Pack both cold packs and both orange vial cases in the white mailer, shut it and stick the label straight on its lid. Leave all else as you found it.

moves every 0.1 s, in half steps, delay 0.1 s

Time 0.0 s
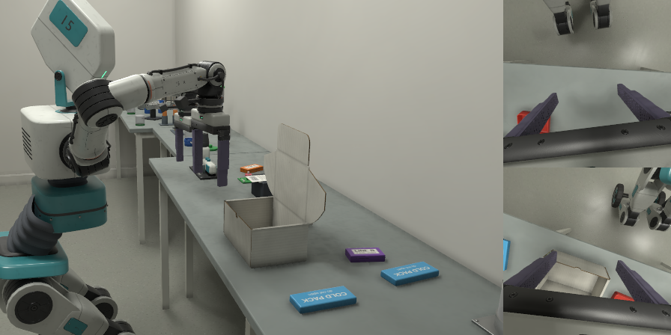C515 R474587562500600500448500586128e418533513 L447607671500600500448500586128e389550718

hold
R500496500 L500496500
R500488500e500488500 L500488500e500488500
R500476500e500474500 L500476500e500474500
R500464500e500464500 L500464500e500464500
R500454500e499458502 L500454500e500458500
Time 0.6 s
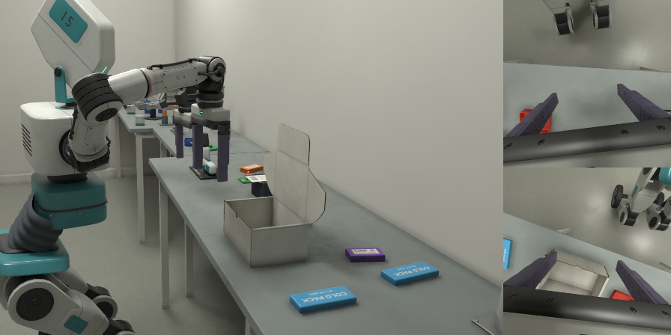C515 R474583562500600500448500586128e418530513 L447603671500600500448500586128e389547718

R500448500e499454502 L500448500e501456498
R500454500e500456500 L500454500e500456500
R500458500e500458500 L500458500e500456500
R500460500e500460500 L500460500e500458500
R500460500e500460500 L500460500e500460500
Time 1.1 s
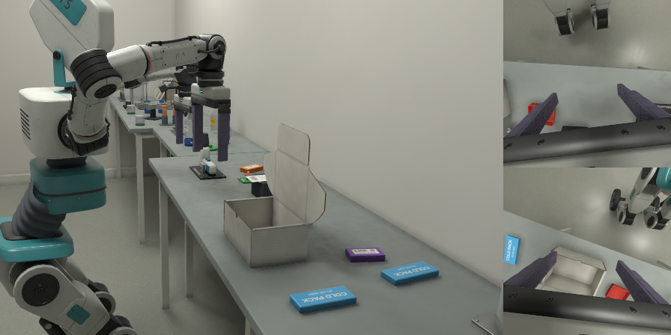C515 R474570562500600500448500586128e418518514 L447590671500600500448500586128e389535718

R500460500e500460500 L500460500e500460500
R500460500e500460500 L500460500e500460500
R500460500e500460500 L500460500e500460500
R500462500e500460500 L500462500e500462500
R500462500e500460500 L500462500e500462500
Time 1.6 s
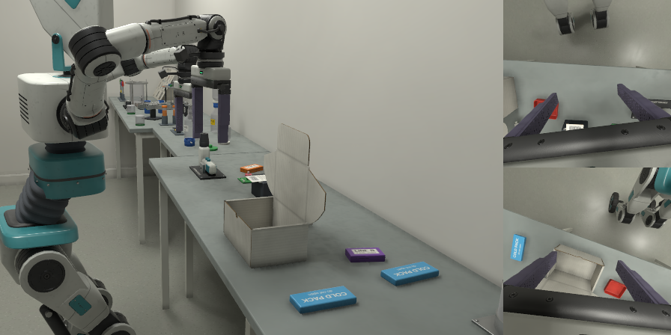C515 R474559562500600500448500586128e418506514 L447578671500600500448500586128e389523718

R500460500e500460500 L500460500e500460500
R500462500e501462498 L500462500e500460500
R500464500e501462498 L500464500e500462500
R500470500e501464498 L500470500e501464502
R500480500e501474496 L500482500e501474502
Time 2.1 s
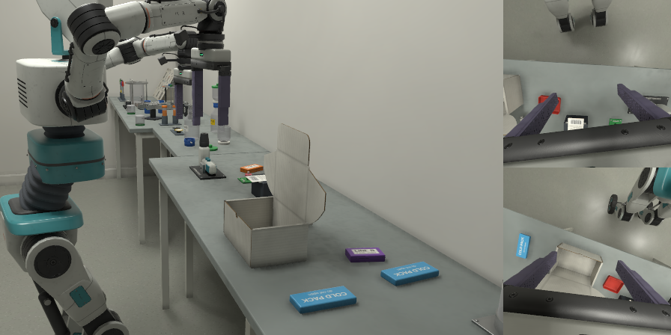C515 R474548562500600500448500586128e418495514 L447568671500600500448500586128e389512718

Re501490498 L500494500
hold
hold
hold
hold
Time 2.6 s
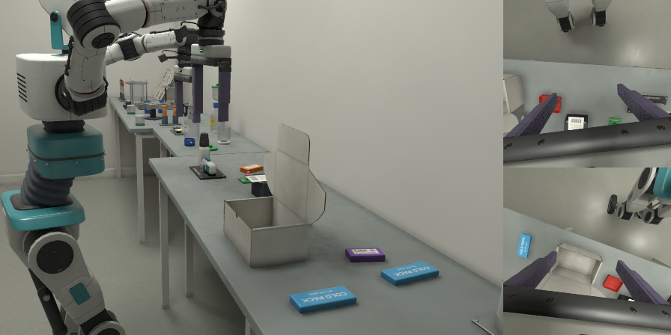C515 R474547562500600500448500586128e419492513 L447567671500600500448500586128e389509718

hold
R501500498
R501504496502502499500
R502508492505504497500e499526481
R503512490505504495500e502540476
R505514491506506493500e503548472
R505516495508506492500e506558470
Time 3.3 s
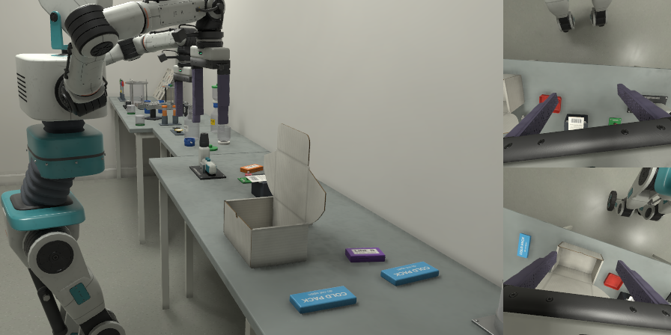C515 R474548561502600503450498587128e418497510 L447566671500600500448500586128e389509718

R510518503509506490500e510566472
R514520510509504490500e520572478
R517518521509502488500e529578485
R518514534510502484500e536578495
R522506543511500482500e542572505
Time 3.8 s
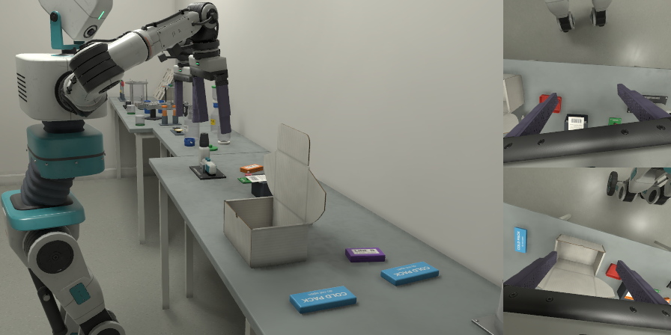C515 R477553563512598512454495589128e423516503 L447566671500600500448500586128e389509718

R523496552509498482500e550562515
R523488560510498480500e556552523
R520480563510496478500e556546531
R518472563508496477500e553534535 Le500500500
R515468560508496479500e548522536
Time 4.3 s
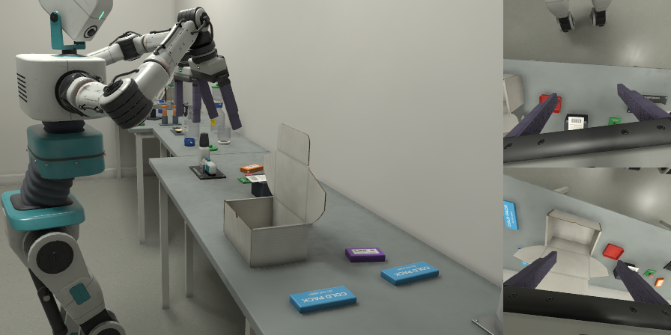C515 R484551578531593522452496587128e437533508 L447566671500600500448500586128e389509718

R512464557508496479500e545510535
R506468547507496481500e533504530
R503472536504498485500e525500521
R502480523503498490500e519498515
R501490513503498495500
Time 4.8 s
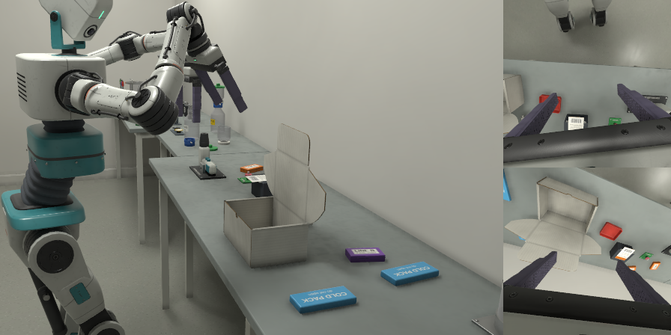C515 R486543592546584528449500586128e448536517 L447566671500600500448500586128e390509718

R501496504502500499500
hold
hold
R508502492499508502460 L488490513501504496460
R515502483499516504460 L476480529502510492460
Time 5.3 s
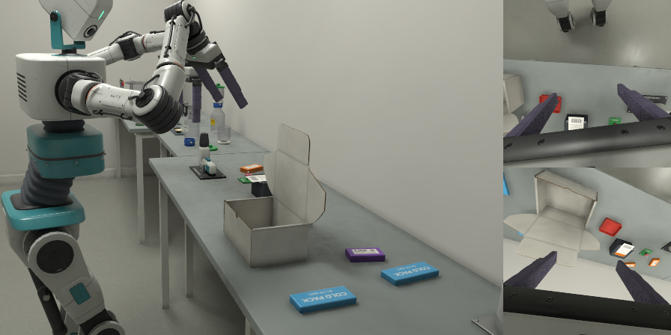C515 R486541593548583529448500586128e449536518 L447566671500600500448500586128e390509718

R522500479498522506460e505492505 L461468545503516488460e481496524
R530500473498530506500e507486506 L452460556506520487500e435484557
R533500469498534506460e510488511 L446456562504522485460e419476561
R531500471498532506460e510486511 L444456562506522485460e416486558
R531500469496532507460e504480507 L445458560506522485460
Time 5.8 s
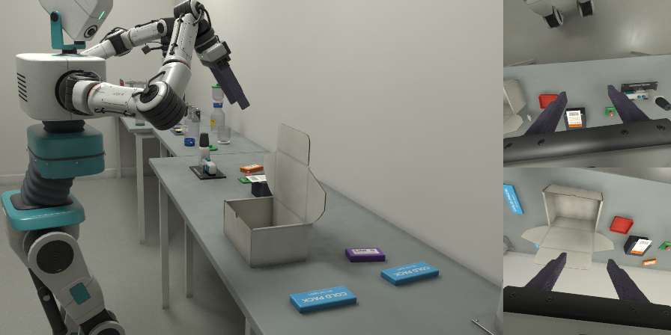C515 R493542587549586517470499595080e451534520 L436557684512599503463502593088e374506732

R533502469498534508460e501472504 L447456560506522485460
R531500469498534506473e499474502 L447456558506522487465
R527500470498530506500e498472501 L451458553506520487500
R520502478499522504500e498478501 L462470542505514491500
R514500485499516502500e499488502 L476482527503508495500
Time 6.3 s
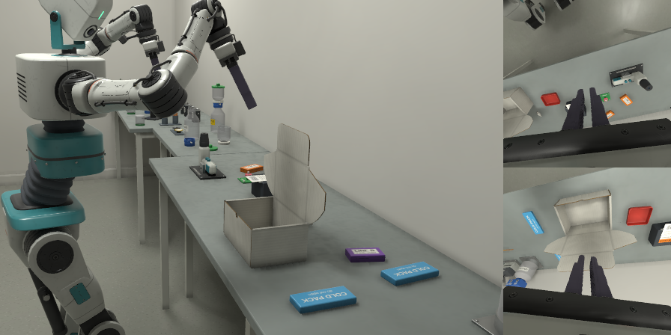C515 R502542578545589500501499600013e451527522 L421545700528596504483501599013e350507745

R508500492e499490502 L491490512
L499498504500502500500
L500500500
hold
hold
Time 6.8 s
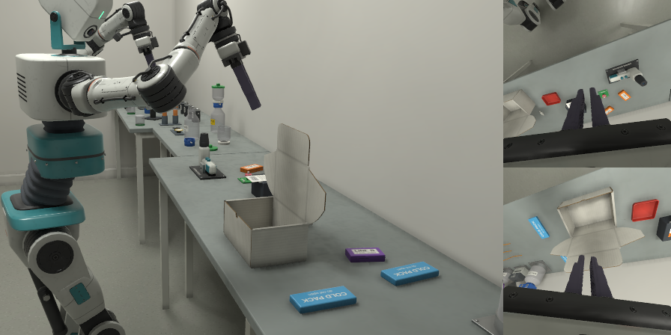C515 R504542576544590497508500600013e451525522 L418543704531595504488500599013e345508746

hold
B499500495
B495500482
L501500498 B489500465
R499500496 B485501451
R497500495 L499498496 B483501442
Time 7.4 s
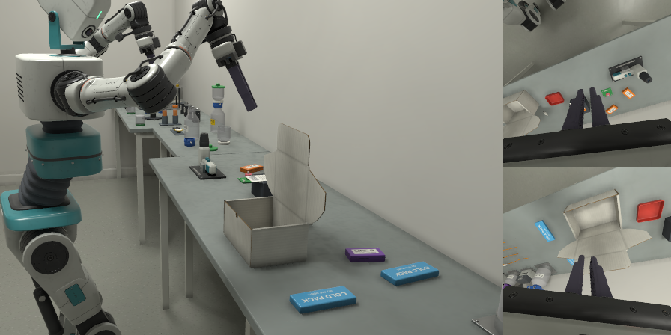C515 R499542567544590494513500599013e444525515 L421543699531595502493501600013e350508745

R499500498 B482501441
B484501446
L500500500 B487501457
R501500502 B492500473
R503500505 B499500489
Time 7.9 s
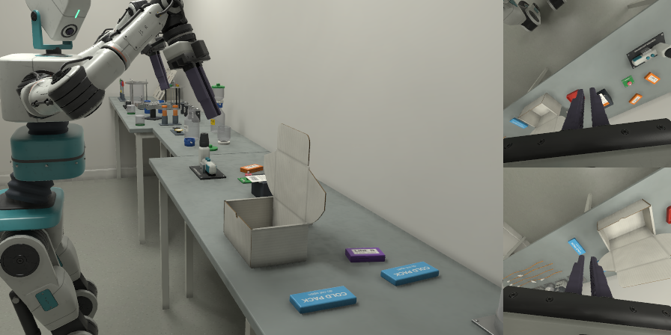C515 R477542533542590486534499594013e412525494 L428542678531595496514500599013e369508739

L501502504 B508500490
B519500478
L504502499 B530499462
R503504497 B539498449
B545497440
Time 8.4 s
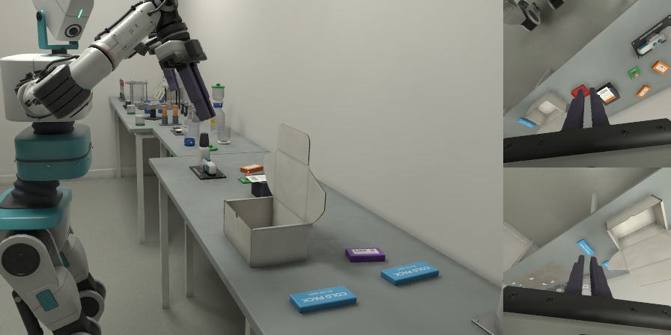C515 R476542524540590482541500591013e409525490 L439543673531595493522500598013e386508738

L501500498 B550497434
B552497430
R501500498 B552497431
L501500498 B549497435
B543497442
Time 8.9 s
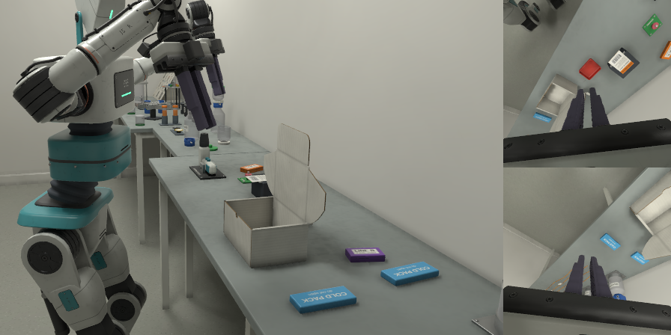C515 R477542496534590472563500578013e403525481 L479543649527595485546500589013e444508726

B535498452
L498498501 B526499465
R499498502 L497498503 B515499480
B505500493
R499498504 L495498503
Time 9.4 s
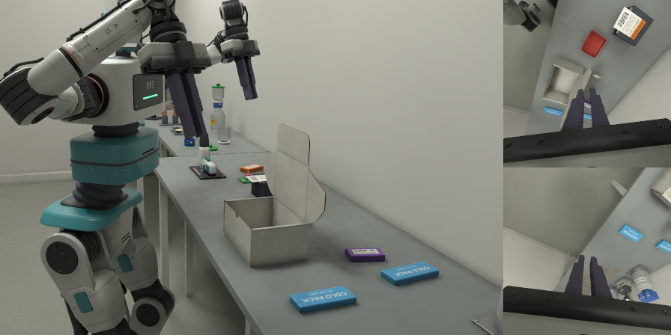C515 R474542478529590467575500566013e398525475 L501543628524595481560500580013e478508710

L497498503
hold
hold
hold
hold
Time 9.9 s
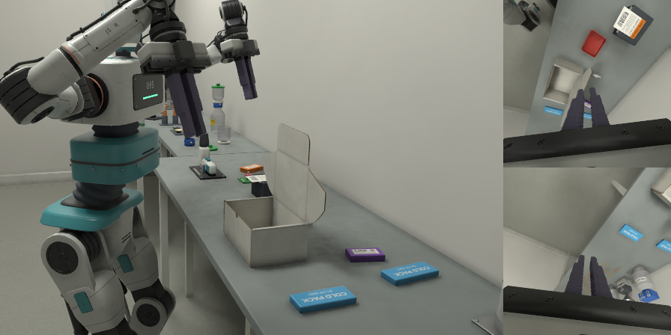C515 R474542478529590467575500566013e398525476 L501543629525595481560500580013e478508711

R510514503502494501540 L501508519502506501540
R523532506501486502540 L501518542504514499540
R539550510501476502540 L503530567508522500540
R550562513504468501540 L503540588511526499540
R554570514504464501540 L504544594511530499529
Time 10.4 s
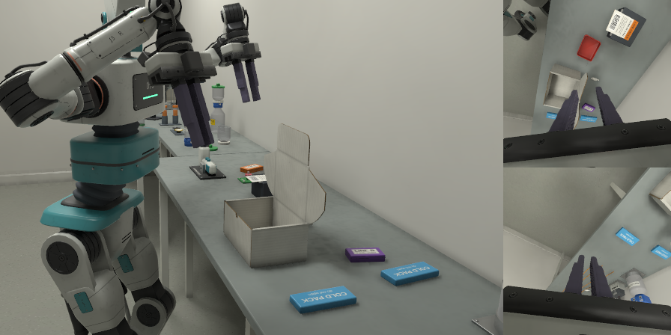C515 R479549480531591471567500574023e398527475 L501546638523596482568497574049e475513717

R554572514504464501533 L503542596510530501500
R555572512502464499500 L503542596512530501500
R554572514502464499500 L503542596513532499500
R554572514501464496500 L503542596511532499500
R556570515502462494500 L503542596510532501500
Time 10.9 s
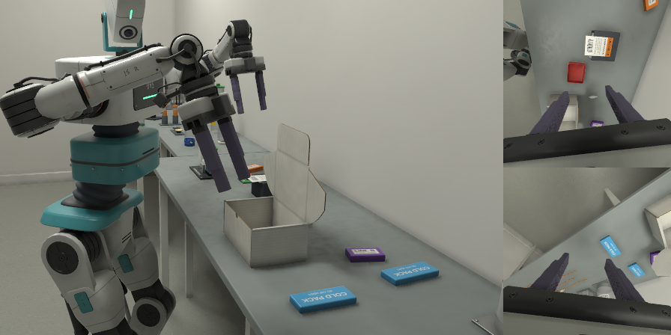C515 R494569483538592487538498592078e400532475 L502558664519597485586491550078e459526735

R556570515502462494500 L505544597510532501500
R556572515500464494500e522514502 L505544597510532501500
R554570514500466492500e524512504 L503542596510532501500
R554568514498466491500 L503542596510532501500
R554570514499464489500 L503542596510532501500
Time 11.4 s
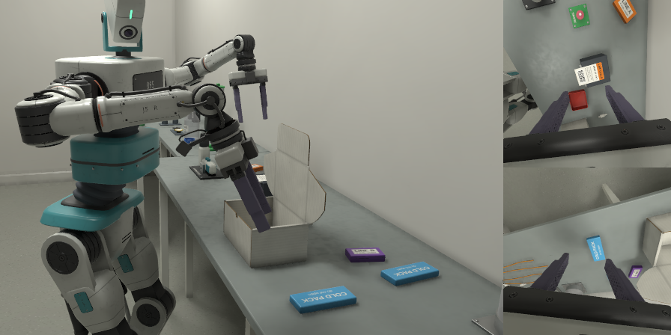C515 R509589487544590502504496600078e405537476 L503570691514598488597489521078e441533744

R556570515499466489500 L503542596510532501500
R552566514499468489500 L503542596508532500500e464510509
R546560512497470489500 L503542596508532502500
R535542507498480491500 L505542597508532502500
R521524506500488494500 L505542597508532502500
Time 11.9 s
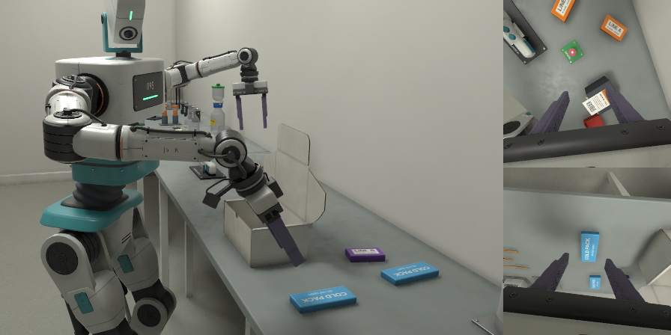C515 R524608491550585516472499596078e415545479 L504582718510599492599490489078e429536747

R508510502 L503542596508532502500
Re499502502 L503542596508532502500e498506501
Re498492499 L504542594508532502500
L506540595508532502500
R500500500 L503544596507534504500
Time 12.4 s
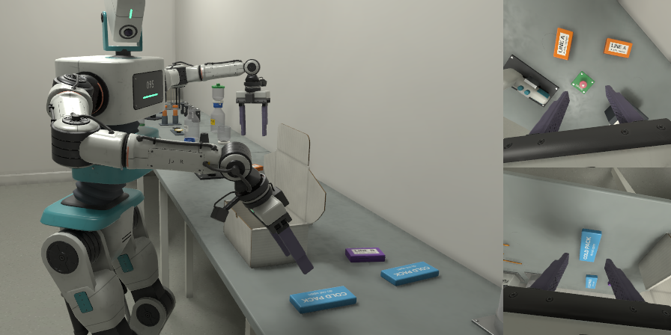C515 R527611492551584518466500594078e417546480 L505594745505600495591493459078e427537747

L506542595506534502500
L505540590506532502500
L505536582505528503500
L504526561503520503500
L507516537504514501500
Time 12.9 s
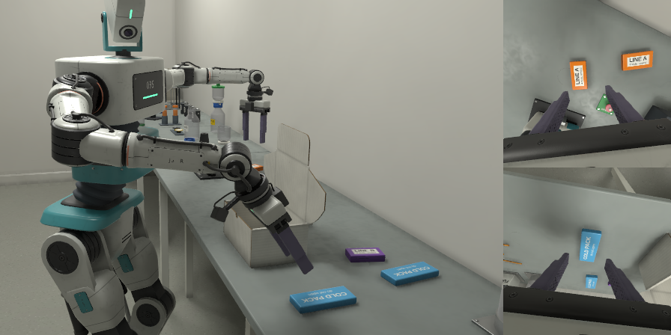C515 R527611492551584518467500594078e417546480 L506606771500600499575499434078e435536745

L504506516
hold
L502500501501500498500
hold
L500500500
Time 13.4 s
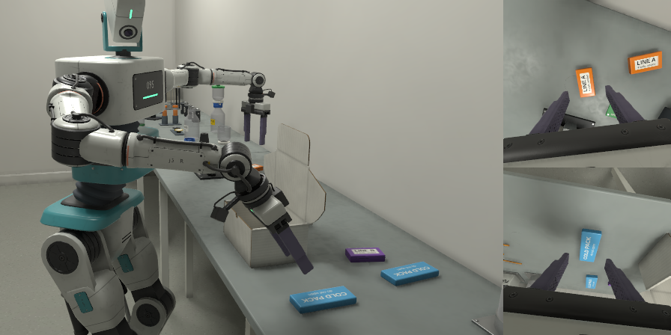C515 R527611492551584518467500594078e417546480 L507608776500600500571500429078e438536745

L500502500
L498516499
L494536498
L490558497
L493574496
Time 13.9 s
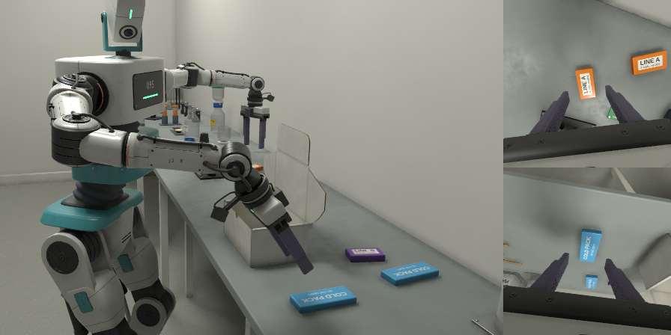C515 R527611492551584518467500594078e417546480 L506614776500600500571500429078e438536745

L494580498
L496576499
L498562499
L500546500
L499534502
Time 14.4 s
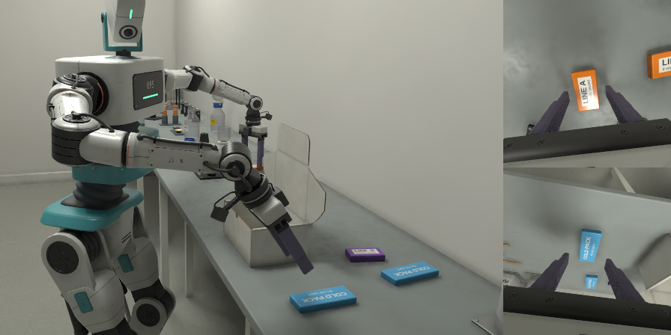C515 R527611492551584518467500594078e417546480 L504633776500600500571500430078e442538744

L500526500
L500514500
hold
hold
L500500500500500500471
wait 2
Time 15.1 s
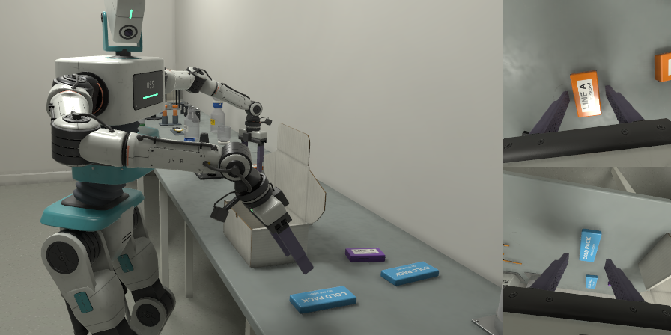C515 R527611492551584518467500594078e417546480 L504638776500600500571500430078e444540743

hold
hold
hold
L500496500
L500478500500500500497
L500456500
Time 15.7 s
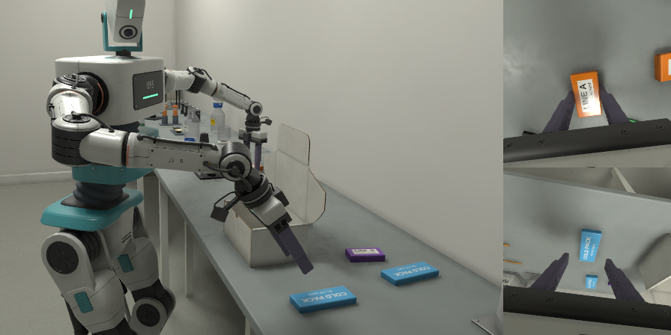C515 R527611492551584518467500594078e417546480 L504638776500600500571500429051e444540743

L500432500500500500497
L501414498
L498408491500494500500
L494414478500488500500
L489434449499484502500e461500508
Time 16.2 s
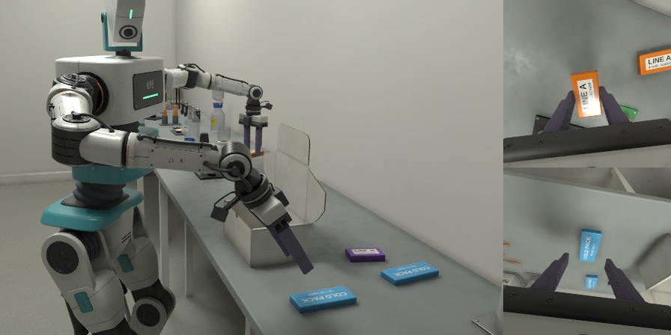C515 R527611492551584518467500594078e417546480 L504618775500600500572500431051e436536745

Re502504501 L484456421499484502500e455506507
L480476406498484499500
L477492399498484499500
L476500396498486501500
L476500394498486501500
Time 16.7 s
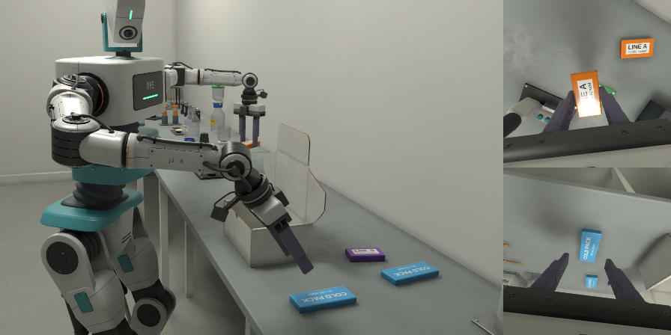C515 R526611492551584518467500594078e417547480 L500607754501600501582500442051e424536747

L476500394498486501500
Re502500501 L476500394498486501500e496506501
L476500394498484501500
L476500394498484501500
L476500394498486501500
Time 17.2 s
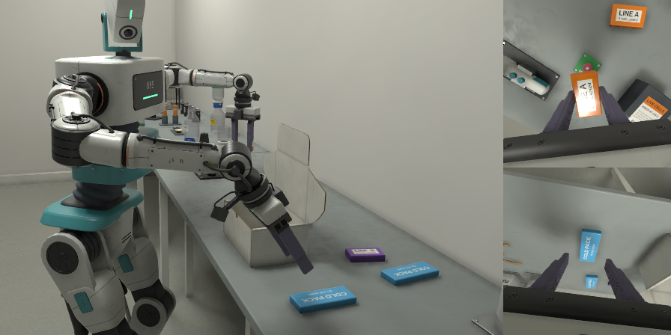C515 R527611492551584518467500594078e417546480 L493606725501600501589500455051e421537747

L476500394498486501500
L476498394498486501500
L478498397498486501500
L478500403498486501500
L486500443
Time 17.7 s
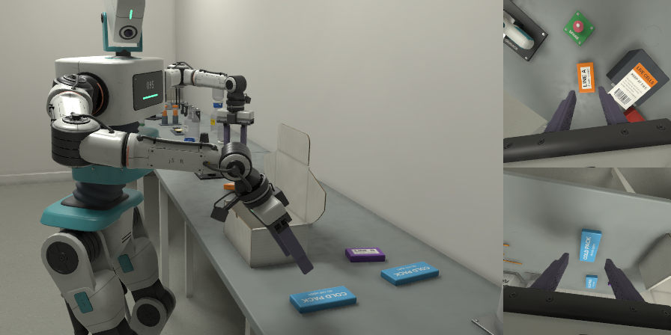C515 R527611492551584518467500594078e417547480 L487606696500600501594500467048e431536746

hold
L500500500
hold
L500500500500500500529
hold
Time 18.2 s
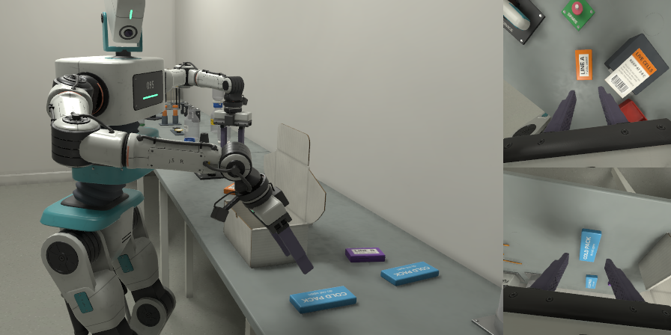C515 R527611492551584518467500594078e417547480 L485606689500600500596500470048e435536745

hold
hold
hold
hold
hold
L505512514500504500500
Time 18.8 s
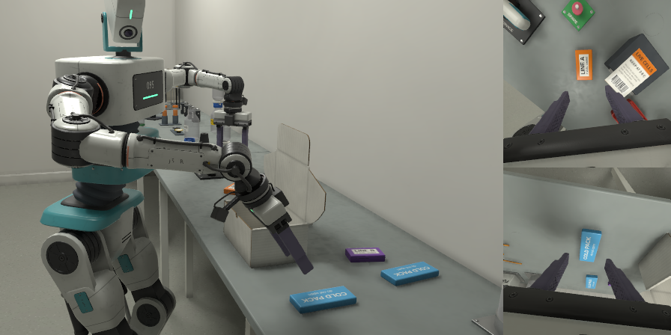C515 R527611492551584518467500594078e417547480 L485606689500600500596500470077e435536745

L508526531500510500500
L512544547500514500500
L515562554500516500500
L512578540500512500500
L505586520500506500500
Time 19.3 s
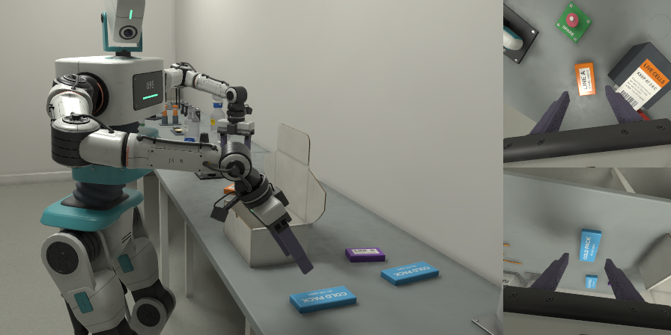C515 R527611492551584518467500594078e417547480 L488618699499600500592501460077e431536746

L502578507
L501566502501502498500
L500550500
L498536499
L500520500
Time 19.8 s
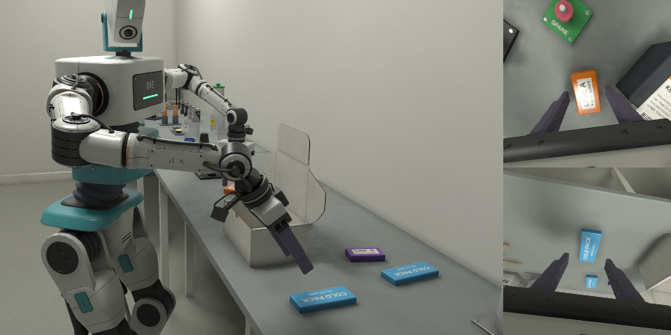C515 R527611492551584518467500594078e417547480 L488636701500600500591501458077e436537745

hold
hold
L500498500500500500471
hold
hold
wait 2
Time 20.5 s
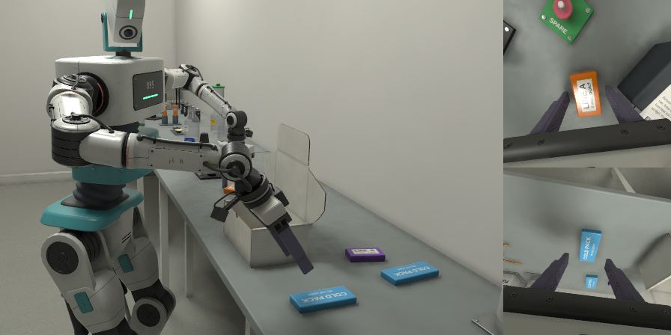C515 R527611492551584518467500594078e417547480 L488638701500600500591500458074e437537745

hold
hold
L500484500
L500460500
L500434500
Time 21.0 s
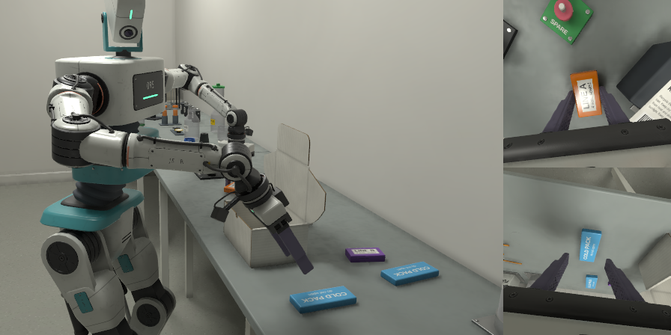C515 R527611492551584518467500594078e417547480 L488635701500600500591500458051e436537745

L498414499500498500500
L496408491500494500500
L495410480500488500500
L490428454500484500500
L481452425499482502500
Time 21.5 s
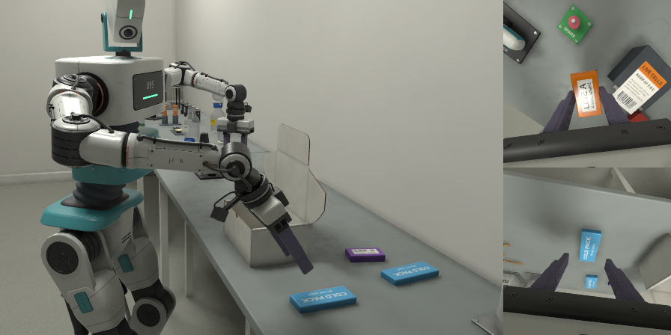C515 R527611492551584518467500594078e417547480 L487612698501600500593499464051e430535746

L475474406499482502500
L473490398500484500500
Re498500499 L478496395500484500500e594504467
L485496394498484501500
L493496393498484501500
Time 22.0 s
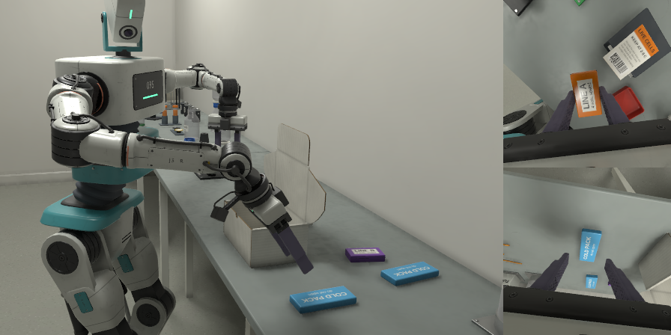C515 R527611492551584518467500594078e417547480 L481606671501600501598499480051e449537741

L500498392498484501500
L511496395498482499500e601500415
L520494396498482499500e593494407
L528494396498484499500
L534494397498486499500
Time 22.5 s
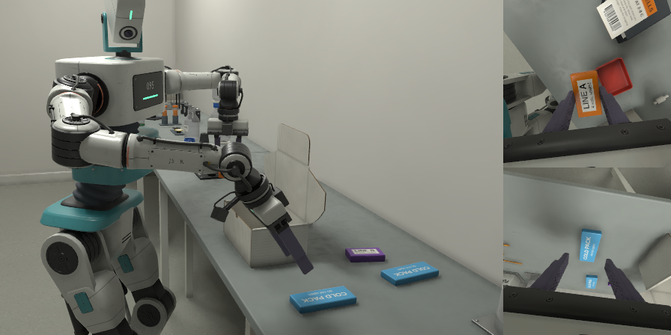C515 R526611492551584518467500594078e417547480 L483606642500600500600500496051e478537719

L537494400498484499500
L537496400498484499500
L537496398498486499500
L537496400498486499500
L537496400498484499500
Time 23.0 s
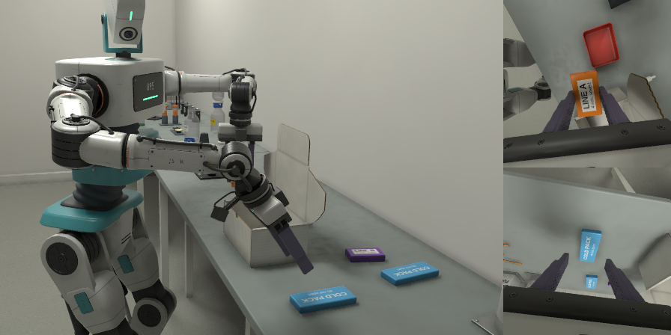C515 R527611492551584518467500594078e417547480 L493604613500600500599500510051e493537691

L537496400498484499500e514492402
L537496400499484498500
L539496401499484498500
L536496402498486499500
L535496408499486498500
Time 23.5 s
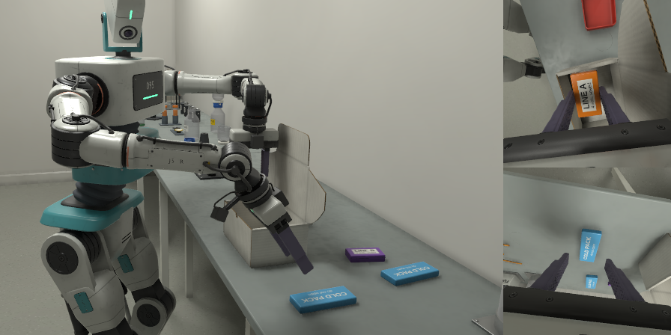C515 R527611492551584518467500594078e417547480 L503603585499600501597500526051e495536662

L529498431499490498500
L520498456497494497500
L512498478
L506500493498498499500
hold
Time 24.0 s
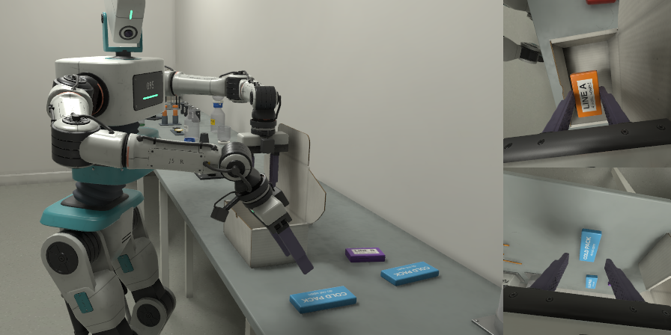C515 R527611492551584518467500594078e417547480 L508602571500600500595500532051e492536645

hold
R509514505 L500520506501500498500
R520530511 L501544511501498498500
R532550519 L500568508e502528509
R542562520 L499582504e498536499
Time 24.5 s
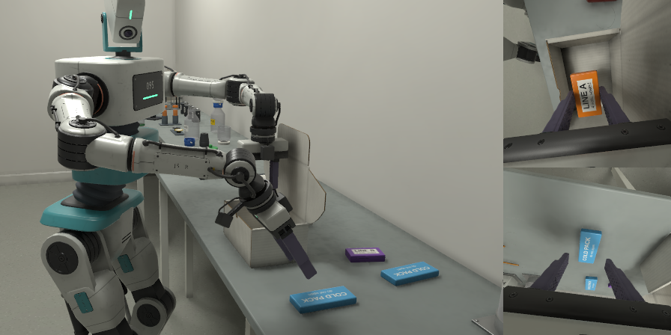C515 R530616493551584518467500594078e420548481 L508609573501600500594499534051e492539646

R544566520500498500500 L502588501e494546492
R541562517 L501586498e491542494
R532554513 L500574500
R525540509 L500554500
R519530507 L500540500
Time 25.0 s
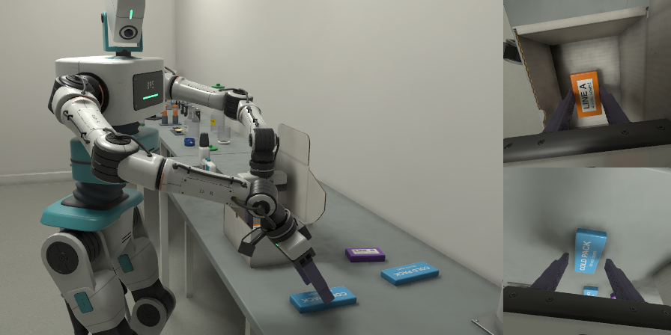C515 R540632498550584519465499594078e432557490 L509631573501600500594499534051e490550645

R515522506 L500530500
R508512502 L502516501
L500504500
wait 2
R500500500500500500476 L500500500500500500513
hold
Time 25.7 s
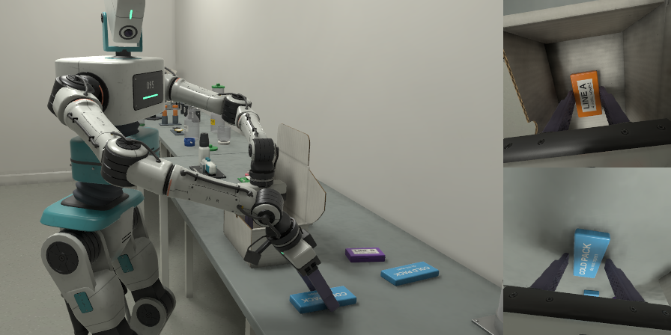C515 R543636499551584519466500594078e436560494 L509637573501600500594499534051e489553644

hold
hold
hold
hold
R500496500500500500495 L500496500
R500478500 L500476500
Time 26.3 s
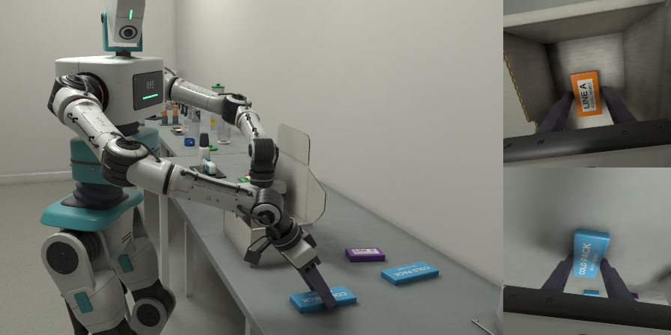C515 R543636499551584519466500594058e436560494 L508637573501600500594499534064e489553644

R500454500 L500452500
R500428500 L500426500
R498410499498496499500e491454479 L500404500e512446507
R492412506495484503500 L499394502500498500500e511440507
R483426510492472508500 L496396507e508446508
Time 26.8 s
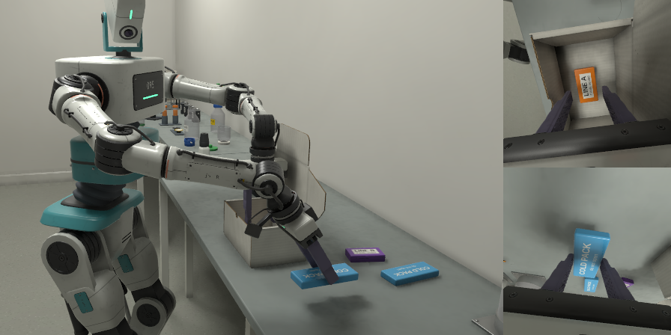C515 R542619499550584519463501593058e434552490 L509618573501600500594499534064e491545646

R473438516492466508500 L485414531500494500500e513456537
R463444523492464508500 L474438559499490498500
R451452530494464509500 L462470581499490498500
R443456535496464507500 L456492594501492498500
R440466540497464505500 L453504599501492498500
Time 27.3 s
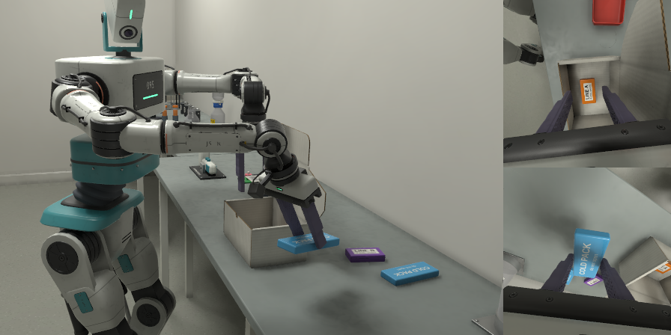C515 R532603505536590527435503576058e433544488 L502601587504600499591497540064e495535660

R439472544497464505500 L453506599498492499500e496500600
R445478550498462506500 L457508600498492499500e489500603
R454482556498462506500e500496500 L461508601500492500500e482500599
R463490562500464506500e509494505 L468508605500492500500
R471498569503464505500 L476506607501490498500
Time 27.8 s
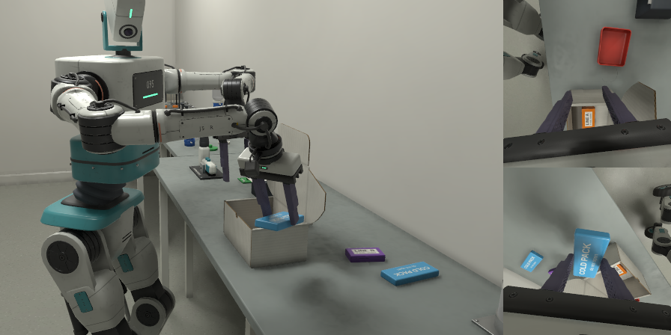C515 R517597519520592534412502548058e429541485 L491602615507600497588496547064e493535689

R480502573503462503500 L486506608501490498500
R485508579503462503500 L496506609500492500500
R489512582506464502500 L506506609500492500500
R489512582506464502500 L515504607499490498500
R489512580506464500500 L524504604499492498500e410498588
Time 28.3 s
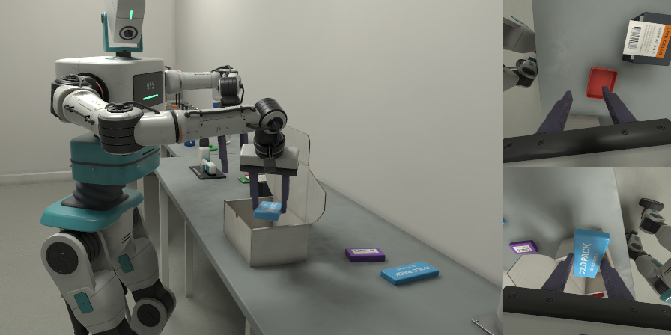C515 R512599541504591542401498514058e437542490 L489603645509599496583494555064e478536719

R490510582508466500500 L532504604501492498500e412494574
R491510580510466501500 L539504602501492498500
R491512580511466499500 L542504600499492498500
R492510577511468499500 L542504600499490496500
R492508568511470499500 L542504600499490496500
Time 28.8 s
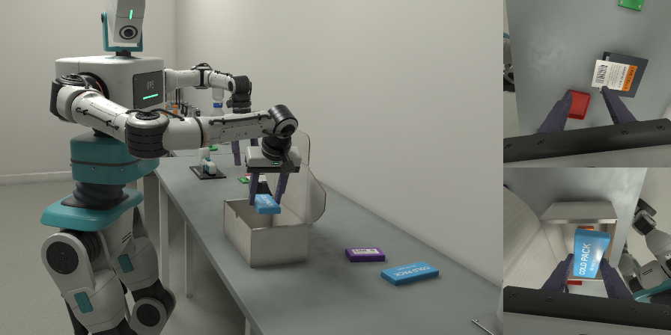C515 R509602563488587548402498480058e447547500 L499604673512599495579494561064e453536739

R493506548509480498500e522506527 L544504601499492498500
R497504528506490500500e511500513 L542504600499492498500
R499500512502496499500 L542504600499492496500
L542504600501492496500
R501498498500500500500 L542502598499492498500
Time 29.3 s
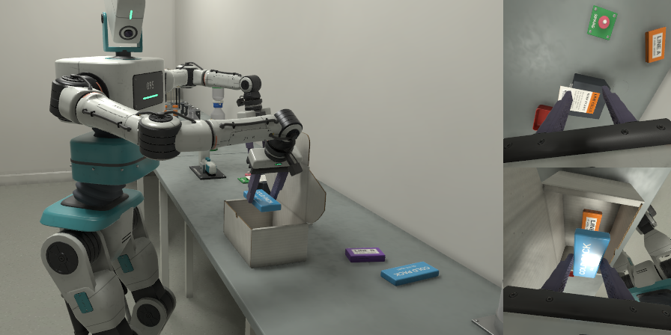C515 R508603573482584551406501466058e452549506 L511605701515599494573493568064e438536745

R501500498 L542502598499492498500
L542504600499492496500
L544504601499492496500
L544504599499492498500
L543504596499492498500
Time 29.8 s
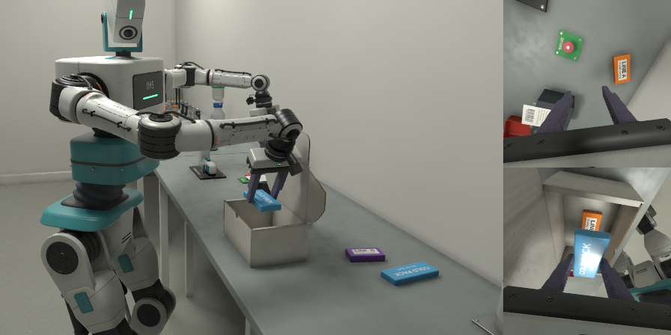C515 R508603573482584551406501466058e452548506 L523606729518598492568493573064e436536745

L541504596499492496500
L536502588499492496500
L528502565501494498500
L518502540502496499500
L510500517
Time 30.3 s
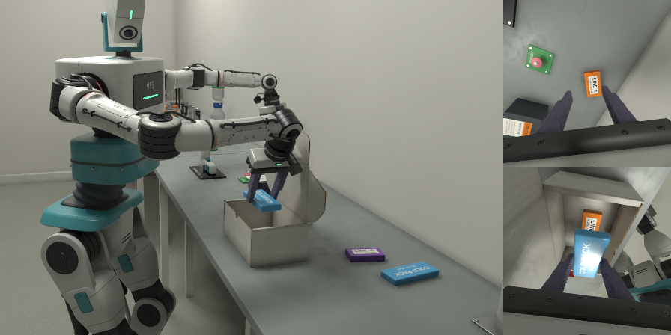C515 R508603573482584551406501466058e452548506 L532607752520598492563494577064e445537743

hold
hold
R499522504500502500500 L514514495500500500514
R498548506501504502500 L527532491500502500500
R501574504 L535552486500504500500
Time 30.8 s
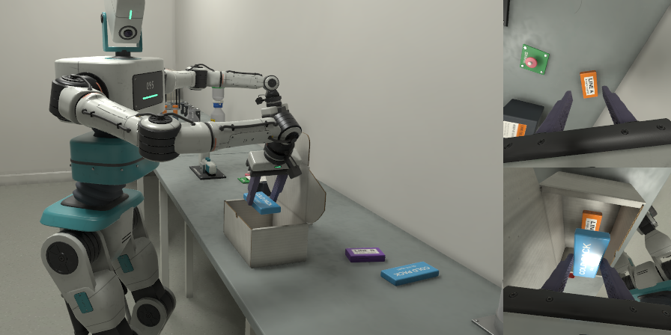C515 R508607573483584551406500467058e452549506 L535609752520598492563493578064e447537742

R501586502 L537566485500504500500
R500578500 L530576489
R500562500e498520508 L521578491
R500546500 L514568495
R500532500 L511554497
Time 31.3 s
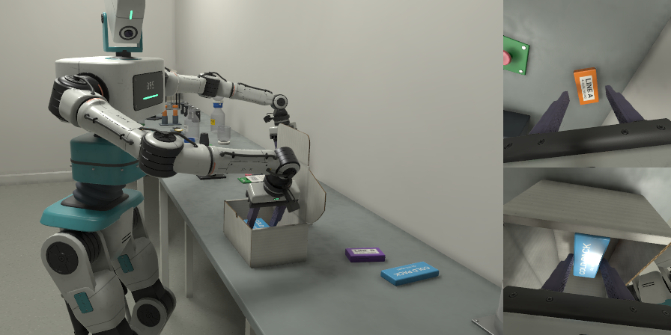C515 R508627574482584552405500468058e452559509 L543628749520598492564494576078e459544735

R501516498 L509538498
L507528498
R500498500 L502516499
hold
hold
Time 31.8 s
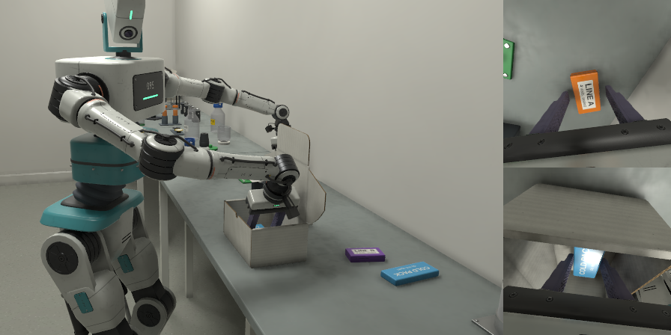C515 R508630574482584552405500468058e452561510 L545637749520598492564493576078e463548732

hold
hold
R500500500500500500513 L500500500500500500470
hold
hold
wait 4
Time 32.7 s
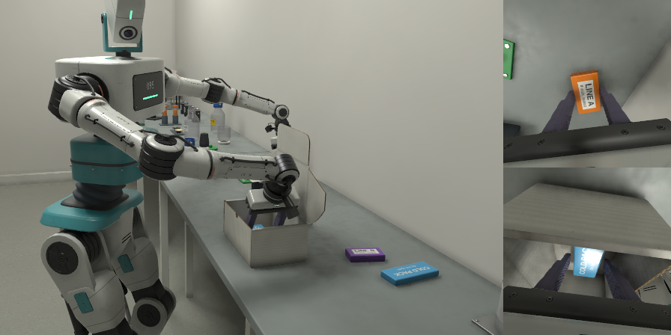C515 R508630574482584552405500468071e452561510 L545637749520598492564493576052e463548732

hold
R500488500 L500488500500500500495
R500468500 L500466500
R498440499 L500438500
R498414499 L500416500
R500410500498504501500 L498406493500506500500
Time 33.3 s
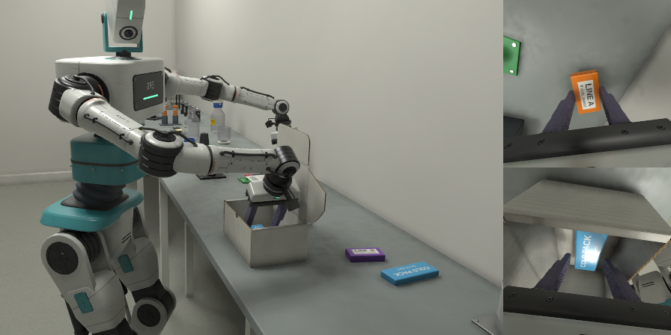C515 R508623574482584552405500468071e452558509 L545629749520598492564493576052e461545734

R501426498491516502500e497456481 L491408479499514502500e482466514
R502448494489524503500e490460477 L483420456499518504500
R501466490489530503500 L471440430501520504500
R498478485487534503500 L464458410501520502500
R495484480487534503500 L462470403499518502500
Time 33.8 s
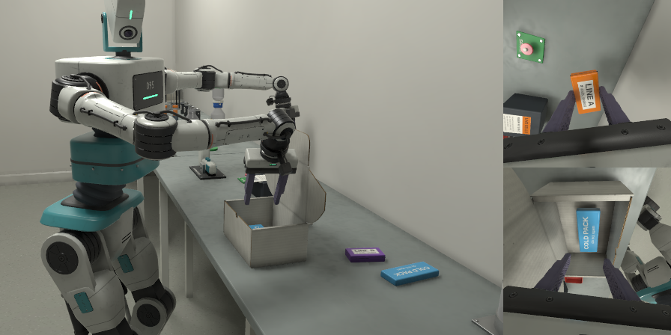C515 R508605572490587547401497485071e450547503 L541607739518598490574493567052e454538738

R495488478489534501500 L460476400497518503500
R495494474489536501500 L461478398497518503500
R492498469492536500500 L461478397499518504500
R488500466492536500500 L459478398499518504500
R487504463492536500500 L461478398497520503500
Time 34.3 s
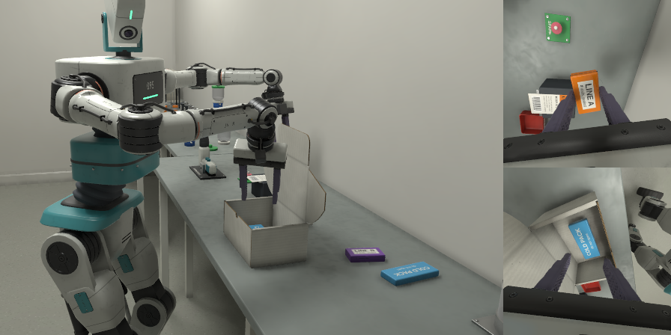C515 R507602566504592539402496519071e443543495 L530599712514598488584494554052e448537741

R489506464494536498500 L461478398497520503500
R489506464495536497500e464488472 L461478397498518501500
R488504461497536497500e481490487 L459478398499518502500e526492486
R488502461497536497500e463494476 L460478400499518504500e532492482
R487504463499536496500e461496475 L460476400497518503500e541492480
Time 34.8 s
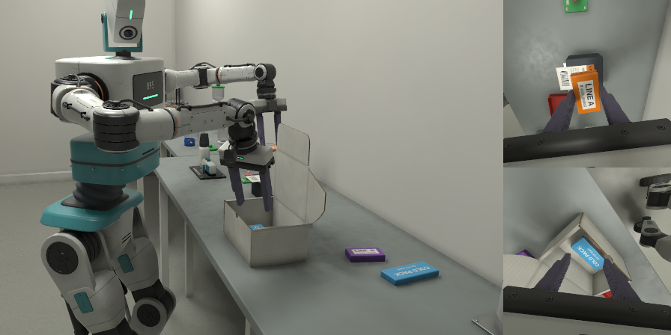C515 R503603555518594529415500552071e434541487 L518593684510598486593496538052e453536739

R487504463499536496500 L461476398497518503500
R489504464500536494500 L460476400498518501500
R490504468500530494500 L460478400498518501500
R492502477501522496500 L460478400498518501500
R496502484501514498500 L460476400498518501500e557486449
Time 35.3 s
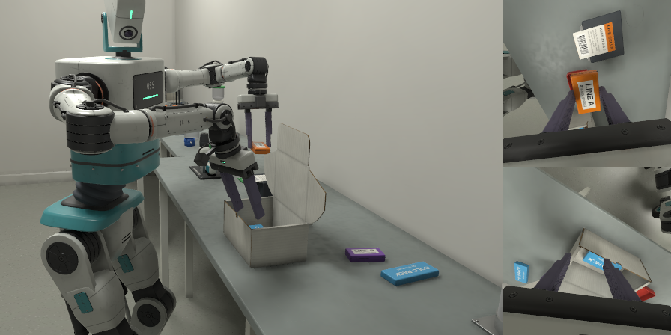C515 R500604545531593520437505578071e423541482 L507586656506598483598498521052e466534731

R499502489501508498500 L460478400498518501500e557482443
R497502495500504500500 L460478400498518501500e557484434
R499500498 L460476400496518501500e553480427
L462476401496518501500
L463478405496518501500
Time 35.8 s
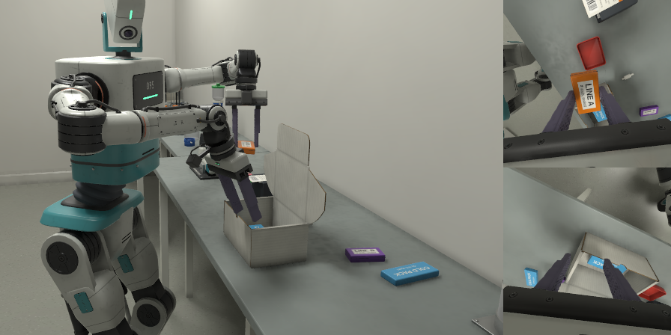C515 R499605543534592518443505582071e421541480 L496580628502598481600499504052e482529713

L469482421496514501500
L479488447498510501500
L489492472
L496496491
hold
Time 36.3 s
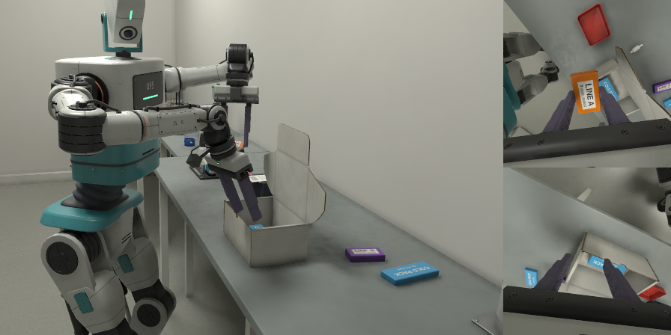C515 R499604543534592518443505582071e421541480 L489576610499598480600500492052e490526697

hold
hold
B499500499
B492500491
L500500500 B480500475
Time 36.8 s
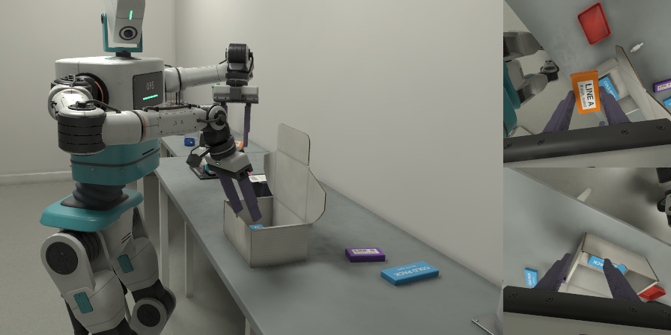C515 R499605542534592518444505582071e420541480 L489576610498598479600500492052e490526697

R494498498 B466501459
R492498498501502498500 L495496497 B455502446
R496498499 L496498499 B448503438
B447503436
B450503439
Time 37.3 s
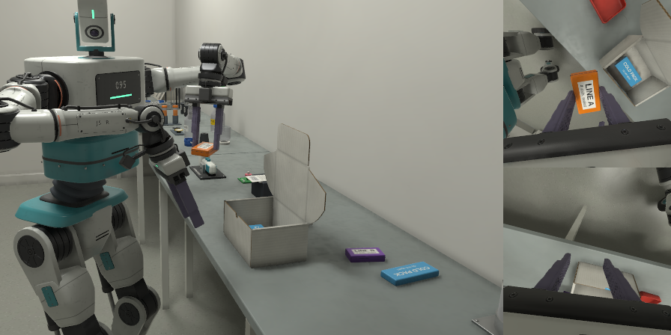C515 R462605530537592511461505592071e379541483 L465576598495598480596500473052e484526685

B457503447
B467502459
B480501475
R504502501 B494500490
R506502502 L504502499 B507500493
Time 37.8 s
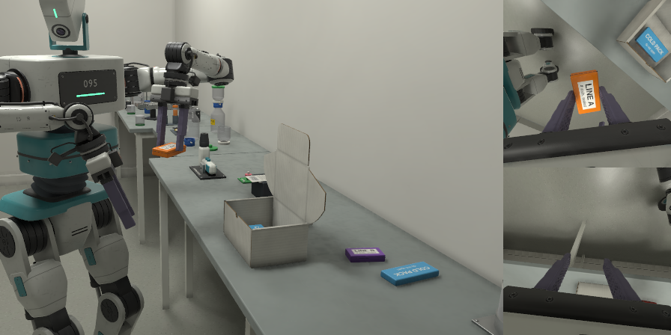C515 R430604526539592505476505597071e335541495 L443576593492598481591499459052e475526674

B517500485
B526499472
R499502496 B534498461
R499502496 B542498452
B548498444
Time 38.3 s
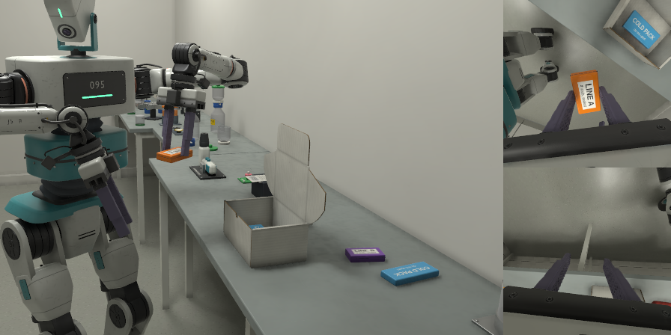C515 R430604511539592501486505599071e333541491 L450576577490598482587500450052e487526658

R500502500 L501500498500502500500 B554497437
B559496431
B563496427
R499500498 B566495425
R498500499 B567495424
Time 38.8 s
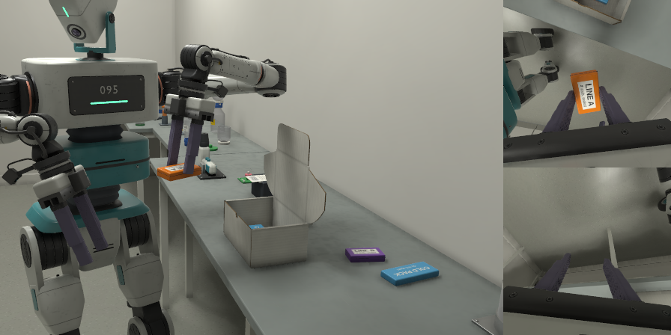C515 R422604475537592491512505599071e323541481 L458576533485598485570500429052e514526605

B566495424
B564495425
B562496429
B557497434
B551497440
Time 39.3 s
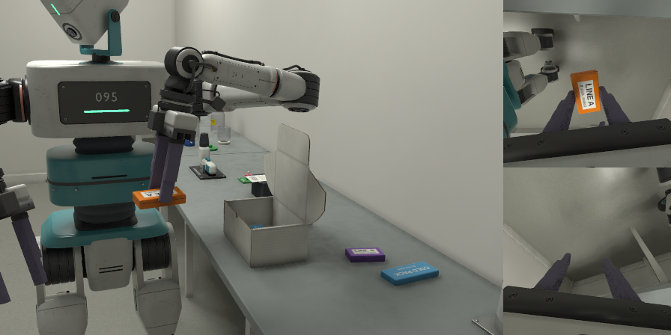C515 R402605438533592481539505592071e308541472 L453576483482598490547500412052e527526536

B545497448
R499498502 B538498457
B529499467
R502498501 B520500477
R501498502 B511500487
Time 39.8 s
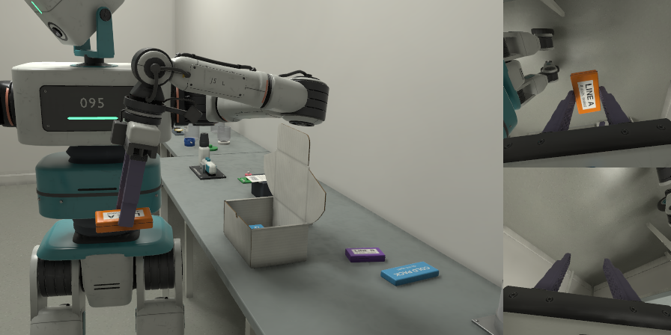C515 R386605420530592476555505584071e298541469 L443576455480598494531500405052e525526490

R502498501 L503498503 B503500497
B500500506
R501498502 B500500513
L501500498500498500500 B501500519
B501500525
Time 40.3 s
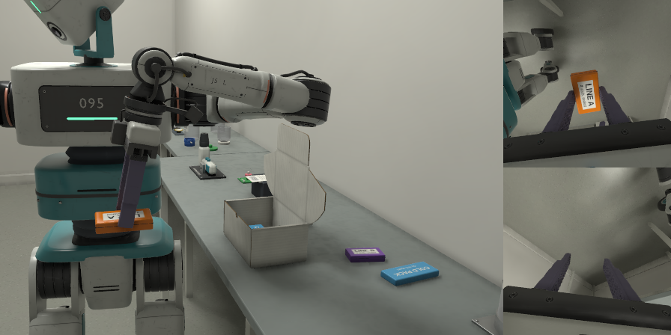C515 R388604418530592476553505584071e299541466 L445576454481598493532499405052e525526487

L500500500 B501500532
R502500501500498500500 B502501538
B502501544
L502500501 B502500549
R500500500 B502500555
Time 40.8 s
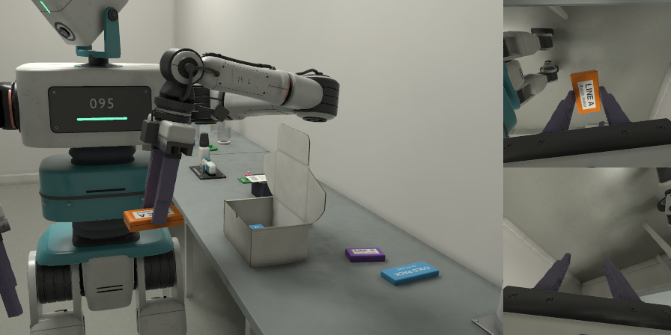C515 R407604415533592481540505592071e310541451 L458576459482598490546500411052e532526502

R500500500 B503500560
B503500564
B502500568
B502500571
B503500574
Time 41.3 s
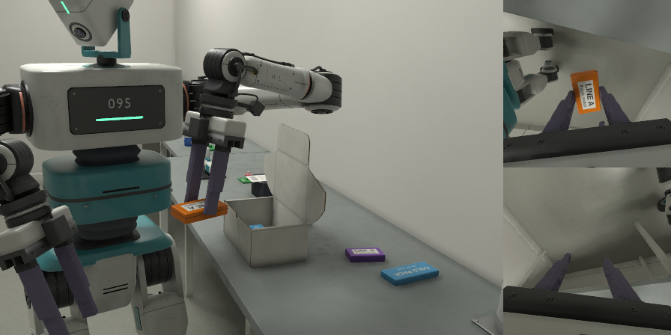C515 R439605417537592489516505599071e336541429 L478576472485598486566500425052e539526531

R502500501 B503500577
L502500501 B503500580
B503500581
B503501581
B503501582
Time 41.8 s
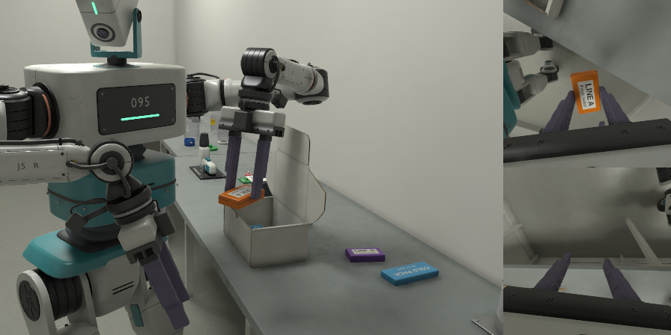C515 R477604430538592501486505599071e374541410 L497576495490598482586499449052e537526569

B503500582
B503500581
B503500580
B503500578
L500500500 B503500576
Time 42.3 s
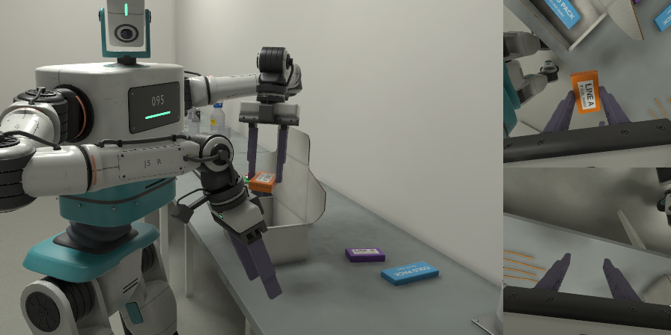C515 R510605455536592513456505589071e419541404 L509576523496598480598499478052e524526606

B503500573
B502500569
B502500565
B502500562
B503500557
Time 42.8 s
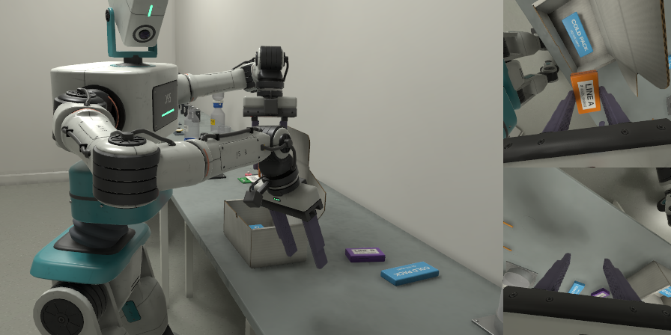C515 R530604484531592522433505574071e457541411 L511576549502598479600499505052e503526633

R501500498 B502501552
L501500498 B502501546
B501500540
B501499534
R499500498 B501500528
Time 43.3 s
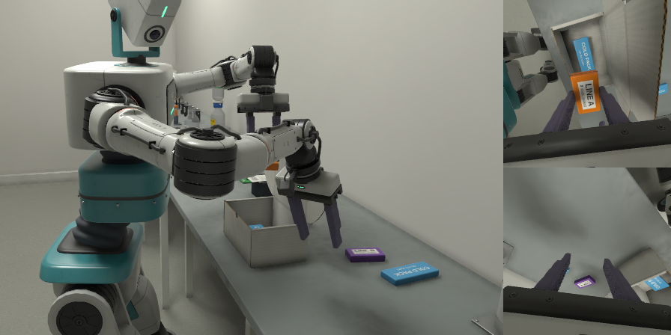C515 R540604506527592527421505561071e483541421 L509576566505598480597500524052e484526649

B501500522
L500500500 B501500516
R501500498 B500500509
hold
hold
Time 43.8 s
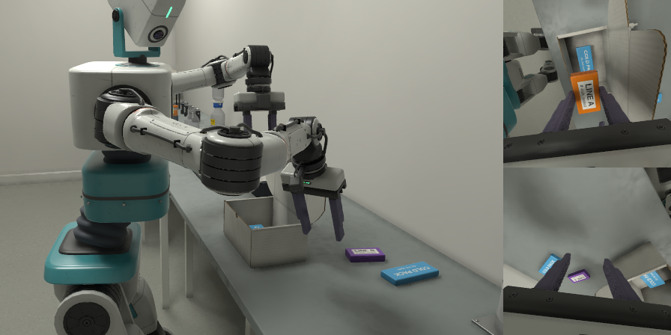C515 R542604514525592529417505555071e492541426 L507576572507598480595500530052e476526653

hold
hold
R519496505501506498507 L500518500
R540490513502512499500 L502540501500498500500
R565484519505518497500 L503564503
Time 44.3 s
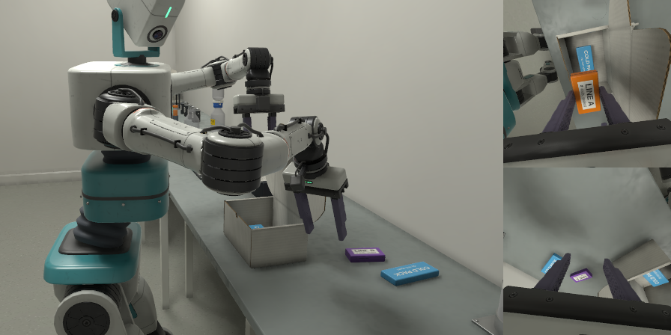C515 R545604514527592529419505558071e492541427 L507579572507598480595500530052e476527653

R585482525505524495500 L503578503500498500500
R594484529506528493500 L501582502500498500500
R596492530508530492500e538500552 L503578503
R596506528510530492500e532508550 L502560501498498499500
R595522525510530492500e530514551 L502538501
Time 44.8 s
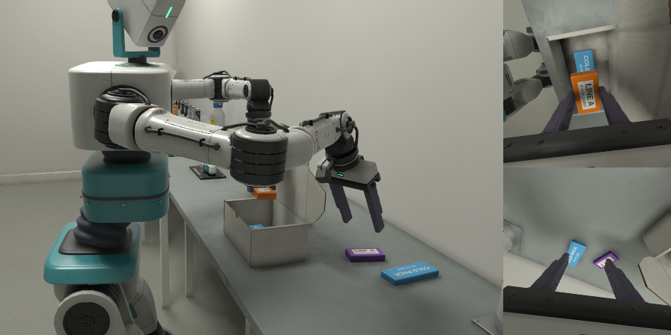C515 R569601521537589527436504577078e502542439 L508600572506598481595500532052e476537655

R583538524511528490500 L502518501
R569546520508526492500
R548538513508518494500
R527524507505510495500
R512512503
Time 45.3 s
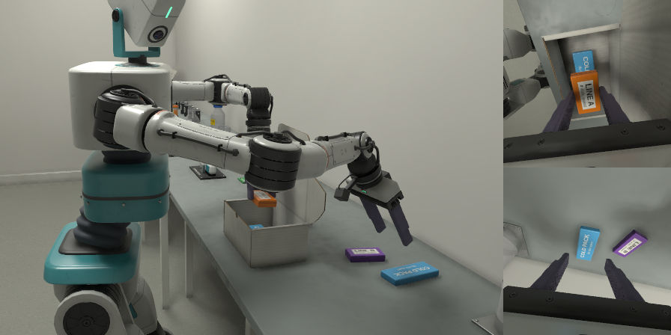C515 R588610527548585524454500589078e508547451 L509603573507598480595500532052e475540655

hold
hold
hold
R512522503500502500500 L498520499502498501500
R523546508500504500500 L496542499
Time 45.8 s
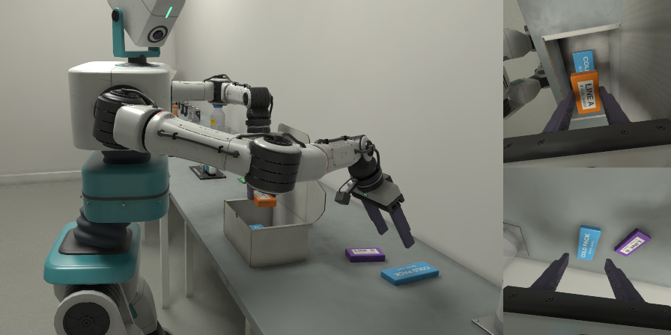C515 R589612527549584524455500589078e508549452 L509603572507598480595500533052e475540655

R535568516501504498500 L498562499500498500500e499526498
R542578520501504498500 L498572499e496528501
R540574519 L498566501
R535560518 L499550502
R526544511 L500536500
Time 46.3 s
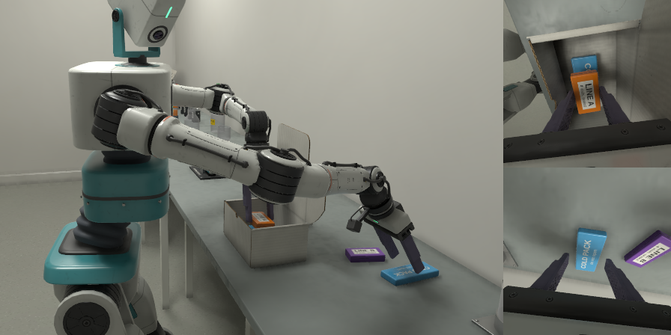C515 R599631531549584523458500591078e511557465 L508621573507598481594500534052e475547655

R519530507 L501526498
R511516505 L500514500
hold
hold
hold
R501500498500500500477 L500500500499500502512
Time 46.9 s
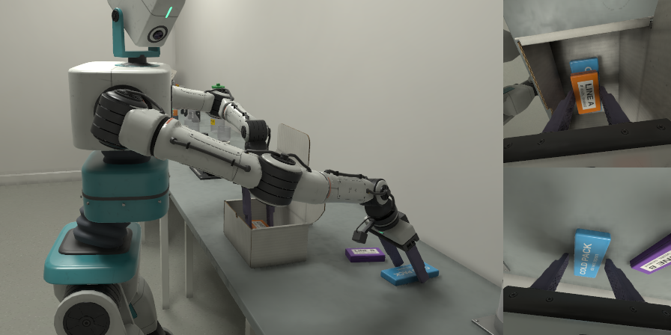C515 R602636533550584523458500591078e511561473 L508625573507598481594500534052e474550654

hold
L500500500500500500500
hold
hold
hold
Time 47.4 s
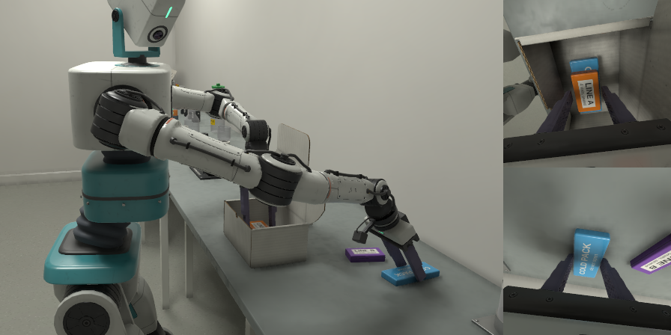C515 R602636533550584523458500591058e511561473 L508625572507598481594500534064e474550654

R500496500 L500496500
R500478500500500500496 L500480500
R499454502 L500458500
R499430502e509462482 L500430500
R498414499498498499500e511450480 L499410502
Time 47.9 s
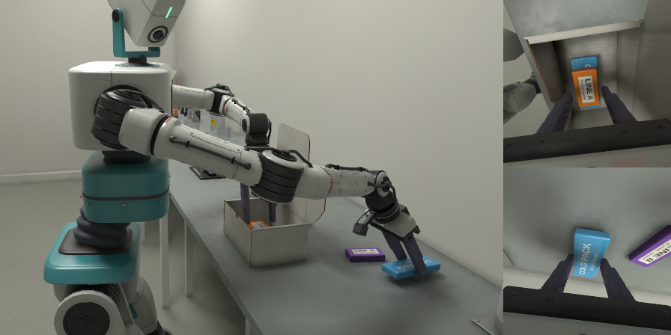C515 R602630533550584523458500591058e511559471 L508619572507598481594500534064e475548655

R490410491495488503500 L490406516500502500500
R478416482494478507500 L479412532500504500500
R458434462494472507500 L466428551500506500500
R439456442492470506500 L455446567501506502500
R427476431492470506500 L451454576501506502500
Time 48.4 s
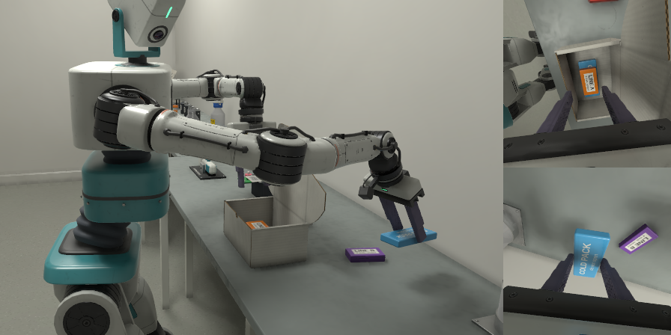C515 R595609527542587527443503582058e512547461 L502596582507598480595500531064e469537661

R421490431494470507500 L454454579e414478552
R413498439496472507500 L470450583500506500500e417476540
R407500446496472507500 L488446584502508501500
R403500453497472505500 L511444582501506502500
R399502461498472506500 L531444577501504502500
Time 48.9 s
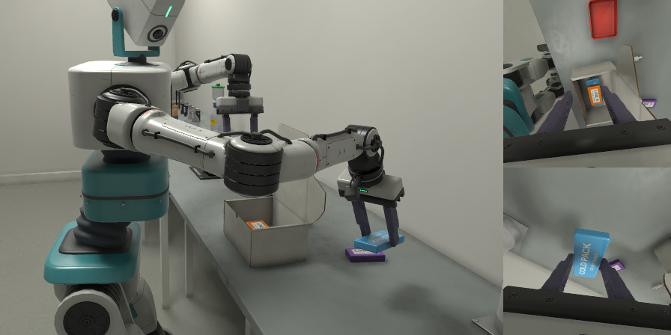C515 R571606510530590532423503563058e500545437 L494581604505598480597500525064e447532674

R397504468498472506500e444492439 L548444569502504501500
R397502477498470506500e447488449 L558448561502506501500
R396500495501466504500e455494461 L570450554502506501500
R400500519501464504500e473496478 L582456543502506501500
R411500547501464504500 L591468522502506499500
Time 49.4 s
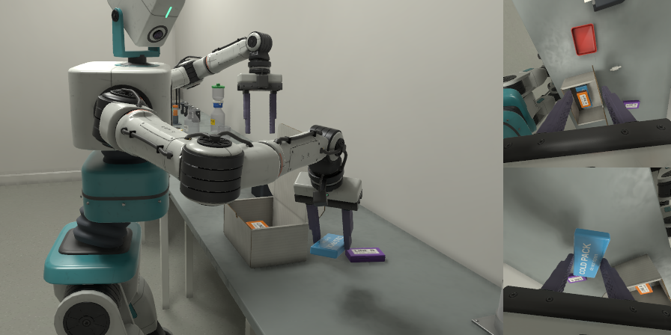C515 R543606505517591538408501538058e485543421 L510566621503598480598501520064e448529673

R425498571503466505500 L599482502502506499500
R441498588503468503500 L599498479502504499500e580484449
R454496595506470502500 L593512461502504499500e575484443
R459496599506472502500 L587520453502504499500
R463496600506474502500 L577522450501504498500
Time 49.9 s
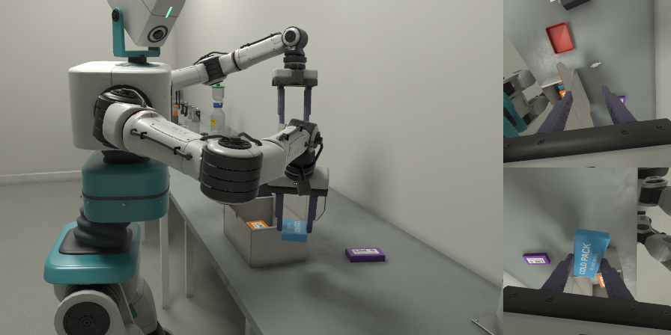C515 R525605526502590543400498508058e492545427 L535564617501598480599502514064e468524661

R463494600508474500500 L556518461
R463494600508474500500e546506568 L533512476
R461494599508474500500 L516506488
R463494600509474498500 L505504495501500498500
R464496596509476498500
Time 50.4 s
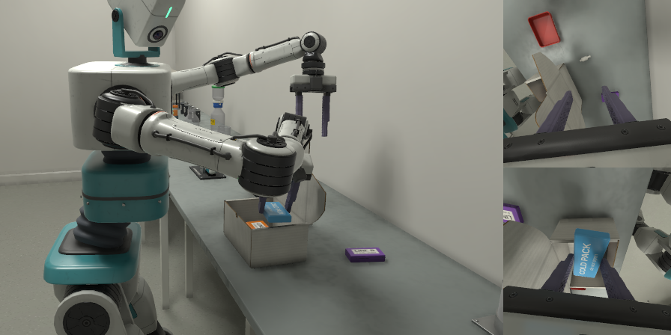C515 R515604554489587548402498482058e506548446 L546567610502598480599501513064e479524650

R467496586508478500500
R477496562508484500500
R486496538506490500500 L500500500
R493498517
hold
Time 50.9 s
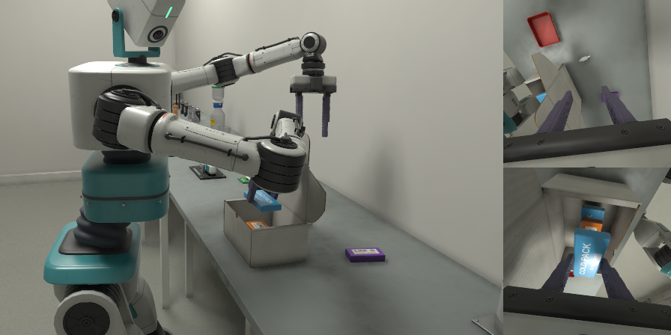C515 R508603572482584551406500466058e511552463 L546567610502598481599501513064e478524650

hold
hold
hold
R498514499
R498532499502502501500e497510497
R498550499
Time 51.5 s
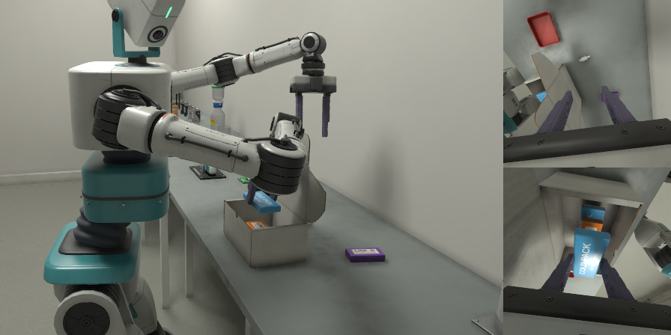C515 R508605573482584551406500467058e511552463 L546567610502598480599501513064e478524650

R501558498
R500550500
R500536500
R500528500
R500522500
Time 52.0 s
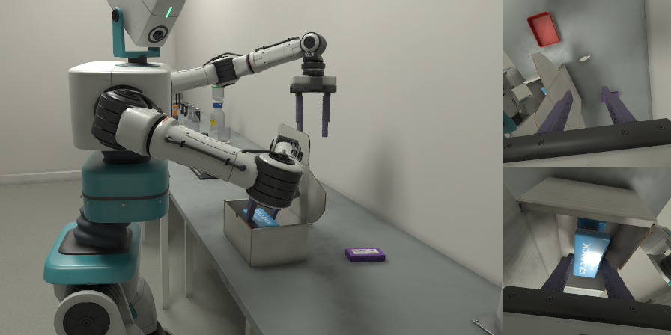C515 R508618572482584552405500467058e510558463 L546567610502598481599501513064e478524650

R500512500
hold
hold
R500500500500500500512
hold
hold
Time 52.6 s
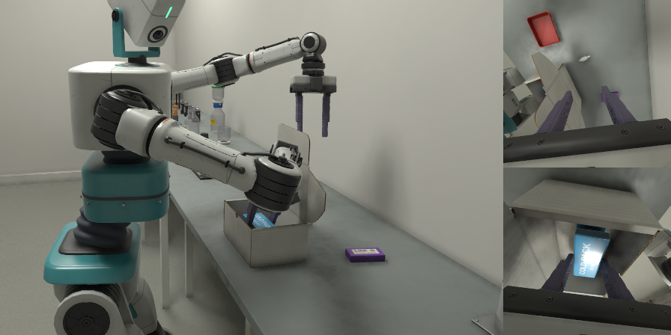C515 R508621572482584552405500468058e509560463 L546567610502598481599501513064e478524650

hold
R500496500
R500480500
R500460500
R499438498496500499500
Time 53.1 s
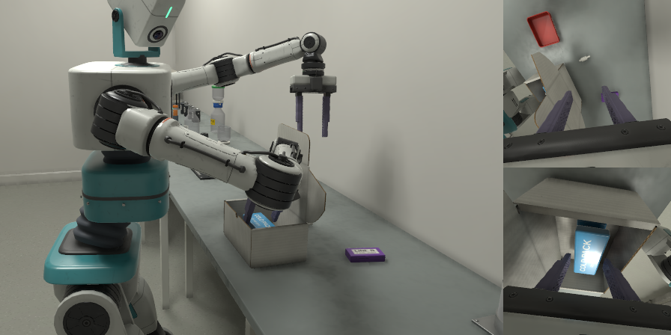C515 R508618573482583552405500468070e509559463 L546567610502598481599501513064e478524650

R500420494494502498500e514448502
R493414481492504498500
R489420464488506499500
R484430450486508498500
R484444444488506499500
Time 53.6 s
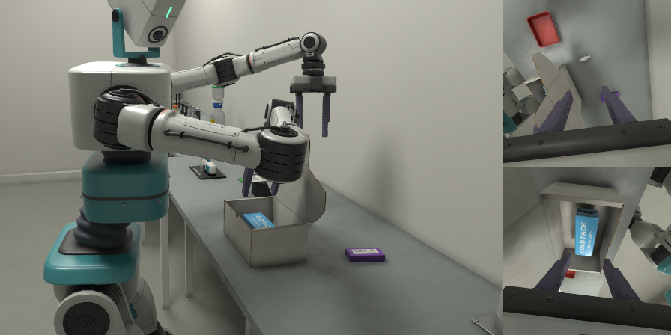C515 R506596567486588546404499471070e512546462 L546567610502598480599501513064e479524650

R485462455490504499500
R491478473
R497490489
R499498496
R500500500498500499500
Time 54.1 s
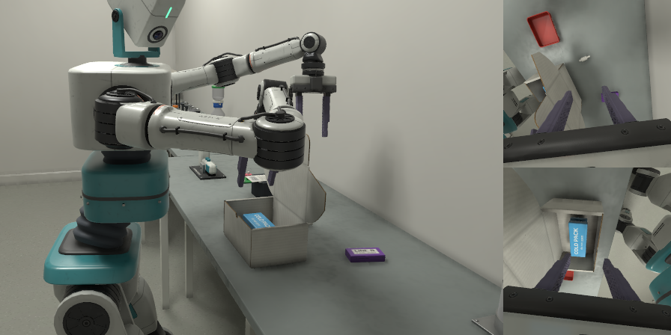C515 R503588558488590541403499474070e511539456 L546567610502598480599501513064e478524650

hold
hold
B499500501
B493500511
R498500499 B483500528
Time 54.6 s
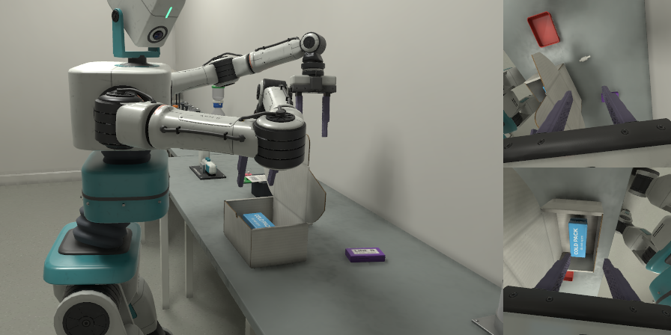C515 R503589558488591541403499474070e511539457 L545567610502598481599501513064e478524650

L495498503 B473499544
R495498503 L495498505 B468498553
L498498501 B468498553
B474499543
B484500527
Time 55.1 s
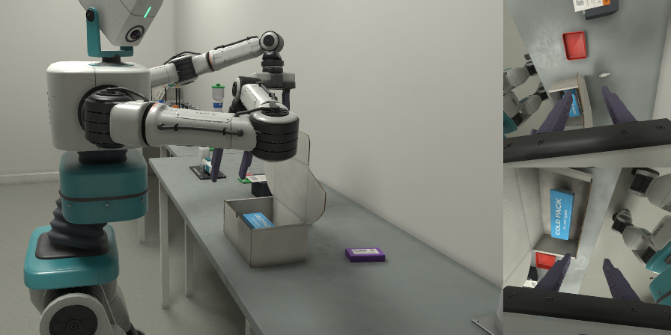C515 R483588570481591538410499457070e510539470 L515567628506598481595500531064e446524656

B492500508
R504502499 L507504498 B487500496
B474500490
B463500489
B464500491
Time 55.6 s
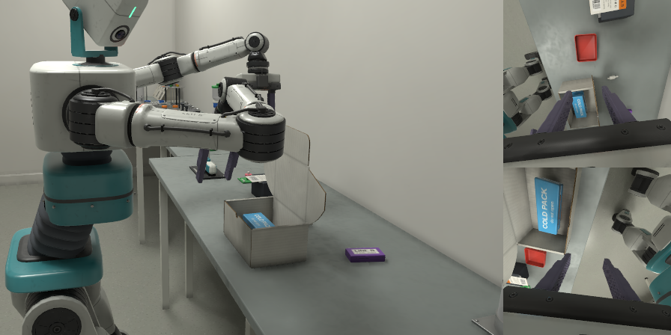C515 R474589567480591537410498456070e502539470 L505568626505598481595501532064e433525654

B475500494
L505504503
hold
hold
hold
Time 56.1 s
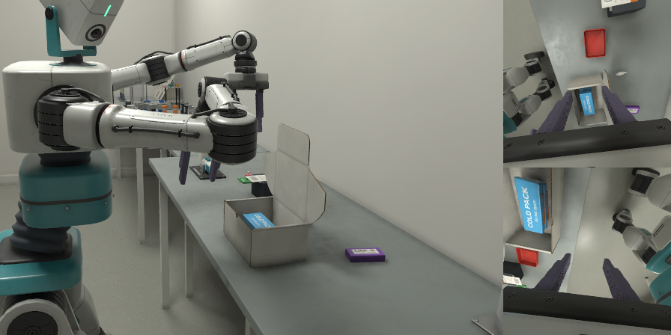C515 R466589563481591538409499458070e491539464 L498567621505598481595501530064e425524649

hold
hold
hold
R507482498498500499460 L523494508500500500466
R514460493 L545494516500498500500
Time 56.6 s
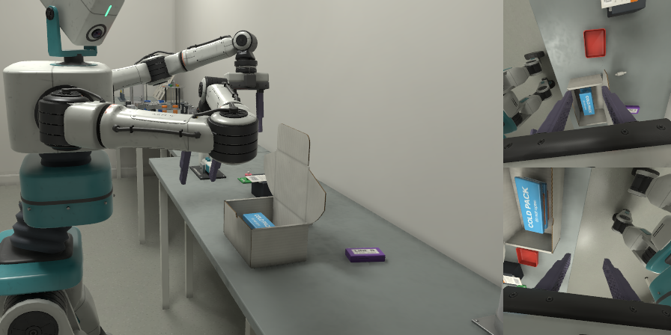C515 R466588563481591538409499458070e491539464 L499567621505598481595501530064e425524649

R528438489496502499500 L557526519
R539422486494502498500 L555558519502496499500
R552420483495502497500 L538562514
R562426477495504497500 L518546509
R572436472492504498500 L507524504
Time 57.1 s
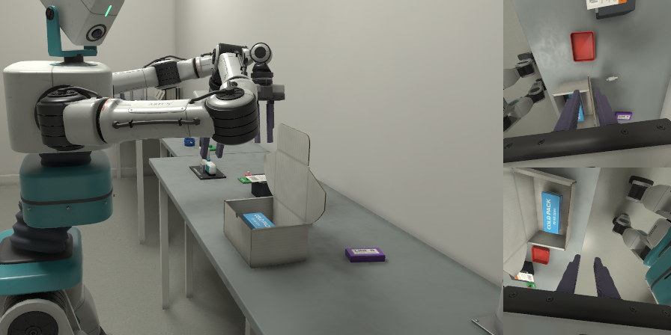C515 R477569559484593534409499460030e491530464 L511577626505598481595501532030e434527641

R580446472493502496500e496466501
R587460469493502496500e496470501
R590470466495504497500 L500500500
R592480465495504497500
R596486466495502497500
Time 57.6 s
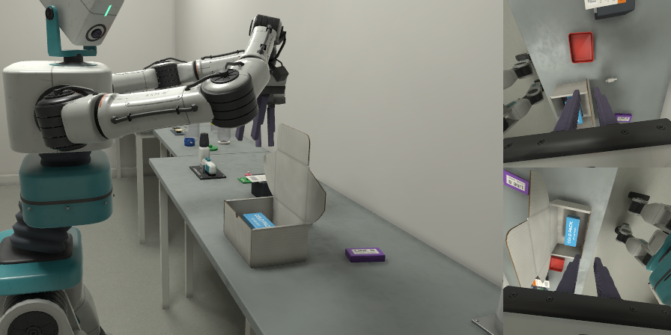C515 R500557550486595529407498462030e490523464 L512579626506598482595500532030e434529641

R596494468493502496500
R596502466493504496500
R594514465493504494500
R591530468493502494500
R582550470493502496500e502506523
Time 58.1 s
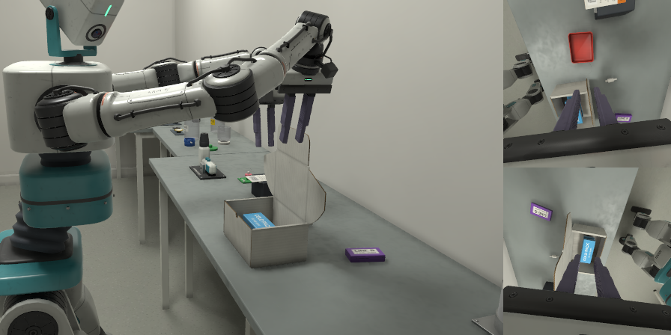C515 R526557540489597524407499464030e490521469 L512579626506598482595500532030e434529641

R573566474493504494500e506514518
R560576479493504494500e505524512
R545578485495502495500
R529560491497502497500
R516536496497502497500
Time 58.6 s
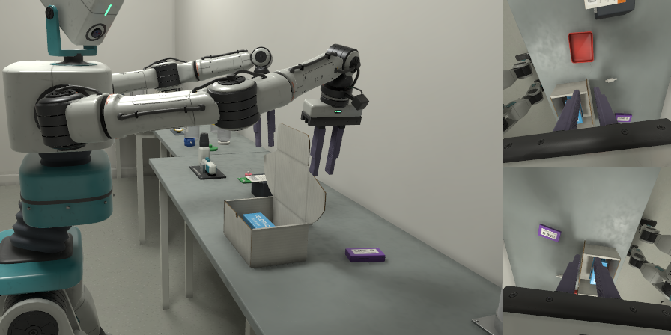C515 R543576534492598519406499466030e491526474 L512579626506598482595500532030e434528641

R506516500
hold
R500500500
hold
R500502500 L500502500
R504514507499500502500 L506516502499498502500
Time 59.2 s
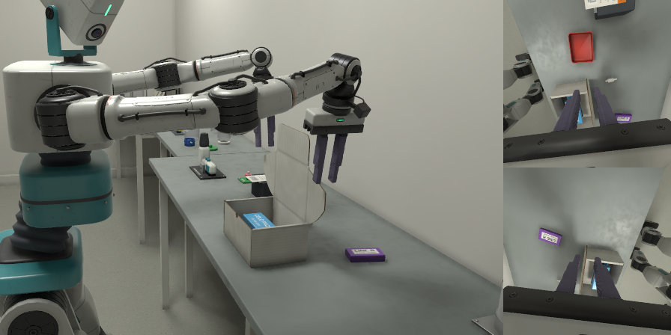C515 R544579534494598518406500467030e492528475 L512579626506598482595500532030e434528641

R509528513 L510530503
R505540514499500502500 L509540498
R499542510 L504542493
R496538507 L502538492500500500500
R498530506 L502530494
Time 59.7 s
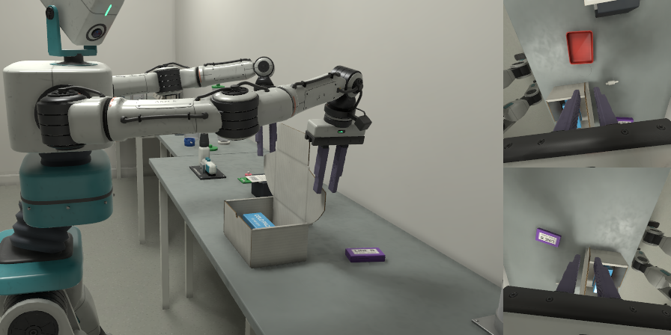C515 R545587536492598517406498467030e492532478 L513587625505598482594501533030e436532640

R499516504 L501516496
R499504502 L500504500
hold
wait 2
R500500500
R500500500500500500497 L500500500500500500497
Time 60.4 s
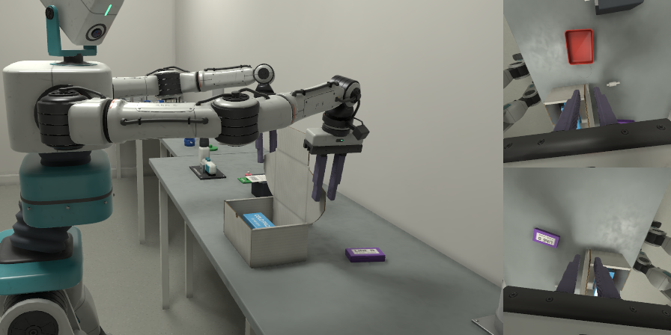C515 R544591537492598517406498467030e492534478 L513591625505598482594501533030e435535640

hold
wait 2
L500500500500500500497
hold
L500500500500500500497
R500500500500500500497
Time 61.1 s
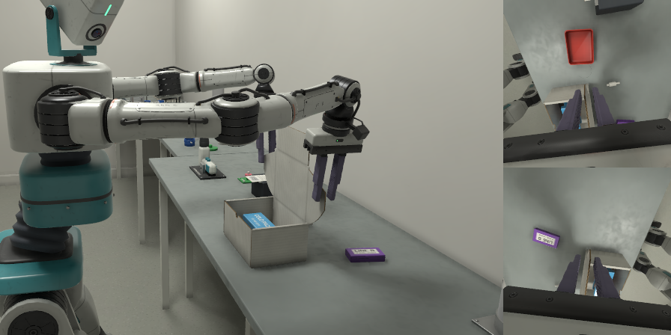C515 R544591537492598517406498467027e492534478 L513591625505598482594501533024e435535640

L500500500500500500497
R500500500500500500497
L500500500500500500497
R500500500500500500497
L500500500500500500497
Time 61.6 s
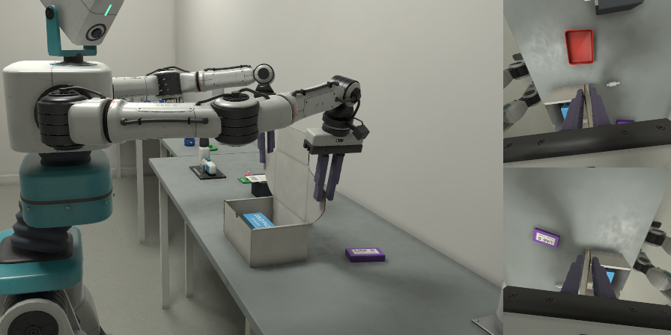C515 R544591537492598517406498467021e492534478 L513591625505598482594501533015e435535640

R500500500500500500497
L500500500500500500497
R500500500500500500497
L500500500500500500497
R500500500500500500497
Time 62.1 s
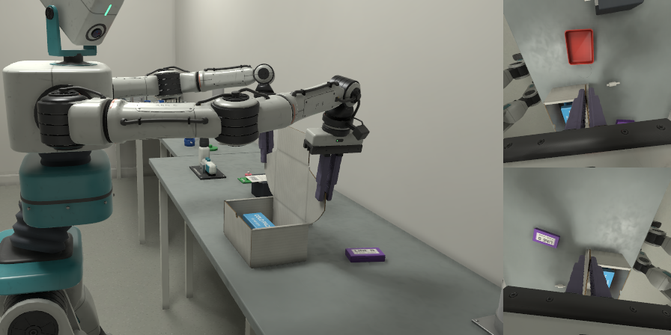C515 R544591537492598517406498467012e492534478 L513591625505598482594501533007e435535640

hold
R500500500500500500497
hold
hold
R498500499500504500500 L498500499500496500500
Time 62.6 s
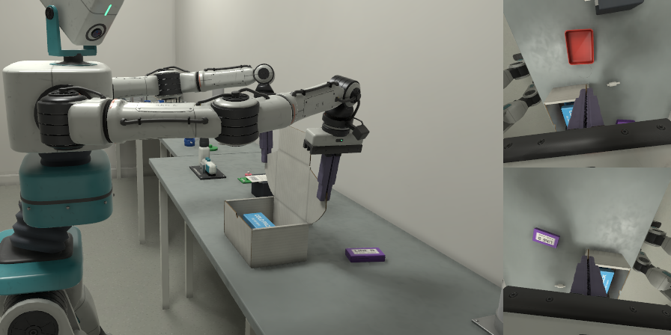C515 R544591537492598517406498467002e492534478 L513591625505598482594501533002e436535640

R492500498500510500500 L493500496499488502500
R486500496500520500500 L487500494499478502500
R481500495500530500500 L482500491500470500500
R474500495500534500500e497498456 L478500488500466500500e469492531
R474500497502536501500e497496458 L479500486500464500500
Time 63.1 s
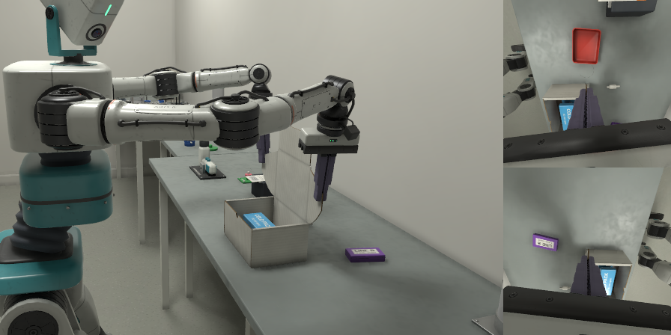C515 R542591536495598518402499481002e492535472 L511591624507598483588502547002e432535644

R473500499502536501500 L479500484500464500500
R475500502500536500500 L482498483499464502500
R474500503499536502500 L484498481499464502500
R474500505499536502500 L484498481500462500500
R475500508500534500500 L485498479500462500500
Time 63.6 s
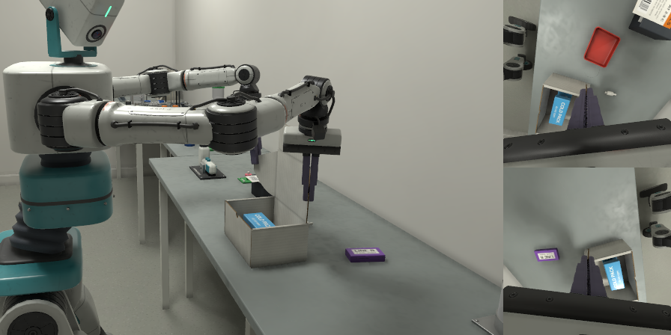C515 R535591536502598519401499516002e491534462 L505591619513598487567501574002e425535650

R475500508500534500500 L487498480500464500500
R477500510499536502500 L489498478499464502500
R476500512499536502500 L490498477499464502500
R478500513500534500500 L490500477500464500500
R477500515500534500500e501490504 L492500477500464500500e503490497
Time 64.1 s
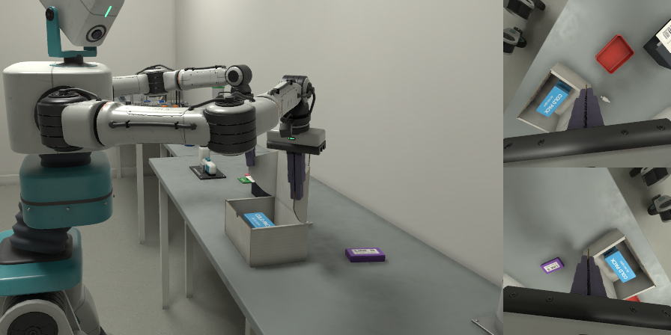C515 R528591538509598516413500549002e490534460 L502591613517598493537501593002e423534652

R479500515502536501500 L494498476500464500500
R481500518502536501500 L497500474500464500500
R483500518500534500500 L498500475500464500500
R482500520500534500500 L498498475500464500500
R484500521500536500500 L500498475500464500500
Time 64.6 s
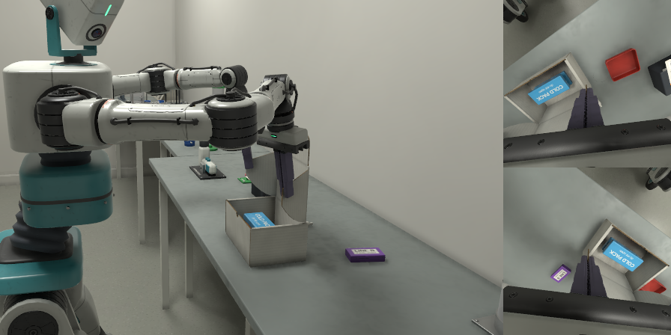C515 R523591543515598512435500576002e491532463 L500591607519598500503500600002e426533649

R486500521502536501500 L502498476498464499500
R487502519502532499500 L504500476499468498500
R487504517503528495500 L501502480502470494500
R484508512505522491500e499496504 L496508482503476488500e502494499
R484514506506514485500e499498489 L491512487505486483500
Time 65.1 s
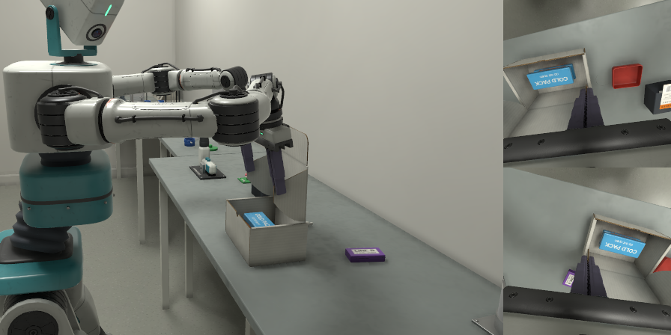C515 R519591548520598508463500593002e492532469 L501591600520598506470500596002e431532645

R482518499510508478500 L486516490508492479500
R481524495511504474500 L484522491509496473500
R483528493512500472500 L481526493510500470500
R483532493510500470500 L481530495510500470500
R484536491511500468500 L483532495512500470500
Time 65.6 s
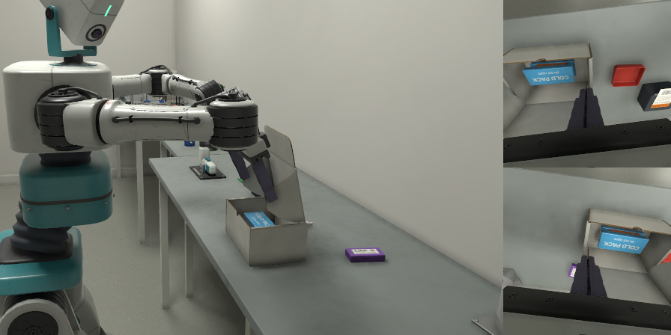C515 R514596548542590514470499595003e491534463 L497597597542590515463501593002e426534649

R486538490510498470500 L485534496515502469500
R490538491510496472500 L486532496512504470500
R491534494509498475500e498530501 L490530497511502476500
R495530497507500481500 L496524499510500480500
R496524499506500487500 L498518499506500485500
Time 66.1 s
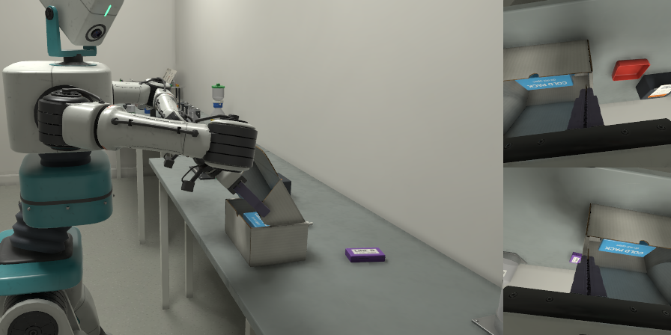C515 R510605546567570524468499595003e490543461 L493606596566571524465501594002e425544650

R496516499503500495500 L498510499502500492500e504508493
R498510499500500500500 L501504498501500498500
hold
R501506498
hold
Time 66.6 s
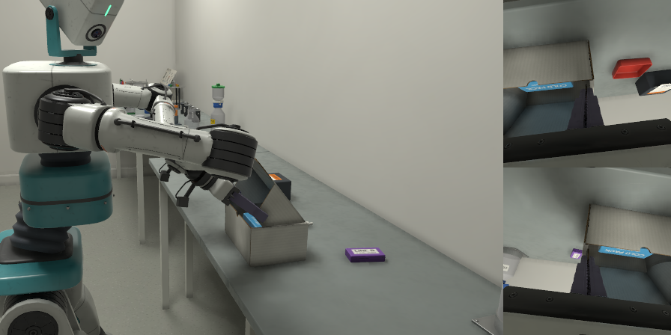C515 R510607546573563526468499595003e490547462 L492608596572564526465502594002e425547649

L502498501501500502540
L500500500502500501540
L500500500500500500540
L500500500499500502540
L500500500499500502540
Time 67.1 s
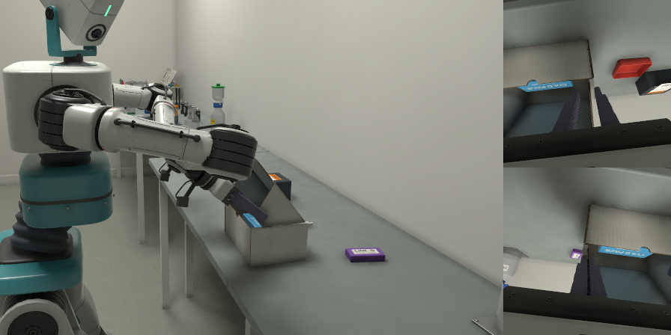C515 R510608546573563526468499595003e490547462 L492608596572564526465501594041e425547649

L500502500500500500533
R501506498
hold
L492492498
L479478492
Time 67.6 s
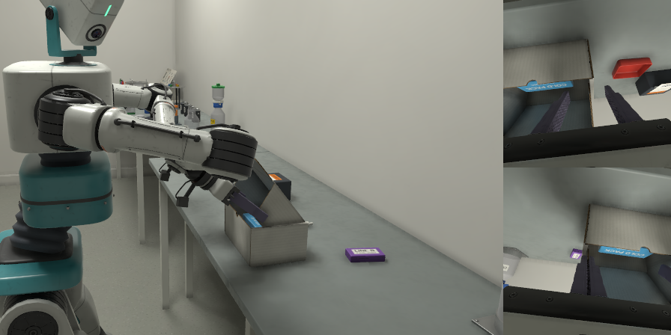C515 R510608546573563526467499595003e490547462 L492608596572565526465501594075e425547649

L471462486503504503500
L467450477509510506500
L472440466515514512500e527456482
L484432459519520515500e537440470
L491428454521522516500e537432462
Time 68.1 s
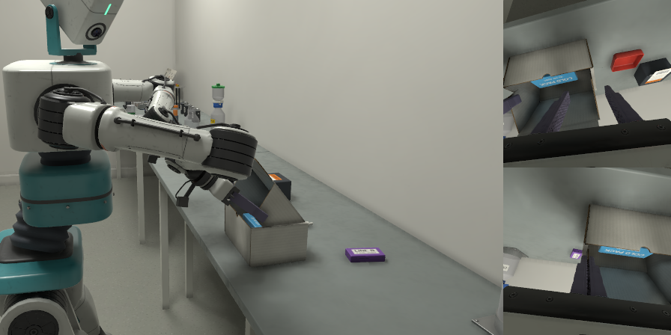C515 R510608546573563526468499595003e490546462 L484595589570567525474491596075e428540648

L491426454523524516500
L493426455521524516500
L493428455520524518500e517424461
L493428455520524518500e509412459
L495430457519524515500e503428464
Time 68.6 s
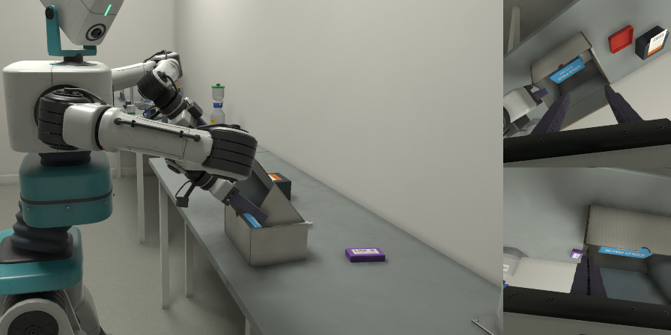C515 R510608546573563526468499595003e490547462 L482574577564573523500469595075e436521637

L498436462517526515500e500448469
L502444468519526515500
L509452475519526515500
L515460481517528515500
L520468489517528515500
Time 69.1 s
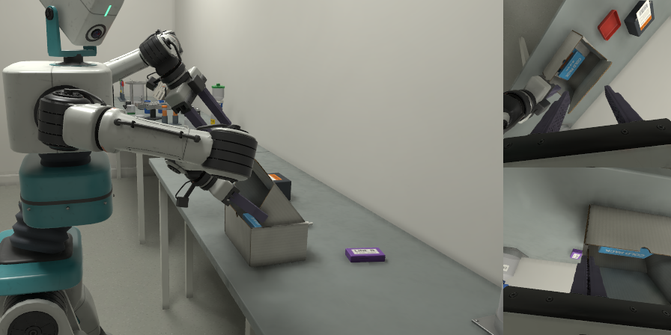C515 R510608546573563526467499595003e490547462 L482558568558578521529455585075e436506629

L522476495517528515500
L529484501515528514500
L533492509515528512500
L537502516515528512500
L544510522515528512500
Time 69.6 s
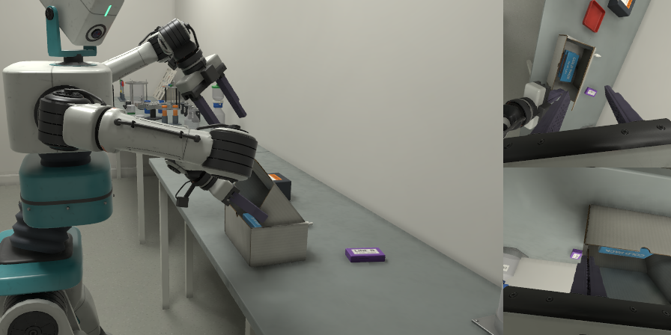C515 R510608546573563526467499595003e490547462 L490553568552583518556450566075e436505628

L549516527515530514500
L553524535515530514500
L556530540513530512500
L556532540512528509500e501520513
L545530535510522509500e503514505
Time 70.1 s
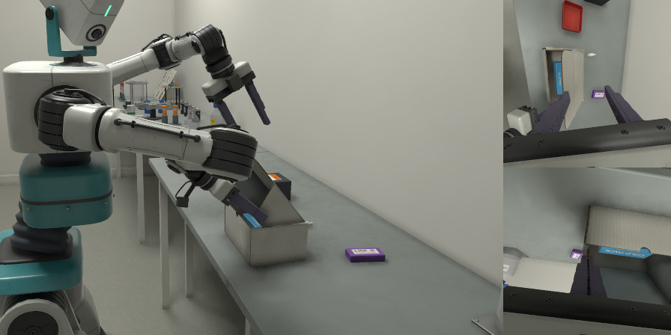C515 R510608546573563526467499595003e490547462 L504559577546588516578452540075e437510630

L529518522507514506500
L506516508504508501500
L483524495
L472526490
L472522488501500498500
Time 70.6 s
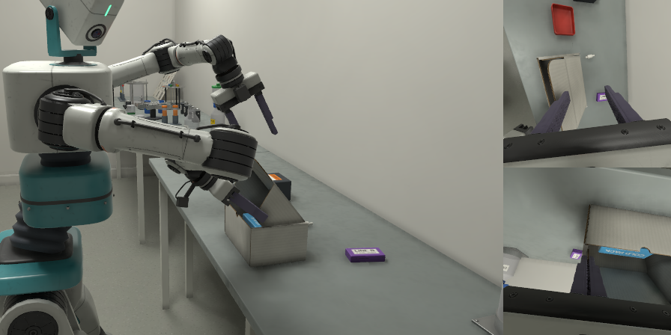C515 R510608546573563526467499595003e490547462 L507566580544588516583453530075e437514632

L476522489501500496500
L475526491502500494500
L477530492503500497500
L481534493503500497500e506522502
L485536494501500496500
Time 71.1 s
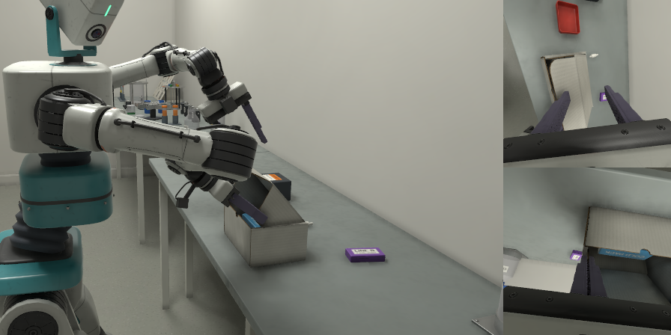C515 R509609546573564526467499594003e490547462 L500572578549586517581449529075e436516634

L488538497501500496500
L492538498503500497500
L494536498502500499500
L496528499501500498500
hold
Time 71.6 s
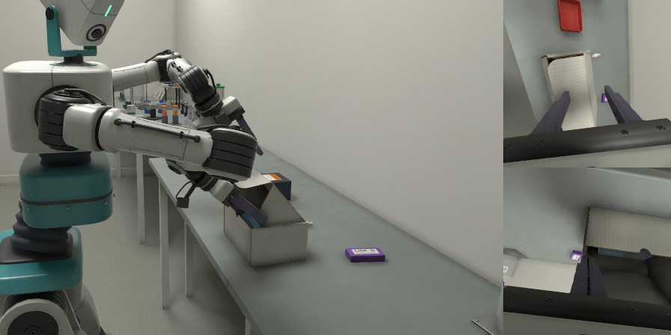C515 R510609546572564526467499594003e490547462 L499581577553583519578444528074e437521635

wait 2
R500498500502502501540
R500498500502502501540
R501498498500500500540
R501498498500500500540
R500498500502502501540
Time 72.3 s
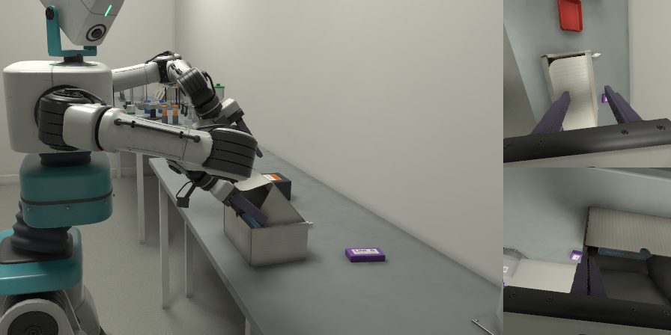C515 R510608546572564526467499595008e490547462 L498582577553583518578444528075e437522635

R498502499499500502540
R498504499499500502539
R500502500
R500502500500500500500
hold
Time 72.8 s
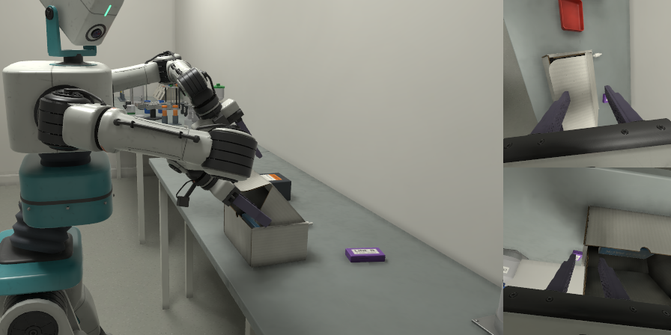C515 R510608546572564525468498595059e490547462 L498582577552583518578444528075e437522635

hold
hold
R492492498
R477478492
R479468478
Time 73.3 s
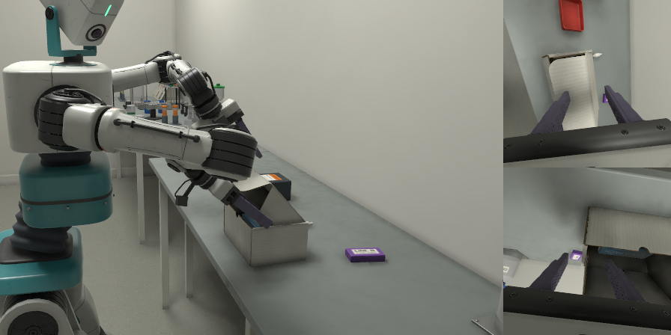C515 R508607546572564526468499595080e490547462 L498582577552583518578445528075e437522635

R497468458
R526474441e481468423
R556484430
R566492431498498499500
R555498442490490499500
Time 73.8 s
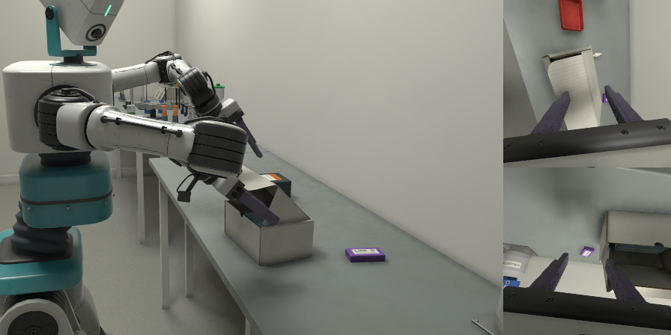C515 R514601531572564526467499595080e486541446 L498582577552583518578445528075e437522635

R541498461482484499500
R528500479473480499500
R523502492471478499500
R523502500472476497500e504474507
R521502506474474497500
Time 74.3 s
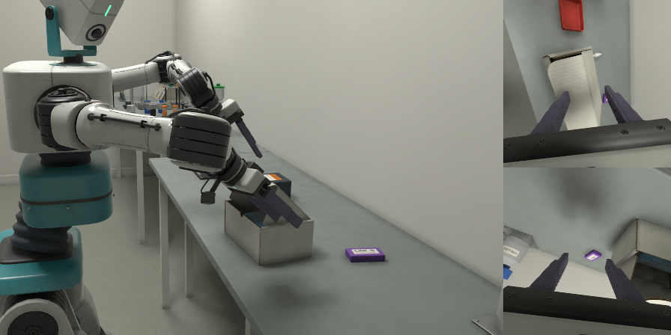C515 R524600523569569524451519585080e480536434 L498582577552583518578444528075e437522635

R522502512473474499500
R520504518473474499500
R520504524474474497500
R520502526474474497500
R520504526473474499500
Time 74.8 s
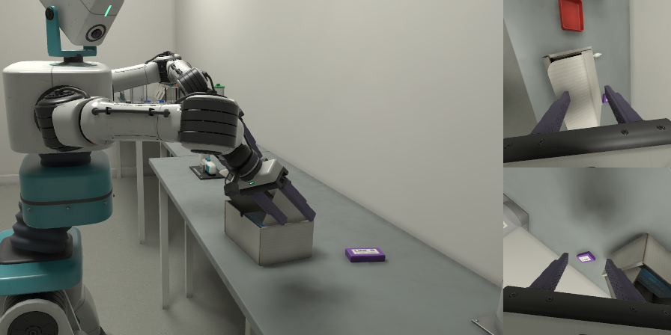C515 R530601528564573523433539563080e483530440 L498582577552583518578444528075e437522635

R520504526475474500500
R520502524475472500500
R522502527476472498500e511476536
R522502527478472498500
R520502526477472500500
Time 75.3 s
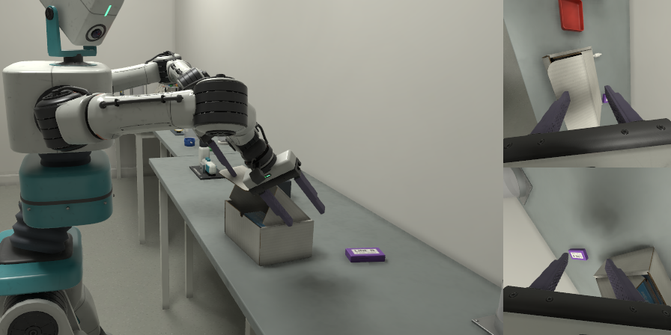C515 R535602535559578521420552532080e486524450 L498582577552583518578444528075e437522635

R520504524477472500500
R520504526478470498500
R520502526478470498500
R520502526477470500500
R522502527479470501500
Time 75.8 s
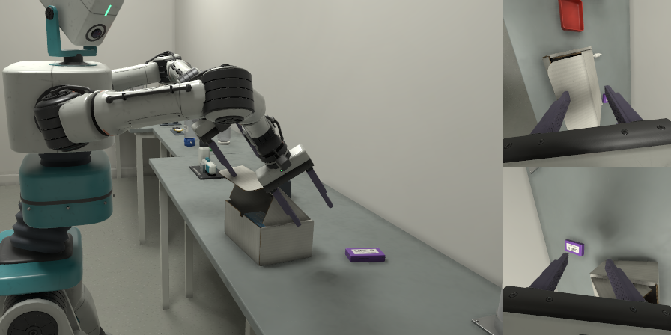C515 R541603542553582519417555496080e489521460 L498582577552583518578444528075e437522635

R522502527480470499500
R518504526480470499500
R516504525479470501500
R516502527479468501500e502496540
R513502528482468499500
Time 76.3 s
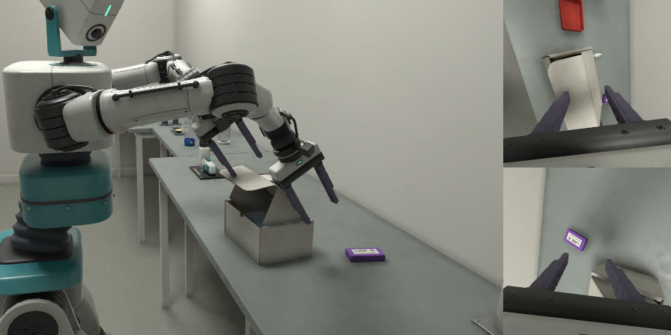C515 R546604550547586517422550462080e490520471 L498582577552583518578444528075e437522635

R509502527482468499500
R507502527481468501500
R505502528481468501500
R501502529484468500500
R499502529484466500500
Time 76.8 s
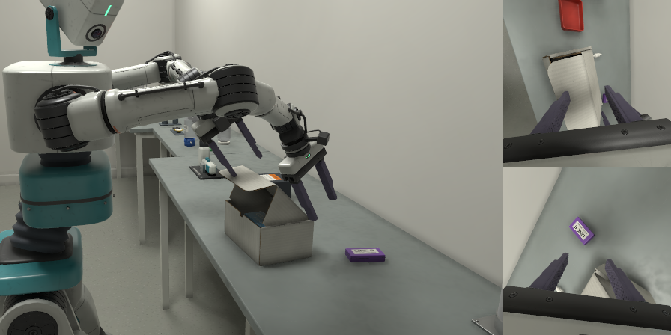C515 R548604558542590515439540432080e491521481 L498582577552583518578444528075e437522635

R497504528483466502500
R494502531483468502500
R490502530484468500500
R488502530485466500500e494502531
R486502529485466502500e493504535
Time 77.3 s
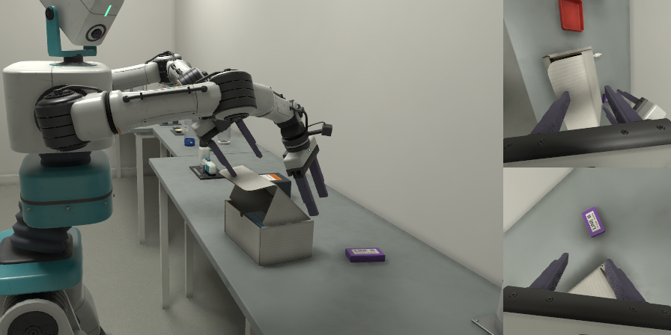C515 R546605566536592513464527410080e490524491 L498582577552583518578444528075e437522635

R485500531485466502500e492508537
R483502533487466503500e493510535
R484504531487466503500e491510535
R486508527487466503500
R488510524487466503500
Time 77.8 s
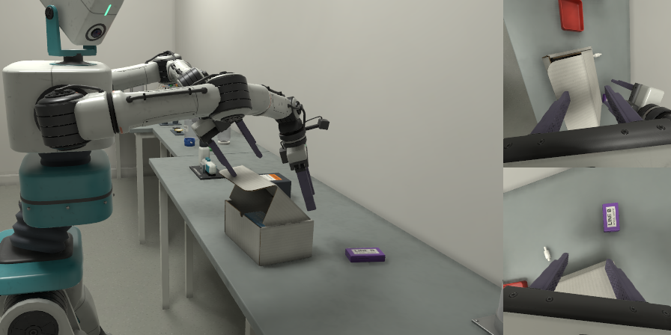C515 R542606574530595511495513401080e488527501 L498582577552583518578444528075e437522635

R487514517487466503500
R488518513489464503500
R489526510491466502500
R489538503491472502500
R492542500493480502500
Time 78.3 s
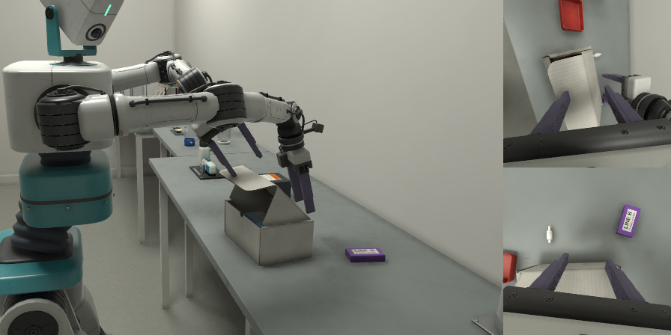C515 R538611578524597509528502404080e485532508 L498582577552583518578444528075e437522635

R492538498
R487530494
R479524492
R481514495e506490485 L504510501501502496500e498500499
R486508498 L504526501503502490500e503512497
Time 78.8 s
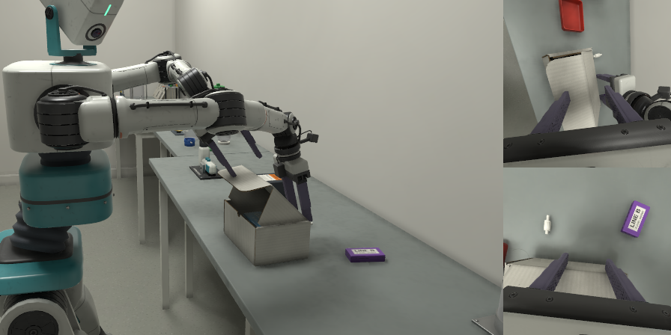C515 R536617577523597508534500406080e486535508 L498582577552583519578444528075e437522635

L506532502506500487500
R494506500 L512530501506500485500
L515526504505500481500
L517522505505500481500
L517518505505500483500
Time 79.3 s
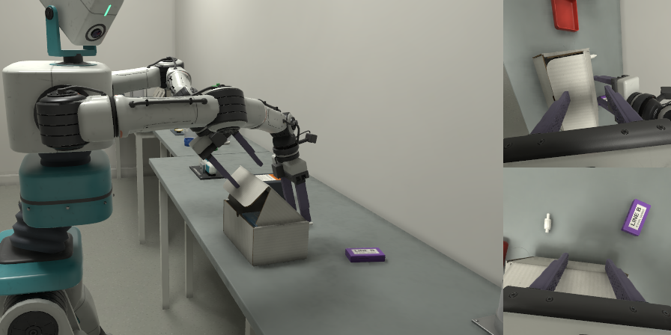C515 R535618577523597508534500406080e486534507 L500589578563574522570433525075e439526635

L518514503504500485500
L514510502503500488500
L508506500
hold
hold
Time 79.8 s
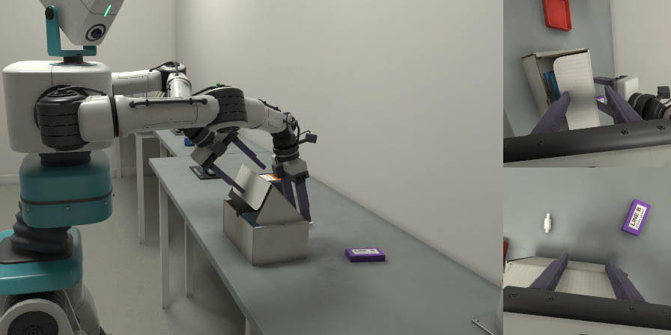C515 R535618577523597508534500406080e486534507 L503592579569568525564426523075e440529633

L495520497501502498475
L487536494
L489538495500500500500
L494532498
L496528499
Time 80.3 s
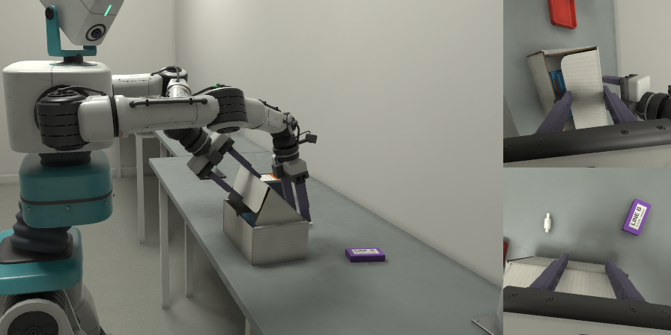C515 R535618577523597508534500406080e486534507 L500598578570567525563426522055e441532633

L498526501
L498524501e503510497
L496522499e503508497
L496522499500500500497e503508497
L494520498499500504496
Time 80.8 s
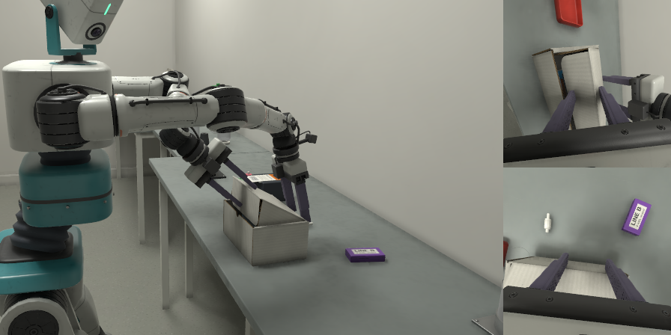C515 R535618577523597508534500406080e486534507 L499604577570567525563426522051e441536632

L492508500496500515509
L488502499490500528500
L486498496489500534500
L487500494489500534500
L487506494487500532500
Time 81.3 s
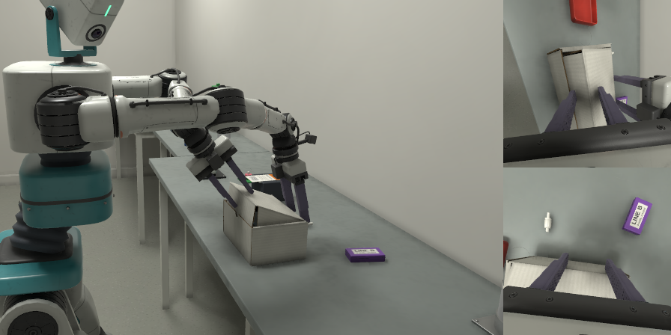C515 R535618577522597508534500406080e486534507 L496605576554582520577443527049e440534634

L487510494488500528500
L487516494491500527500
L489522495492500523500
L493528496
L494530498
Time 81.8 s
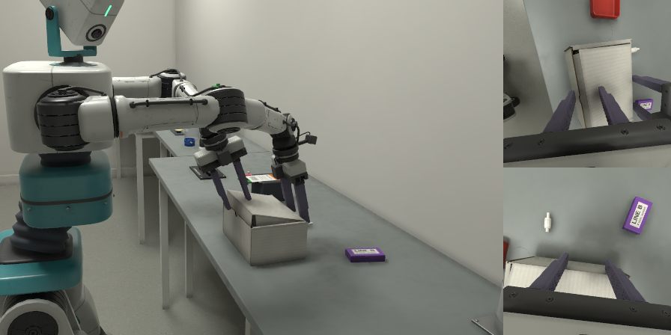C515 R535618577522597508533501406080e486534507 L493609575532594511588466532050e439535635

L496528499500500500500e502506499
L498526499e503504495
L500518500e501508498
L500510500
L500506500
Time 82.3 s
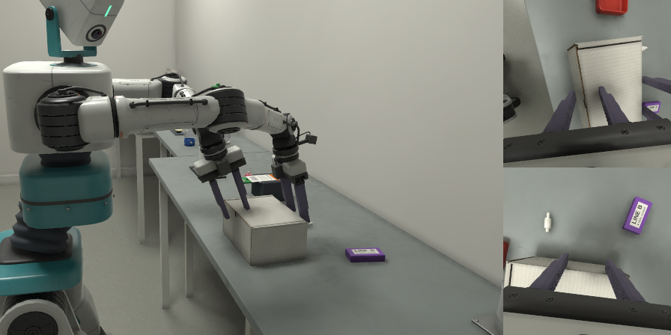C515 R535618577522597509533501406080e486534507 L492615575532594511588466532050e440537634

hold
hold
hold
R502494501500500500460 L500480500499500502508
R504486501500500500460 L501458502500502500500
R504478501500500500460 L505440514502502492500
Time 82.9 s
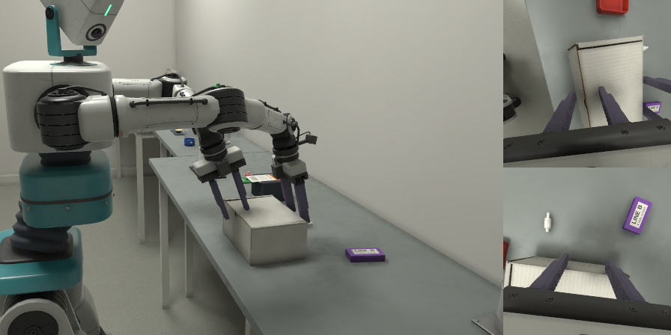C515 R535618577522597508533501406080e486534507 L492614575532594511589466532050e440537634

R504472501 L504436530504502486500
R506468502500500500470 L506454564505502483500
R506466502 L508478593505502481500
R505466503 L510492604505502483500
R506464502499502504500 L509492606507502483500e422500566
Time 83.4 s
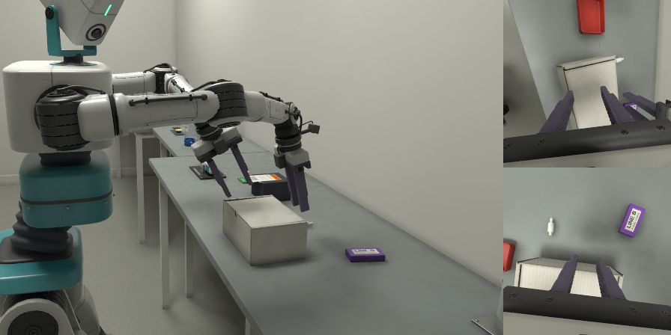C515 R536610577522597509533501406037e486530507 L494601588544589514584454528058e430531646

R503466497498504508500 L507494605507502483500e418498559
R498466493497504510500 L509494606505502481500e413504553
R493466488497504512500 L509494606507502481500
R489466480495506511500 L508494603507502483500
R482470473494508513500 L508494603507502483500
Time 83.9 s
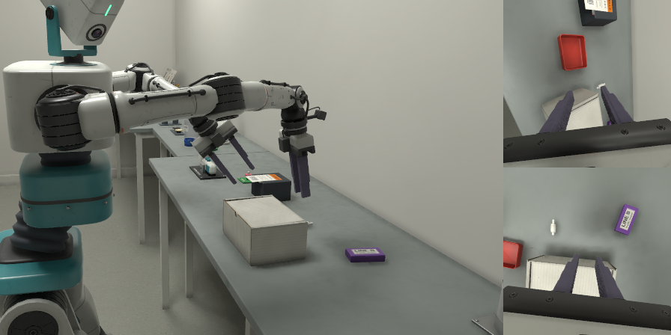C515 R536600576515599506530501405035e484527509 L496599618559579517575439524058e407533662

R480472466496508514500 L507492605507502481500
R478476465497506512500 L507494605505502481500
R479480470495504511500 L507494605505502481500
R484482475495504509500 L508498603507502481500
R487486480498504508500 L511506598507502481500
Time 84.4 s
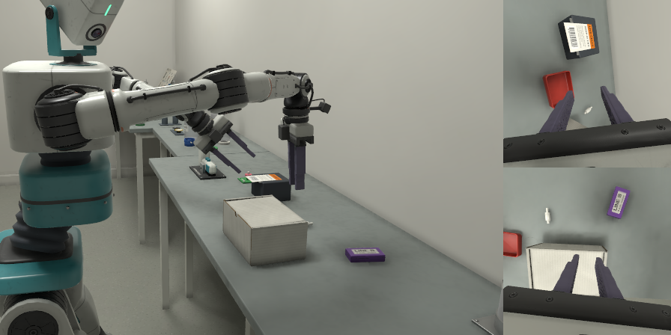C515 R531593568505600502525501403035e486523504 L498597647572566519564425518058e384537668

R491492487498502506500 L518530571507500483500
R494496492 L523552539504500486500
L519552515502502492500e521520497
L511536505e517510498
L504516499
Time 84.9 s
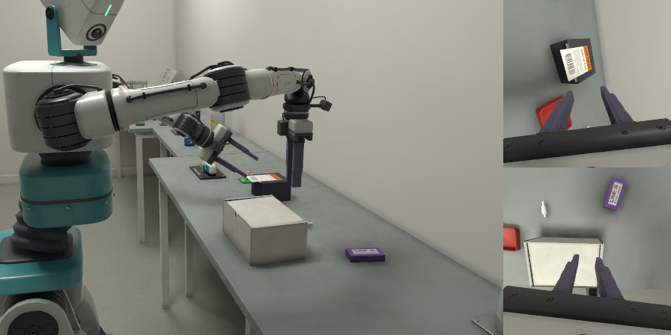C515 R529590565501600500523500403035e487522501 L503607664581555521553417514058e381542668

L500506500500498500500
R500500500 L500500500
hold
hold
hold
B501500505
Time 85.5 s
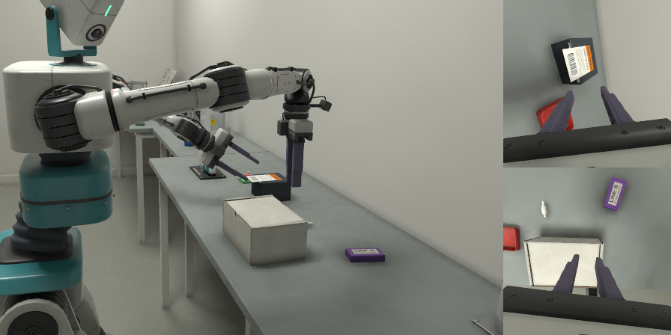C515 R529590565501600500523500403035e487522502 L503609664581555521553416514058e382543668

B502500517
B503500530
B504500532
L498500501 B503500522
L501500498
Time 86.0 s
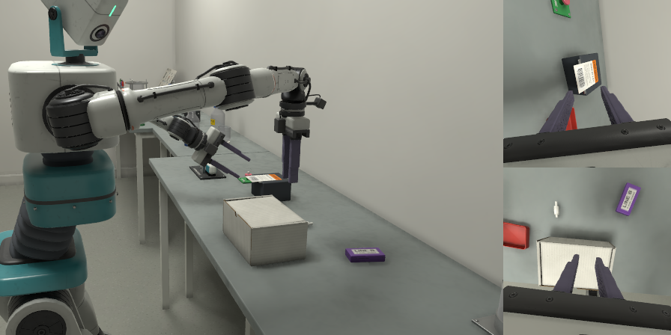C515 R527590576501600500530500405035e490522510 L494609673579555527552416518058e373542668

hold
hold
hold
hold
L512510507
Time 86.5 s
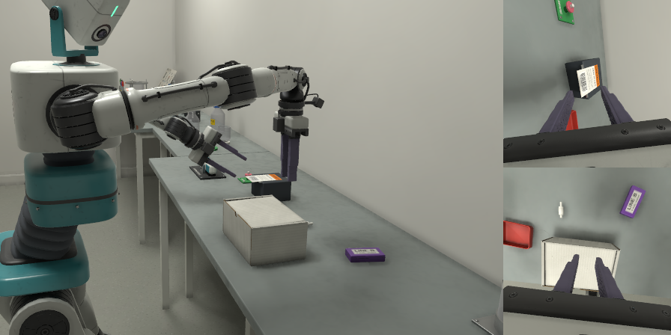C515 R527590578501600500531500405035e490522511 L493609674579555528552416518058e371543668

L524520517
L532524519500502500500
L535522518
L532522513
L530522512
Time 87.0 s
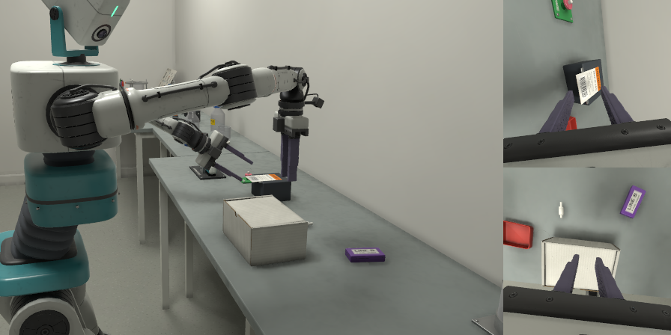C515 R527590578501600500531500405035e490522511 L499613678579555528552416518058e378545667

L528518510
L521516508
L512508503
L504502501
hold
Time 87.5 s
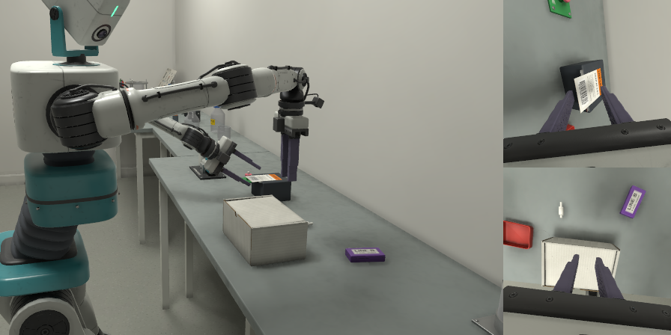C515 R527590578501600500531500405035e490522511 L506618680579555527552416518058e385548666

hold
L498500499500500500460
L498500499500500500460
L499500502500500500460
L499500502500500500460
L500500500500500500476
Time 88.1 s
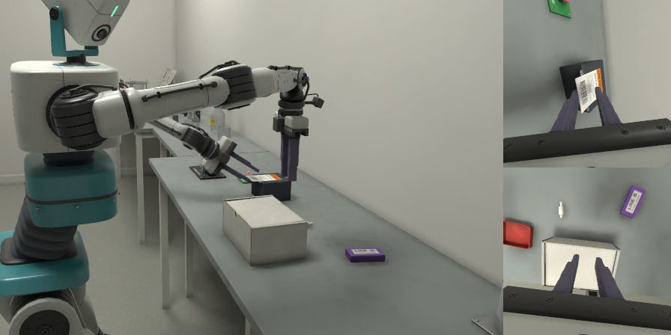C515 R526590578501600500531500405035e490522511 L505618681579555528552416518024e385548666

hold
hold
hold
hold
hold
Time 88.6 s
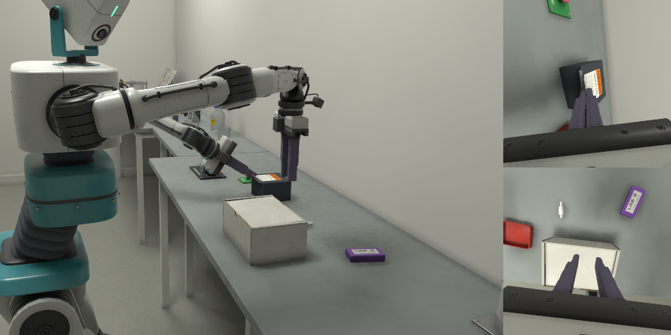C515 R527590578501600500531500405035e490522511 L506618681579555528552416518000e385548666

L500498500
L504484501
L510466503
L515452506
L517446507
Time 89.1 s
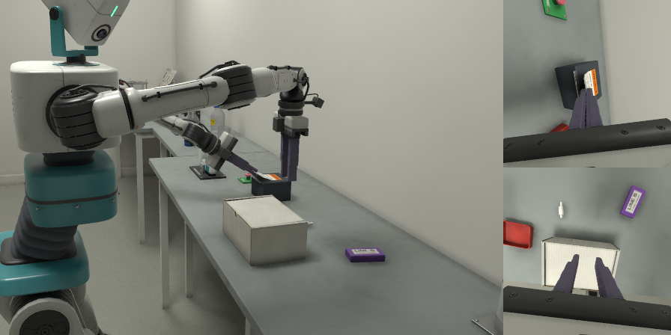C515 R526590578501600500531500405035e490522511 L507613681579555528552416518000e385545666

L514440504
L506436500e497458503
L494434484
L481440464
L467464437
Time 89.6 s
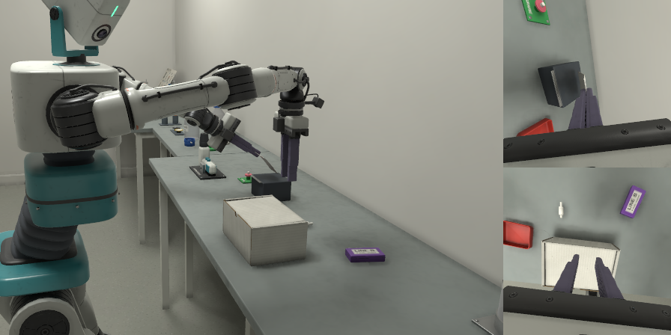C515 R527590578501600500531500405035e490522511 L508596679579555528552416518000e384536667

L458486418
L454496409
L459496406
L470498401
L482498398e533502499
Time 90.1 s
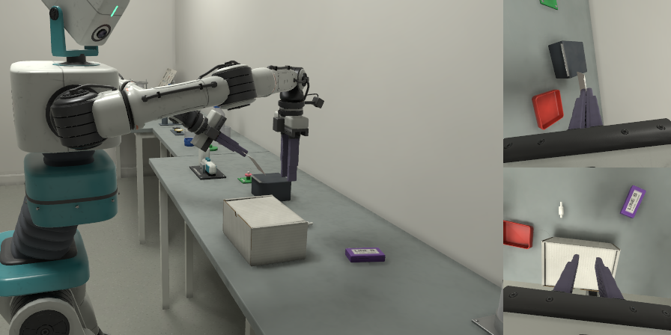C515 R526590578501600500531500405035e490522511 L496592656579555528552416518000e377536668

L495498395e555498494
L505496396e576500487
L515498396e591502479
L521496398e597502470
L523496398e600508458
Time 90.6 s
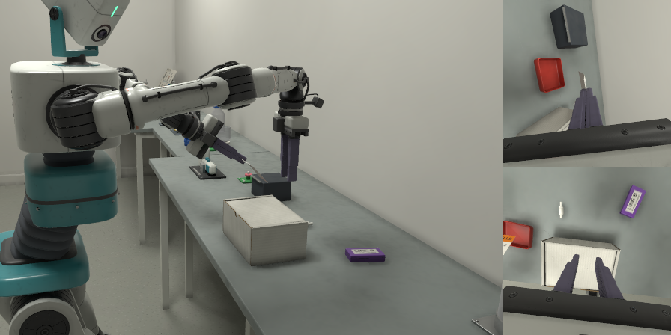C515 R526590578501600500531500405035e490522511 L497591627579555528552416518000e394536665

L523496398e600506450
L523496398
L525496399499500498500
L523496398
L523494398e578506424
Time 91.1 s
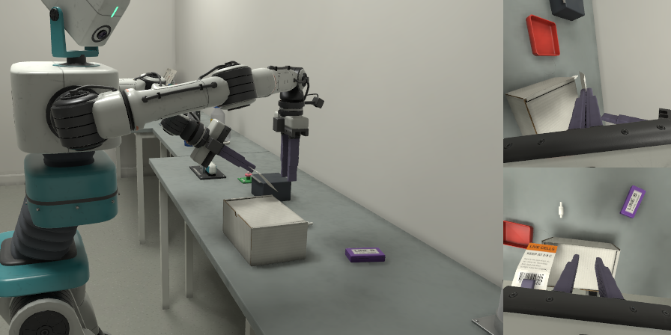C515 R527590578501600500531500405035e490522511 L503590598579554528551416519000e421539650

L522496402e572500416
L520498410e558504422
L515498436e536510443
L508498461500500500500e521504466
L503500482
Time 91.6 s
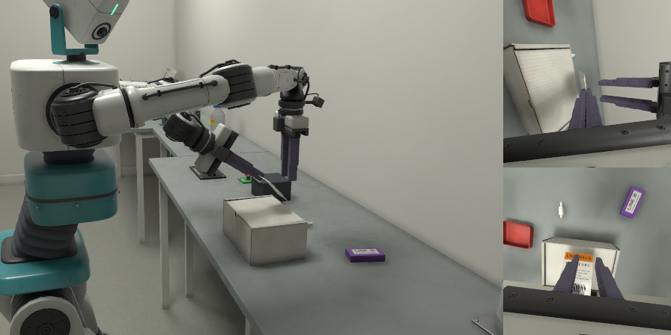C515 R527590578501600500531500405035e490522511 L508589575579554528551416519000e438541630

hold
L502496501
hold
R498502499 L499504502
R491510502500498500500 L500520508500498500500
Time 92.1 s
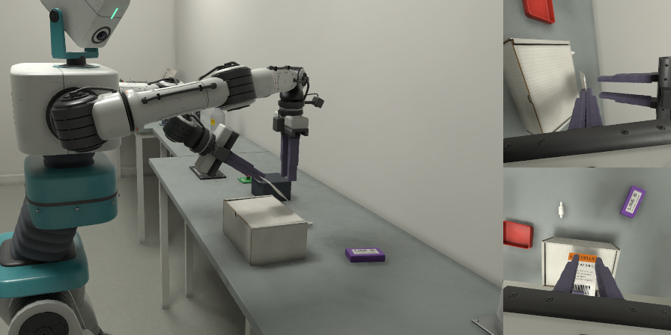C515 R526590578501600500531500405035e490523511 L509589574579554528551416518000e439541628

R482522506500496500500 L499536512500496500500
R470538511499494502500 L494540509
R466548512499494502500 L489540501
R475556508 L485538496
R489556501 L481536493
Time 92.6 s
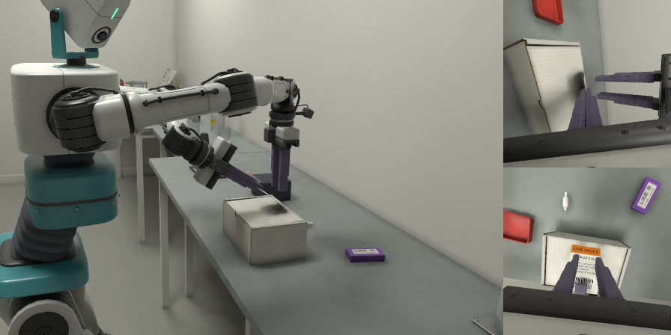C515 R520599580500600500536500407035e491526511 L507599576579554530551416519000e439546628

R496544501 L483536493
R498530499 L485536494
R500524500e499506504 L491532495e503510490
R500526500 L495530497e502510492
R500526500 L498516499
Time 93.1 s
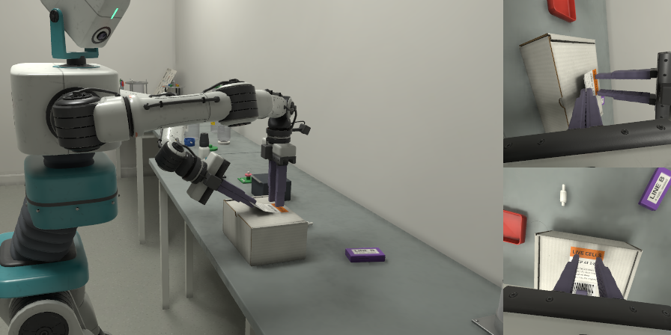C515 R519610580500600500535500406035e492531511 L503608574579554530550416519000e439551626

R500524500 L498506499499500502500
R502512501
R502508501
hold
hold
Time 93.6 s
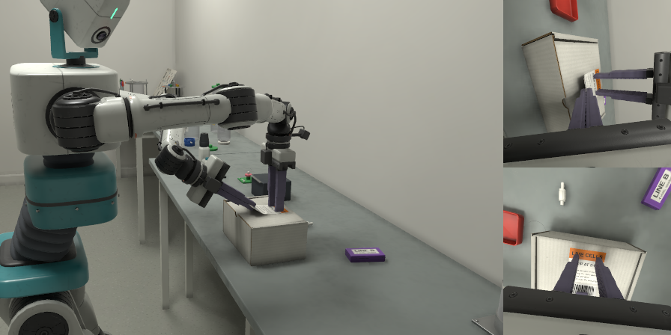C515 R519613580500600500535500406035e492533511 L503610574579554530551416519000e439552626

L498500499500500500513
hold
hold
hold
L500500500
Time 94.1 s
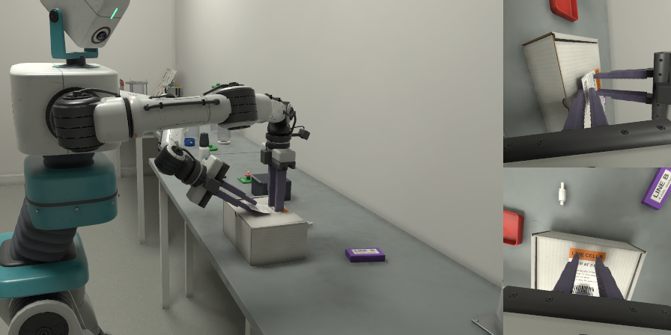C515 R519613580500600500535500406035e492533511 L503610574579554530551416519013e439552626

hold
L498498499
R502510501 L491496495
L481494493
L472494490
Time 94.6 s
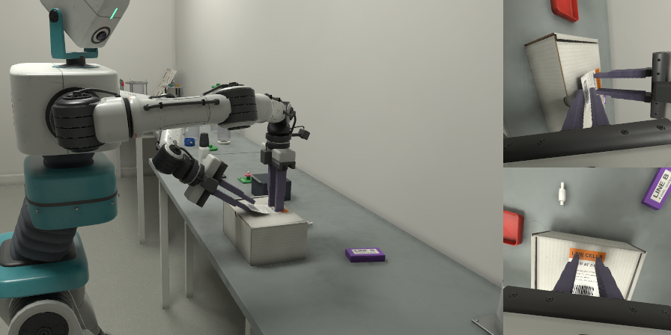C515 R519613580500600500535500406035e492533511 L501609573579554530551416519013e439552625

L468496487
L466496487
R500502500 L469492500499500502500
R496488499 L475486524498500506500
R479482492 L476476550498498508500e477468554
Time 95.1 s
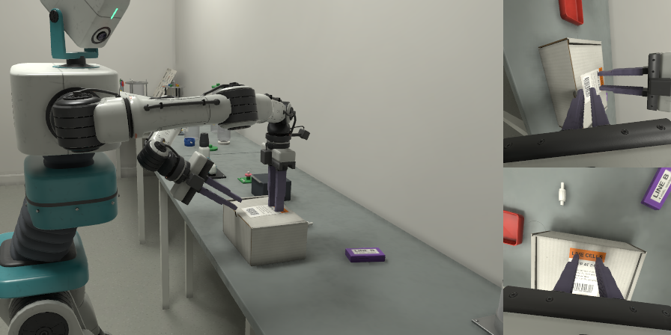C515 R519613580500600500535500406035e492533511 L492607572578555529552417519013e439554625

R457486484 L467466570497498512500
R453504481 L462460581494500513500
R472524488 L459460584494500513500
R491526495 L459460584496500514500
R498514499 L462462581496500514500
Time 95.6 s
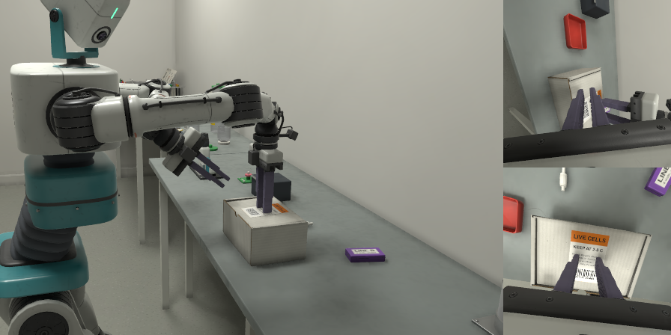C515 R510613577500600500535500406035e494531504 L482596592571565527561424523013e425543646

R496502499e501506502 L467468568497498512500e416462558
R492488498e498484499 L478478550498498508500e440472540
R479480492 L488486528
R457486484 L495494511
R453506481
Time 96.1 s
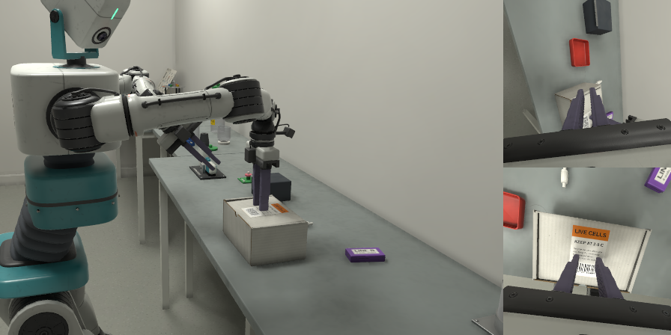C515 R507611575500600500535500406035e494528503 L475590606566570525566429525013e406535660

R474524489
R491526495
hold
R498510499
hold
L500500500
hold
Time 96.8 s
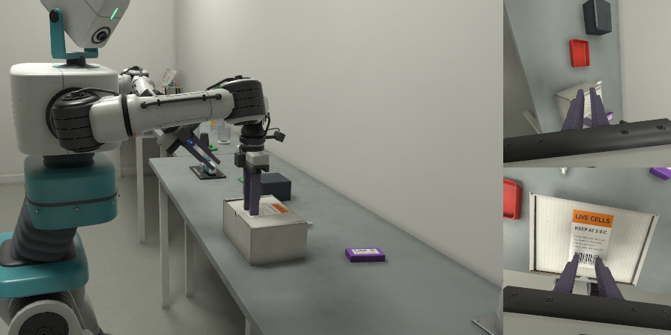C515 R502614573501600500535500406035e495528500 L475590606566570526566429525013e406535660

hold
R498488499498498501525 L502500501499500502540
R498462499 L502500501499500502540
R500430492e498460485 L500500500500500500540
R502414476e498450468 L498500499501500498540
R508418455e501456451 L498500499500500500540
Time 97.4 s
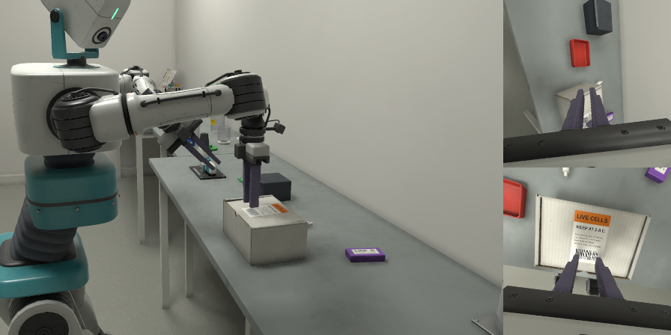C515 R501605572500600500536499407035e495524499 L475590606566571525566429525019e406535660

R509430434e502464430 L500500500500500500519
R512438425e500468423
R511444428e496474429
R508458446e495482447
R505474464
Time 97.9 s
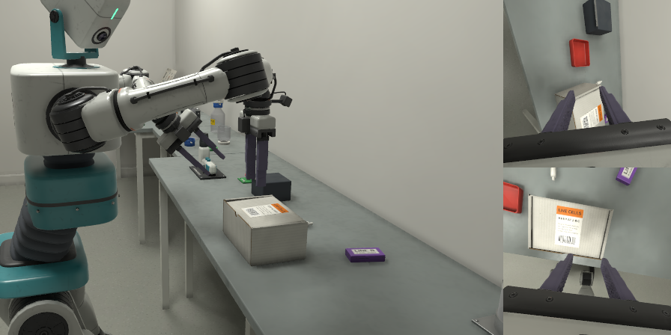C515 R504586555501600500536500407060e494514481 L475590606566570525566429525053e406535660

R503488482
hold
hold
hold
hold
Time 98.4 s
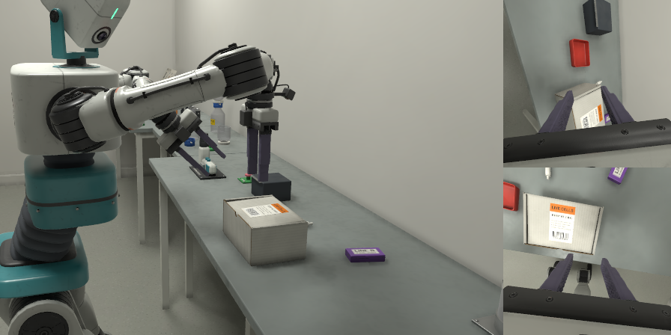C515 R505582551500600500536500407060e494513476 L475590606566570525566429525059e406535660

hold
hold
hold
hold
hold
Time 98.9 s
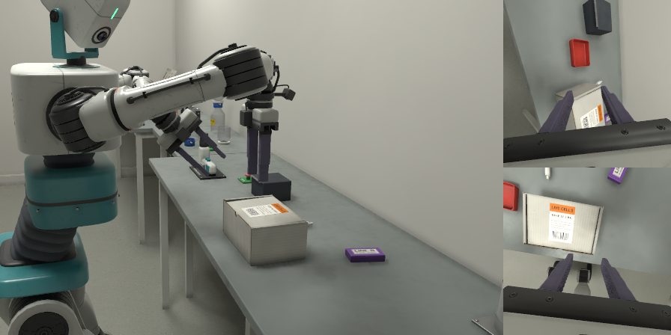C515 R505582550500600499536499407060e494513476 L475590606566570525566429525059e406535660

hold
hold
hold
hold
hold
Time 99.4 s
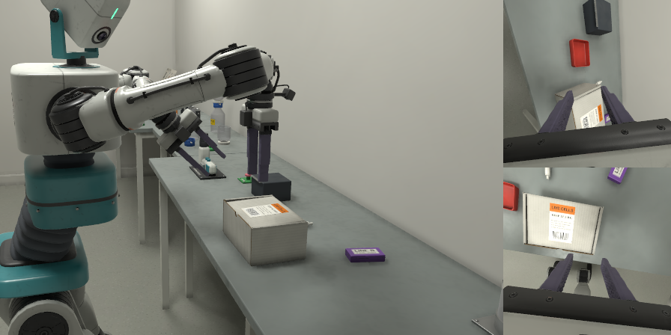C515 R505582550500600499536499407060e494513476 L475590606566570525566429525059e406535660

done
